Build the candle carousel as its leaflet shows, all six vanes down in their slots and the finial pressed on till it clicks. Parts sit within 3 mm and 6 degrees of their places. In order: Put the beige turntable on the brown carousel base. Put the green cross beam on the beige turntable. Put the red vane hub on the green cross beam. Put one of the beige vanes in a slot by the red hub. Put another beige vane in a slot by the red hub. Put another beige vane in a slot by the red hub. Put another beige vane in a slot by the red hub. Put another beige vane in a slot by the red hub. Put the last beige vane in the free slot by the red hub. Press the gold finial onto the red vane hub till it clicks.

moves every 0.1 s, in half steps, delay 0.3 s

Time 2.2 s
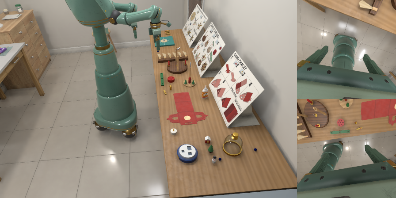C539 R504665593500600500512500401110e438622621 L461689698499600501512501401110e400628736

hold
R504506498 L506498504500506500500
R512514491 L515496511500514500500
R523530485 L529494522500528500500
R535548474 L546492533500544500500
R544560469 L565488548500558500500
R546560469 L577486556500570500500
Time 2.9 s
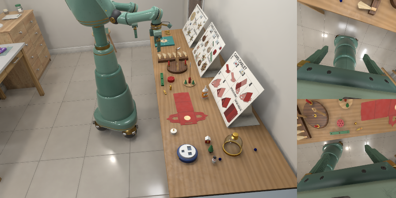C539 R505668591500600500512500401110e439621621 L463689700499600501505501400110e402628737

R537548476 L575486556500570498500
R525534485500500498500 L567486550498562498500
R514518491 L548490537498548500500
L531492524500532500500
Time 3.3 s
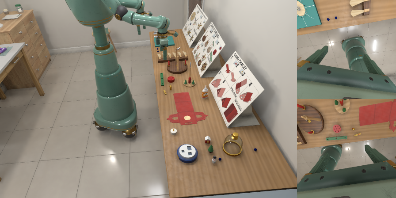C539 R515680585499600500512500401110e449615618 L478686711500600501459501409110e414625745

L517494513500516500500
L506498506
L500500502
L498498500500500498500
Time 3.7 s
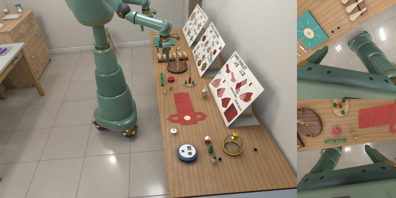C539 R517684583500600500512500401110e454610614 L488684718500600500433500426110e424620751

hold
hold
L500500500
Re498508496
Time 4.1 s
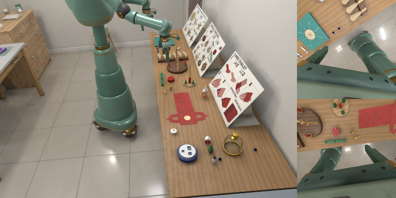C539 R517684583500600500512500401110e454611614 L488684718500600500432500427110e425620752

R500498498e496516498 Le502510502
R498498498e496520500 L498498500e502516504
Re496526504 Le502520504
Re496530504 Le502526502
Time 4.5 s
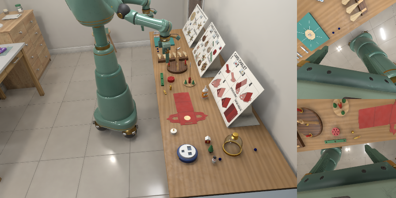C539 R517684583500600500512500401110e454611614 L488684718500600500432500427110e425620752

R500498500e496534502 Le502530500
Re496536500 L500498500e502534500
Re498540500 Le502536500
Re498542498 Le504538500
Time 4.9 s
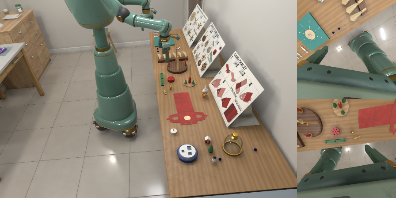C539 R517684583500600500512500401110e453617615 L488684718500600500432500427110e425625753

Re500542496 Le504538498
Re500540496 Le506538498
Re502540494 Le506538498
Re502540492 Le508538496
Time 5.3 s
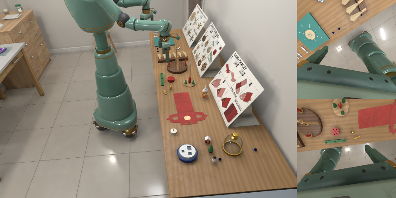C539 R517684583500600500512500401110e452626615 L488684718501600500432500427110e425633753

Re502540492 Le508538496
Re503538490 L498500500e510538495
Re503538486 Le510538493
Re503536484 L500500500e512536495
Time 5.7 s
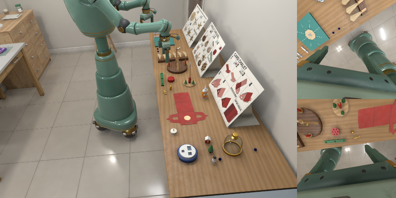C539 R517684583500600500512500401110e451635614 L488684718501600500432500427110e426641753

Re503536482 Le514534497
R500500500e503532482 Le516530501
Re503526484 Le516522507
R500500500e501518486 L498502502e515512509
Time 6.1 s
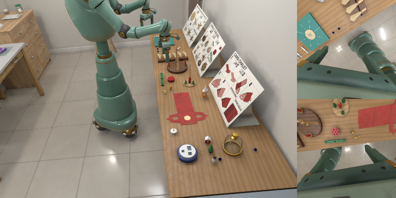C539 R517684583500600500512500401110e452643611 L488684718501600500432500427110e427650752

Re501512488 L498502502500500502500e511508509
R498502500 Le508504506
hold
hold
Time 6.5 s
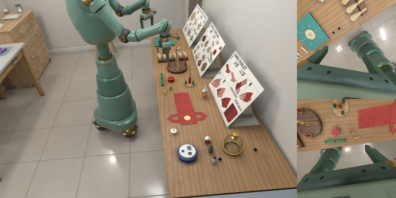C539 R517684583500600500512500401110e452649608 L488684718501600500432500427110e430655754

hold
B501499499
B503496497
B505493494
B508489490
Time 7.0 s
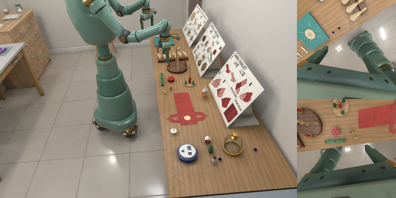C539 R517684583500600500512500401110e452651607 L488684718500600500432500427110e431655754

B511485487
B513482484
B515479481
B517476479
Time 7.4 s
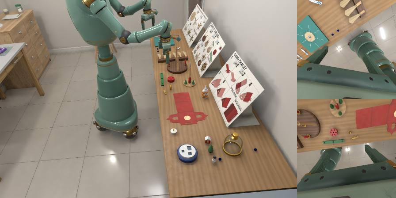C539 R518684578500600500510500401110e453651603 L491684714500600500431500428110e435655751

B520472477
B522469473
L502500496 B523467471
B525465470
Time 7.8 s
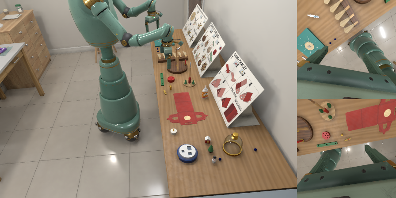C539 R519684563500600500505500400110e456651592 L501684700500600500427500432110e447655740

B526463468
B527461467
B528460466
B529459464
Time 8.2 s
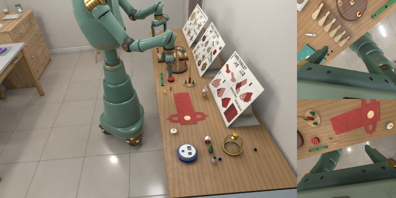C539 R520684539500600500496500400110e460651573 L514684677500600500421500439110e463655721

B529459465
B529458465
B528459464
B529459464
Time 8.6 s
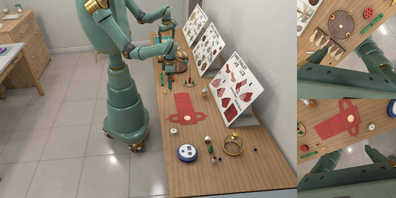C539 R519684510500600500485500401110e462651550 L527684648500600500415500447110e481655697

B528460465
B527461467
B526463468
B526464469
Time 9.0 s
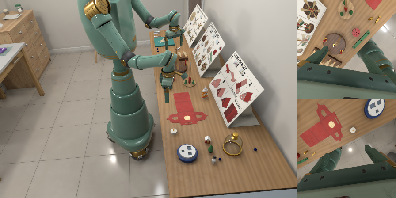C539 R514684480500600500475500403110e462651526 L537684616500600500410500457110e497655671

B524466471
B522468473
B520471475
B518475478
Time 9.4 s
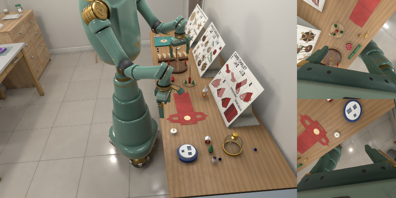C539 R506684454500600500465500406110e459651505 L543684587500600500406500466110e508655645

B516478481
B514481484
B511484486
B509488489
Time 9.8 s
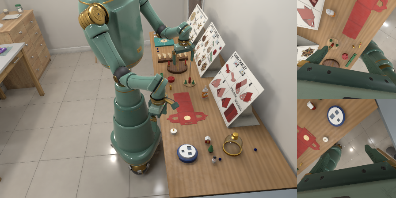C539 R499684434500600500458500409110e456651488 L545684563500600500404500473110e516655624

B506492493
B503496496
hold
hold
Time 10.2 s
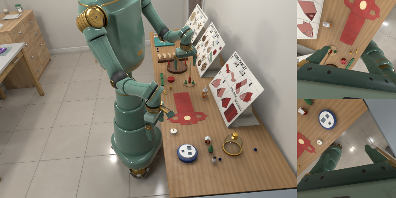C539 R494684423500600500454500411110e453651479 L546684550500600500403500478110e519655613

hold
hold
L503502510500500500460
L507506524500500500460e510498528
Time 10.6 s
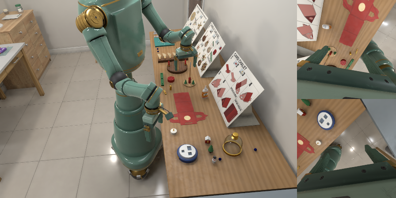C539 R493684422500600500454500411110e453651478 L546684549500600500402500478110e519655611

L514510543500500500460e521494549
L523514559500500500470e526490569
L531522578e525486589
L535524592e509490592
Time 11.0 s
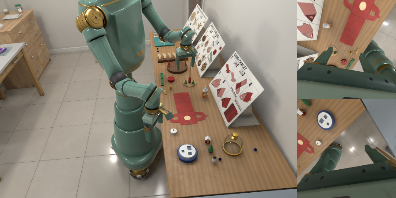C539 R493684421500600500454500411110e453651478 L547685551500600500402500478070e520655614

L536526596e491498583
L536526596e480498575
L531522582e481496561
L524516569e485496549
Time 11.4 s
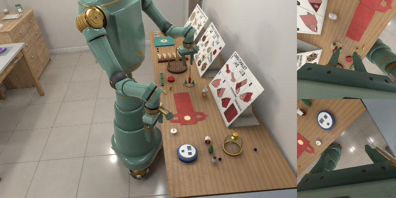C539 R493684422500600500454500411110e453651478 L553689568500600500402500478040e524653631

L517512549
L510508528
L505504514
L502500504
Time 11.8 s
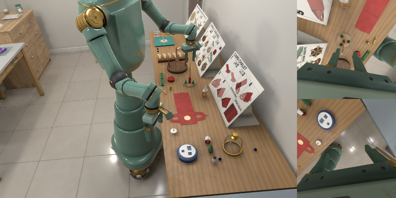C539 R493684422500600500454500411110e453651478 L560694586500600500402499478040e520652645

hold
hold
hold
L498512500
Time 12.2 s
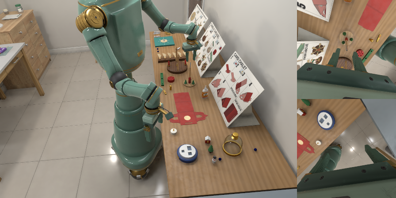C539 R493684422500600500454500411110e453651478 L561695590500600500402500478040e520652648

L500528500
L500550498
L500564498
L500570498500500498500
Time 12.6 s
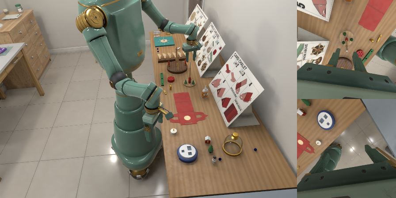C539 R493684422500600500454500411110e453651478 L561697590500600500402500478040e519652648

L500568498
L500554500
L500536500
L500518500
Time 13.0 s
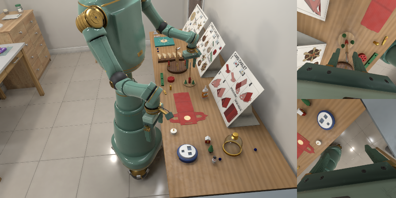C539 R493684422500600500454500411110e453651478 L561711589499600500402499478040e516655645

hold
hold
L500498500500500500460
hold
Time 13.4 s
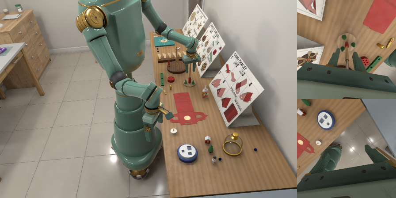C539 R493684422500600500454500411110e453651478 L562718589500600500402500478040e514657644

hold
hold
hold
hold
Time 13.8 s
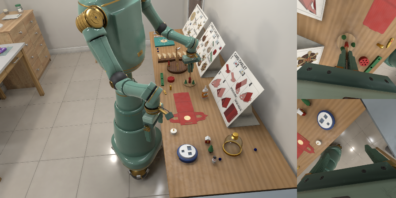C539 R493684422500600500454500411110e453651478 L562718589500600500402500478008e514657643

L500488502
L500472502
L498452500e502496506
L498432500e508494506
L500412500500502500500
L500396500500506500500
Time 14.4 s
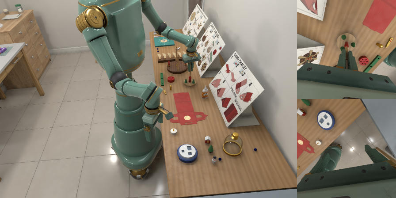C539 R493684422500600500454500411110e453651478 L562715589500600500402500478008e514656644

L500386502500516502500
L498386506500530502500
L490406531500550502500e551432553
L479432559500564502500
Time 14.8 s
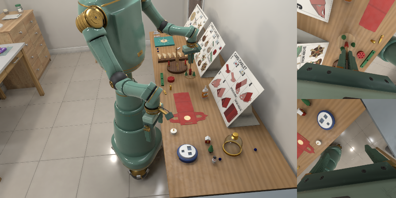C539 R493684422500600500454500411110e453651478 L561697589501600500402501480008e518653647

L469454588500570502500
L462474606500572502500e451470595
L462488610500570500500e427480588
L462496612502566500500e412484581
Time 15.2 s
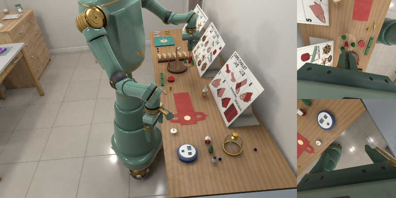C539 R493684421500600500454500411110e453650478 L560676596501600499401501514008e527641658

L462498610502562500500e401494564
L464500606502560500500e398504544
L469500592504552500500e410502531
L474502578504542502500e429494524
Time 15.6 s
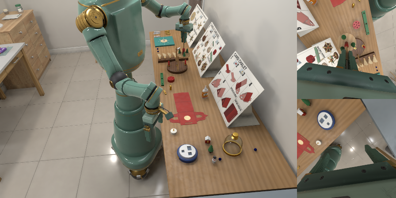C539 R493684422500600500454500411110e453650478 L551672619500600498422501562008e512636678

L483502553502530502500e453494515
L488500535502518500500
L493500516502508500500
hold
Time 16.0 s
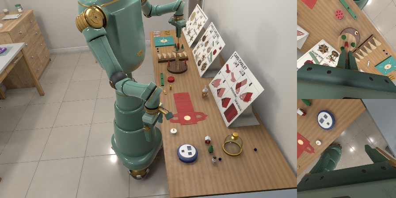C539 R493684422500600500454500411110e453650478 L545672639500600499451500587008e492637685

hold
L500498502
hold
hold
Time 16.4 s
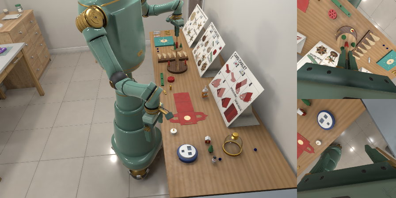C539 R493684422500600500454500411110e453650478 L543673643499600500459500591008e488636686

hold
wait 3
L504510502500502500500
L508522504
L506542502
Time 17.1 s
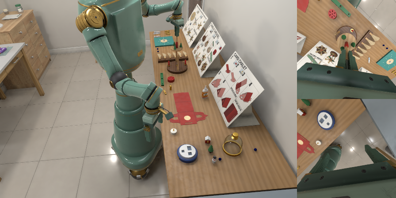C539 R493684422500600500454500411110e453650478 L543672643499600500459500591008e488636686

L502560500e476536471
L500572502500500500500e470544462
L500578502e463554446
L500580498e463552440
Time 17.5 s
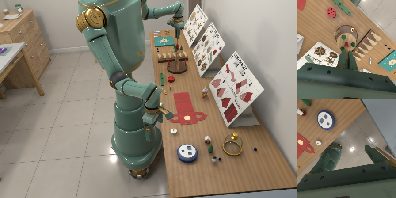C539 R493684422500600500454500411110e453650478 L544680644499600500459499591008e486641682

L500572500e469540448
L498554500e478526465
L498536500e487514479
L500524500
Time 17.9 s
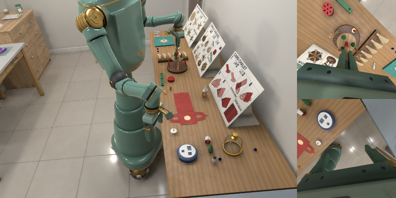C539 R493684422500600500454500411110e453651478 L545697644498600500459499591008e479651672

L500516500
L500514500
L498512500
L500506500
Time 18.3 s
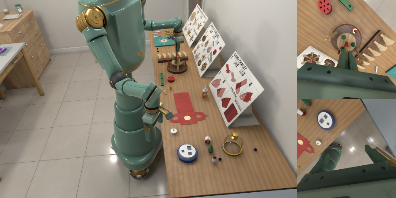C539 R493684422500600500454500411110e453651478 L544704644499600500460499591008e476655667

hold
hold
L500506500
L500514500
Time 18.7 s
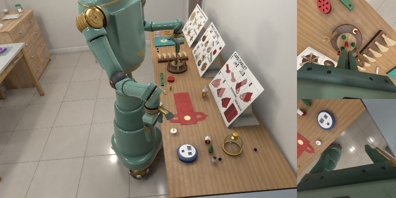C539 R493684422500600500454500411110e453651478 L544707644498600500459499591008e476655666

L500518500
L500516500
hold
L500502500
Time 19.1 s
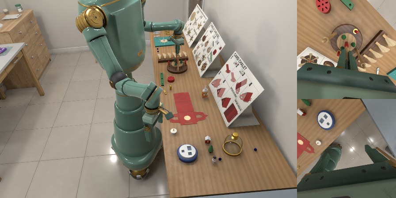C539 R493684422500600500454500411110e453651478 L544709644498600500459499591008e476656665

hold
hold
L500500502500500500527
hold
hold
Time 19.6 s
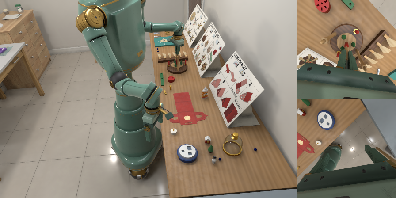C539 R493684422500600500454500411110e453651478 L544711644498600500459499591008e476656665

hold
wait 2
L500488500e498502498
L500474500e498500502
L500454500e505492514
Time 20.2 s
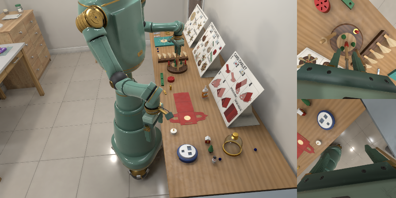C539 R493684422500600500454500411110e453651478 L544711644498600500459499591035e476656665

L498436500e511484525
L498424500e518476537
L496424496500498500500
L476440473500488500500
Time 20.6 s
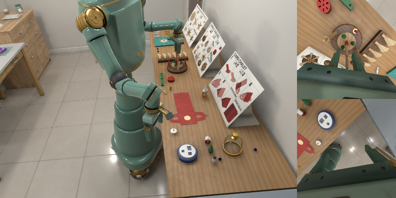C539 R493684422500600500454500411110e453651478 L544705644499600500459499591035e476655666

L453462449500476502500
L434482430498466502500e490492509
L425496418498460502500e481508491
L423504414498458500500e481516479
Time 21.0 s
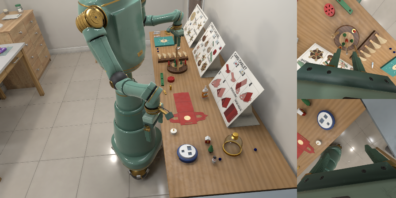C539 R493684422500600500454500411110e453651478 L542690642500600501456499590035e479649674

L423514416498454500500e476522471
L430538424498450502500e470522468
L438562431500446502500e451526453
L453582449500446500500
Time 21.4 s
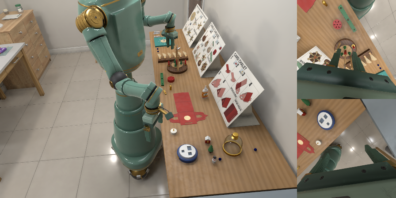C539 R493684422500600500454500411110e453651478 L527688625500600500433500574035e476650673

L466598462498446500500
L479606477498452500500
L489604489500458500500
L496592496500464498500
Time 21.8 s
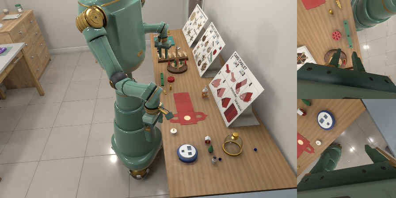C539 R493684422500600500454500411110e453650478 L514701611500600501409499542035e466655664

L500572500500474498500
L500550502500482498500
L500532502498488498500
L500516502
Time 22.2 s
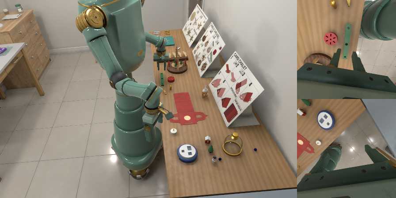C539 R493684422500600500454500411110e453651478 L511723607499600500401499510035e460657658

hold
L500498500500500500500
hold
hold
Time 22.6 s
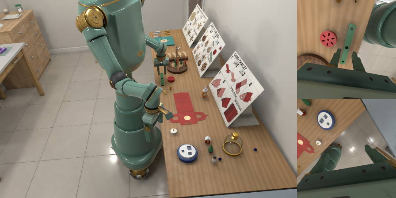C539 R493684422500600500454500411110e453651478 L511731608500600500400500500035e460658656

hold
L500510500
L500520500
L500526500
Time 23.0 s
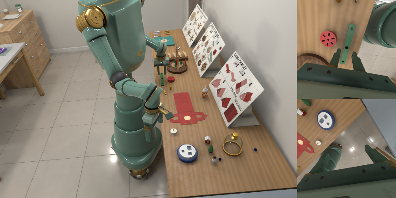C539 R493684422500600500454500411110e453650478 L511731607500600500400500500035e460658656

L498530500500502500500
L498534500
L498534500
L498528500
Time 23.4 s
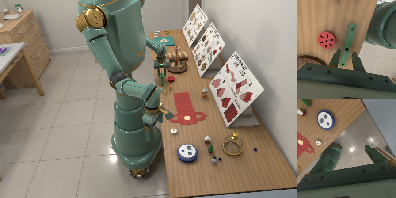C539 R493684422500600500454500411110e453651478 L511736607500600500400500500035e461658656

L498520500
hold
L500502500
hold
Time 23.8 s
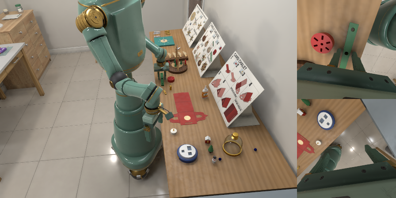C539 R493684422500600500454500411110e453651478 L511743607500600500400500501035e463659655

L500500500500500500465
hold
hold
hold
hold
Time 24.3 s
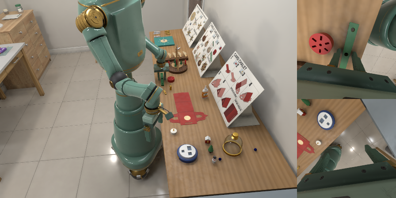C539 R493684422500600500454500411110e453650478 L511744607500600500400500501033e464659655

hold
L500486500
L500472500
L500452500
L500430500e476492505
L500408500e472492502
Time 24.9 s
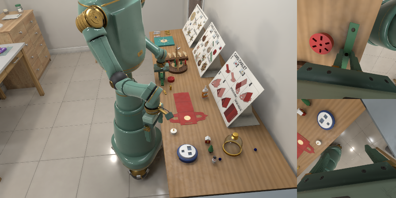C539 R493684422500600500454500411110e453651478 L511743607500600500400500501021e463659655

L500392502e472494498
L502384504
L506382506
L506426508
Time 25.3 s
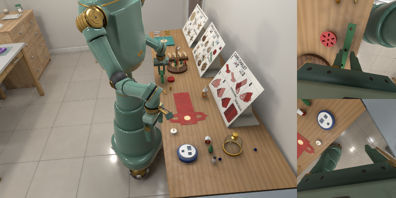C539 R493684422500600500454500411110e453651478 L511727607501600499400501501022e459658656

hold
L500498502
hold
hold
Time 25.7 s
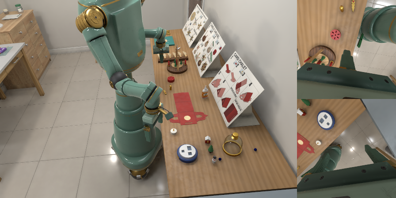C539 R493684422500600500454500411110e453651478 L512705608501600499400501501000e455658653

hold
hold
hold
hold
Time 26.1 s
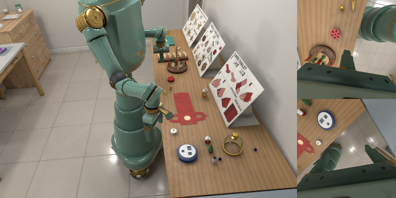C539 R493684422500600500454500411110e453651478 L512705608500600500400500501000e455658653

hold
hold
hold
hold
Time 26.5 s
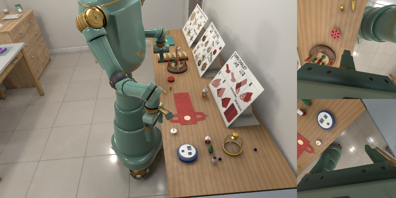C539 R493684422500600500454500411110e453651478 L512705608500600500400500501000e455658653

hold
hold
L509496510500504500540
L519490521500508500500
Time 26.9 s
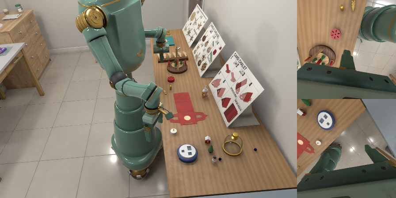C539 R493684422500600500454500411110e453651478 L512705608500600500400500501000e455658653

L532482536500514500500
L547474553500520500500
L562468569500526500500
L571462580500530500500e562480561
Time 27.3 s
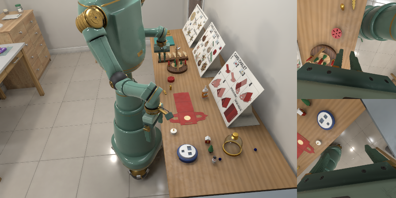C539 R493684422500600500454500411110e453651478 L514704610500600500400500504037e456658654

L575460584500532500500e564472560
L575460582500532500500e561468555
L566464572500528500500e553470545
L553470559502524500500e540476532
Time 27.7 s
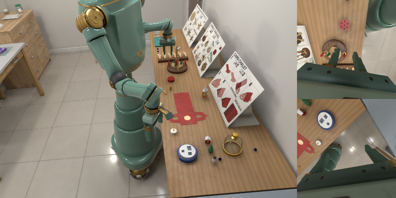C539 R493684422500600500454500411110e453651478 L527697625500600500403500523040e467655665

L538478542502516500500
L524486527500510498500
L511494513
hold
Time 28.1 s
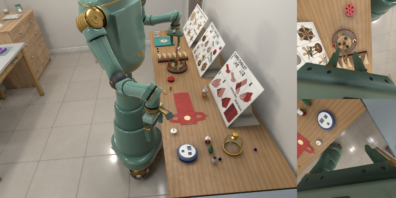C539 R493684422500600500454500411110e453651478 L541689640500600500410500544040e479648675

L500500500502500500500
hold
hold
hold
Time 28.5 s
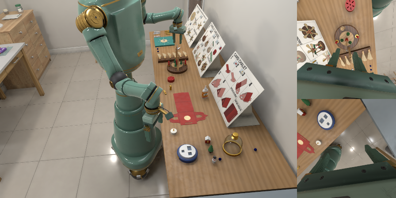C539 R493684422500600500454500411110e453651478 L544687644500600499412501548040e481647677

L498514500
L498530500
L500548500e478532463
L500564500e475536453
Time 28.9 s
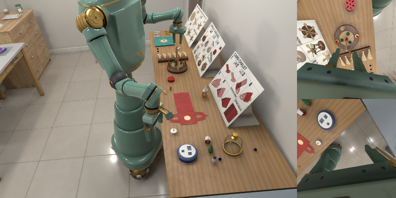C539 R493684422500600500454500411110e453651478 L544687644500600500412500548040e481647677

L500570498e475532455
L498570500e480522463
L498554500e487514475
L500536500
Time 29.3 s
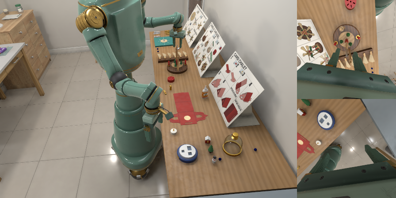C539 R493684422500600500454500411110e453651478 L544698644500600500412500548040e477653670

L500518500
hold
hold
hold
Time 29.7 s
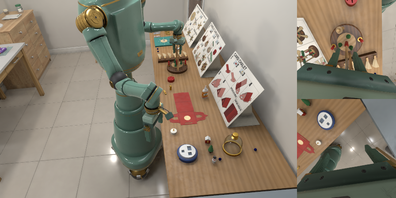C539 R493684422500600500454500411110e453651478 L544710644500600500412500548040e474656664

L500500500500500500460
hold
hold
hold
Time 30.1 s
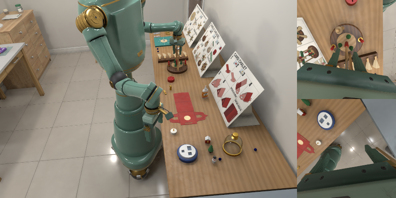C539 R493684422500600500454500411110e453651478 L544710644500600500412500548040e474656664

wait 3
R502498498498498502500
R504496496494496502500
R508492494488492505500e500500500
R512490491484488507500e500498498
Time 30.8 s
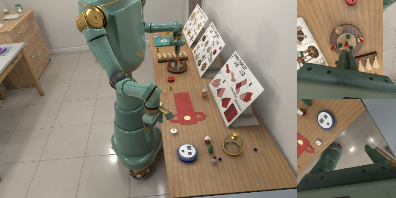C539 R493684422500600500454500411110e453651478 L544711644500600500412500548008e474656664

R517486487480486509500e502498498
R523482485477482511500e506498498
R529478484471478512500e506498498
R537472484467476512500e504496500
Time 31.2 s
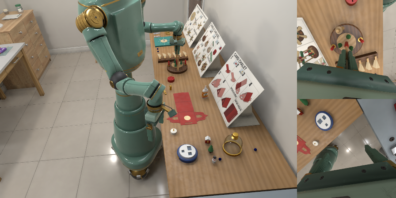C539 R495683420497600492459491409110e453650478 L544711644500600500412500548008e474656664

R545466485463472512500e506496500
R555462487461466510500e506496500
R566458494457464510500e504498500
R576454502452460509500e504498500
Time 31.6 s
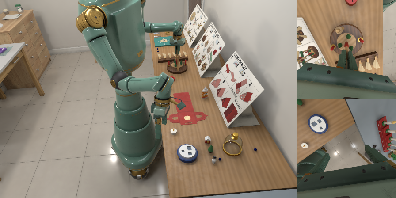C539 R501678417490595470475469408110e454649477 L544711644500600500412500548008e474656664

R589450515450454509500e504498500
R602448530448450507500e504498500
R609452550450446503500e502498500
R616458574450440503500e500498500
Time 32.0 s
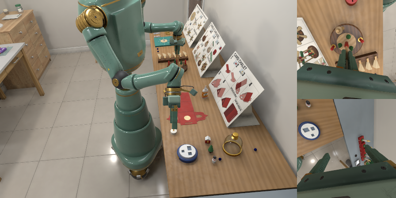C539 R516669415495579439503439421110e456649477 L544711644500600500412500548008e474656664

R620464597448432503500e498500500
R621472621446422503500e494504498
R614480634446416507500e490506499
R593482623445420513500e488508501
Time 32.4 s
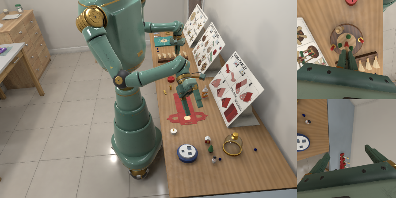C539 R540658426523550417533415458110e457648477 L544711644500600500412500548008e474656664

R572480604443428513500e482510503
R555476585441434513500e480514505
R540474568439442512500e478514505
R529474558434446508500e476514505
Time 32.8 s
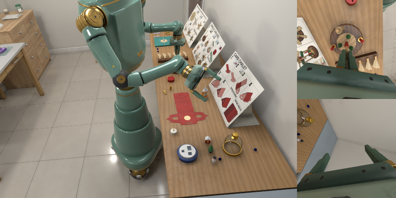C539 R564653453567520429546413519110e456649478 L544711644500600500412500548008e474656664

R519474553432452504500e478514505
R509478552432456500500e478514507
R499482552430458498500e476516509
R489486553428460494500e477514511
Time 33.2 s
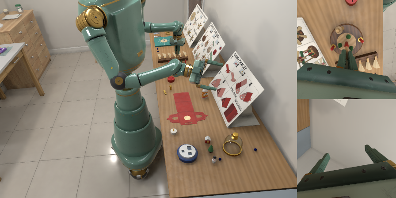C539 R574648469592501461532440573110e452651479 L544711644500600500412500548008e474656664

R481492553429462490500e477514511
R473500552433464490500e479514511
R467506550435466486500e479512511
R461510546437468482500e481512511
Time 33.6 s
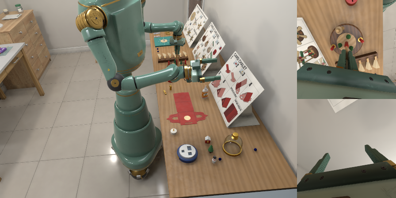C539 R575644482599488495504487599110e448654481 L544711644500600500412500548008e474656664

R456516545439468481500e481512511
R452520541441470479500e483510511
R450524535447472479500e482508509
R448526531449472479500e484508509
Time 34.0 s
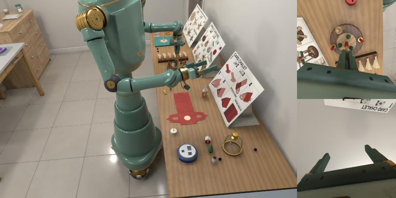C539 R568646493595484527480537591110e443657483 L544711644500600500412500548008e474656664

R447528527453474479500e486506507
R449530525459474478500e486506507
R451530519463476480500e488504507
R453528515465480482500e488504505
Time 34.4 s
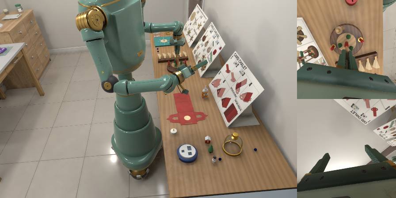C539 R557651502584488553471573562110e439659485 L544711644500600500412500548008e474657664

R457526510469482484500e490504505
R462524508475482485500e492504502
R468522506479484487500e494502502
R472518504481488489500e494500502
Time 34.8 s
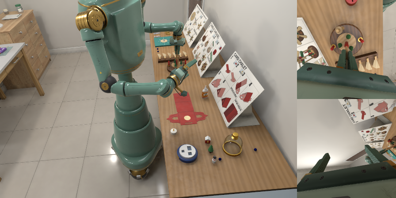C539 R546658507572495569475591532110e436660486 L544711644500600500412500548008e474656664

R478514503485492491500e494500502
R484510503490494495500e498502500
R490506501496496496500
R496502500498498498500
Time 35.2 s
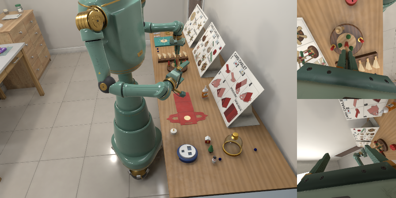C539 R539663509563501578482597513110e434661487 L544711644500600500412500548008e474656664

hold
hold
L500488500
L500474500
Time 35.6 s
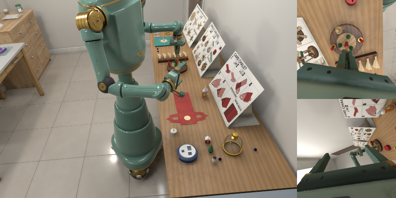C539 R536665509561503579485599508110e434661487 L544711644500600500412500548008e474657664

L500460500
L500446500
L500428500e518482527
L500414500
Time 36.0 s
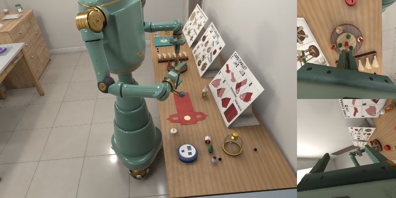C539 R536664509561503579485599508110e434661487 L544708644500600500412500548008e475656665

L500398502
L500390502
L500388496496500504500
L499400482492500506500e562414561
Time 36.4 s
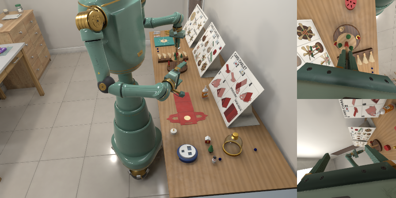C539 R536664509561503579485599508110e434661487 L544693644501600500412501548008e478651672

L501432448481500511500
L503466412469500518500
L506488387459500522500e559514475
L507498377453498525500e547542453
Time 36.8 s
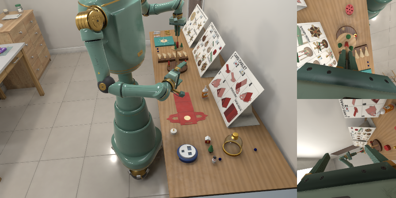C539 R536664509561503579485599508110e434661487 L544669643499600498412500548008e490633688

L507500371449498525500e539558440
L507500369449498525500e530564428
L509500369449498525500e523568417
L509498369449498523500e515568407
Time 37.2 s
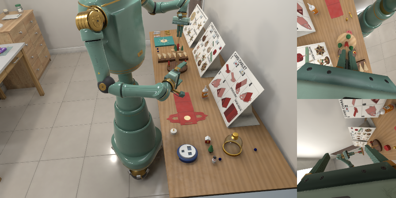C539 R536664509561503579485599508110e434661487 L545666620484594471412499548008e503634684

L507496371451498523500e508566401
L507494373451498525500e504560394
L509494375451498525500e500552390
L511494375451498525500e495542384
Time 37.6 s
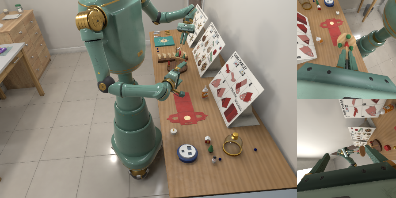C539 R536664509561503579485599508110e434661487 L547666593468573440412500547008e509648667

L509494379453498525500e495532384
L509494385455498523500e496522386
L508496401461498520500
L505496420469498516500
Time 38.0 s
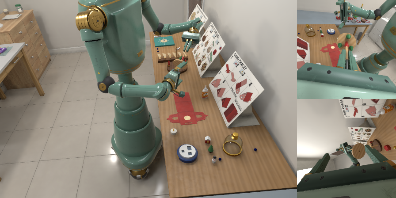C539 R536664509561503579485599508110e434661487 L549665566457540419412500547008e510659643

L505496444477498511500
L504496466486498509500
L501498484492498504500
L500500494
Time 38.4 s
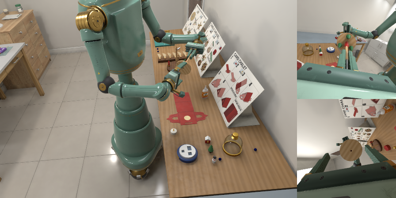C539 R536665509561503579485599508110e434661487 L551665544453508412412500547008e510661622

hold
hold
hold
R505498512
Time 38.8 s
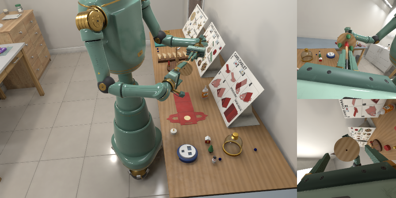C539 R536664509561503579485599508110e434661487 L551664540454500411411500546008e510661618

R511498523
R516498531
R518496535
R516496533
R512498527
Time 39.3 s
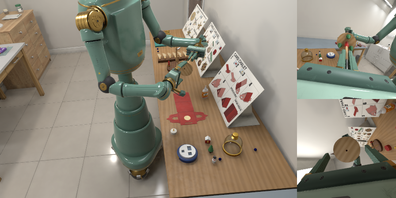C539 R538664512561503580485599508110e435661488 L551664539454500411411500546008e510661617

R505498516
hold
hold
R500500500500500500460
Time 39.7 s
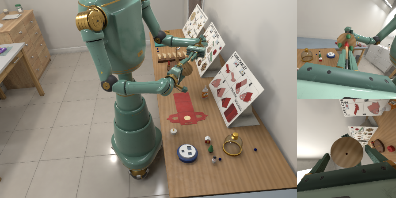C539 R541664519561503580485599508110e437662492 L551664540454500411411500546008e510661617

R500500500500500500460
R498500500500500500460
R498500500500500500490
R500498500500500500490
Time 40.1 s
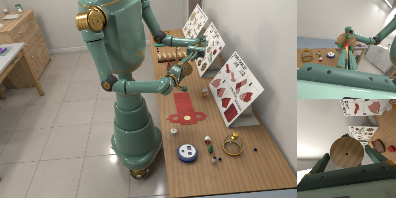C539 R541664519561503579485599508098e437662492 L551664539454500411411500546008e510661617

R500498500500500500490
hold
hold
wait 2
L498498500500500500540
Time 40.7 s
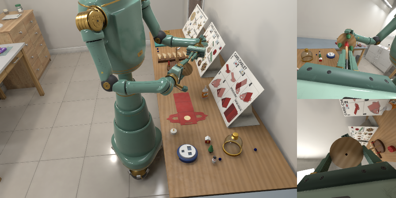C539 R541664519561503579485598508090e437662492 L551664540454500411411500546008e510661617

L500498500500500500540
L500500500500500500540
L498500502500500500513
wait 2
L502498504
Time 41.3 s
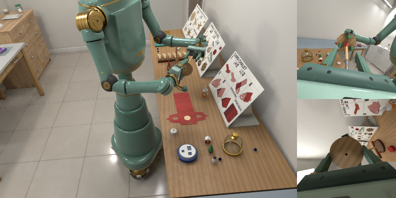C539 R541664519561503579485598508090e437662492 L552664539454500411411500546056e510661617

L507500512
L514500527
L520500543
L527500555
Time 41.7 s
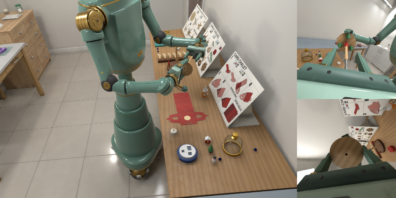C539 R541664519561503579485598508090e437662492 L552664540454500411411500546060e510661618

L536500566
L536498568
L532498562
L523500547
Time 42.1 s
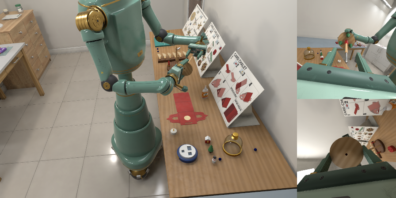C539 R541664519561503579485598508090e437662492 L556664549454500411411500546060e513660624

L516500531
L507500516
L502498506
hold
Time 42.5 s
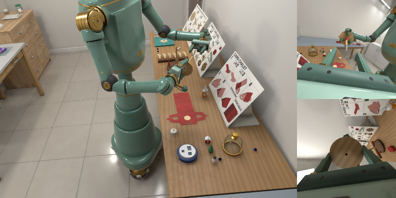C539 R541664519561503579485598508090e437662492 L563664562454500411411500546060e519657632

hold
hold
B499499500
B496495500
B493490500
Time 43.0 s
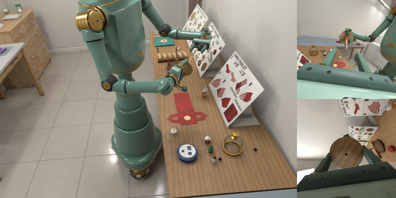C539 R541664519561503579485598508090e437662492 L564664564454500411411500546060e520656633

B489485500
B485480500
B482476500
B479472500
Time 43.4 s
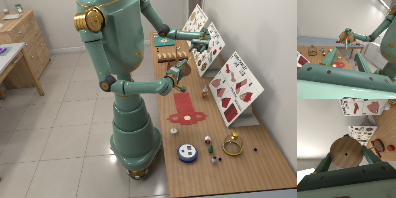C539 R538664518561503579484598508090e435662491 L561664563454499411411500546060e517656632

B476468499
B474466499
B472463500
B471461500
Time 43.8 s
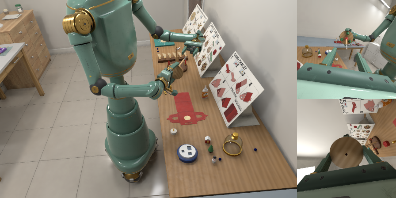C539 R525664512561503579484598508090e423662485 L548664556454499411411500546060e506656626

B471461500
B471461500
B471461500
B472462500
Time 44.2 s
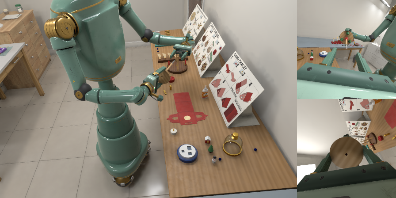C539 R507664503561503579485598508090e405662476 L529664547454500411411500546060e488656617

B473465499
B475468499
B479471500
B482475500
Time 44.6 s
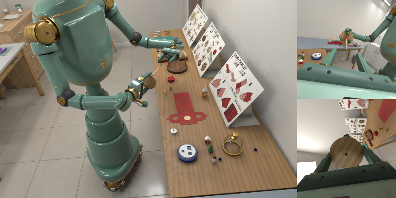C539 R488664493561503579485598508090e386662467 L510664538454500411411500546060e469656608

B484480500
B488484500
B492489500
B496495500
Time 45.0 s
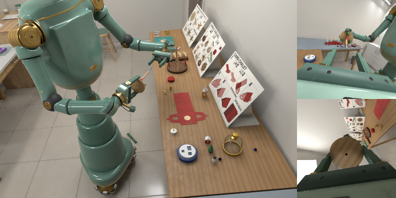C539 R474664487561503579485598508090e371662460 L497664531454500411411500546060e454656601

B499500502
B499503509
B498507518
B498511527
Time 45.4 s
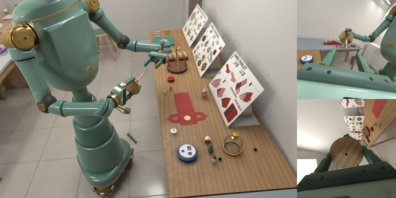C539 R469664485561503579485599508090e365662458 L492664529454500411411500546060e448656598

B497514536
B495516544
B494519551
B494522559
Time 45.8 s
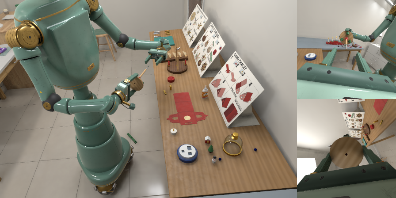C539 R474664494556503583484598507090e370662460 L494664541460500408408500540060e446656605

B493524565
B492526569
B492527573
B491528576
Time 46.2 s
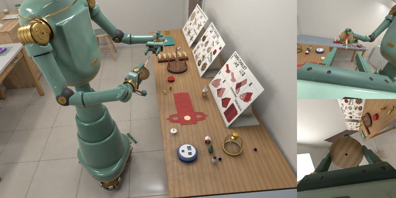C539 R481664521541503591483598504090e384662469 L493664570476500403403500524060e437656624

B490530580
B491530580
B491530580
B491529579
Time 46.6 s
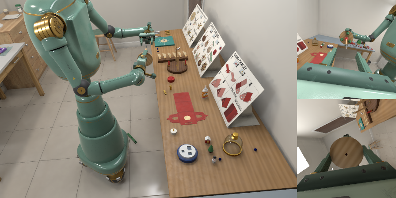C539 R485664558519503598483598500090e401662485 L485664609498500400400500502060e418656648

B491528577
B491527574
B492527571
B493525565
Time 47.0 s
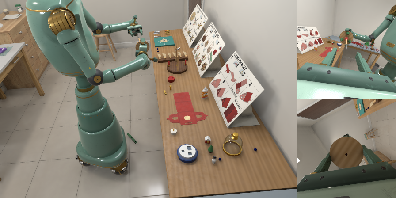C539 R478664599495503600483598496090e416662507 L467664647523500403403500477060e392656669

B493523560
B494519552
B495516545
B496514538
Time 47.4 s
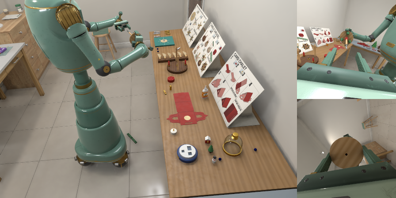C539 R465664631474503596484598492090e423662529 L444664676543499410410500457060e365656682

B497511529
B498508520
B499505511
hold
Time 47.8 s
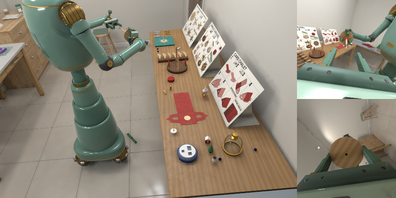C539 R454664649462503592486598491090e425662544 L426664691554500416416500446060e346656687

hold
hold
hold
L498500500
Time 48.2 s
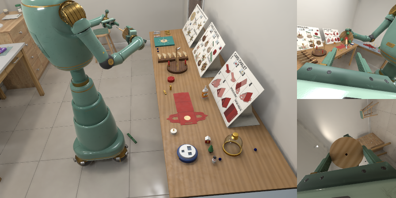C539 R451664653459503591486598490090e426662548 L422664694556500417417500444060e341656688

hold
hold
R498508500498500498500
R496520500494500496500 L500500498
R492538502488500497500 L502510494500500506500
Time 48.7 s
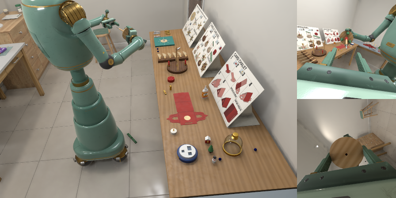C539 R451664653459503591486598490090e426662548 L422664694556500417417500444060e341656688

R488554503482500495500 L503526486503502512500
R486570499477502491500 L507548476505502522500
R484584497473502487500 L510568465508502532500
R482590493469500486500 L507586456510504537500
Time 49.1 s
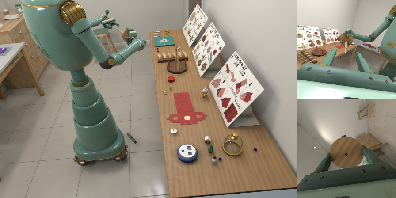C539 R450669653459509591488598485090e425662548 L423665693556501417417499444060e341656688

R481594489469500486500 L503598452512504543500
R481594485469500484500e488504501 L497604450517504545500
R481594479469498484500e488504501 L491608452521504545500
R483592475469498482500e492504498 L483606455522504541500
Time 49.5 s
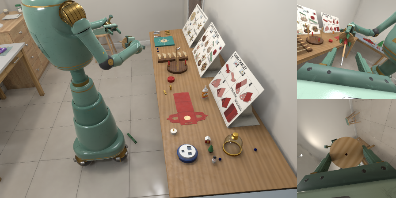C539 R447686653461530587496594466090e425663547 L425680686552517416418483445060e342657685

R486592471469498480500e492504498 L478606457526506541500
R486590467469496480500e492502498 L472606460530506540500
R486586463469496480500e490502501 L468604466534506536500
R486584457469494476500 L462604470538508534500
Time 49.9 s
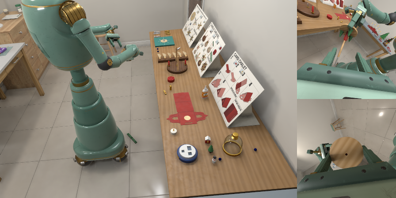C539 R443707649466553577507584446090e422663547 L423703676539543419425464444060e344659680

R487584453468492474500 L457604476544510534500
R491584448468490474500 L451606483552512529500
R493578446468490472500 L451604489557516525500
R495572444470488468500 L456594499561522519500
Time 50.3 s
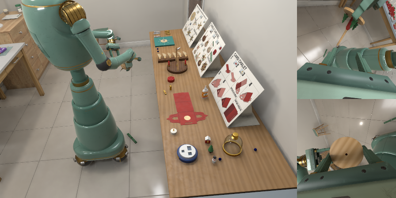C539 R440727640474575561522566428090e420664547 L416727668519570431433458439060e345661675

R495568442470484466500 L464584506565526510500
R497556448474484469500 L480562509560528501500
R499542456478486473500 L492542508550528495500
R500528470485490481500 L498524504534520494500
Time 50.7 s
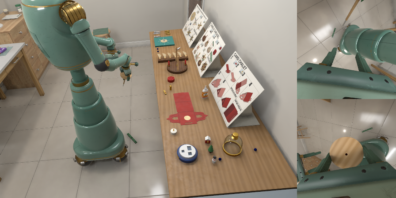C539 R439745629489591540540541418090e417665547 L405750665496594465432472432060e346663669

R501516482491494488500 L502512502522512495500
R500506492496496494500 L502506500510506497500
L500502500504502500500
hold
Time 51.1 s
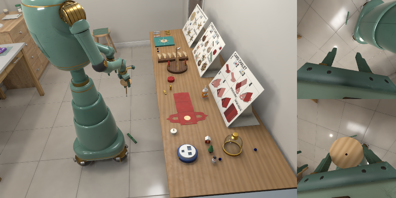C539 R438755619504597524555518418090e414666547 L403760667494600502420496441060e347664664

hold
R500500500
R500504500 L500502500e498506498
R498508500e494512500 L500508500e498512496
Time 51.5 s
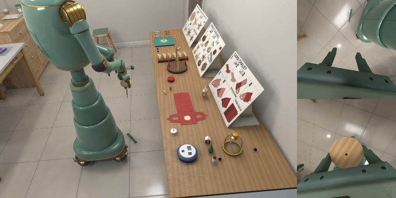C539 R438756618506597522557515419090e414666547 L403761667495600507418500443060e347664663

R498514498e490518501 L500516500e500518496
R500522498e492524502 L500522500e500524498
R500528500e494532502 L500528500e498532500
R500534500e494538502 L500534500e496538500
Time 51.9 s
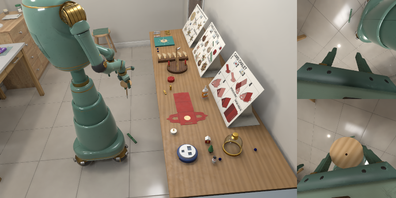C539 R438758618506597522557515419090e413667547 L403763667495600507418500443060e347665662

R500540500e494542502 L498540500e498542500
R500544500e496542504 L498544500e502542500
R498550500e496542508 L500550500e508542498
R500546500e496542506 L502546500e506540498
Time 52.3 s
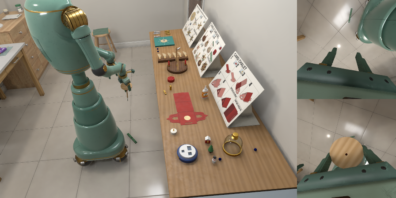C539 R438765618506597522557515419090e411674548 L403770667495600507418500443060e347672662

R500540500e496542502 L500540500e500542500
R498540498e498542500 L498540500e498542502
R498536498e498542500 L498538500e498542502
R500538500e498542500 L498538500e498542502
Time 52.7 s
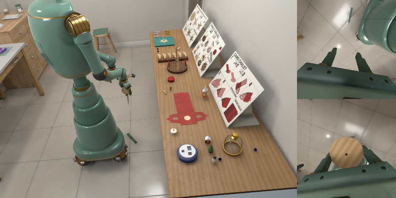C539 R438775618506597522557515419090e411683549 L403780667495600507418500443060e348681662

R500540500e498542502 L500540500e500542502
R500538500e498542500 L500540500e498542500
R500538500e498542502 L500540500e500542500
R500540498498500500500e500542502 L498540498e498542502
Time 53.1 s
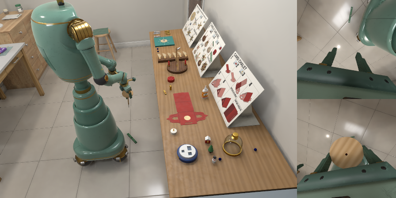C539 R438784618506597522557515419090e410692549 L403789667495600507418500443060e347690662

R500538500e500542500 L500536500e496542502
R500540500e498542500 L498540500e498544502
R500540500e498542500 L500542498498500500500e500542502
R498538500e498542498 L500540498e500542502
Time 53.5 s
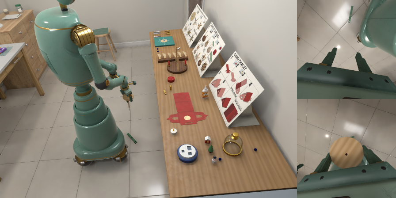C539 R438793618506598521557514419090e410701549 L403798667495600507418500443060e347699662

R498538500e498542498 L500538500e498544502
R500538500e498542498 L498538500e496544502
R500542500e498542500 L498542498e500544502
R498542500e498542500 L500542500e500542502
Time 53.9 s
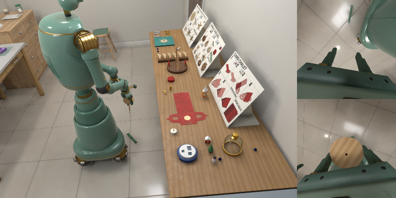C539 R438802618506598521557514419090e409710549 L402807667495600506418499443060e347709663

R498538500e498542498 L500538500e498542502
R500536500e498542498 L500538500e498544502
R500540500e498542500 L500540500e500542502
R500542498e498540500 L500540500e500542502
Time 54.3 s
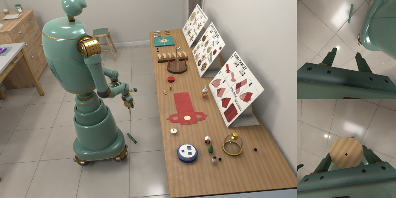C539 R438811618506598521557514419090e409719549 L402816667495600506418499443060e346718663

R500538498e498540500 L500538500e498542502
R500536500e498540498 L498536500e498542502
R500538502e498540502 L498538500e500542504
R498538500e498540500 L500540500e500542504
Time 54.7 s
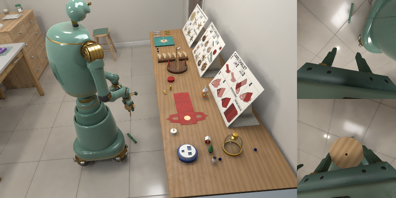C539 R438820617506598521557514419090e409728549 L402825667495600506418499443060e346728664

R498538500e498540500 L500540500e500542502
R500540500e500540500 L500538500e500542502
R500540500e498540502 L500538500e500542504
R502538500e498540500 L500540500e500542504
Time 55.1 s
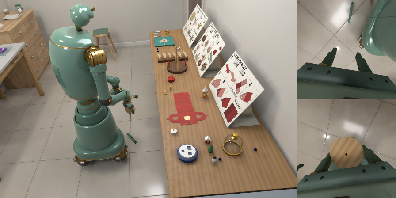C539 R438828618506598521557514419090e408737549 L402834667495600506418499443060e345737665

R500538500e498540500 L500540500e500542502
R500540498e498540500 L500540500e500542502
R500538500e496538500 L500538500e500542502
R500538500e496538502 L500538500e500542502
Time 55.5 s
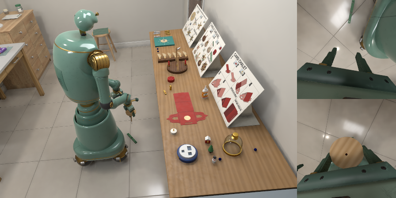C539 R438837618506598521557514419090e408746550 L402842667495600506418499443060e345746665

R500536500e496538500 L500536500e498540502
R500538500e496538502 L500538500e500540502
R500538500e496538502 L500538500e500542502
R500532502e494536500 L502532502e496540502
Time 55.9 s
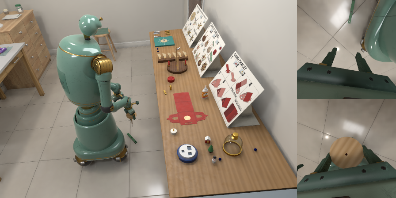C539 R438846618506598521557514419090e408755550 L402851667495600506418499443060e345755666

R500526502e492536498 L500526500e492540502
R502518500e492526500 L500520500e494528500
R502512500502500500500e492514502 L500512502502500500500e500516500
L500506500e502506500
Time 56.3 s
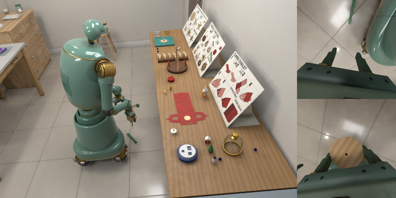C539 R438854618506598521557514419090e407763550 L403859667495600506418499443060e345764666

L500504500e500502500
Le500500498
hold
hold
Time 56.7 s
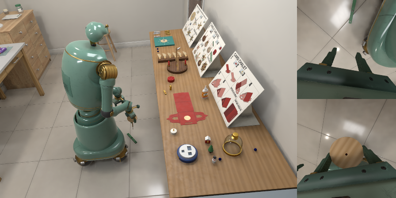C539 R438856618506597522557515419090e405767550 L403861667495600507418500443060e344769666

R500504500 L498504498
R498516498e500512504 L496516498e500512498
R496532498498500500500e498528502 L496530498e498530498
R496544498e502538502 L498544498498500500500e500542498
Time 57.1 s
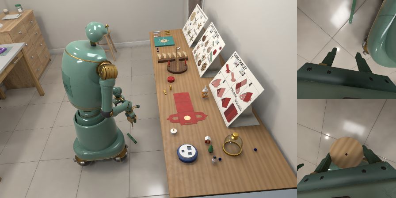C539 R438856618506597522557515419090e405767550 L403861667495600507418500443060e344769666

R498550500e506540504 L500552500e506542500
R498550498500500502500e506538504 L500550498500500500500e508540502
R500544498e504538502 L498542498e502540500
R500540500e504538500 L500540500e500540500
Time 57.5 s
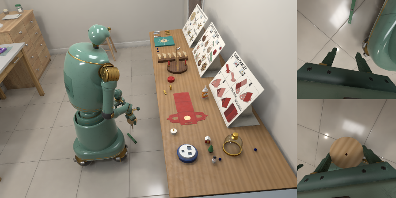C539 R438864618506598521557514419090e405772551 L402869667494600506418499443060e344774666

R500540502e504536500 L500542500e502540500
R502540502e504536502 L502540500e502538500
R502536500e502534500 L500536500e500538500
R502534500502500498500e502534498 L500536502e500538500
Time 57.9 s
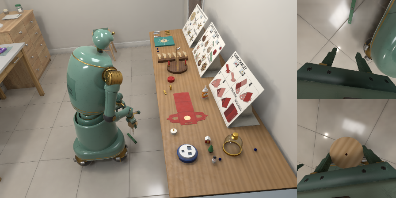C539 R437874617505598521557515419090e407780552 L402879667494600506418499443060e345783666

R502530502e500534498 L502532502e498536498
R502520502e500526498 L504518502502500498500e496530496
R504506502e500512498 L504504502e496512496
Re500502500 L502500502
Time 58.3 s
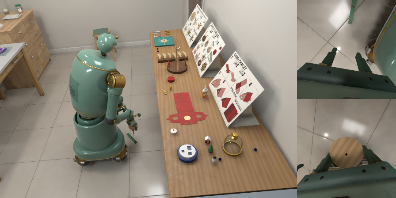C539 R438883618505597522557515419090e408788552 L402888667494600506418499443060e345792666

hold
hold
hold
R500508500
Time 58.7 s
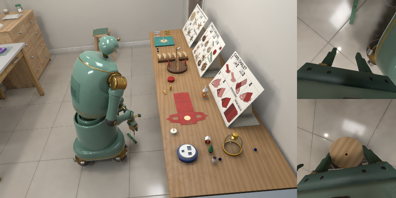C539 R439884618506597522557515419090e407792552 L403889667495600507418500443060e345795665

R500518498500500498500
R500530496500498498500
R500540494
R502544494498498500500
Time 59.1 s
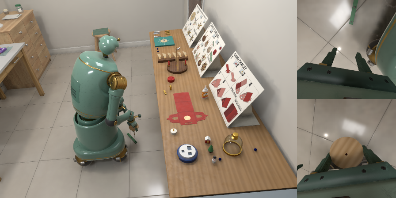C539 R439885618506597522557515419090e408792552 L403889667495600507418500443060e345795665

R502540494498498500500
R502532496
R502522496500498500500
R500510498
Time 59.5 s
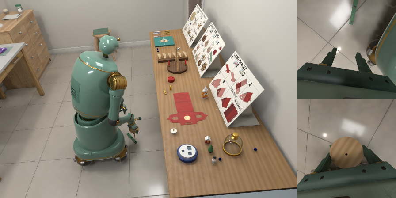C539 R439894617506598521558514420090e411794555 L403889667495600507418500443060e345795665

hold
R500500500
hold
hold
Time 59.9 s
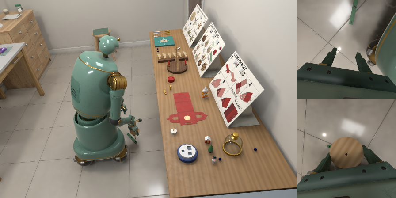C539 R439899616506598521559514420090e414795557 L403889667495600507418500443060e345795665

hold
R500506500
R500512500
R500514500
R498514500
R498514500
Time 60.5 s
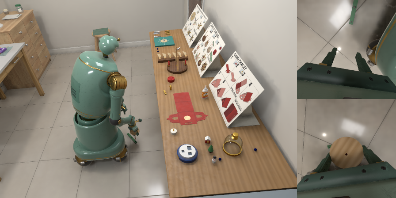C539 R439899616506598521559513420090e415795558 L403889667495600507418500443060e345795665

R500514500
hold
R498508496
R498508496498500500500
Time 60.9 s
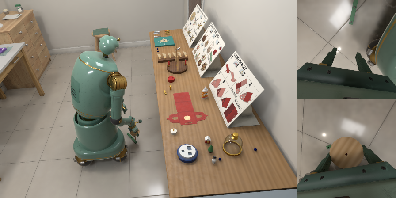C539 R439903616506598521559514420090e416796560 L403889667495600507418500443060e345795665

hold
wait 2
Re493500510
Re479498521
R498506498e474496528
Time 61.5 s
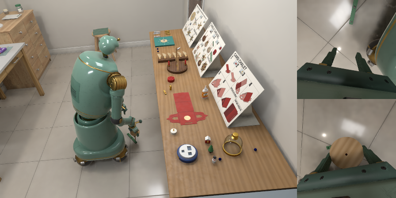C539 R439903617506598521559513420090e416796560 L403889667495600507418500443060e345795665

Re476496527
R500504496504500502500
R504504492508500504500
R507504490510500505500
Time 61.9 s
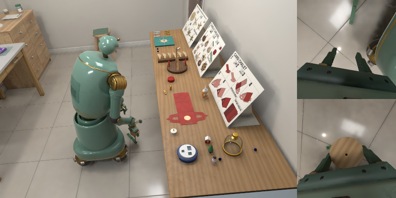C539 R440903617506598521559513420090e412795563 L403889667495600507418500443060e345795665

R509506485512500507500
R511506481513500509500
R515506479510500507500
R515506481510500507500
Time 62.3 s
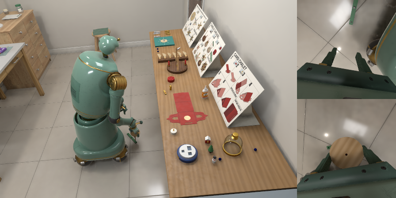C539 R440903615504597526559519421090e413795561 L403889667495600507418500443060e345795665

R515508479512500507500
R513508481513500509500
R513510479511500509500
R511510481510498507500
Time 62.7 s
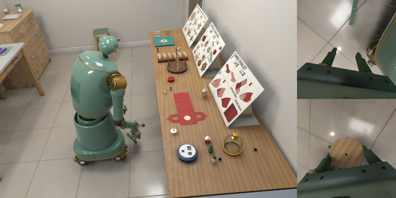C539 R443904612497593536557531424090e423796554 L403889667495600507418500443060e345795665

R515510477508500508500
R517512477506500506500
R513512483506500506500
R509510489
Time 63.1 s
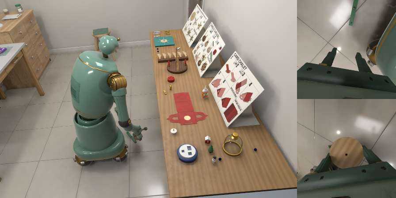C539 R445906608490589545554543428090e434795550 L403889667495600507418500443060e345795665

R504506496500502498500
hold
hold
R502494498 L500502500500500500505
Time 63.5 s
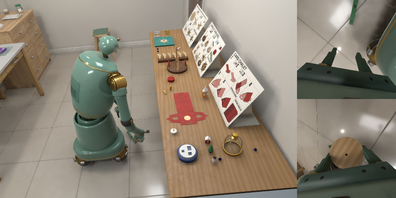C539 R448907605485585551551551431090e437795552 L403889667495600507418500443060e345795665

R502484498e514490469 L500504500
R496470504e518486457 L500508498
R491458511500498500500e511484453 L500514496500498500500
R479452525498498500500e494486462 L500518496
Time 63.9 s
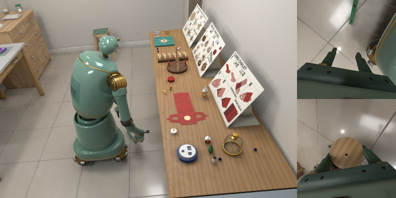C539 R448907605486585550551550430090e437795551 L403890667495600507418500443065e345795665

R474448538e470492474 L500520498
R470448542498502498500e453496485 L502524498
R470450544498502496500e446498495 L502526496
R472452544498500496500e446500503 L500526494500498500500
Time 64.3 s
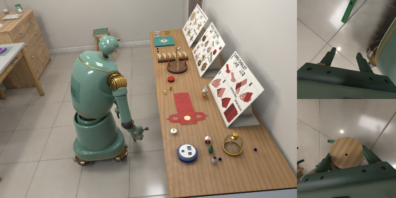C539 R446899608487586549553548430090e439792542 L403893667495600507418500442065e347796666

R470452542498500498500 L502526496
R470452542496500498500 L502526496
R470452544496500496500 L500522496498500502500
R472452544 L500518496
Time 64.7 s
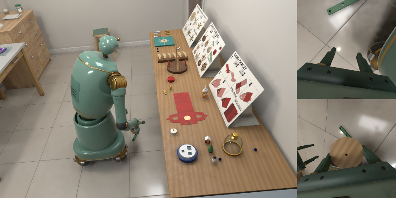C539 R440888617489587547553545429090e428791540 L403898666495600507419500442065e351797666

R472452542498500498500 L502514498
R472456540496500498500 L500510498
R474458538 L500506498
R480468529498500498500 L500502500
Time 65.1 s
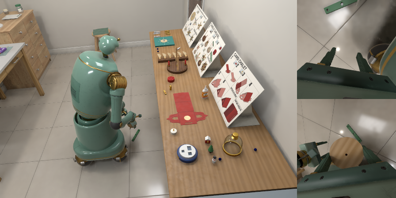C539 R433877626491589545554542427090e417791543 L403904665494600506419499442065e356797666

R487478519
R494488508
hold
hold
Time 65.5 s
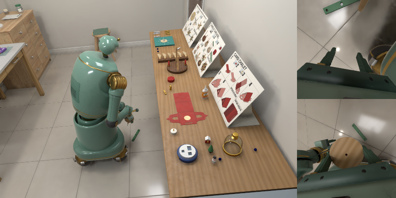C539 R428869634492590543555540426090e409791548 L404905665494600506419499442065e358798667

R498500500 L500500500500498500460
L500500500500498500460
L500498500500500500460
L500498500500500500471
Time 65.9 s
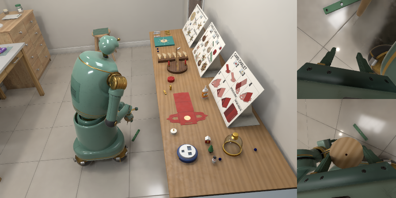C539 R427867635492590542555540426090e408791549 L403905665494600506419499442065e358798667

hold
hold
hold
hold
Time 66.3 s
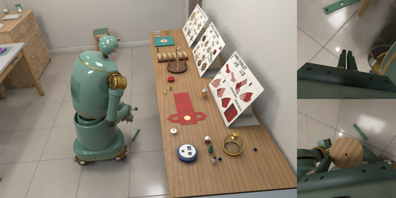C539 R427868635492590542555540426090e408791549 L403905665493600506419498441000e358798666

hold
hold
R498498500
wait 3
R502508496498500498500 L500500500500500500540
R505520490496502496500 L500500500500500500540
R509536483492504494500 L500498500502500498540
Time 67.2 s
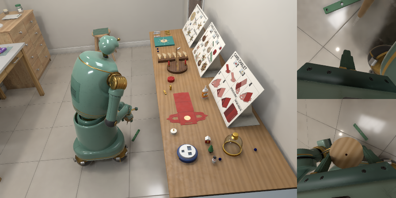C539 R427867635492590542555540426090e408791549 L403905665493600506419498441000e358798666

R513550475487506491500 L500498500502500498540
R516560469485506489500 L500500500500500500540
R516566467483506489500 L500500500500500500531
R516568467483506489500
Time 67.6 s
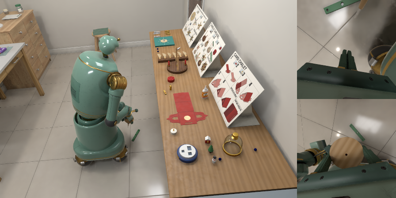C539 R429874632496592538554534423090e408791550 L403905665494600507419499441018e358798666

R514564471485506491500
R509552481490504495500
R503540490494502496500
R502530496
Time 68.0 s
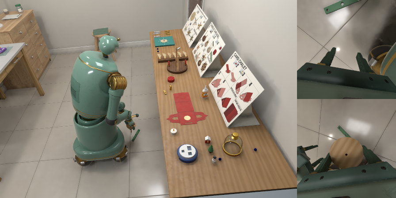C539 R432889625505596527553520418090e408793555 L404905665494600507419499441065e358798666

R500520498
R500510500
hold
hold
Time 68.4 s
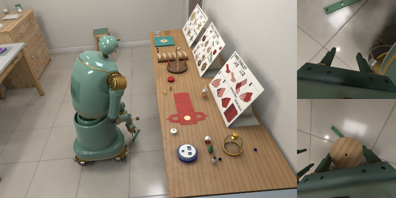C539 R433897623508597523552516416090e410794561 L403905665494600507419499441065e358798666

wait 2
R500504498
R500510498
R500512500
R500512500
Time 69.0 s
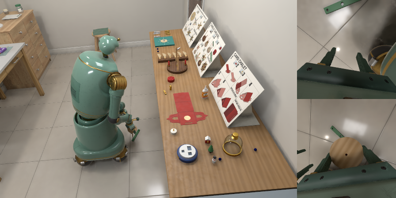C539 R433898623507597523552516416090e411795562 L403905665494600507419499441065e358798666

R500512498
R500510498
R502506500
hold
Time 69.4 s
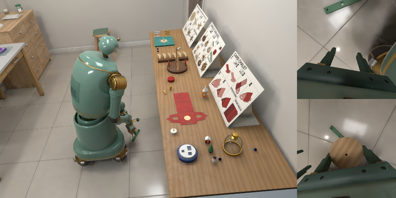C539 R433901623508597523552516416090e412795563 L404905665494600507419499441065e358798666

hold
R500498498
hold
R509500489
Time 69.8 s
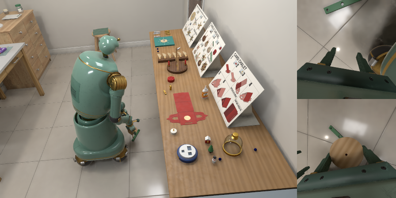C539 R433903623507597523552516416090e413795564 L404905665494600507419499441065e358798666

R519500481500500498500
R526498472
R532498466500500496500
R534500466502500496500
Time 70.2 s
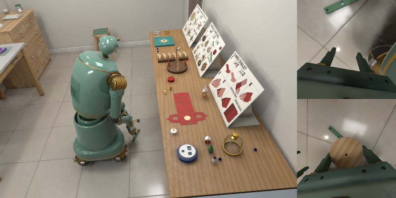C539 R435903621508597523552516416090e414795564 L403905665494600507419499441065e358798666

R534500466500500496500e520498471
R528498472500502496500e519498475
R523498477e513498481
R513500487500500498500
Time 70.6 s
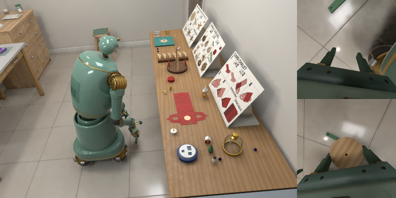C539 R442903614510597523553515416090e417795558 L404905665494600507419499441065e358798666

hold
hold
R500498500
hold
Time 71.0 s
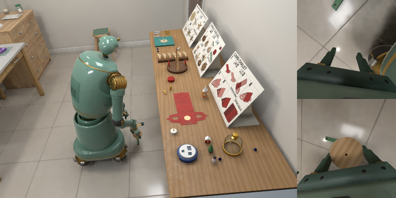C539 R446903610512597523552514416090e420795554 L403905665494600507419499441065e358798666

hold
R506500498500506502500 L504498498496502500505
R512500497502514502500 L512498493494506498500
R518498499502520504500 L521498489490508495500
R520498499502522504500 L529496484485510491500
R520500499502522504500 L533494480483514489500
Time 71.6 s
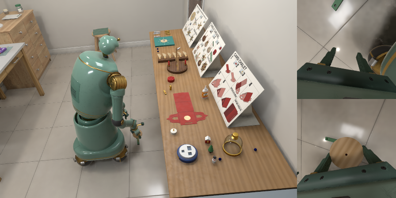C539 R446903610512597523551514415090e420795554 L404905665494600506419499441066e358798667

R518502495504520506500 L539494478481516489500
R515504489508512506500 L541494478479516489500
R511508481514506505500 L541494476477516489500
R509508477516502505500 L541494476479514489500
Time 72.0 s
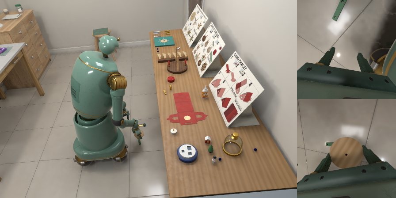C539 R450903610512597523536517408090e420795555 L410905661500600496414498448070e360798669

R509508475514500503500 L541494476479514489500
R507506480510500503500 L535494480481514489500
R505506482508500504500 L531494484483512491500
R505506488506498502500 L521494487488510493500
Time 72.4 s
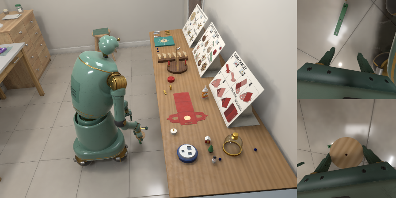C539 R453904607509594532529528409090e426795550 L419904656507598480409498459070e365798672

R505506488504500502500 L514496491492506496500
R503504490502500500500 L506498496496502498500
hold
hold
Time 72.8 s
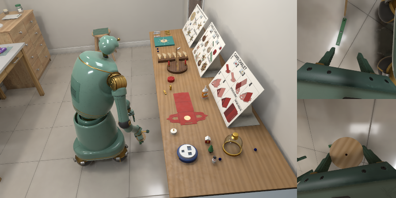C539 R454905603507591541529537412090e434794546 L426903652511594468405500468070e371798675

hold
hold
R502502498
Re502502502
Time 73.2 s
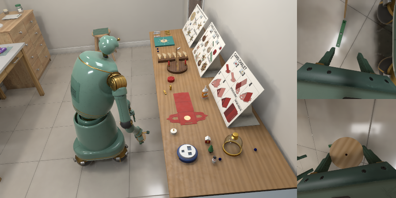C539 R454905602506590543528539413090e437793545 L427903652511593466405500469070e372797675

hold
R498498500e494500498
R494490500496502496500e474500493
R490482509494502494500
R493474516490500495500
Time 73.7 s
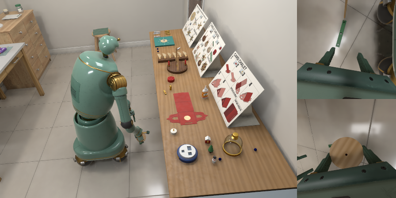C539 R454905602506590543529539413090e438793545 L427903652511593466405500469070e372798675

R493472520488500495500
R493472520486500495500
R493472522486500495500
R495472524486502495500
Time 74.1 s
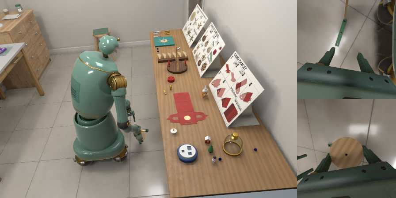C539 R453902604509592537529533410090e430793544 L427903652511593466405500469070e372798675

R493472524486502495500
R493472524484500495500
R493474524484500495500
R491476525484500495500
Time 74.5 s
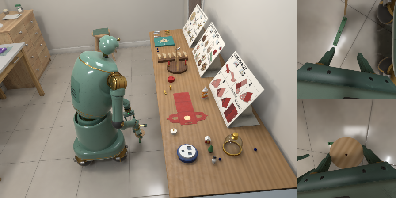C539 R452896608513596526530522407090e420793548 L427903652511593466405500469070e372798675

R491476525484500495500
R491476527484500495500
R493478524486500495500
R495482520488500497500
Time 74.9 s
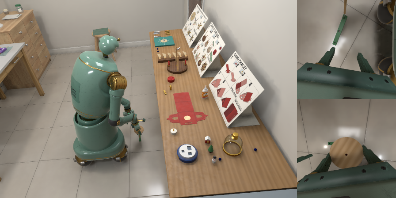C539 R451890613517598514530508405090e412794555 L427903652511593466405500469070e372798675

R497488514492500498500
R498494506496500498500
hold
hold
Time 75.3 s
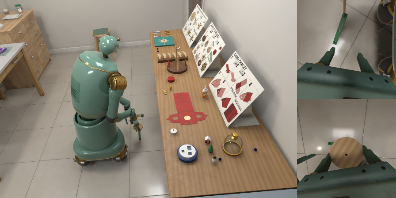C539 R449886618520598503530496405090e407794563 L427903652511593466405500469070e372798675

R494488504 L502500500500502500500
R489474511e497498490 L502500502500506500500
R483456519e501498484 L504498502500508500500
R477444523e499498484 L506500504500510502500
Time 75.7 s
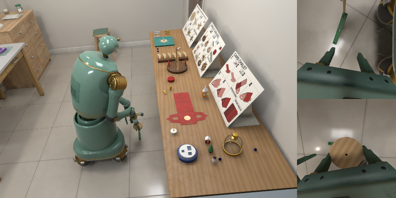C539 R449885619520598501530494405090e407794565 L427903652511593466405500469070e372798675

R472434528e497498488 L508500504500514502500
R472434530e498498492 L510500503502516502500
R472434530e498498498 L508500504502516502500
R472434530e490498505 L508500504500514500500
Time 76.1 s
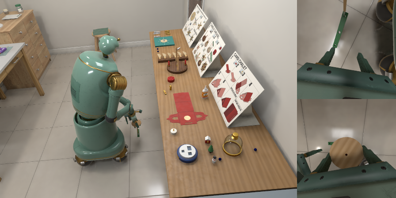C539 R445876622521598501530494405090e406793562 L428903652509593466403500474070e375797675

R472434532e490498509 L506500504500510500500
R474438530e497500510
R481452521e502502508 L500500502500502500500
R489468515e498500506 L500500500
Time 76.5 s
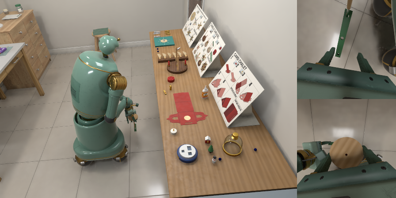C539 R439862629521598501530495405090e404793561 L429903653504594465401499486070e381796676

R492484508
hold
hold
hold
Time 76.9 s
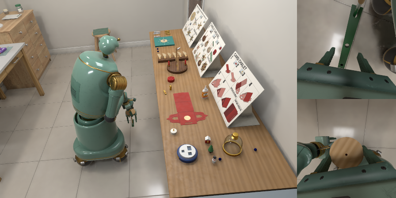C539 R435851634520598501530495405090e404793564 L430903654503594465401499488070e382796676

L498498500500500500460
L498500500500500500460
L500500500500500500460
L502498500500500500469
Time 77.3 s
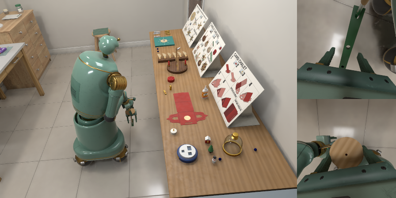C539 R434851634520598501530494405090e403792564 L430903654503594465401499488070e382796676

R500498500502500500500
hold
hold
hold
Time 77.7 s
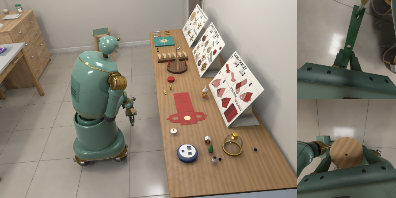C539 R434851634520598501530494405090e403792564 L430903654503594465401499488021e382796676

R500490502
R500478504e504502502
R498468504e508504502
R500464502500498502500e510504499
R509470483504494504500e513502475
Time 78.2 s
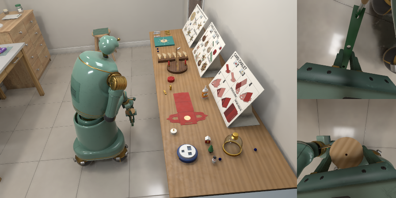C539 R434850634520598501530495405090e403792564 L430903654503594465401499488021e382796676

R518480461508492504500e519498445 L498498500
R525490444512490505500e530494422 L492494504504500502500
R529494440512488507500e541490412 L485486513508500502500
R527496438512488507500 L473476522512500501500
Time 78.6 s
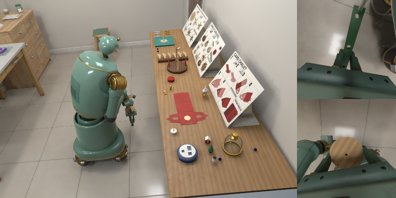C539 R435843633519598503532497405090e405793562 L430903654503594465401499488021e382796676

R527496440512488507500 L464466530518500501500
R521498453510490505500 L456460537522500501500
R514498469506494504500 L452458539522500501500
R507498484 L450456541522498503500
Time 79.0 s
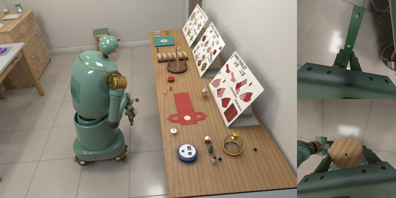C539 R441841621513598514540508409090e414791543 L427900656502596471401498488021e374797678

R502498496502500500500 L452458541524498503500
L454458541524500503500
L458462536520500503500
L467472526514500501500
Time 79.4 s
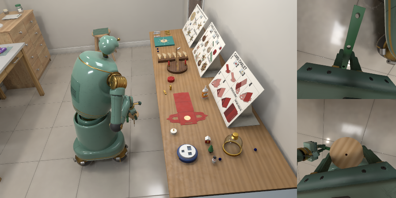C539 R444841613509598520544514412090e420787533 L417891665501599487401499488021e356797682

L479482517510500501500
L490492509506500502500
hold
hold
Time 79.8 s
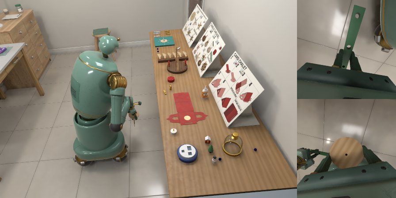C539 R444841613510597521544515412090e420786532 L408883672500600502401500488021e345795683

hold
L500498500
R500496500 L500494500
R500490500e490492503 L500490502e498492498
R500482500e480486505 L502484502e500484496
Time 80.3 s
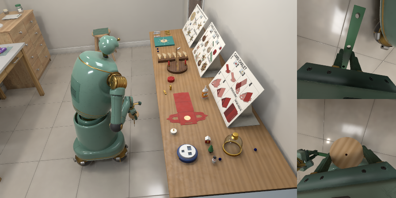C539 R444841613510597521544514412090e420786532 L407882673499600504401500488021e344794683

R500476500e476480507 L502476500500500498500e500476496
R500472500500500498500e476476507 L500470500e498472498
R500464500e478472505 L500464500e498466498
R498458500e478468507 L500458500e498462498
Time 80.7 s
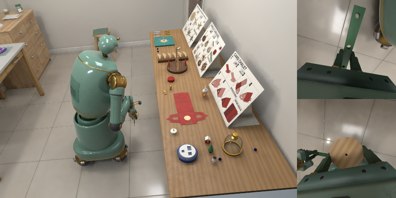C539 R444839614510597521544515412090e418785533 L407880674499600504401500488021e344793683

R500452500e476466507 L500452500502500500500e498460496
R500448500e474466509 L500448500e496458496
R498450500e478466509 L500450500e496458496
R500456500e484466507 L500456500e498458496
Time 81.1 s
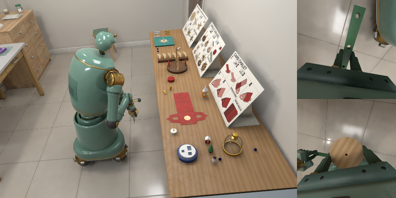C539 R445831614511597521545514412090e413779534 L408872674500600504401501488021e343785682

R500456500e486464507 L500458500e498458496
R500456500e486464505 L500458498e500458496
R500458500e486464505 L500456498e500458496
R500458500e488464505 L500456500e498458498
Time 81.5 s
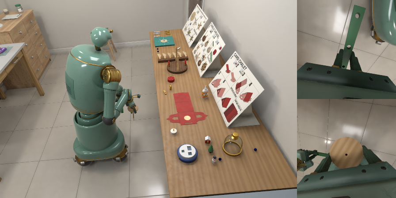C539 R445820614511597521544514412090e409771536 L408861674500600505401501488021e342776682

R498456500e488464505 L500458500e498458498
R498454500e486464505 L500456500e498458496
R500458498e488464505 L500458500e498458496
R500462498e490464503 L500462500e500458496
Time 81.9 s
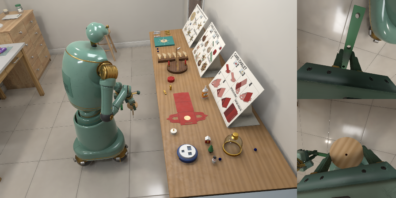C539 R445811614511597521544514412090e406764538 L408852674500600505401501488021e342767681

R500458500e490464505 L500458500e500458496
R500458502e490464505 L500458500e498458496
R500460500e492464504 L498460500e500458496
R500460498e492462502 L500460498e500458496
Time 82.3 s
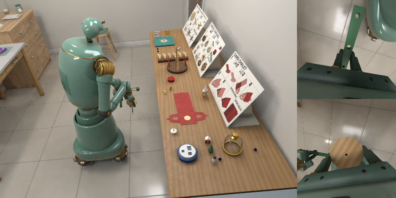C539 R445802613511597521544514412090e404756539 L408843674500600505401501487021e342758680

R500456500e490462505 L500456498e500458496
R500456500e490462505 L500456500e500456496
R498460500e492462504 L498460500e500456496
R498458500e490462505 L498458500e500456496
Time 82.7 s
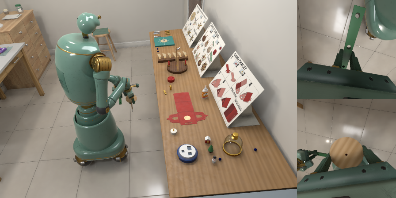C539 R445793613510597521544514412090e402747540 L408834674500600505401501487021e342748679

R500456500e492462504 L500458500e500456496
R500456500e492462504 L500456500e500456496
R500460500e492462504 L500458500e500458496
R500460500e492462502 L498462498e502458496
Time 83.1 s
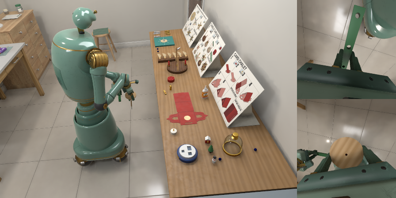C539 R444784614511597521544514412090e400739541 L407824674500600505401501487021e342739678

R500458500e492460504 L500460498e502456496
R498458498e492460504 L500456500e500456496
R498456498e492460504 L500456500e500456496
R500458500e492460504 L498458498e500456496
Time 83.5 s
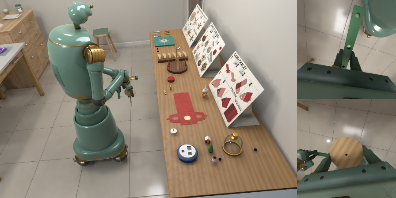C539 R445775614511597521544514412090e399730543 L407815674500600505401501487021e342729677

R500460500e494460504 L500460500e502456496
R500458500e492460504 L498458500e502456496
R500456500e492460506 L500456500e500456498
R498460500e494460504 L498460500e502458496
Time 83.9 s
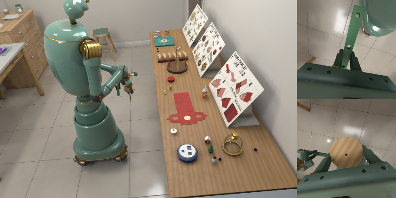C539 R444765613510597521544514412090e397722544 L407806674500600505401501487021e342719676

R498458500e492460504 L498460500e502456496
R500458498e492460506 L498460498e502456496
R500458498e492460506 L500458498498500500500e502456496
R500460500e492460506 L500458498e502456496
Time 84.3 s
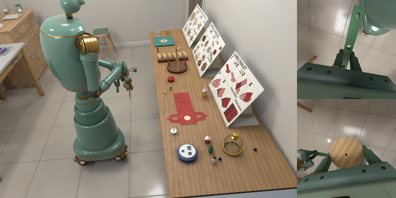C539 R444757614510597521544514412090e396713545 L407797674500600505401501487021e343710675

R498462500e492460506 L500462500e504456496
R498466500e492460504 L500468500e508458496
R500474500e494464504 L498472500e508460496
R500480500e494474506 L498480500e504472496
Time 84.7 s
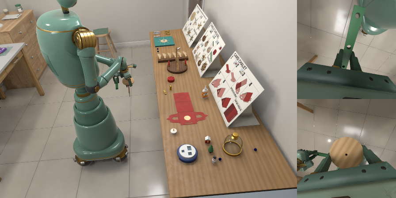C539 R444748613510597521544514411090e394704546 L407788673500600504401501487021e343700675

R500486500e492486508 L500486500e502486498
R500492498500500502500e492496508
Re496500506
L498498500500500502500
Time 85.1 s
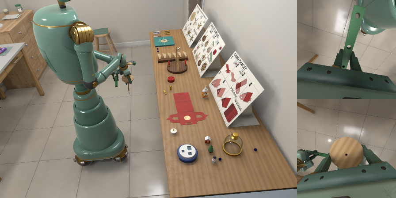C539 R444742614510597521544514412090e392696547 L407783673500600504401501487021e344692674

R500498500
hold
hold
R500492500 L502492500
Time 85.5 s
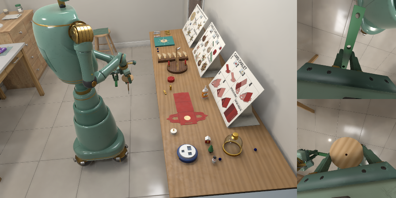C539 R444741613509597521544515412090e391695548 L407782673500600504401500487021e344692674

R500480500e500482500 L502480500e500480500
R500466500500500498500e500464500 L500466500e500462498
R500454500e498456500 L500454500e498454498
R498446498e496458504 L500446500e492458500
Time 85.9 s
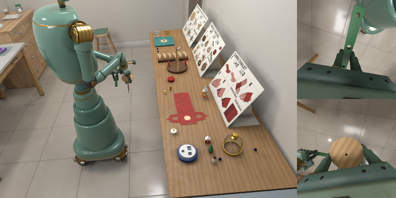C539 R444740613509597521544515412090e391695548 L407781673499600504401500487021e344692674

R500450500e498460504 L500450500e494458500
R500458500e500460502 L498460500500500500500e498458498
R500460500e500460500 L500462500e500458498
R500460500e500460502 L500458498e500458498
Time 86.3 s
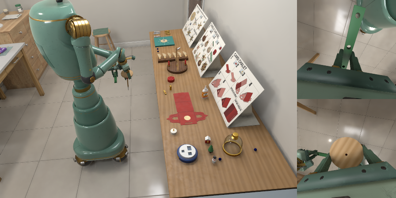C539 R444730613510597521544514412090e391687548 L407770673500600504401500487021e344683673

R500458500e500460502 L500458498e500458498
R498460500e500460500 L498462500e502458496
R498460500e500460500 L500460500e502458496
R500466500e502460498 L500464498e504458496
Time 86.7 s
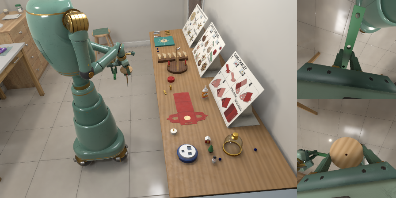C539 R444721613510597521544514411090e391678549 L407761673500600504401500487021e343674673

R500478500e504464496 L500478498e508464494
hold
L500498500
R500498498
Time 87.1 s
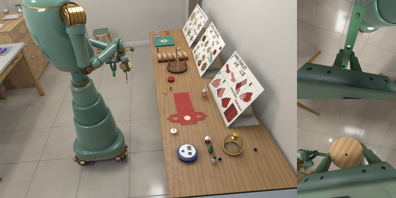C539 R444713614510597521544514411090e391669548 L407754673500600504401500487021e344665672

hold
hold
L496486506500498500500
R500498502500500502500 L495474512500496500500
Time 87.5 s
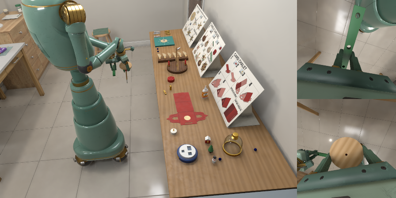C539 R444713613510597521544514412090e391667548 L407754673500600504401500487021e345662672

R496498508504498504500 L489456519500492500500
R493498516508496508500 L484438529500486500500
R488498531517492515500 L482420537500482500500
R482494543525490521500 L478412541498482502500
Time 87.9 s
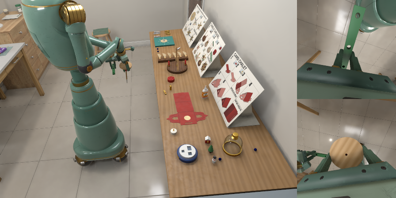C539 R444713614509597521544515412090e391667548 L406750675500600504401500485021e342662673

R481486549529490524500 L478408543498482502500
R483478553534490530500 L479404545500480502500
R485470551536492532500 L477404545500480502500
R489462547538494532500 L476408543500480502500
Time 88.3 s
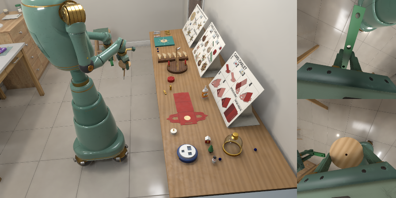C539 R441712621496594535547533418090e393667550 L402732683500600504404501473021e333661679

R495452544538496532500 L477404545500480502500
R502446538536498530500 L478408543498480502500
R512438533536500530500 L482418539498482500500
R520430529536502532500 L484430533500484500500
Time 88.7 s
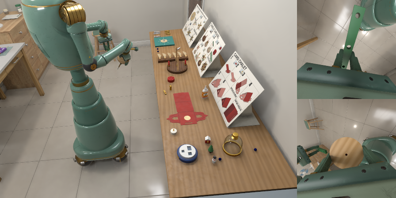C539 R438705632472577558539564434090e397667553 L397711693499600504409501458021e326658686

R527426524536504532500e533494514 L489450523500490502500e497480526
R535422520536508532500e531494516 L493468514498494502500e501488516
R545416515536510532500e533494512 L496484508
R551416509534510530500e533494510 L500494502
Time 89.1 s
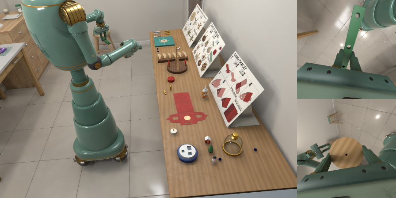C539 R441691640458550575521586454090e404667556 L393694701499600504415502447021e322652694

R552422503530512526500e529492510
R548434499525510523500e523494509
R534452498517508517500
R522470499511506509500
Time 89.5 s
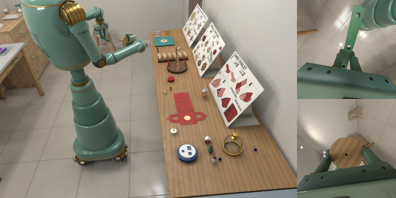C539 R451673643455518588497597478090e412665559 L392691702498600503416500446021e323651696

R510486499506502504500
R502496500
hold
hold
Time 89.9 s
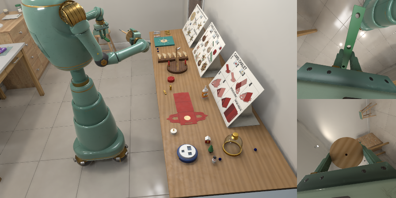C539 R458664642459503591486598490090e416664560 L392691702498600503416500446021e323651696

hold
B501500498
B504499494
B507498490
B509497485
B511497481
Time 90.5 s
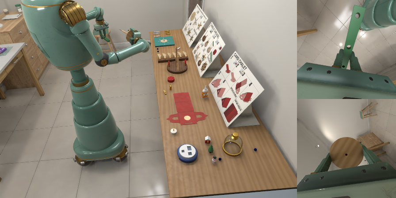C539 R459664642459503591485598490090e416664560 L393691702498600503416500446021e323651697

B514496477
B517495473
B518494469
B520493465
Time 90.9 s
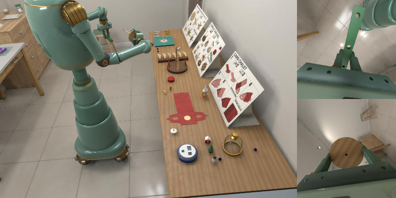C539 R463664640462503593485598491090e418664559 L400691702498600503414500449021e331651699

B523493462
B525493460
B527492456
B528491454
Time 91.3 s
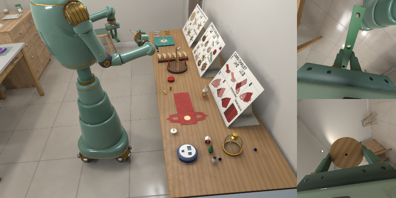C539 R476664631472503596484598492090e423664556 L419691699499600504409500458021e349651703

B529490451
B530490449
B532489447
B532489447
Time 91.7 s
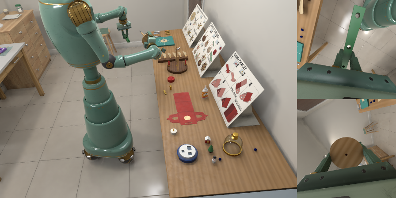C539 R492664619485503599483598494090e429664551 L444691694499600504404500470021e376651707

B533489446
B532490446
B533489445
B533489445
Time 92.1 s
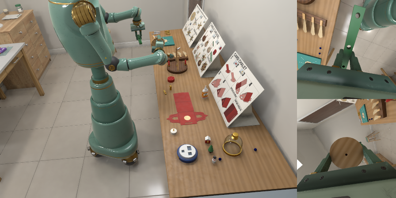C539 R508664600501503600483598497090e435664543 L473691682500600504401500486021e408651706

B533489445
B532489447
B532490448
B530491451
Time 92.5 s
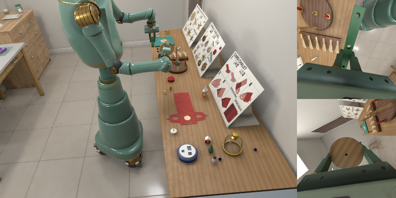C539 R521664578518503598483598500090e440664534 L501691665500600504400500503021e440651700

B529490451
B528491454
B527492456
B524492460
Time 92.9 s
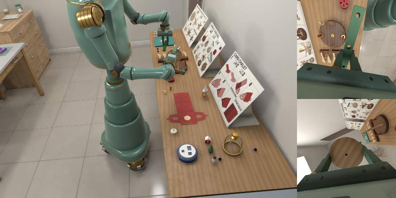C539 R531664556533503594483598503090e444664526 L524691645501600504402500519021e470651689

B523492462
B521493466
L498498500 B518494469
B516495473
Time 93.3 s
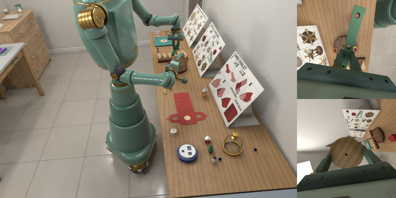C539 R536664536545503589483598505090e446664518 L542691625501600504405500532021e493651676

B514496477
B511497481
B509498486
B506498490
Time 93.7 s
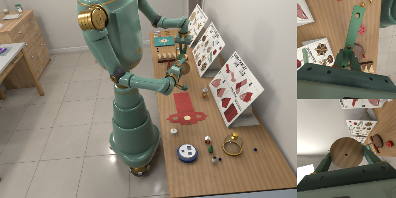C539 R538664521554503584484598507090e446664512 L552691609502600504409500541021e509651665

B504499494
hold
hold
hold
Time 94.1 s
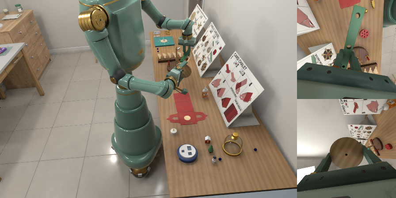C539 R539664514558503582484598508090e446664509 L556691601502600503411500545021e516650659

hold
hold
L500512498
L500526498
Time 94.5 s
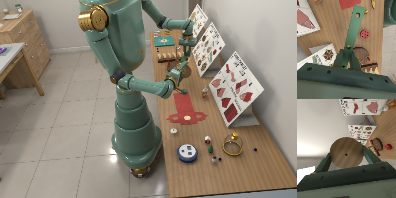C539 R539664514558503582484598508090e446664509 L557691601502600503411500545021e517651658

L498546496502500498500
L498566492
L497586490502502498500
L499598490502502498500
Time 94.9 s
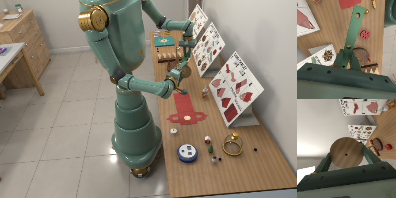C539 R539664514558503582484598508090e446664509 L557694601502600503411500545021e516652657

L499604490502502496500
L499604490502502496500
L497600490502502496500
L498590494
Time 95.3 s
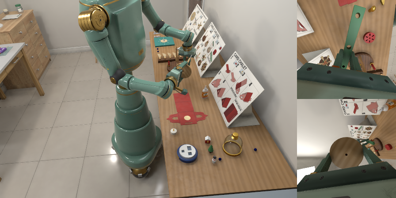C539 R539664514558503582484598508090e446664509 L557712599502600506411499546021e511656652

L500572496
L500552498
L500534500
L500524500
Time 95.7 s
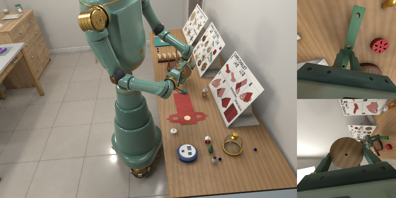C539 R539664514558503582484598508090e446664509 L556734597504600508412500547021e509659646

hold
L500502502500500500524
hold
hold
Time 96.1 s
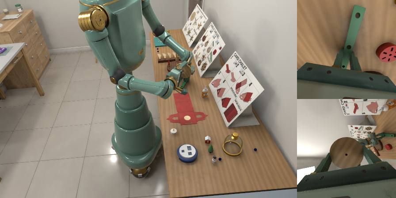C539 R539664514558503582484598508090e446664509 L557743597504600507412501547021e509660642

L498500500
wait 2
L500488500
L500474500
L500456500
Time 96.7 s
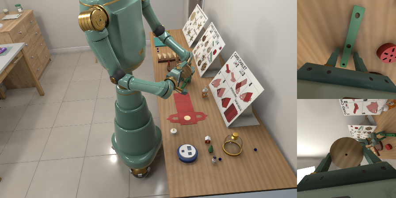C539 R539664514558503582484598508090e446664509 L557743597504600507412500547045e509660642

L498438498498500502500e493498520
L499422488484500509500
L503414476469498516500
L504414464453498525500
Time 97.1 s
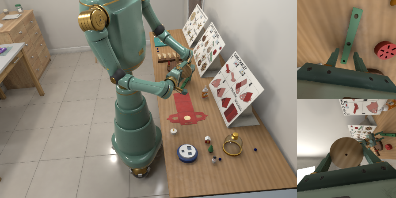C539 R539664514558503582484598508090e446664509 L557738597504600507412501547045e509659644

L503414456444498529500
L505412452440498531500
L505408450436498532500e512492507
L507406452436498532500e510496497
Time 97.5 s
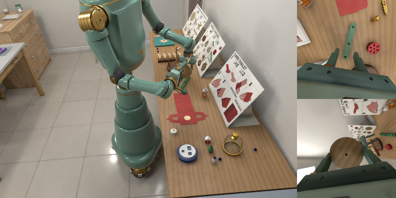C539 R539664514558503582484598508090e446664509 L557720592494599485411501546045e510657651

L507404454436498532500e514496491
L507402456436498532500e515498485
L509400455436498532500e513500477
L510400457438498532500e512502471
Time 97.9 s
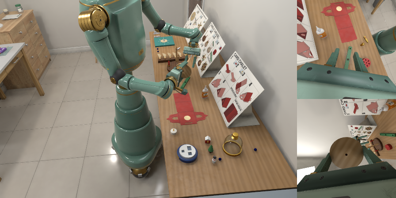C539 R539664514558503582484598508090e446664509 L558701581474578443410502544045e513655654

L510402459438498530500e510504465
L506416460445498527500e506508462
L500430458457498522500
L491456454475498513500
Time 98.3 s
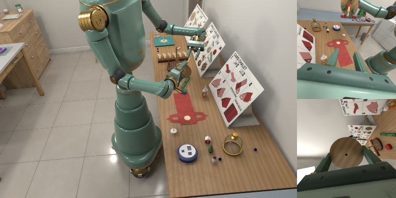C539 R539664514558503582484598508090e446664509 L560679572461536415409501542045e516655649

L483480453488500505500
L484492461494500502500
L488498473
L493500486
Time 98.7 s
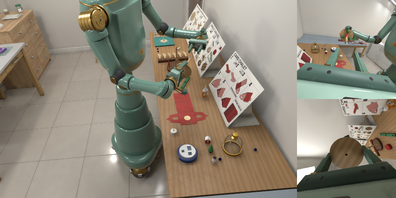C539 R539664514558503582484598508090e446664509 L560665563459502409409500541045e516657642

hold
hold
hold
hold
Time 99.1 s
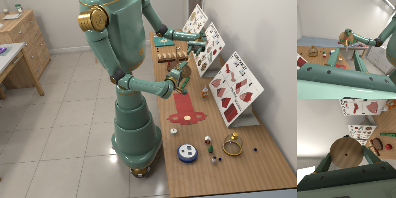C539 R539664514558503582484598508090e446664509 L557664556459500409409500541045e514658638

L493498486
L486498473
L477500453
L471500440
L468500434500498500500
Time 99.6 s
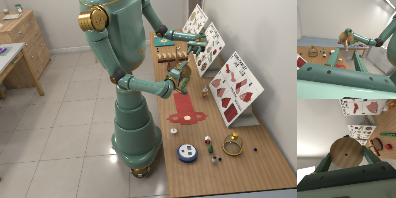C539 R539664514558503582484598508090e446664509 L556664554459500409409500541045e514658637

L470500436
L477498449
L484498467
L491500482
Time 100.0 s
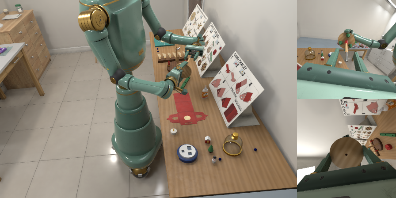C539 R539664514558503582484598508090e446664509 L550665541460500409409500540045e511660630

hold
hold
L500498502500498500460
L500498502500498500460
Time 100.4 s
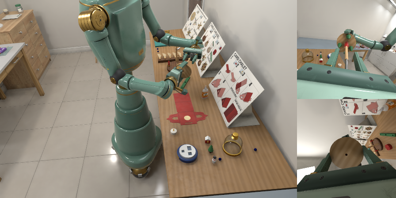C539 R539664514558503582484598508090e446664509 L547665534460500408408500540045e509661625

L500500500500500500460
hold
hold
hold
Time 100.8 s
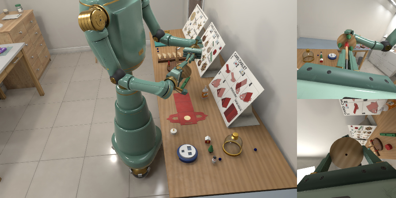C539 R539664514558503582484598508090e446664509 L547664534460500408408500540008e509661625

R498498502500500500520
hold
R500500500
hold
hold
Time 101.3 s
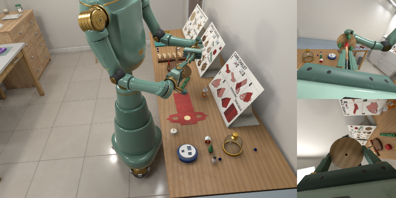C539 R539664514558503581484598507098e446664509 L547665534460499408408500540008e509661625

hold
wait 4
L503498512
L509498526502500498500
L515500545504500498500
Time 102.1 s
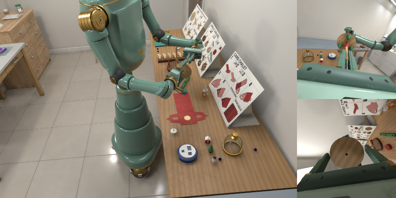C539 R539664514558503581484598507110e446664509 L547665534460500408408500540008e509661625

L516500565508500496500
L507500590523502489500e504492576
R498498500 L496502608539502482500
R498498500 L489502619547502479500
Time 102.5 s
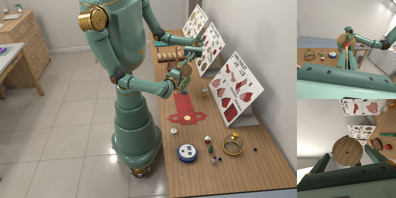C539 R539664514558503581484598508110e446664509 L549665540460502408408500540008e510661629

L487500625549504477500
L487500627551504477500
L489502627551504477500e506432608
L491500629551504477500e500424602
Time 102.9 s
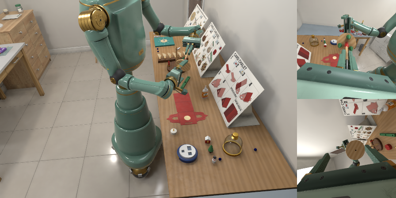C539 R539664514558503581484598507110e446664509 L550665562462530412408501540008e511657651

L489498631553502477500e497412596
L490498633553502477500e491404591
L492496633553504477500e484404579
L492496633553504477500e478410565
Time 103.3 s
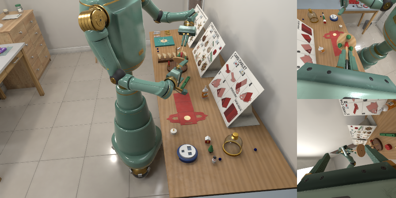C539 R539664514558503581484598508110e446664509 L547665590470567432409502542008e511642675

L492494633553502477500e465426554
L493494631553502477500e456454539
L495498620549502479500
L497520582533502486500
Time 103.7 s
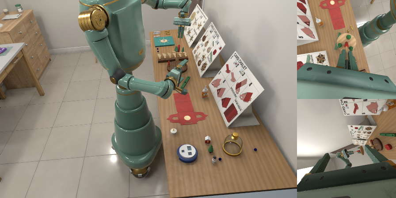C539 R539664514558503581484598508110e446664509 L545664619484592464410501543008e507623693

L498542542520500493500
L499542518
L500530506
L500516500
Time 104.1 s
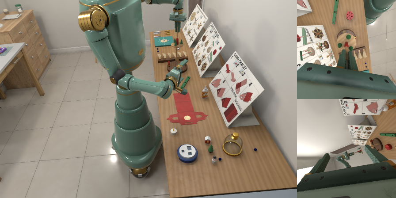C539 R538664514558503581484598507110e446664509 L544665642498600495411501545008e497618699

hold
L498500500
hold
hold
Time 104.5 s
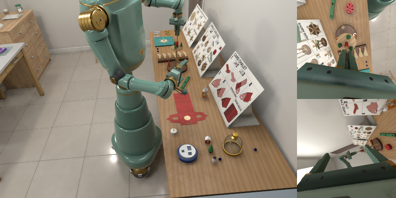C539 R539664514558503581484598507110e446664509 L544672645499600499411500545008e495621698

hold
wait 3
L502510496
L502524494
L502542496e489534485
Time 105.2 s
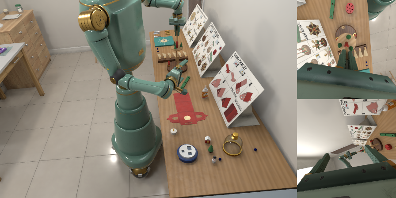C539 R539664514558503581484598507110e446664509 L544672645499600499411500545008e494621698

L500560500e477550477
L498572500e472554474
L498578498e470556470
L500578498e472552468
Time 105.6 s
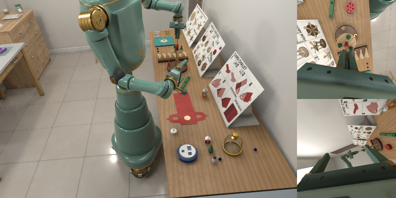C539 R539664514558503581484598507110e446664509 L545680644499600499411499545008e494625696

L500572500e474544469
L500554500e481532477
L498536500e487522483
L498524500
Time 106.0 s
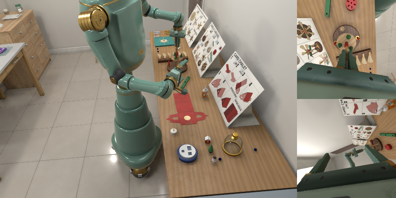C539 R539664514558503581484598507110e446664509 L545696644499600499411499545008e488637690

L500516500
L500512500
L500512500
L500508500
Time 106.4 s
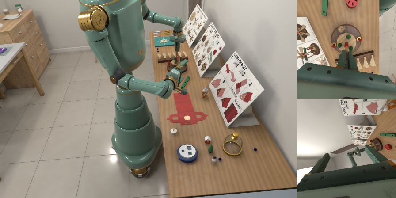C539 R539664514558503581484598507110e446664509 L544704644499600499411499545008e485642686

hold
hold
L500506500
L500514500
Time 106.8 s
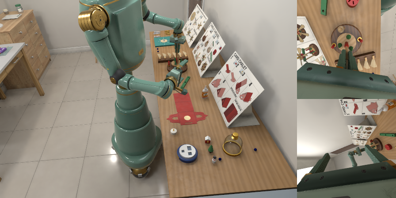C539 R539664514558503581484598507110e446664509 L544707644499600500410499545008e485643685

L500516500
L500516500
hold
L498502500
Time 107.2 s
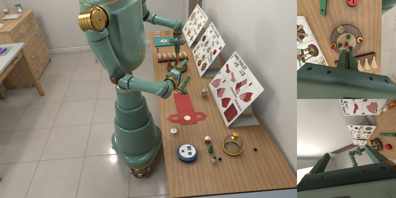C539 R539664514558503581484598507110e446664509 L544709644499600500410499545008e485644684

hold
hold
L500500500500502500527
hold
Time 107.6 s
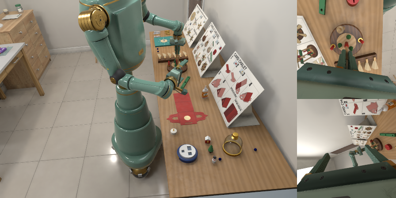C539 R539664514558503581484598507110e446664509 L544711644499600499410499545008e484645683

hold
hold
hold
hold
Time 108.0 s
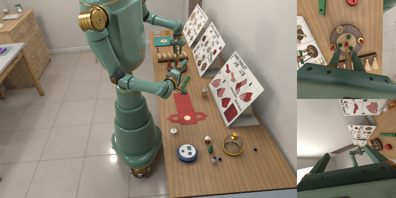C539 R539664514558503581484598507110e446664509 L544711644499600499411500545035e484645683

L500486500
L500472500
L500452500e505482516
L500434500e511474523
L500424500e520462531
L500422494500500502515e530456530
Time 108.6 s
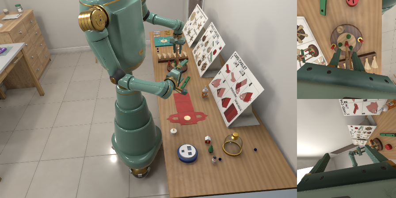C539 R539664514558503581484598507110e446664509 L544708644499600499411500545035e485643685

L506440460
L512468423
L516486399e582522457
L520494387e578542433
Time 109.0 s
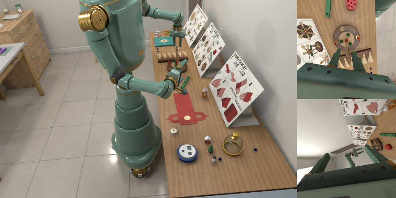C539 R539664514558503581484598507110e446664509 L545692644500600499411500545049e489636690

L519502383498502500500e569550416
L517510383e557552407
L516530389e536556400
L516554399500500498500
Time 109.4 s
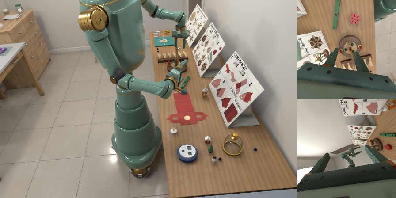C539 R539664514558503581484598507110e446664509 L548688624499600500411499545050e506639682

L511578419
L507596442498502498500
L504608462
L503608480
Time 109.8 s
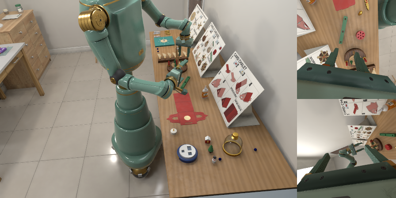C539 R539664514558503581484598507110e446664509 L552695600499600500411499546050e515651661

L500596492500502496500
L500578498
L498556500
L500534500
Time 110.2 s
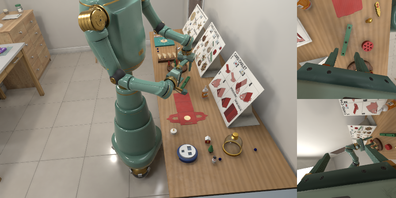C539 R539664514558503581484598507110e446664509 L553717591498600500411499546050e511658649

L498516500
hold
hold
L500500502
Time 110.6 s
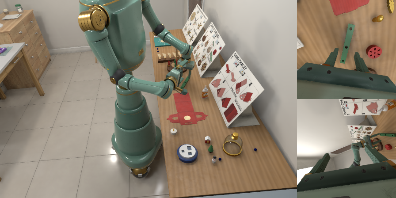C539 R539664514558503581484598507110e446664509 L553730591500600500412500547050e509659646

hold
hold
L500500500
hold
L500500500
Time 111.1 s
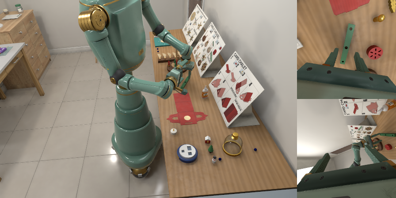C539 R539664514558503581484598507110e446664509 L553731591500600500412500547050e509659646

L500510500
L500524500
L500540498
L500550498
L500544500
L500530502
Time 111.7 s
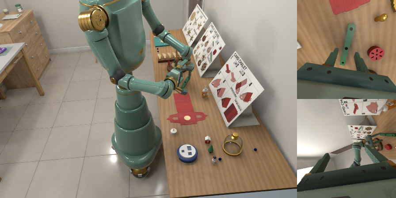C539 R539664514558503581484598507110e446664509 L553734591500600500412500547050e509660645

L498514500
hold
hold
hold
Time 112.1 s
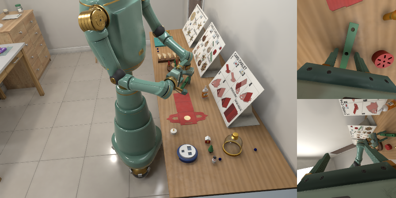C539 R539664514558503581484598507110e446664509 L553743591500600500412500547050e509660641

L500500502500500500460
L500500500500500500460
L500498500500500500467
L500498500
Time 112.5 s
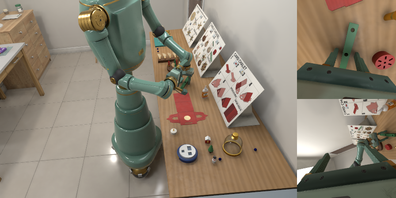C539 R539664514558503581484598507110e446664509 L553743591500600500412500547050e509660641

hold
hold
L500488500
L500472500
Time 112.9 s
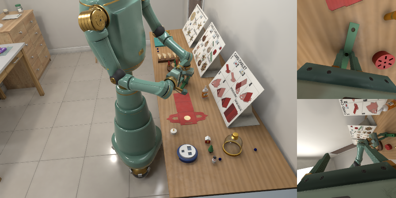C539 R539664514558503581484598507110e446664509 L553743591500600500412500547021e509660641

L500452500500496500500
L498434500500492500500e493498518
L498412502500490502500
L500396502500488502500
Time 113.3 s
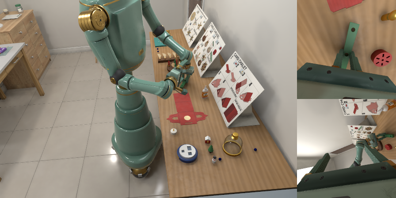C539 R539664514558503581484598508110e446664509 L553739591500600500412500547021e509660642

L500386502500484502500
L500384506500484502500
L499388524502482502500
L501396546502480502500
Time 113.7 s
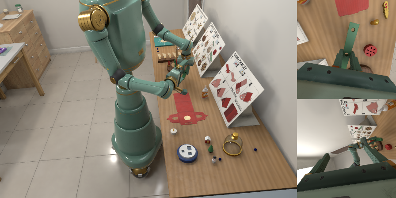C539 R539664514558503581484598508110e446664509 L553719591501600499408501539021e508659647

L502414572500480504500e516466565
L501436594500480504500e503458582
L500456608502480502500e485454591
L500474614502482502500e469454590
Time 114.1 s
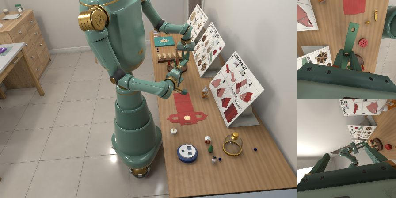C539 R539664513558503581484598508110e446664509 L554695598501600499403501526021e512655655

L501488616500482502500e455458581
L502496614500484502500e448464567
L502498600502488500500e451474549
L503500582502490500500e460482532
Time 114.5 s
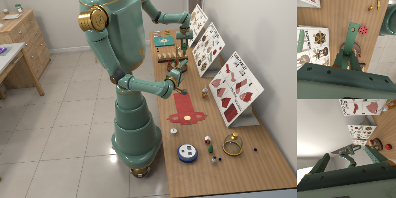C539 R539664514558503581484598507110e446664509 L554687621500600499401500512021e509646673

L501500558502492500500e471488520
L500500536
L499500518502498500500
hold
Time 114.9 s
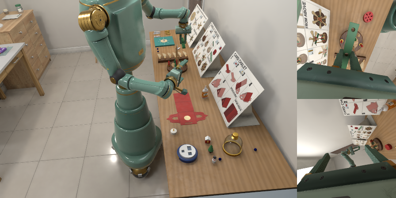C539 R539664514558503581484598507110e446664509 L554686641500600499400500503021e498640685

hold
hold
hold
hold
hold
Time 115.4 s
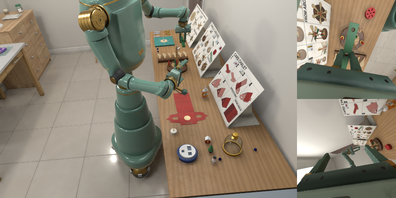C539 R539664514558503581484598507110e446664509 L554686644500600500400500502021e495639686

hold
L488502499
L474504499
L458506500
L452508501e456506504
L464518500e464514496
L484528501e477518487
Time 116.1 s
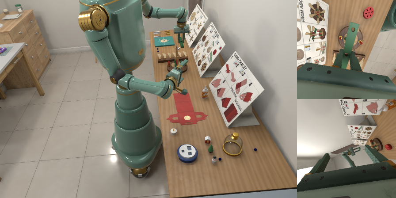C539 R539664514558503581484598507110e446664509 L550687644500600500400500502021e493639687

L496536500e483522481
L500540500e485524479
L500538500e487522481
L500532500e489518483
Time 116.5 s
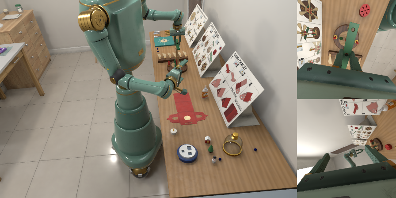C539 R539664514558503581484598507110e446664509 L544692644499600500400499502021e485642686

L500524500
L500518500
L498516498
L498512500
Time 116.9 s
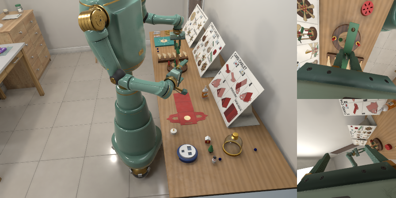C539 R539664514558503581484598507110e446664509 L544700644499600500400499502021e482646682

L500506500
L500502500
hold
hold
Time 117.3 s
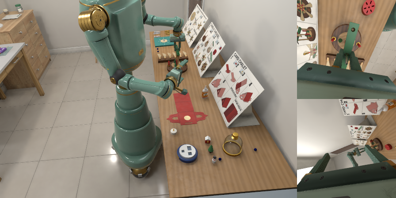C539 R539664514558503581484598507110e446664509 L544703644500600500400500502021e481648680

L500508500
L498514500
L500510500
hold
L500500500
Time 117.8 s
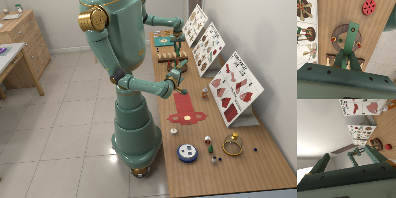C539 R539664514558503581484598507110e446664509 L544704644499600500400500502021e481648680

hold
L498500500500500500524
hold
hold
hold
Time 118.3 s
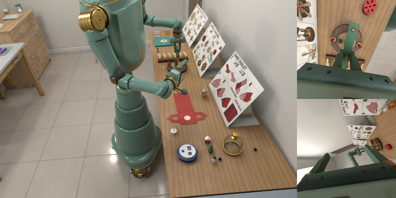C539 R539664514558503581484598507110e446664509 L544706644500600500400500502021e481649679

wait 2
L500488500
L500472500
L500454500e511484515
L500438500e517476523
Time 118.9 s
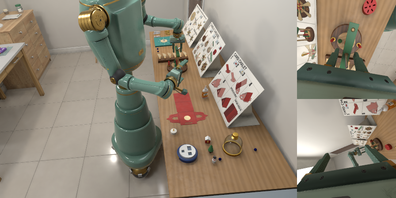C539 R539664514558503581484598507110e446664509 L544706644500600500400500502045e481649679

L493432488e526468529
L486436471500500502535e534468526
L474460437e541486508
L465486408e543508486
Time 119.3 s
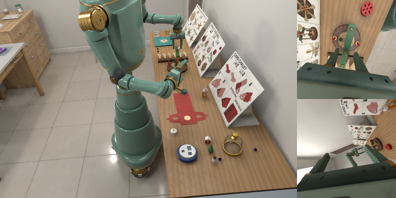C539 R539664514558503581484598507110e446664509 L544696644500600500400500502045e483645683

L458500394e544524465
L458508394e539536452
L460532400498500500500e514554435
L465556412e486562427
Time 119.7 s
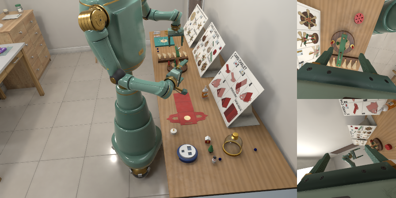C539 R539664514558503581484598507110e446664509 L539688631500600500400500502080e491642685

L472580431
L479598451
L486608469
L493608482
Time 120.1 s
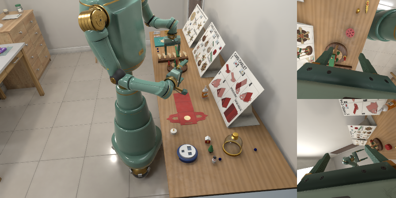C539 R539664514558503581484598507110e446664509 L531695610500600501400500501080e494653671

L498594492
L500574498
L500552500
L500532502
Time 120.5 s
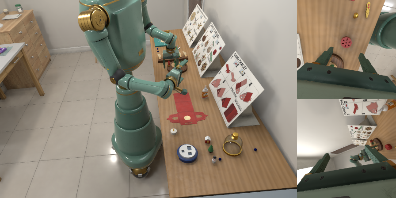C539 R539664514558503581484598507110e446664509 L528718603499600501400499501080e488659662

L498516500500500498500
hold
hold
L500500502
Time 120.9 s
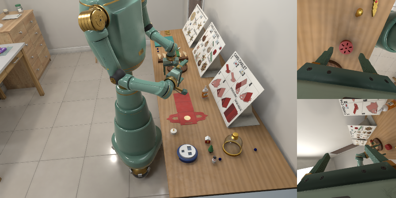C539 R539664514558503581484598507110e446664509 L528730603499600500400499501080e488660661

hold
hold
hold
L500510500
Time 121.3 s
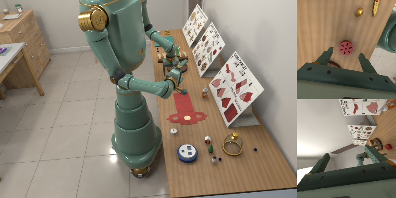C539 R539664514558503581484598507110e446664509 L528731603500600500400500501080e487660661

L500524500
L500540500
L500550502
L500544502
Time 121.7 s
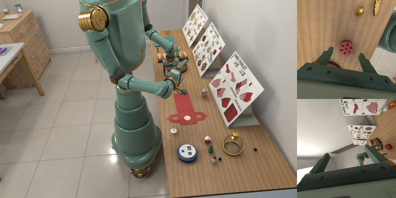C539 R539664514558503581484598507110e446664509 L528732603500600500400500501080e487660660

L500530502
L500514500
hold
hold
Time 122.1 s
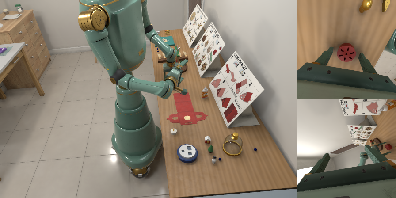C539 R539664514558503581484598507110e446664509 L528742603500600500400500501080e488661658

L498500500500500500460
L498500500500500500460
L498498500500500500460
L500498500500500500490
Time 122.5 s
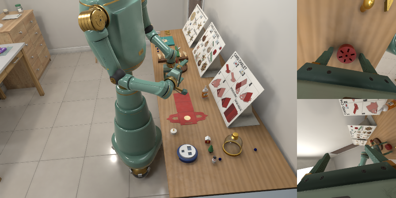C539 R539664514558503581484598507110e446664509 L528743603500600500400500501078e488661657

L500500500500500500490
L500500500500500500490
hold
hold
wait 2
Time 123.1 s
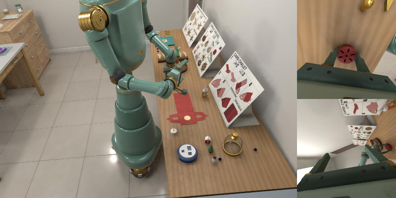C539 R539664514558503581484598507110e446664509 L528743603500600500400500501052e488661657

L500488500
L500474500
L500456502
L500438502
L500418500500498500500e491492517
L500402500e493494514
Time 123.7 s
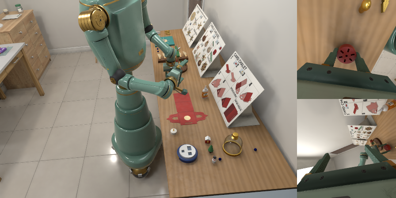C539 R539664514558503581484598507110e446664509 L528739603500600500400500501052e488661658

L500390502
L502390506502498502500
L509390516500496502500
L518394529
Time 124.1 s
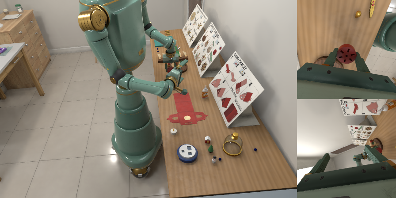C539 R539664514558503581484598508110e446664509 L528720603501600500400501500052e487659662

L531410552502498502500e542466542
L544430572502496502500e539454556
L551450583e523450561
L557466593e505454554
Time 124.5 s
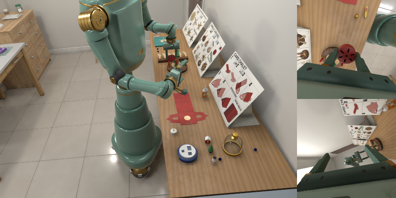C539 R539664514558503581484598508110e446664509 L530696608500600499400500499052e491656667

L557484593502498500500e490468539
L555492591502496500500e486478527
L549498579e489486519
L538500564e493494510
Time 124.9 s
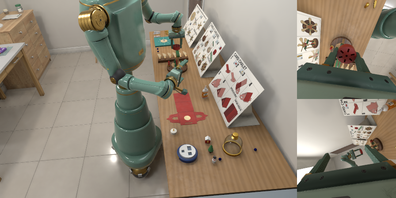C539 R539664514558503581484598507110e446664509 L542686626499600499400499497052e496646679

L527500547
L516500527
L507500512
hold
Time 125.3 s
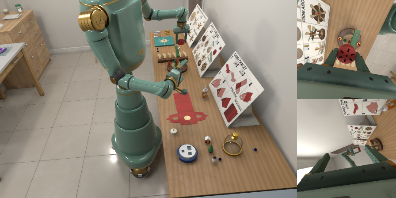C539 R539664514558503581484598507110e446664509 L552686642499600500400499496052e493643683

hold
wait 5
L490500501
L480502499
L468504498500500498500
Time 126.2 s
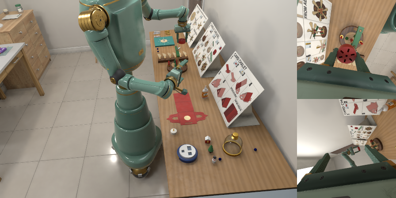C539 R539664514558503581484598507110e446664509 L553686645499600500400499495052e493642684

L460506498
L468510500e464510494
L482512499
L492514498
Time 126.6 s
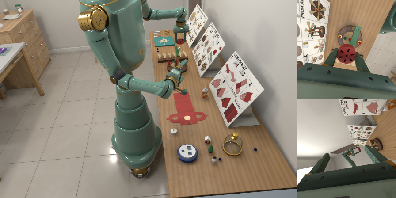C539 R539664514558503581484598507110e446664509 L549687644500600500400500495052e489643684

L498514500
L498514500
L500512500
L500506500
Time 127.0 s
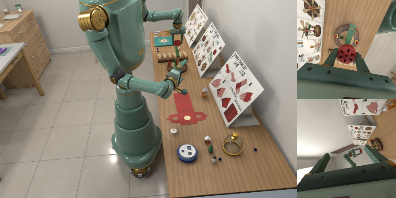C539 R539664514558503581484598507110e446664509 L544689644500600500400500496052e484645683

hold
hold
L500508500
L500518500
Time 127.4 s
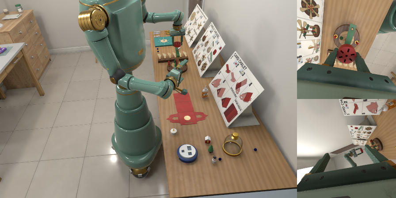C539 R539664514558503581484598507110e446664509 L544692644500600500400500495052e483646682

L500526500
L500530500e483520479
L498528500e485520479
L498520500
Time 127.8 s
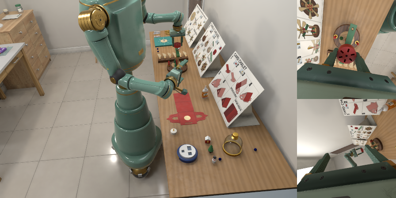C539 R539664514558503581484598507110e446664509 L544694644500600500400500495052e482647681

L500510500
hold
hold
hold
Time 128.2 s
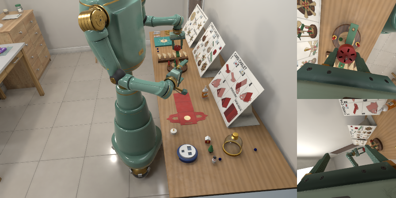C539 R539664514558503581484598507110e446664509 L544700644500600500400500495052e479651677

L498500500498500500523
hold
hold
hold
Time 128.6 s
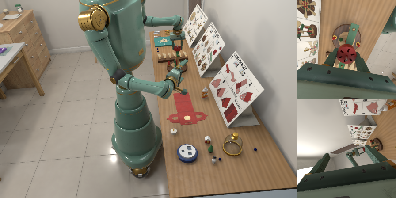C539 R539664514558503581484598507110e446664509 L544700644500600500400500496054e479651677

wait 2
L500486500
L500470500
L498450502
L491438511500500500460e510468533
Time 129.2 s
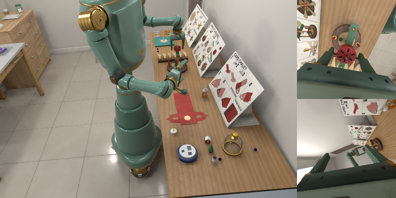C539 R539664514558503581484598507110e446664509 L544700644500600499400500496075e479651677

L464454538500500500460e464472530
L436478566500502500460e413476519
L420494581500502500488e386482500
L417502587e379484483
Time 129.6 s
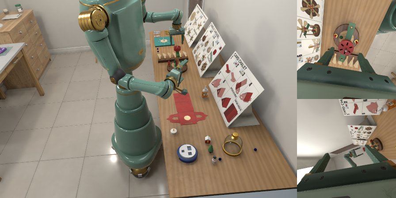C539 R539664514558503581484598508110e446664509 L543689646501600499400501496058e481646682

L419520587502500502500e384492463
L423540585e397500446
L434568570502502502500
L449592553
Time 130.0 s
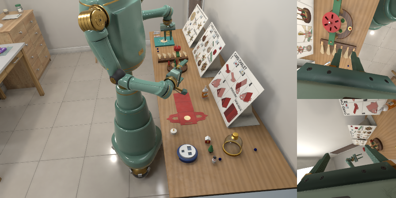C539 R538664514558503581484598507110e446664509 L526688664501600499400501497030e458642683

L464608536
L479612521504502500500e495534446
L489600511e508532457
L494582504e512524471
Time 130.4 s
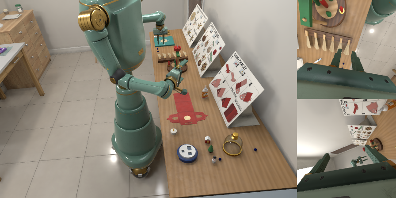C539 R538664514558503581484598507110e446664509 L513705677500600499400500498030e442644670

L496560500e511518481
L498538500
L500518498
hold
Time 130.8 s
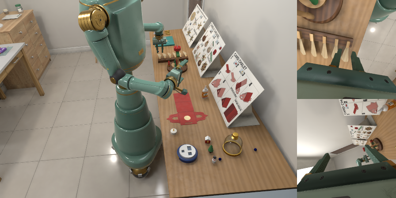C539 R539664514558503581484598507110e446664509 L511725679500600500400500498030e443650662

L498500500
hold
hold
hold
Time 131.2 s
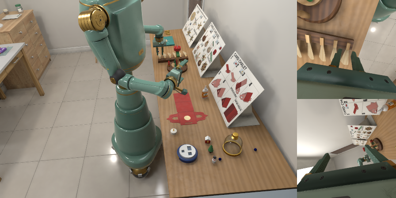C539 R539664514558503581484598507110e446664509 L511728679500600500400500498030e444652661

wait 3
L498506496
L496516494500498500500
L496528494
L496534494500498500500
L500530496
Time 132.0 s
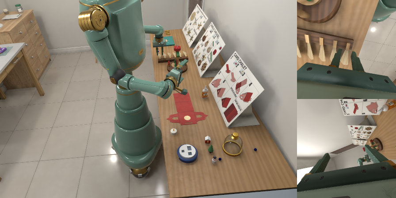C539 R539664514558503581484598507110e446664509 L511729679500600500400500498030e444652660

L500522498
L500510500
hold
hold
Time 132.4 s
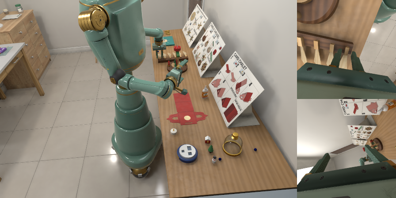C539 R539664514558503581484598507110e446664509 L510736678500600500400500497030e445653659

L500500500500500500470
hold
hold
hold
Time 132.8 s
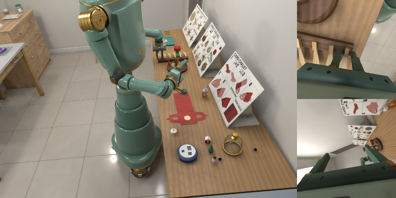C539 R539664514558503581484598507110e446664509 L510737678500600500400500497030e446654659

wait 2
L498488500
L498474500e492496496
L498466500500498500500
L500458500500494500500
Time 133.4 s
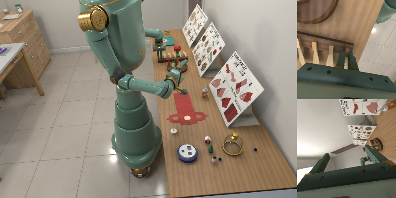C539 R539664514558503581484598507110e446664509 L510737678500600500400500497011e446654659

L500442500500486500500
L500426500500476500500
L500406500500468500500e482490503
L502392498500462502500e488490509
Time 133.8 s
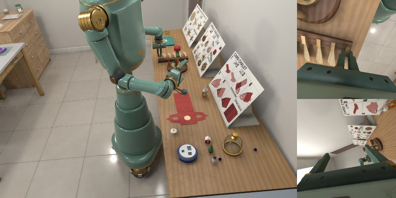C539 R539664514558503581484598508110e446664509 L510730678500600500400500495011e443652659

L514388491500454502500
L529392480498450502500
L552412461498448502500
L573430444500446502500
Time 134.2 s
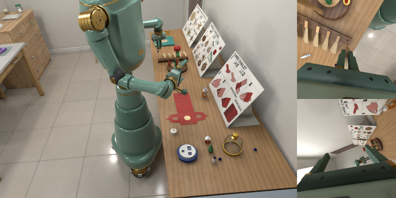C539 R539664514558503581484598507110e446664509 L510710677500600501404501472011e439649660

L584454435498448502500
L586474433498454502500e614494560
L579486437498462500500e608498538
L565492450500470500500e589498521
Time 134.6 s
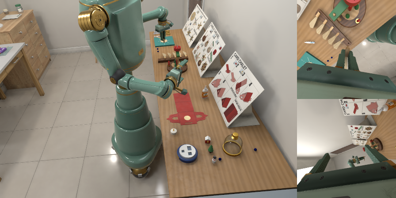C539 R538664514558503581484598507110e446664509 L521690669500600502422501437011e449647672

L546496463498478500500e565498510
L529498476498488498500
L513500489498494498500
L506500496
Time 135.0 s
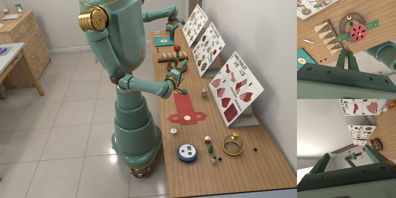C539 R539664514558503581484598507110e446664509 L537686657498600502444501417011e472646681

hold
hold
hold
hold
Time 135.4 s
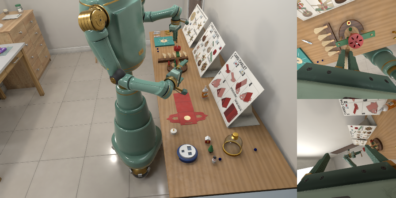C539 R539664514558503581484598507110e446664509 L541686654499600501449500414011e477646682

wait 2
L491502488
L485506477502498500500
L482508473
L485512475e493512486
L491516482e491516482
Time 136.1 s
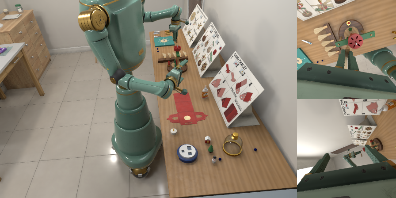C539 R539664514558503581484598507110e446664509 L541686653499600501449500414011e477646682

L498518494e491514482
L498518500e491512484
L500514500e493510486
L500508500
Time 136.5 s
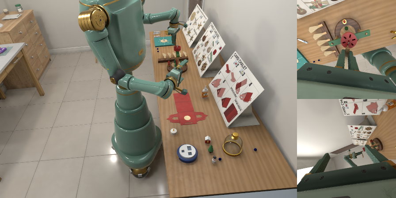C539 R539664514558503581484598507110e446664509 L538689648499600502449501414011e475649679

hold
hold
hold
L500504500
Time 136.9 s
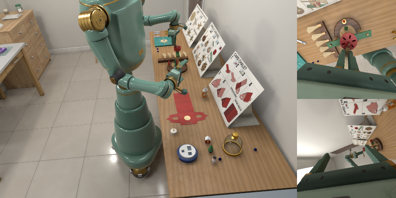C539 R539664514558503581484598507110e446664509 L538692648499600501449500414011e473651676

L500510500
L500514500
L500512500
L500508500
hold
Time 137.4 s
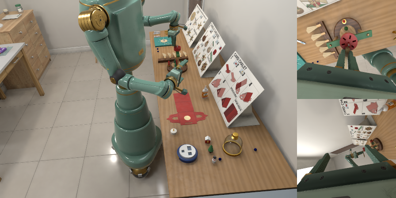C539 R539664514558503581484598507110e446664509 L538694648499600501449501414011e473651676

L498502500
hold
L500502500500500502514
L500502500500500502511
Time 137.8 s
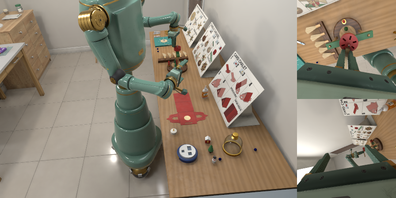C539 R538664514558503581484598507110e446664509 L538695648499600501449501414011e472652675

hold
hold
hold
hold
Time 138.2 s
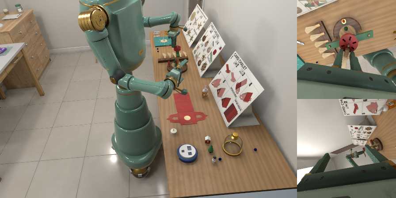C539 R539664514558503581484598507110e446664509 L538696648498600501449500414022e473652675

hold
L498488500
L496474502500502500500e505490512
L491464517500508498500
L482462535500514498508
L467476562500526500500e451478517
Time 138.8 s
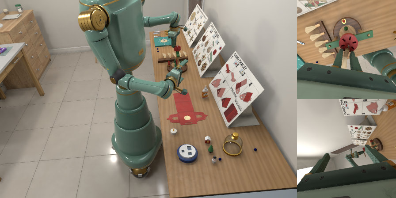C539 R539664514558503581484598507110e446664509 L538695648498600501449500414022e473651675

L455494587500540500500e421492490
L449520595500550500500e414508465
L449544591500554500500e425516448
L460574570500558500500
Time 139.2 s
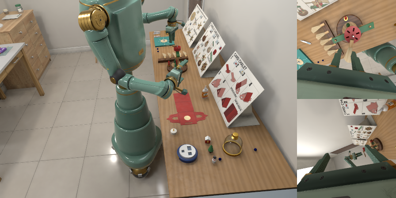C539 R539664514558503581484598508110e446664509 L534688655499600501440501420030e467647680

L473598548502558500500
L484612529502554500500
L491612515500550500500
L494598506500542498500e505512482
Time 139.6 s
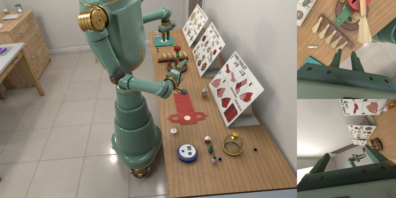C539 R538664514558503581484598507110e446664509 L524696674500600500413500450030e452650670

L496578502502532498500e507512484
L498556498502522498500
L500534498502514498500
L500516498
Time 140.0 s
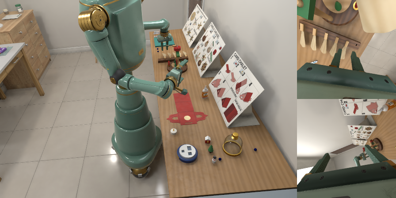C539 R539664514558503581484598507110e446664509 L521720678499600499401499485030e451653665

hold
L500500500500500500500
L500500500
hold
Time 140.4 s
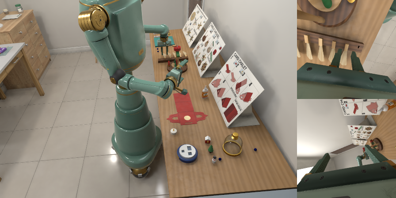C539 R539664514558503581484598507110e446664509 L521728678500600500400500497030e452654664

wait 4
L500508500
L500518500
L500528500
L500534500
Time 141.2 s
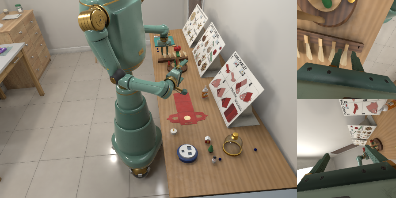C539 R539664514558503581484598507110e446664509 L521729678500600500400500497030e452654664

L500530500
L500520500
L498510500
hold
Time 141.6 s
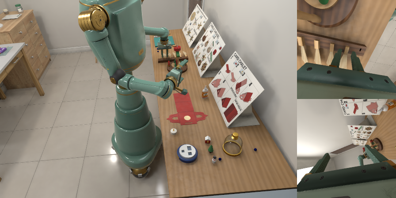C539 R539664514558503581484598507110e446664509 L521735678500600500400500497030e454655663

hold
L500500500500500500470
hold
hold
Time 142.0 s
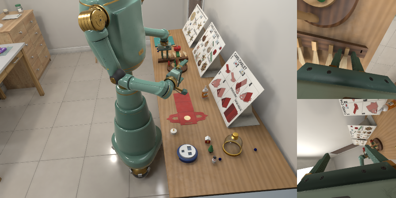C539 R539664514558503581484598507110e446664509 L521737678500600500400500497030e455656662

hold
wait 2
L498488500
L498474500
L498464500500504500500e490494503
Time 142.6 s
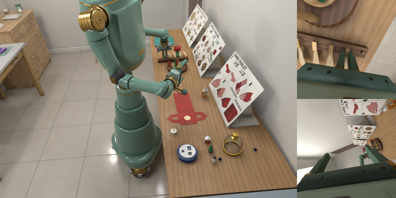C539 R539664514558503581484598507110e446664509 L521737678500600500400500497011e455656662

L498458500500510500500e488492507
L500442500500524500500e485482525
L502426502500540500500e484470541
L500408500498556500500e485456553
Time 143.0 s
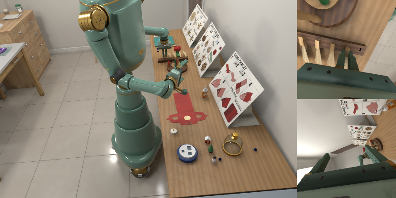C539 R539664514558503581484598507110e446664509 L521733678500600500400500498011e453655663

L500390500498566500500e488444565
L502386496500572500500e496438570
L507392490500574502500e506438568
L515406477500576502500e521446559
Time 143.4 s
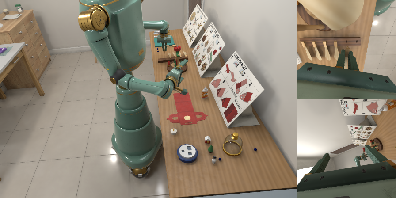C539 R539664514558503581484598507110e446664509 L521717678501600501403500526011e449648671

L524424463498576500500e535458550
L531442446498578500500e551470545
L538458434500576500500e568482538
L546476423498574500500e586494527
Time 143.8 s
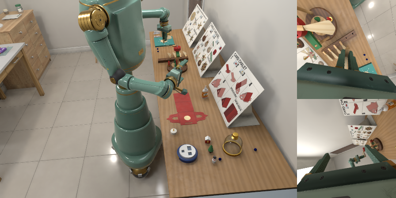C539 R539664514558503581484598507110e446664509 L523693676501600501432500573011e450635685

L551488413498576498500e601500518
L555500405498574498500e611508508
L557508403498572498500e618512493
L551510413498562498500e603514482
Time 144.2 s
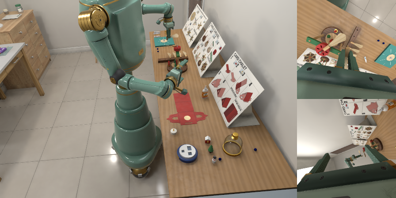C539 R539664514558503581484598507110e446664509 L529684664501600501476499597011e465631693

L542508429496548498500e579516475
L529506448496534498500e551516477
L518504467498522498500e531512482
L509502483e513508489
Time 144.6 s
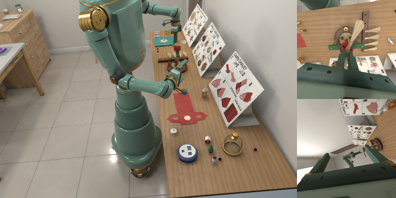C539 R539664514558503581484598507110e446664509 L542685642501600500535499594011e489633692

L502500494498502500500
hold
L500500500500500500500
hold
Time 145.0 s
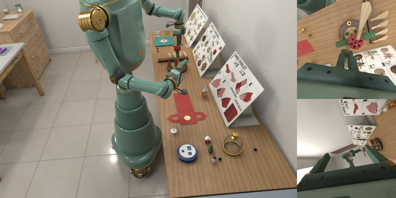C539 R539664514558503581484598507110e446664509 L547686635502600499551500586011e497635689

hold
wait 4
L504500508
L509504518
L513506525502498500500
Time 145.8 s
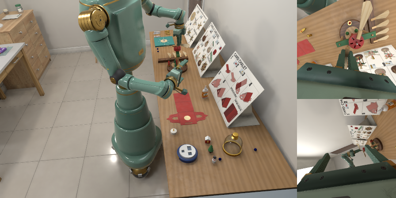C539 R539664514558503581484598507110e446664509 L547686634502600499551500586011e497635689

L518508529502496500500
L513510521
L505514510
L502514502e493514490
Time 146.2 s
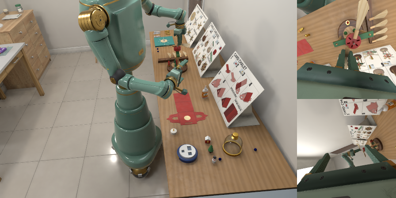C539 R539664514558503581484598507110e446664509 L549687638501600499550500586011e497635689

L500514500e493516490
L500514500e494512492
L498512500
hold
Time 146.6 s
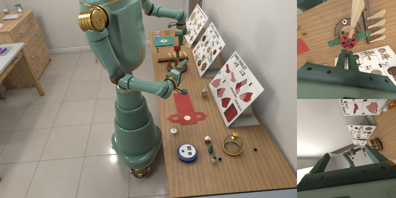C539 R539664514558503581484598507110e446664509 L551690641501600499549500587011e495636689

hold
L500500500
hold
hold
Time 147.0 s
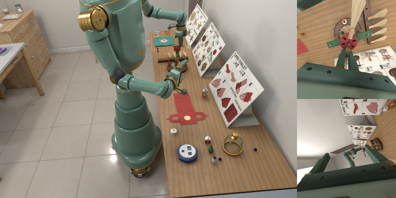C539 R539664514558503581484598507110e446664509 L551692641501600499549500587011e494638687

L500504498
L500510498500502500500
L500514500
L500512500500502500500
L498506500
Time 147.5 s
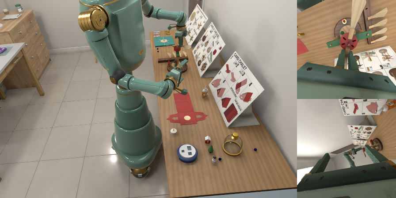C539 R539664514558503581484598507110e446664509 L551693640501600499550500587011e494638687

L498502500
hold
hold
L500502500500500500514
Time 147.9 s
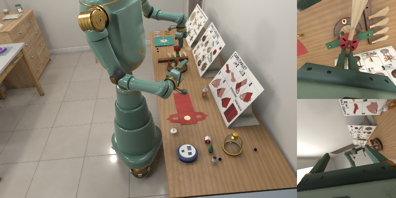C539 R539664514558503581484598507110e446664509 L551695640501600499551500586011e494639686

L500502500500500500511
hold
hold
hold
hold
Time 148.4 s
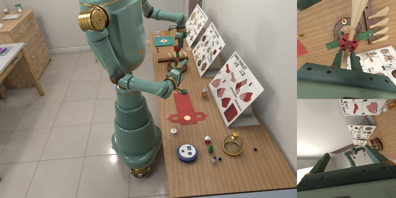C539 R539664514558503581484598507110e446664509 L551695640501600500551500586022e494639686

hold
L498486500
L498474504500498500500
L493464518500486500500e495478518
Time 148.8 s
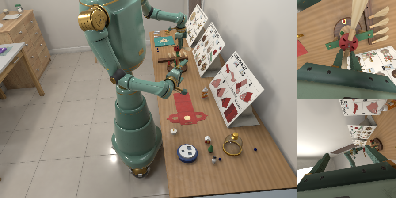C539 R539664514558503581484598507110e446664509 L551695640501600500551500586022e494639686

L482462537500470500508e477472525
L469476562500450502500e447476527
L461492582500434502500e423486520
L457502591502426502500e412492511
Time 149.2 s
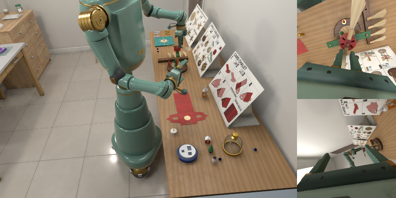C539 R539664514558503581484598508110e446664509 L550690642501600499547500588022e493636689

L459508586502422502500e416498501
L464522576502422502500e427506490
L468536566502422502500e441514483
L475548554502422502500e455522477
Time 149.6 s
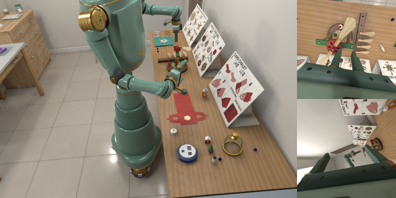C539 R539664514558503581484598507110e446664509 L542687658501600500503500600030e478633693

L480560541502422500500e466532468
L486570531502422500500e474540461
L487578523500422500500e483546455
L491584515500424500500e491548448
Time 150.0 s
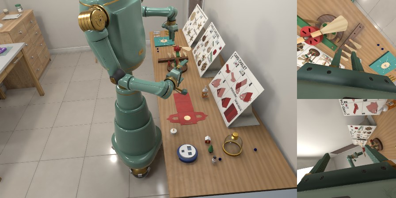C539 R539664514558503581484598507110e446664509 L535695672500600500447500585030e465636690

L494588508500426500500e499550444
L496582504502436500500
L498568500502448500500
L500548498500462500500
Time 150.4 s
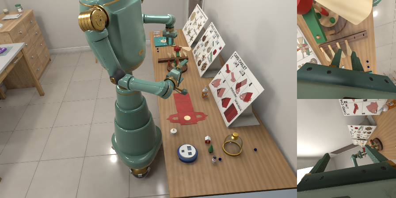C539 R539664514558503581484598507110e446664509 L533711678500600500409500541030e461645680

L502530498500478498500
L500514500502490498500
L500504500
L500500500500500500500
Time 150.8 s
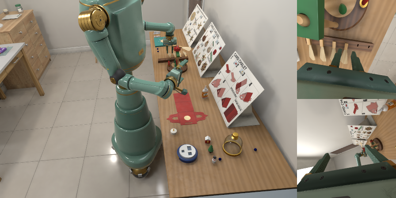C539 R539664514558503581484598507110e446664509 L532726679499600499400499501030e463653671

hold
hold
hold
hold
hold
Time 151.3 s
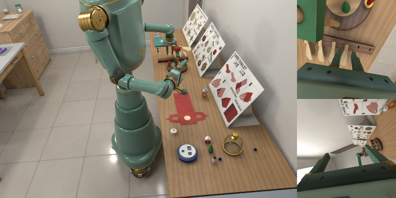C539 R539664514558503581484598507110e446664509 L532728679500600500400500497030e463653670

L500506500
L500516500
L500528500
L500536500
L500530498
L500520500
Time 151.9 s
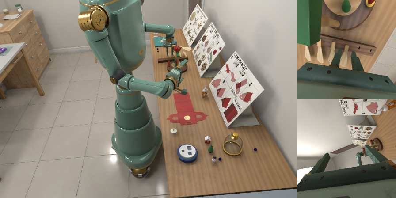C539 R539664514558503581484598507110e446664509 L533730679500600500400500496030e463654670

L500510500
hold
hold
L500500500500500500470
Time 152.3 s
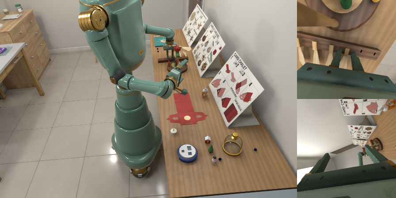C539 R539664514558503581484598507110e446664509 L533737679500600500400500496030e466655668

Le500504494
hold
hold
hold
hold
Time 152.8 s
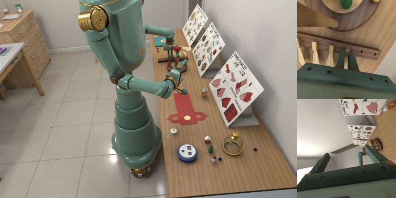C539 R539664514558503581484598507110e446664509 L533737679500600500400500497011e466656668

L498488500
L498474500
L500464500
L500456500
L498440500
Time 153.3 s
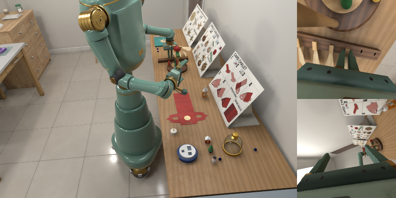C539 R539664514558503581484598507110e446664509 L533736679500600500400500496011e465656668

L500424500e485484517
L500404502e487478525
L500390502e490468539
L500382500e497458550
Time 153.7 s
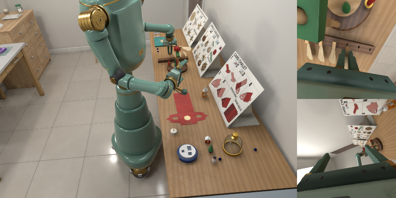C539 R539664514558503581484598507110e446664509 L533726679500600500400500497011e462653671

L502378500e505448558
L506380492498508502500e516438565
L513390479498520502500e532434566
L529414450500542502500e557446557
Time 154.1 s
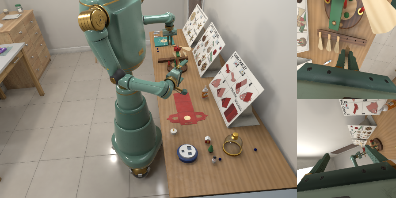C539 R539664514558503581484598508110e446664509 L533703679501600500400501497011e459646678

L544446423500564502500e582464539
L551474413500574500500e593482521
L553490409498576500500e596496505
L553502409498576498500
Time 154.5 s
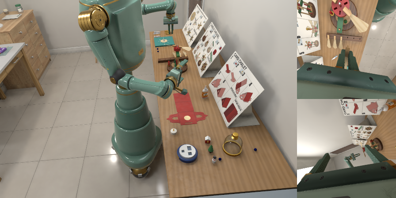C539 R538664514558503581484598507110e446664509 L536679673500600501401500514011e466634692

L549510413498574498500
L542526428498562498500e566526468
L531538446498544498500e534544460
L516540469498526496500e508540467
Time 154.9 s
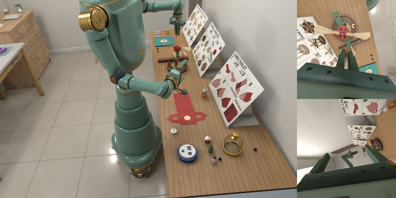C539 R539664514558503581484598507110e446664509 L547677654500600502424499564011e487631694

L505530490e493528480
L502516498e491516488
L500506500500500500500
hold
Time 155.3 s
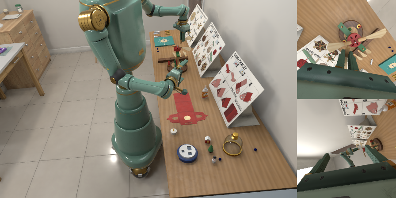C539 R539664514558503581484598507110e446664509 L554684642501600501450500587011e497637687

hold
hold
L500498500
hold
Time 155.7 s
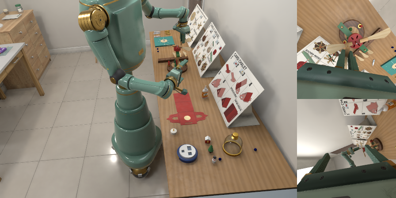C539 R539664514558503581484598507110e446664509 L554686642501600501451500587011e496639686

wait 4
L493502510
L487504523
L484508527
L485512525
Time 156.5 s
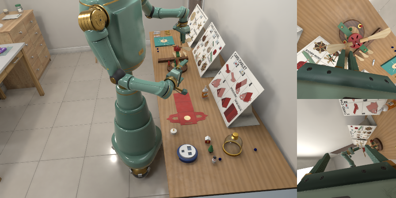C539 R539664514558503581484598507110e446664509 L554686642501600501451500587011e496639686

L491516515
L496518504
L500518500502500500500e495514488
L500514500e495514488
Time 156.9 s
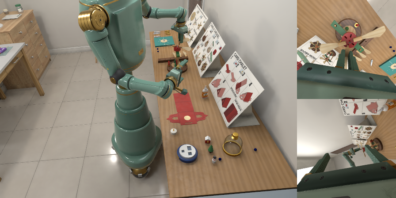C539 R539664514558503581484598507110e446664509 L551688647501600500451500587011e490639687

L500508500
hold
hold
hold
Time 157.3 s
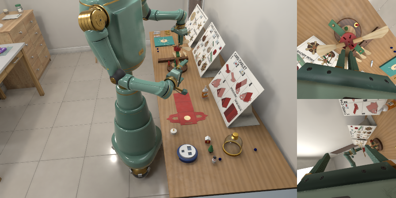C539 R539664514558503581484598507110e446664509 L551692648501600501451499587011e488642685

L498504500
L498510500
L500514498
L500512498
L500506500
hold
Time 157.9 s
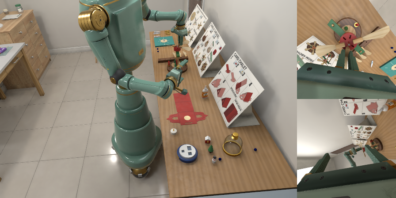C539 R539664514558503581484598507110e446664509 L551693648501600501451499587011e488643684

hold
L500500500500500500514
L500500500500500500511
hold
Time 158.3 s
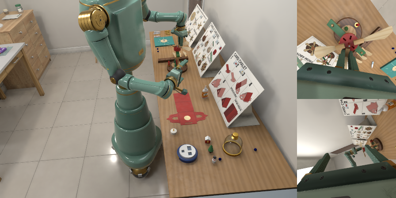C539 R539664514558503581484598507110e446664509 L551695648501600501451500587011e487644684

hold
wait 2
L500488500
L498476502
L495464516500494500500
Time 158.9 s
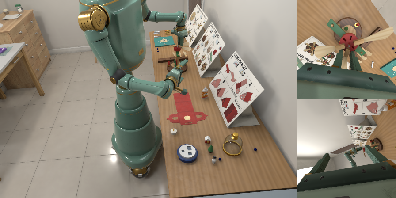C539 R539664514558503581484598507110e446664509 L551695648501600501451500587022e487644683

L492460537500484500508e487474525
L486474567498470502500e463482520
L479496593498458502500e443492511
L478526601500446502500e438508496
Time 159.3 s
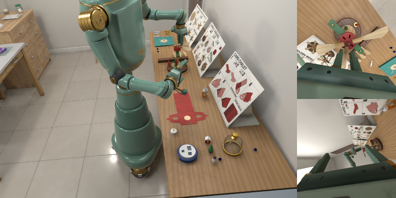C539 R539664514558503581484598508110e446664509 L550690649501600501449500586022e488641686

L479550593502438502500e447524479
L484580571502436502500
L491602547500436500500
L493610526500442500500
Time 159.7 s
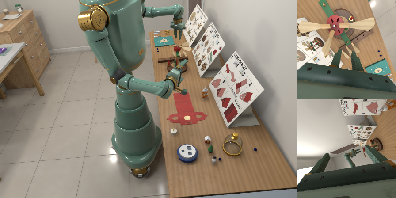C539 R539664514558503581484598507110e446664509 L547689667501600500426500567030e477639688

L495606512502448500500e499546444
L496594504502456500500e503540448
L498576500502466498500e508530461
L500552498502478498500e507520474
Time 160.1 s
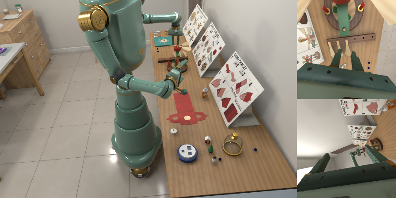C539 R539664514558503581484598507110e446664509 L544709678499600499403500526030e472648680

L500534498502486500500
L500516498
L500506498
L500500498500500498500
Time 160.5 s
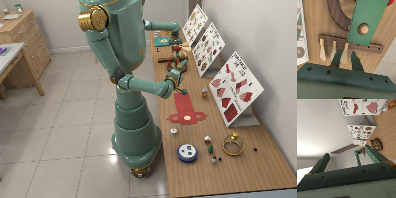C539 R539664514558503581484598507110e446664509 L544726679500600499400500500030e474655671

hold
hold
hold
hold
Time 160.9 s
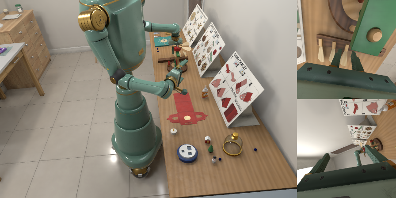C539 R539664514558503581484598507110e446664509 L544728679500600500400500497030e474655670

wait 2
L500508500
L500518502
L500528500
L500534500
L498530500
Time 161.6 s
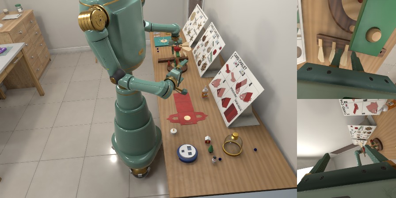C539 R539664514558503581484598507110e446664509 L544729679500600500400500497030e474655670

L498520500
L500510500
hold
hold
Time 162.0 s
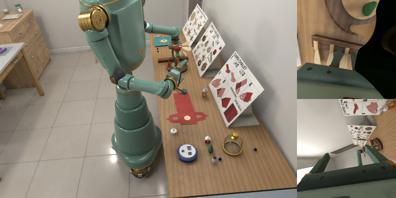C539 R539664514558503581484598507110e446664509 L544736679500600500400500497030e476656668

L500498498500500500470
hold
L498500500
hold
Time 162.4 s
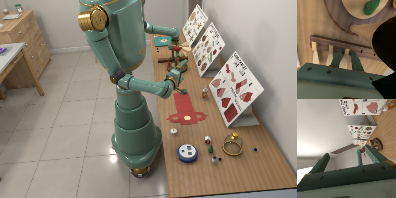C539 R539664514558503581484598507110e446664509 L544737679500600500400500497030e477657668

hold
hold
L500488500
L500476500
L500466500
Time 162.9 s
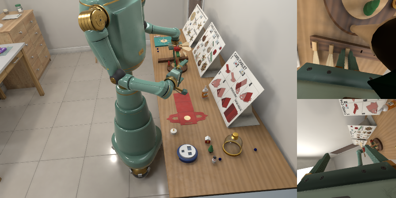C539 R539664514558503581484598507110e446664509 L544737679500600500400500497011e476657668

L498458500
L500444500e487492511
L500426500e487490515
L500408502e487482525
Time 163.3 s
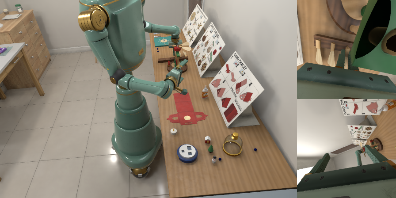C539 R539664514558503581484598507110e446664509 L544731679500600500400500497011e475656669

L500392500500498502500e492474535
L498384496498492502500e496468540
L497386490498480502500
L495404476500458502500
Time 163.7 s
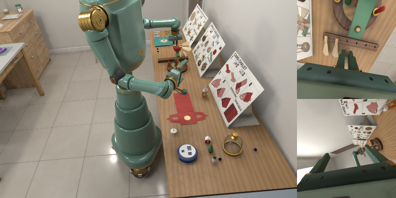C539 R539664514558503581484598508110e446664509 L544713679501600500400501497011e471653673

L490424465500436502500
L488448459498426502500
L488468459498424502500e507474524
L488480459498424502500e507482516
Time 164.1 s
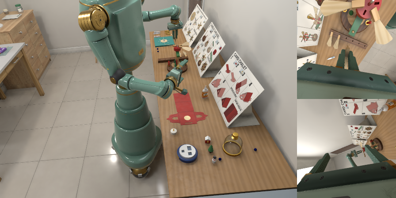C539 R539664514558503581484598507110e446664509 L543691675501600501404501473011e471645682

L488488457500424502500e509484516
L488492457500424502500e511484515
L488496459498424500500e509488510
L488500459498424500500e510490507
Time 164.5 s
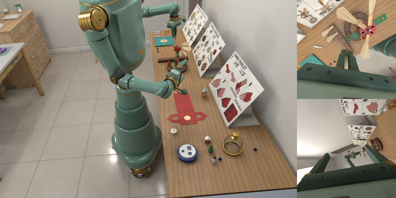C539 R539664514558503581484598507110e446664509 L540684666500600501434500425011e472639688

L488502459500424502500e512494505
L488504459500426502500e514496503
L490504461498428500500e512500501
L490504465498436500500e510502499
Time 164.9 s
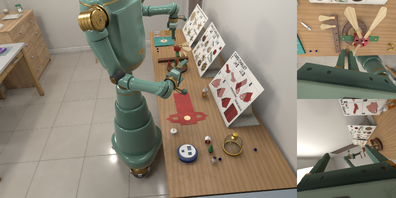C539 R539664514558503581484598507110e446664509 L538684657499600501486501401011e474636690

L490504471498448500500e508500500
L493504480500466500500e506502498
L495502488500478500500e504504498
L498500494e502502498
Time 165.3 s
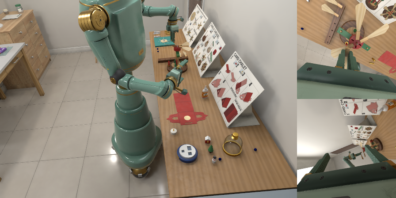C539 R539664514558503581484598507110e446664509 L535685649499600500535500406011e477636691

L500500498
hold
hold
hold
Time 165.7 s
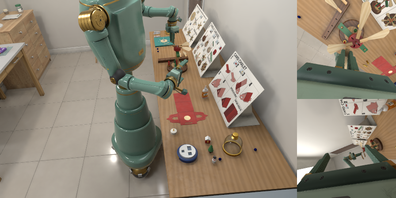C539 R539664514558503581484598507110e446664509 L535685646499600500548500412011e478636691

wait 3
L505502488500498500500
L511506475
L514510473
L513512473
L507516484
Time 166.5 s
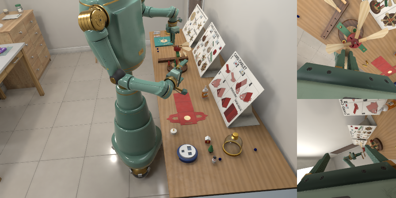C539 R539664514558503581484598507110e446664509 L535686645499600500549500413011e479637690

L502518494
L500518500
L500514500e487516489
L500508500
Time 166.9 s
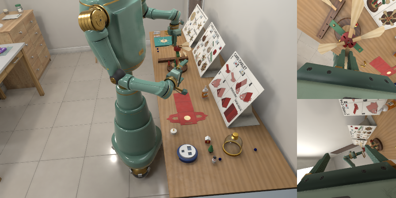C539 R539664514558503581484598507110e446664509 L538689640498600500549500413011e484639688

hold
hold
L498504500
L498510500
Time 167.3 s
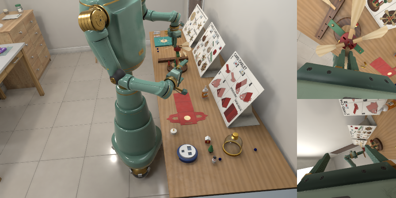C539 R539664514558503581484598507110e446664509 L538692640499600499549500413011e482642686

L500514500
L500512500
L500506500
L500502500
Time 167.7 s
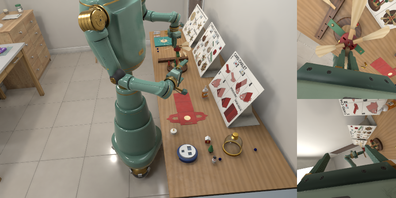C539 R539664514558503581484598507110e446664509 L538693640499600500549500413011e482642686

hold
hold
L498498500500500500514
L498498500500500500511
L500500500
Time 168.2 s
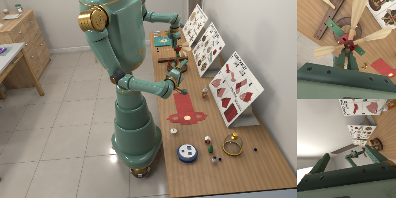C539 R539664514558503581484598507110e446664509 L538695640499600499549500413011e481643685

hold
hold
hold
L500488500
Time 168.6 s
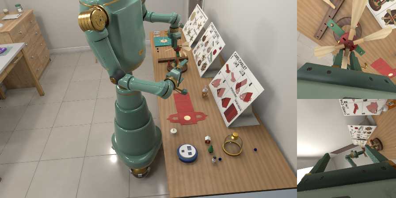C539 R539664514558503581484598507110e446664509 L538695640499600499549500413022e481643685

L500476502
L505464514500494500500
L512460529500488502508e507474522
L523474559498476504500e497478518
L535494584496466506500e489484513
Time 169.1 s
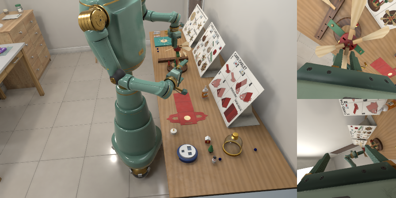C539 R539664514558503581484598507110e446664509 L538692640499600499549500413022e482642686

L542502598494460506500e492492506
L544510600494456506500e498498502
L541532592494450504500e504510492
L537556582494446504500e507524480
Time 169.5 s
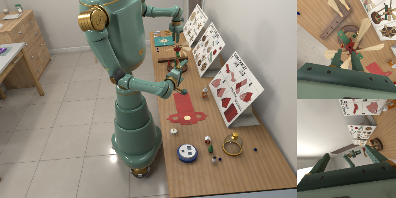C539 R539664514558503581484598508110e446664509 L543687652496600497563500422030e482637690

L528580563494444504500e510540467
L520596543494444504500e510548457
L513604523494450502500e509548451
L507602512494456500500e507544452
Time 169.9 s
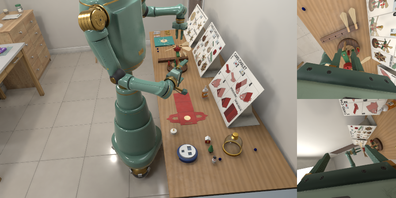C539 R539664514558503581484598507110e446664509 L552693672494599490587500450030e483639689

L502588504496464498500e508536457
L502574498498472498500
L502552496500482498500
L502532498500490498500
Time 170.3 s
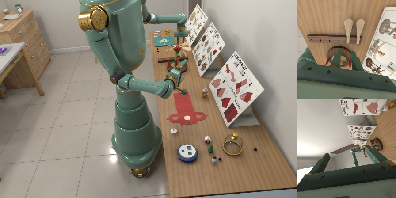C539 R539664514558503581484598507110e446664509 L555715679496598481599501487030e486648679

L500514498
L500504498500498500500
hold
L500500500
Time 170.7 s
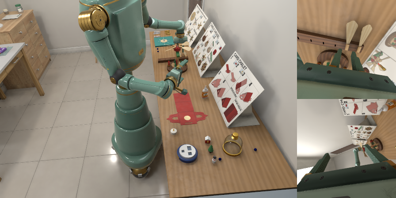C539 R539664514558503581484598507110e446664509 L555727679500598479600501502030e487652674

hold
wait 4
L500506500
L500516500
L500528500
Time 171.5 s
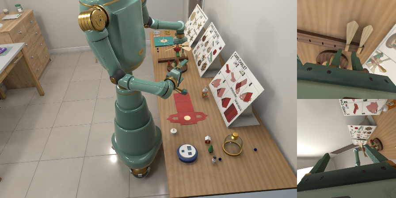C539 R539664514558503581484598507110e446664509 L555728679500598479600501503030e488653673

L500534500
L500528498
L498520500502502498500
L500510500
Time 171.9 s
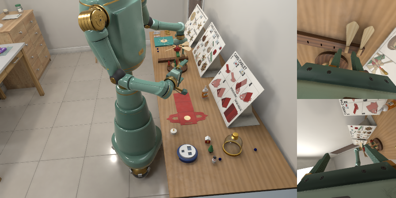C539 R539664514558503581484598507110e446664509 L555731679500598479600501503030e489653672

L500502500500500500500
L500500500
hold
hold
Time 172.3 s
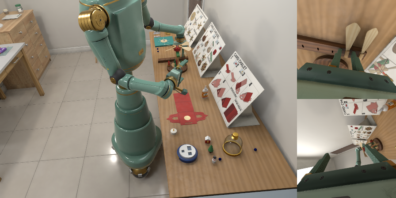C539 R539664514558503581484598507110e446664509 L555736679501598479600500502030e491654670

L500498500500500500470
hold
hold
hold
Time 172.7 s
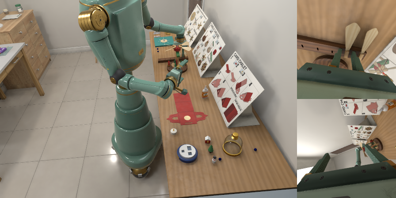C539 R539664514558503581484598507110e446664509 L555736679500598479600500503030e491654670

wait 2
L500488500
L498476500
L498466500
L500458500
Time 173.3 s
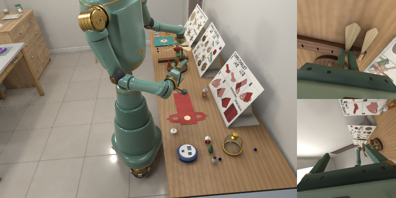C539 R539664514558503581484598507110e446664509 L555736679500598479600500503011e491654670

L500442500
L500428500
L500408500
L500390500e482468539
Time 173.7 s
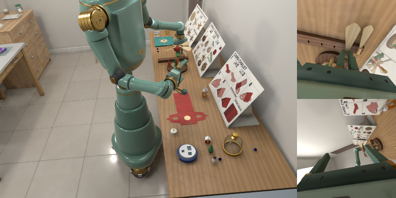C539 R539664514558503581484598507110e446664509 L555728679501598479600500503011e488653673

L498384500e489460545
L498382500498502502500e495450550
L498384494498512502500e503440554
L495390488498526502500e511436551
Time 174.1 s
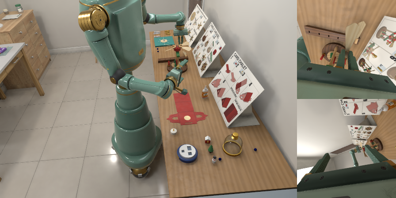C539 R539664514558503581484598508110e446664509 L555706679501598480600499503011e483648680

L491418476498548502500e518448537
L488446467498568502500e525462523
L488466463498576502500e527474514
L488480465500576500500e527484509
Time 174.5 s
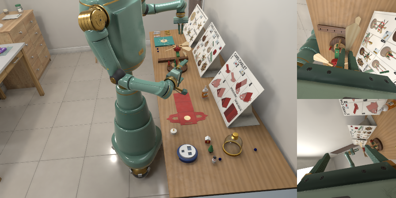C539 R539664514558503581484598507110e446664509 L554682677498598480599499488011e482635691

L488488467500576500500e524490503
L486492467498576500500e526490501
L488496467498574500500e524496499
L488500467500574500500e524500495
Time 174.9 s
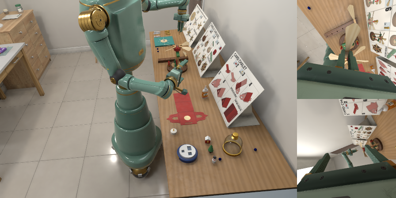C539 R539664514558503581484598507110e446664509 L552676669487598485577500436011e488630695

L490500467500574500500e524502493
L490498467500576500500e522504493
L490498467498576500500e522498497
L490498467498574500500e524488501
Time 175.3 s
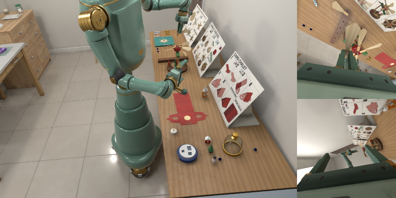C539 R539664514558503581484598507110e446664509 L549675662481598494530500405011e493629694

L490500467498574500500
L492500466498574498500e524490499
L492500466498574498500e522496495
L492500466500574498500e520500493
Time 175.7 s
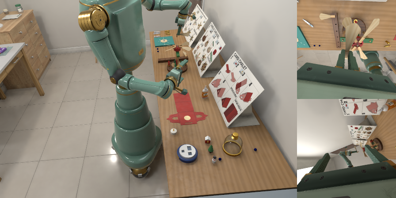C539 R539664514558503581484598507110e446664509 L547675654480598505473500404011e498628693

L492502464500574500500e520502491
L494506464498574500500e517504489
L494510466498572500500e509514487
L494516466498570498500e501530482
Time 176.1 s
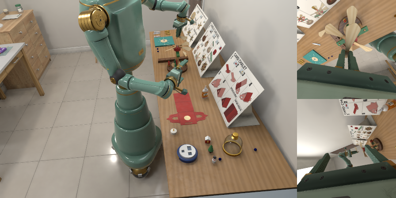C539 R539664514558503581484598507110e446664509 L545675647487598515425500434011e503627692

L494524468498562498500e495532482
L495530476498550500500e489532483
L497530486498530500500
L500528494500512498500
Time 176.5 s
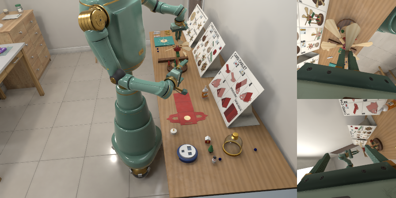C539 R539664514558503581484598507110e446664509 L544679640496598519402500482011e506630689

L500516498
L498504500500500500500
hold
hold
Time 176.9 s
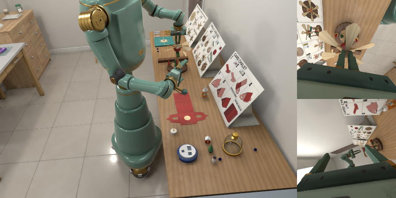C539 R539664514558503581484598507110e446664509 L544685637500598519400500502011e503637686

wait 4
L500508500502498500500
L502518502
L502522502502498498500
L500520500
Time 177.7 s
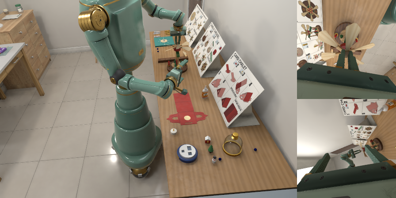C539 R539664514558503581484598507110e446664509 L544685637500598519400500502011e502637686

L498516500e485516489
L498514500e485516489
L500508500
hold
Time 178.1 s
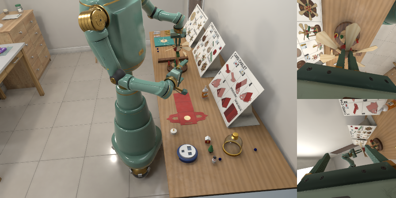C539 R539664514558503581484598507110e446664509 L544689637500598521400500500011e500640684

hold
L500504500
L500510500500502500500
L498514500
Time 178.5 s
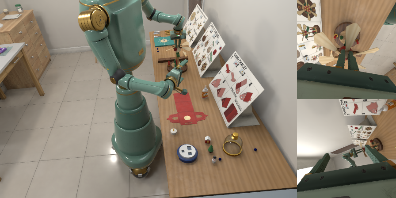C539 R539664514558503581484598507110e446664509 L544691637500598521400500500011e498642682

L498514500
hold
hold
hold
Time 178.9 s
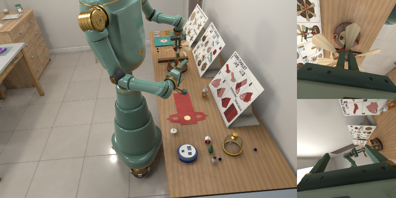C539 R539664514558503581484598507110e446664509 L544694637500598521400500501011e497643682

L500500500500500500515
L500500500500500500511
hold
hold
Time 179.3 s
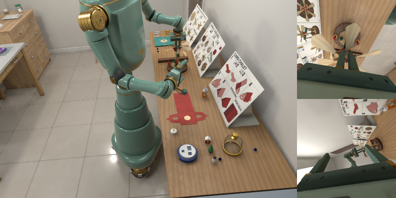C539 R539664514558503581484598507110e446664509 L544694637501598521400500501011e497644681

hold
hold
L500488500
L500474502
L509464516498500500500e511476519
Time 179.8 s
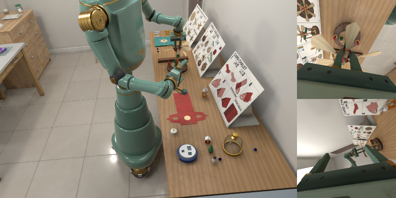C539 R539664514558503581484598507110e446664509 L544695637501598521400500501022e497644681

L518462535498500500508e503470526
L532476562496498500500e483478525
L545494588494498500500e467494516
L550502601492498500500e466504506
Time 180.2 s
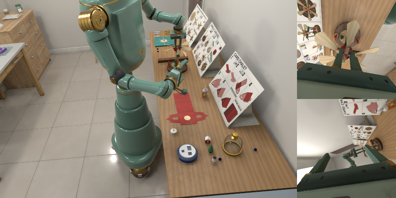C539 R539664514558503581484598508110e446664509 L545690639501598520400501501022e499641684

L552508603492498500500e476508499
L552526599492498500500e487518487
L547548589492498498500e497528476
L536576570492498498500e500534468
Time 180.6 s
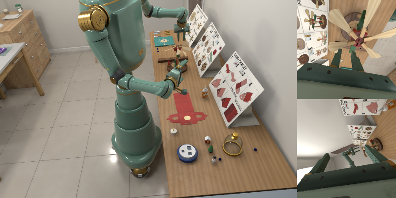C539 R539664514558503581484598507110e446664509 L554687656500599515400500500030e493638687

L527598553492498498500e506536462
L518606531494498498500e510534461
L509606516494498498500e512530463
L504596506
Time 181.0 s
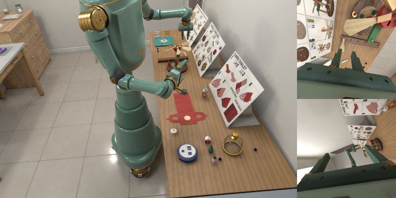C539 R539664514558503581484598507110e446664509 L564697675499600507400499498030e493643683

L502580500498500496500
L500556496498500496500
L498534498498500498500
L498516498
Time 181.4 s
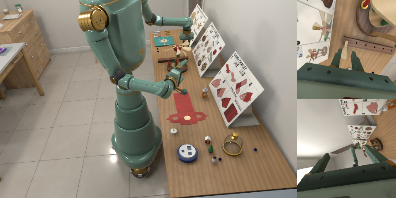C539 R539664514558503581484598507110e446664509 L566719680499600501400499497030e496650675

hold
hold
hold
hold
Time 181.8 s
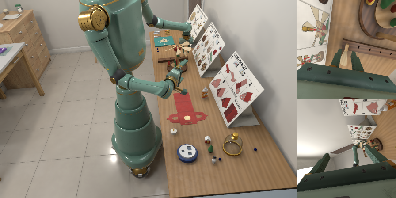C539 R539664514558503581484598507110e446664509 L566728680500600499400500497030e498651672

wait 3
L500508500
L500518500
L500528500
L500536500
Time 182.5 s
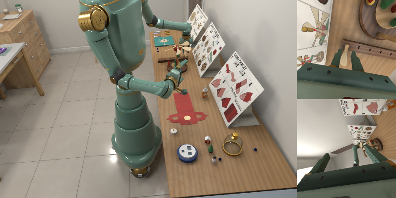C539 R539664514558503581484598507110e446664509 L566728680500600500400500497030e497651672

L500532500
L500522500
hold
L498502500
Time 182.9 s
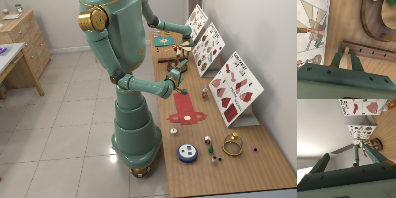C539 R539664514558503581484598507110e446664509 L566735680500600499400500496030e500652670

hold
hold
L500498500500500500470
hold
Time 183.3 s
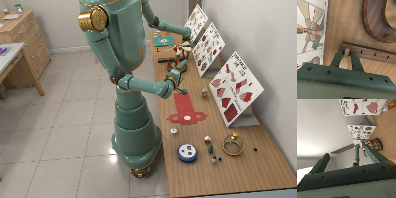C539 R539664514558503581484598507110e446664509 L566737680500600500400500496030e501652669

hold
hold
hold
hold
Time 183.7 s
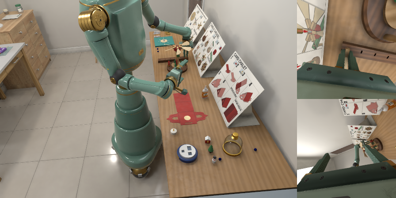C539 R539664514558503581484598507110e446664509 L566737680500600500400500496011e501652669

L500488500
L500476502
L498466502
L498458500
L500442500
L500428500e483488521
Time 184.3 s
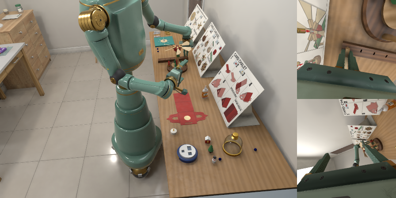C539 R539664514558503581484598507110e446664509 L566735680500600500400500496011e500652670

L500406502500502502500e484482527
L500392500e488474535
L498386496500502502500e492468541
L493384490e496462542
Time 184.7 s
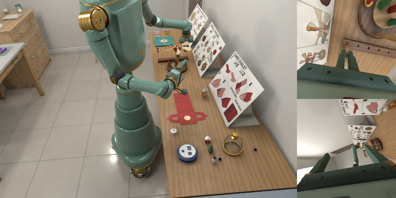C539 R539664514558503581484598507110e446664509 L566722680500600500400500497011e496650674

L482392469500502502500e494460540
L471408446500504502500
L458440422
L449470409498502504500e491482517
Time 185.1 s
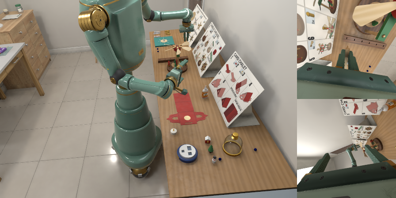C539 R539664514558503581484598507110e446664509 L566698679501600501400501498011e493643683

L453494415498502504500e494496504
L462506430498502502500e498504496
L473510451
L482508469
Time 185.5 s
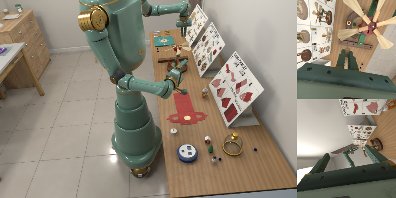C539 R539664514558503581484598507110e446664509 L557684663500600502400500500011e490637689

L491504484
hold
hold
hold
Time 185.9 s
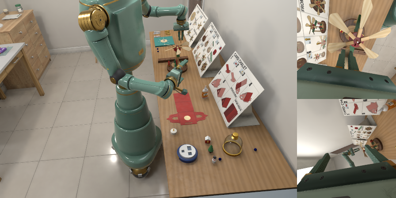C539 R539664514558503581484598507110e446664509 L551685652499600502400499501011e490638688

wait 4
L486502501
L472504500498502500500
L468508500
L472512500
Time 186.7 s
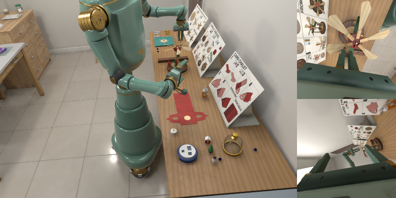C539 R539664514558503581484598507110e446664509 L551686651499600502400499501011e490638688

L482516501e475518487
L494518500e483520485
L500518500e491514488
L500514498500500498500e494508492
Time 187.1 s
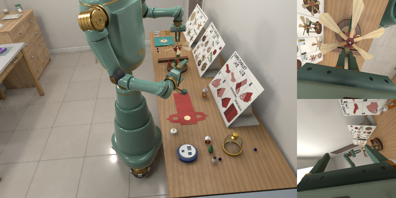C539 R539664514558503581484598507110e446664509 L545688651499600501400499502011e483639688

L500508500
hold
hold
hold
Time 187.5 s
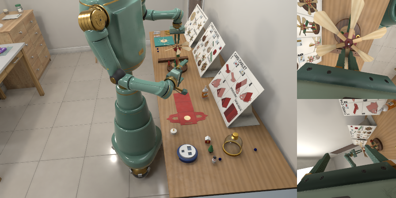C539 R539664514558503581484598507110e446664509 L544691651500600501400500502011e481642686

L498506500
L498512500
L500512500
L500510500500498500500
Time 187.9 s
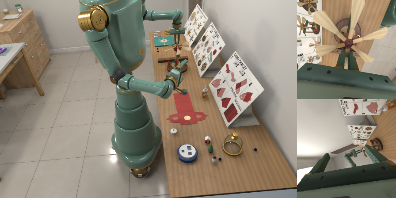C539 R539664514558503581484598507110e446664509 L544692651500600501400500502011e480642685

L500508500
hold
hold
hold
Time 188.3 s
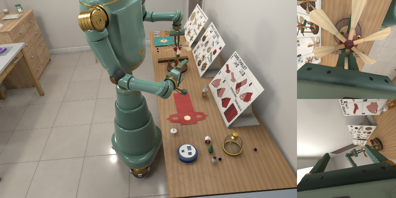C539 R539664514558503581484598507110e446664509 L544695651500600501400500501011e480644684

L498498500500500500514
L498498500500500500511
hold
L500500500
hold
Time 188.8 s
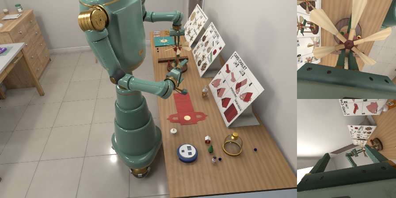C539 R539664514558503581484598507110e446664509 L544695651500600501400500501022e479644684

hold
L500488500
L500474498
L503464484
L508462463500500500523e541484512
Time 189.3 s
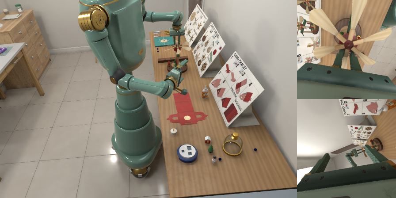C539 R539664514558503581484598507110e446664509 L544695651500600501400500501022e479644684

L514474431e564496496
L521490405e581508477
L522496391498502502500e588516459
L519498385e583524443
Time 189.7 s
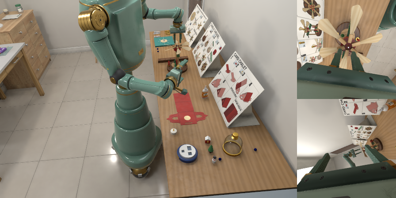C539 R539664514558503581484598507110e446664509 L545687646500600501400500501044e485640687

L507500381498500500500e572530432
L493498382e558532427
L475496385e546530425
L460498390e534526428
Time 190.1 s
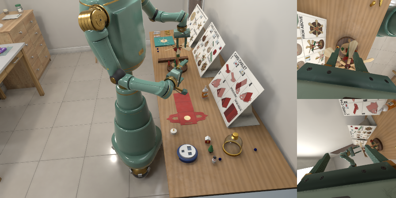C539 R539664514558503581484598507110e446664509 L550687622499600501400499501045e503644679

L444500397e530518436
L432504404e529512440
L429522416e503526442
L434546424
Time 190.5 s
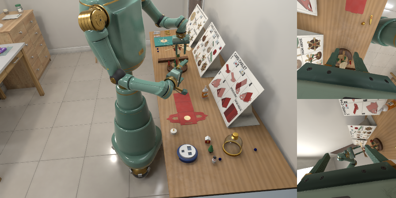C539 R539664514558503581484598507110e446664509 L544687598500600501400500501045e514650663

L446574439
L461594456
L474604473
L485604485
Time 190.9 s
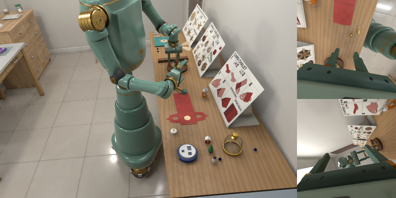C539 R539664514558503581484598507110e446664509 L529694580500600501400500501045e515655649

L494594494496500498500
L498576500
L500552502
L500532500
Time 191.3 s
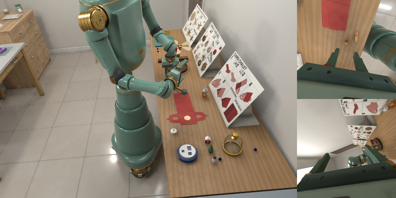C539 R539664514558503581484598507110e446664509 L524717574499600501400499501045e505661643

L500516500
hold
L500500502
hold
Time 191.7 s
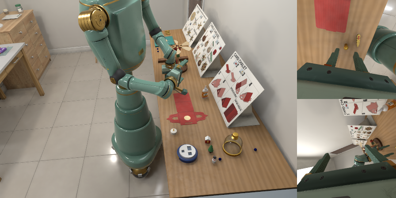C539 R539664514558503581484598507110e446664509 L524727574500600500400500501045e503662643

hold
L500510500
L500524500
L500536500
L500544502
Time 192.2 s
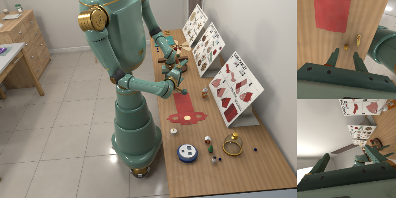C539 R539664514558503581484598507110e446664509 L525727574500600500400500501045e503662643

L500540502
L500528500
L500512500
hold
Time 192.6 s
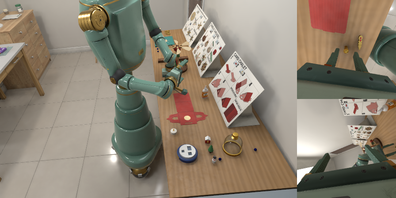C539 R539664514558503581484598507110e446664509 L525735575500600500400500501045e503663641

L500500500500502500500
L500500500500502500460
L500498500500500500460
L500498500500500500470
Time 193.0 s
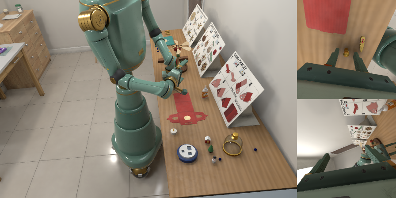C539 R539664514558503581484598507110e446664509 L525739575500600500400500501045e503663640

hold
hold
hold
L500488500
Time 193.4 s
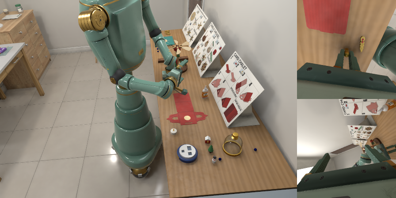C539 R539664514558503581484598507110e446664509 L525739575500600500400500502016e503663640

L500472500500498500500
L498452502500488500500
L500432502500476500500
L500410502500464502500
L500394500502452502500
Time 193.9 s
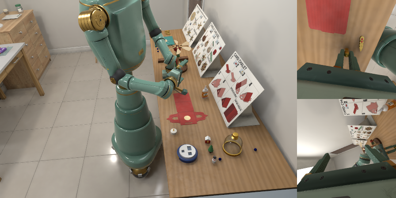C539 R539664514558503581484598507110e446664509 L525736574500600500400500501015e503663641

L500384502502446502500
L502384506502444502500
L507390514502444502500
L513400521502442500500e544486501
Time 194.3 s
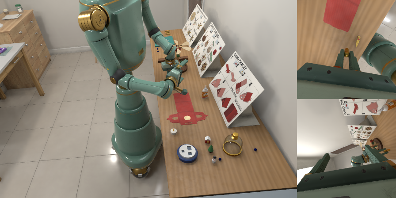C539 R539664514558503581484598508110e446664509 L525717575500600499403500475015e500663643

L522414541502438500500e615446556
L536430570502434504500e636410596
L544452596502432506500e599400617
L546478606500436504500e535418616
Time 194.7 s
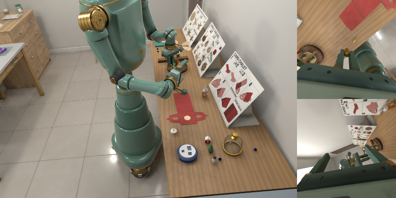C539 R538664513558503581484598508110e446664509 L526693577501600499422500437015e501663641

L542494610500440502500e486438611
L537498616502442502500e462440606
L529500621502442500500e452432603
L519502619502444500500e445426595
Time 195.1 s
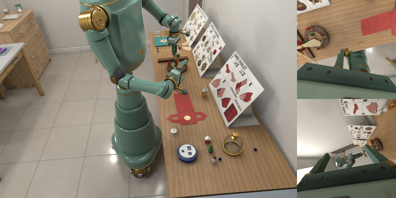C539 R539664514558503581484598507110e446664509 L535682596500600499461499408015e520645664

L509500618502446500500e437428584
L502500614502448500500e426440568
L498500604502454500500e421462549
L497500590502460500500e421486529
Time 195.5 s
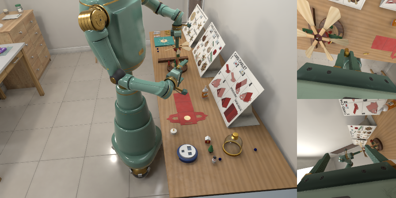C539 R539664514558503581484598508110e446664509 L541682621499600499504499400015e510630687

L498500570504468500500
L497502548504478500500
L498502528502488500500
hold
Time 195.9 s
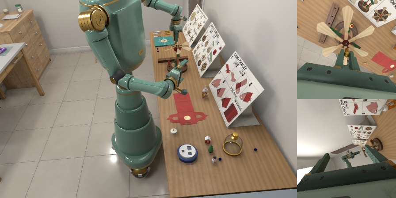C539 R539664514558503581484598507110e446664509 L541682644500600498538499408015e493622698

L498500502
hold
hold
hold
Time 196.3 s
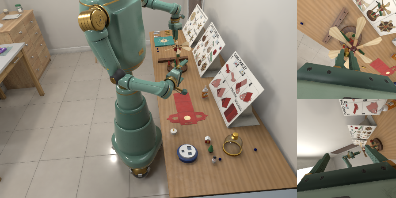C539 R539664514558503581484598507110e446664509 L541682651500600500548500412015e487622699

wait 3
L505502488502500500500
L511504477
L514506469502500500500
L512508469502500500500
L507512482
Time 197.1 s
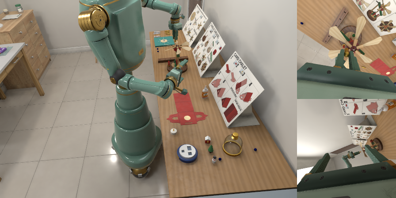C539 R539664514558503581484598507110e446664509 L541682650500600500548500412015e488622699

L502514492
L498516498
L498514500
L500508500
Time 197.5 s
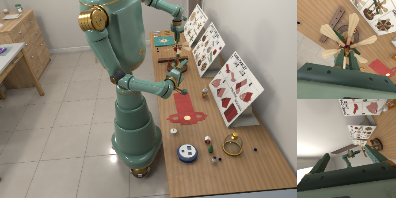C539 R539664514558503581484598507110e446664509 L544684644500600503548502412015e497621698

hold
hold
L498508500
L498518500
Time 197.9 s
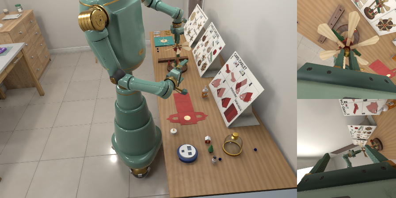C539 R539664514558503581484598507110e446664509 L544687644500600502548502412015e496623697

L500520500
L500516500
hold
hold
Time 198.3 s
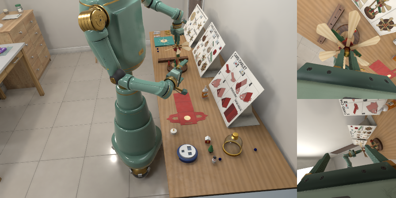C539 R539664514558503581484598507110e446664509 L544689644500600502548502412015e496624696

L500502500e496508496
L500496500
L498490500
L498484500
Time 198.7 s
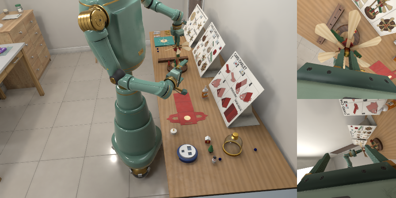C539 R538664513558503581484598508110e446664509 L544690644501600503548502412015e496624696

hold
hold
hold
hold
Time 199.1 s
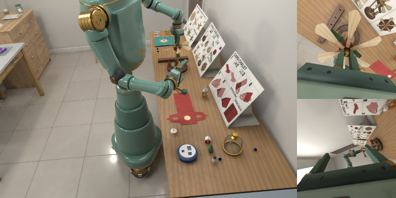C539 R539664514558503581484598507110e446664509 L544689644501600502548502412015e495624696

L500498498
hold
hold
hold
hold
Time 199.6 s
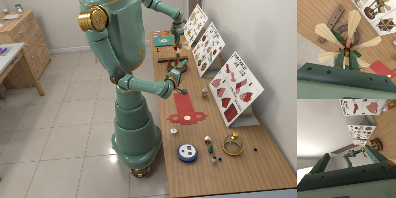C539 R539664514558503581484598507110e446664509 L544688644501600502548502412015e496624696

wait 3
L500500498
L500504498
L500508500
L498508500
L498504498
hold
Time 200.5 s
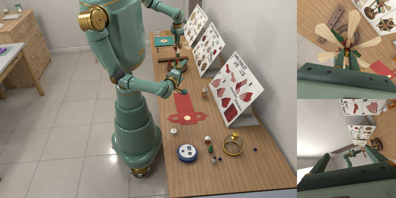C539 R539664514558503581484598507110e446664509 L544689644500600503548502412015e496624696

hold
L500498500
L500498500500500500529
hold
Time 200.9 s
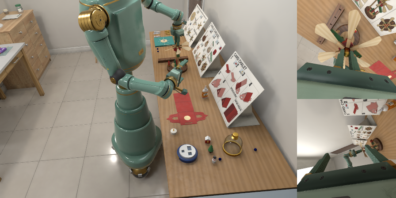C539 R539664514558503581484598507110e446664509 L544690644501600503548502412015e495625696

hold
hold
hold
hold
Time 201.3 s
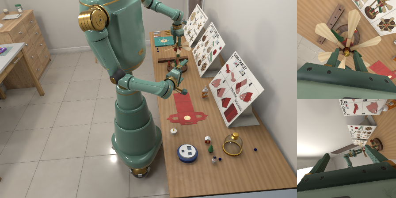C539 R539664514558503581484598507110e446664509 L544690644501600503548502412044e496625696

L500490500
L500478500
L498462504
L495450510500498500540e497472514
L485440525500498500540e473474518
L478436537500500502537e457480516
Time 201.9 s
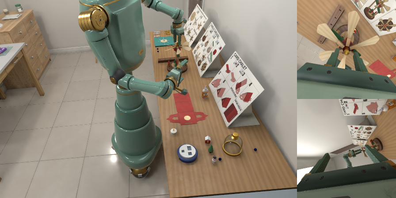C539 R539664514558503581484598507110e446664509 L544687644501600503548502412044e496623697

L476442541
L480454535
L485468525502500500500
L491482517e480506499
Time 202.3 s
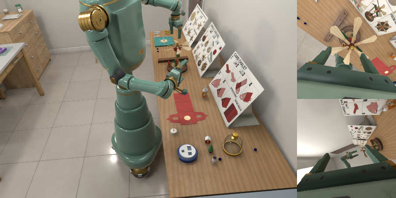C539 R539664514558503581484598508110e446664509 L541673650501600502548501412090e491618700

L496490508e492510496
L498496504
hold
hold
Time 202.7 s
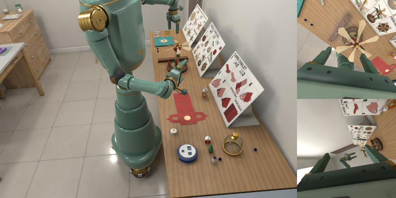C539 R539664514558503581484598507110e446664509 L538667655501600502548502412090e483617701

L500500500
hold
hold
hold
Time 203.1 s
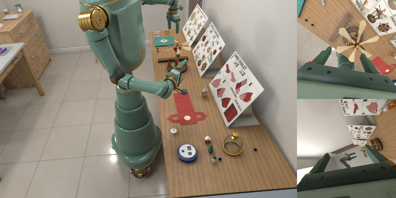C539 R539664514558503581484598507110e446664509 L538667655501600503548502412090e483618701

hold
hold
hold
hold
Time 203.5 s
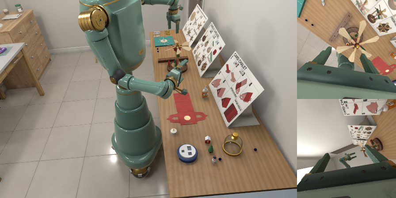C539 R539664514558503581484598507110e446664509 L538667655501600503548502412090e483618701

done
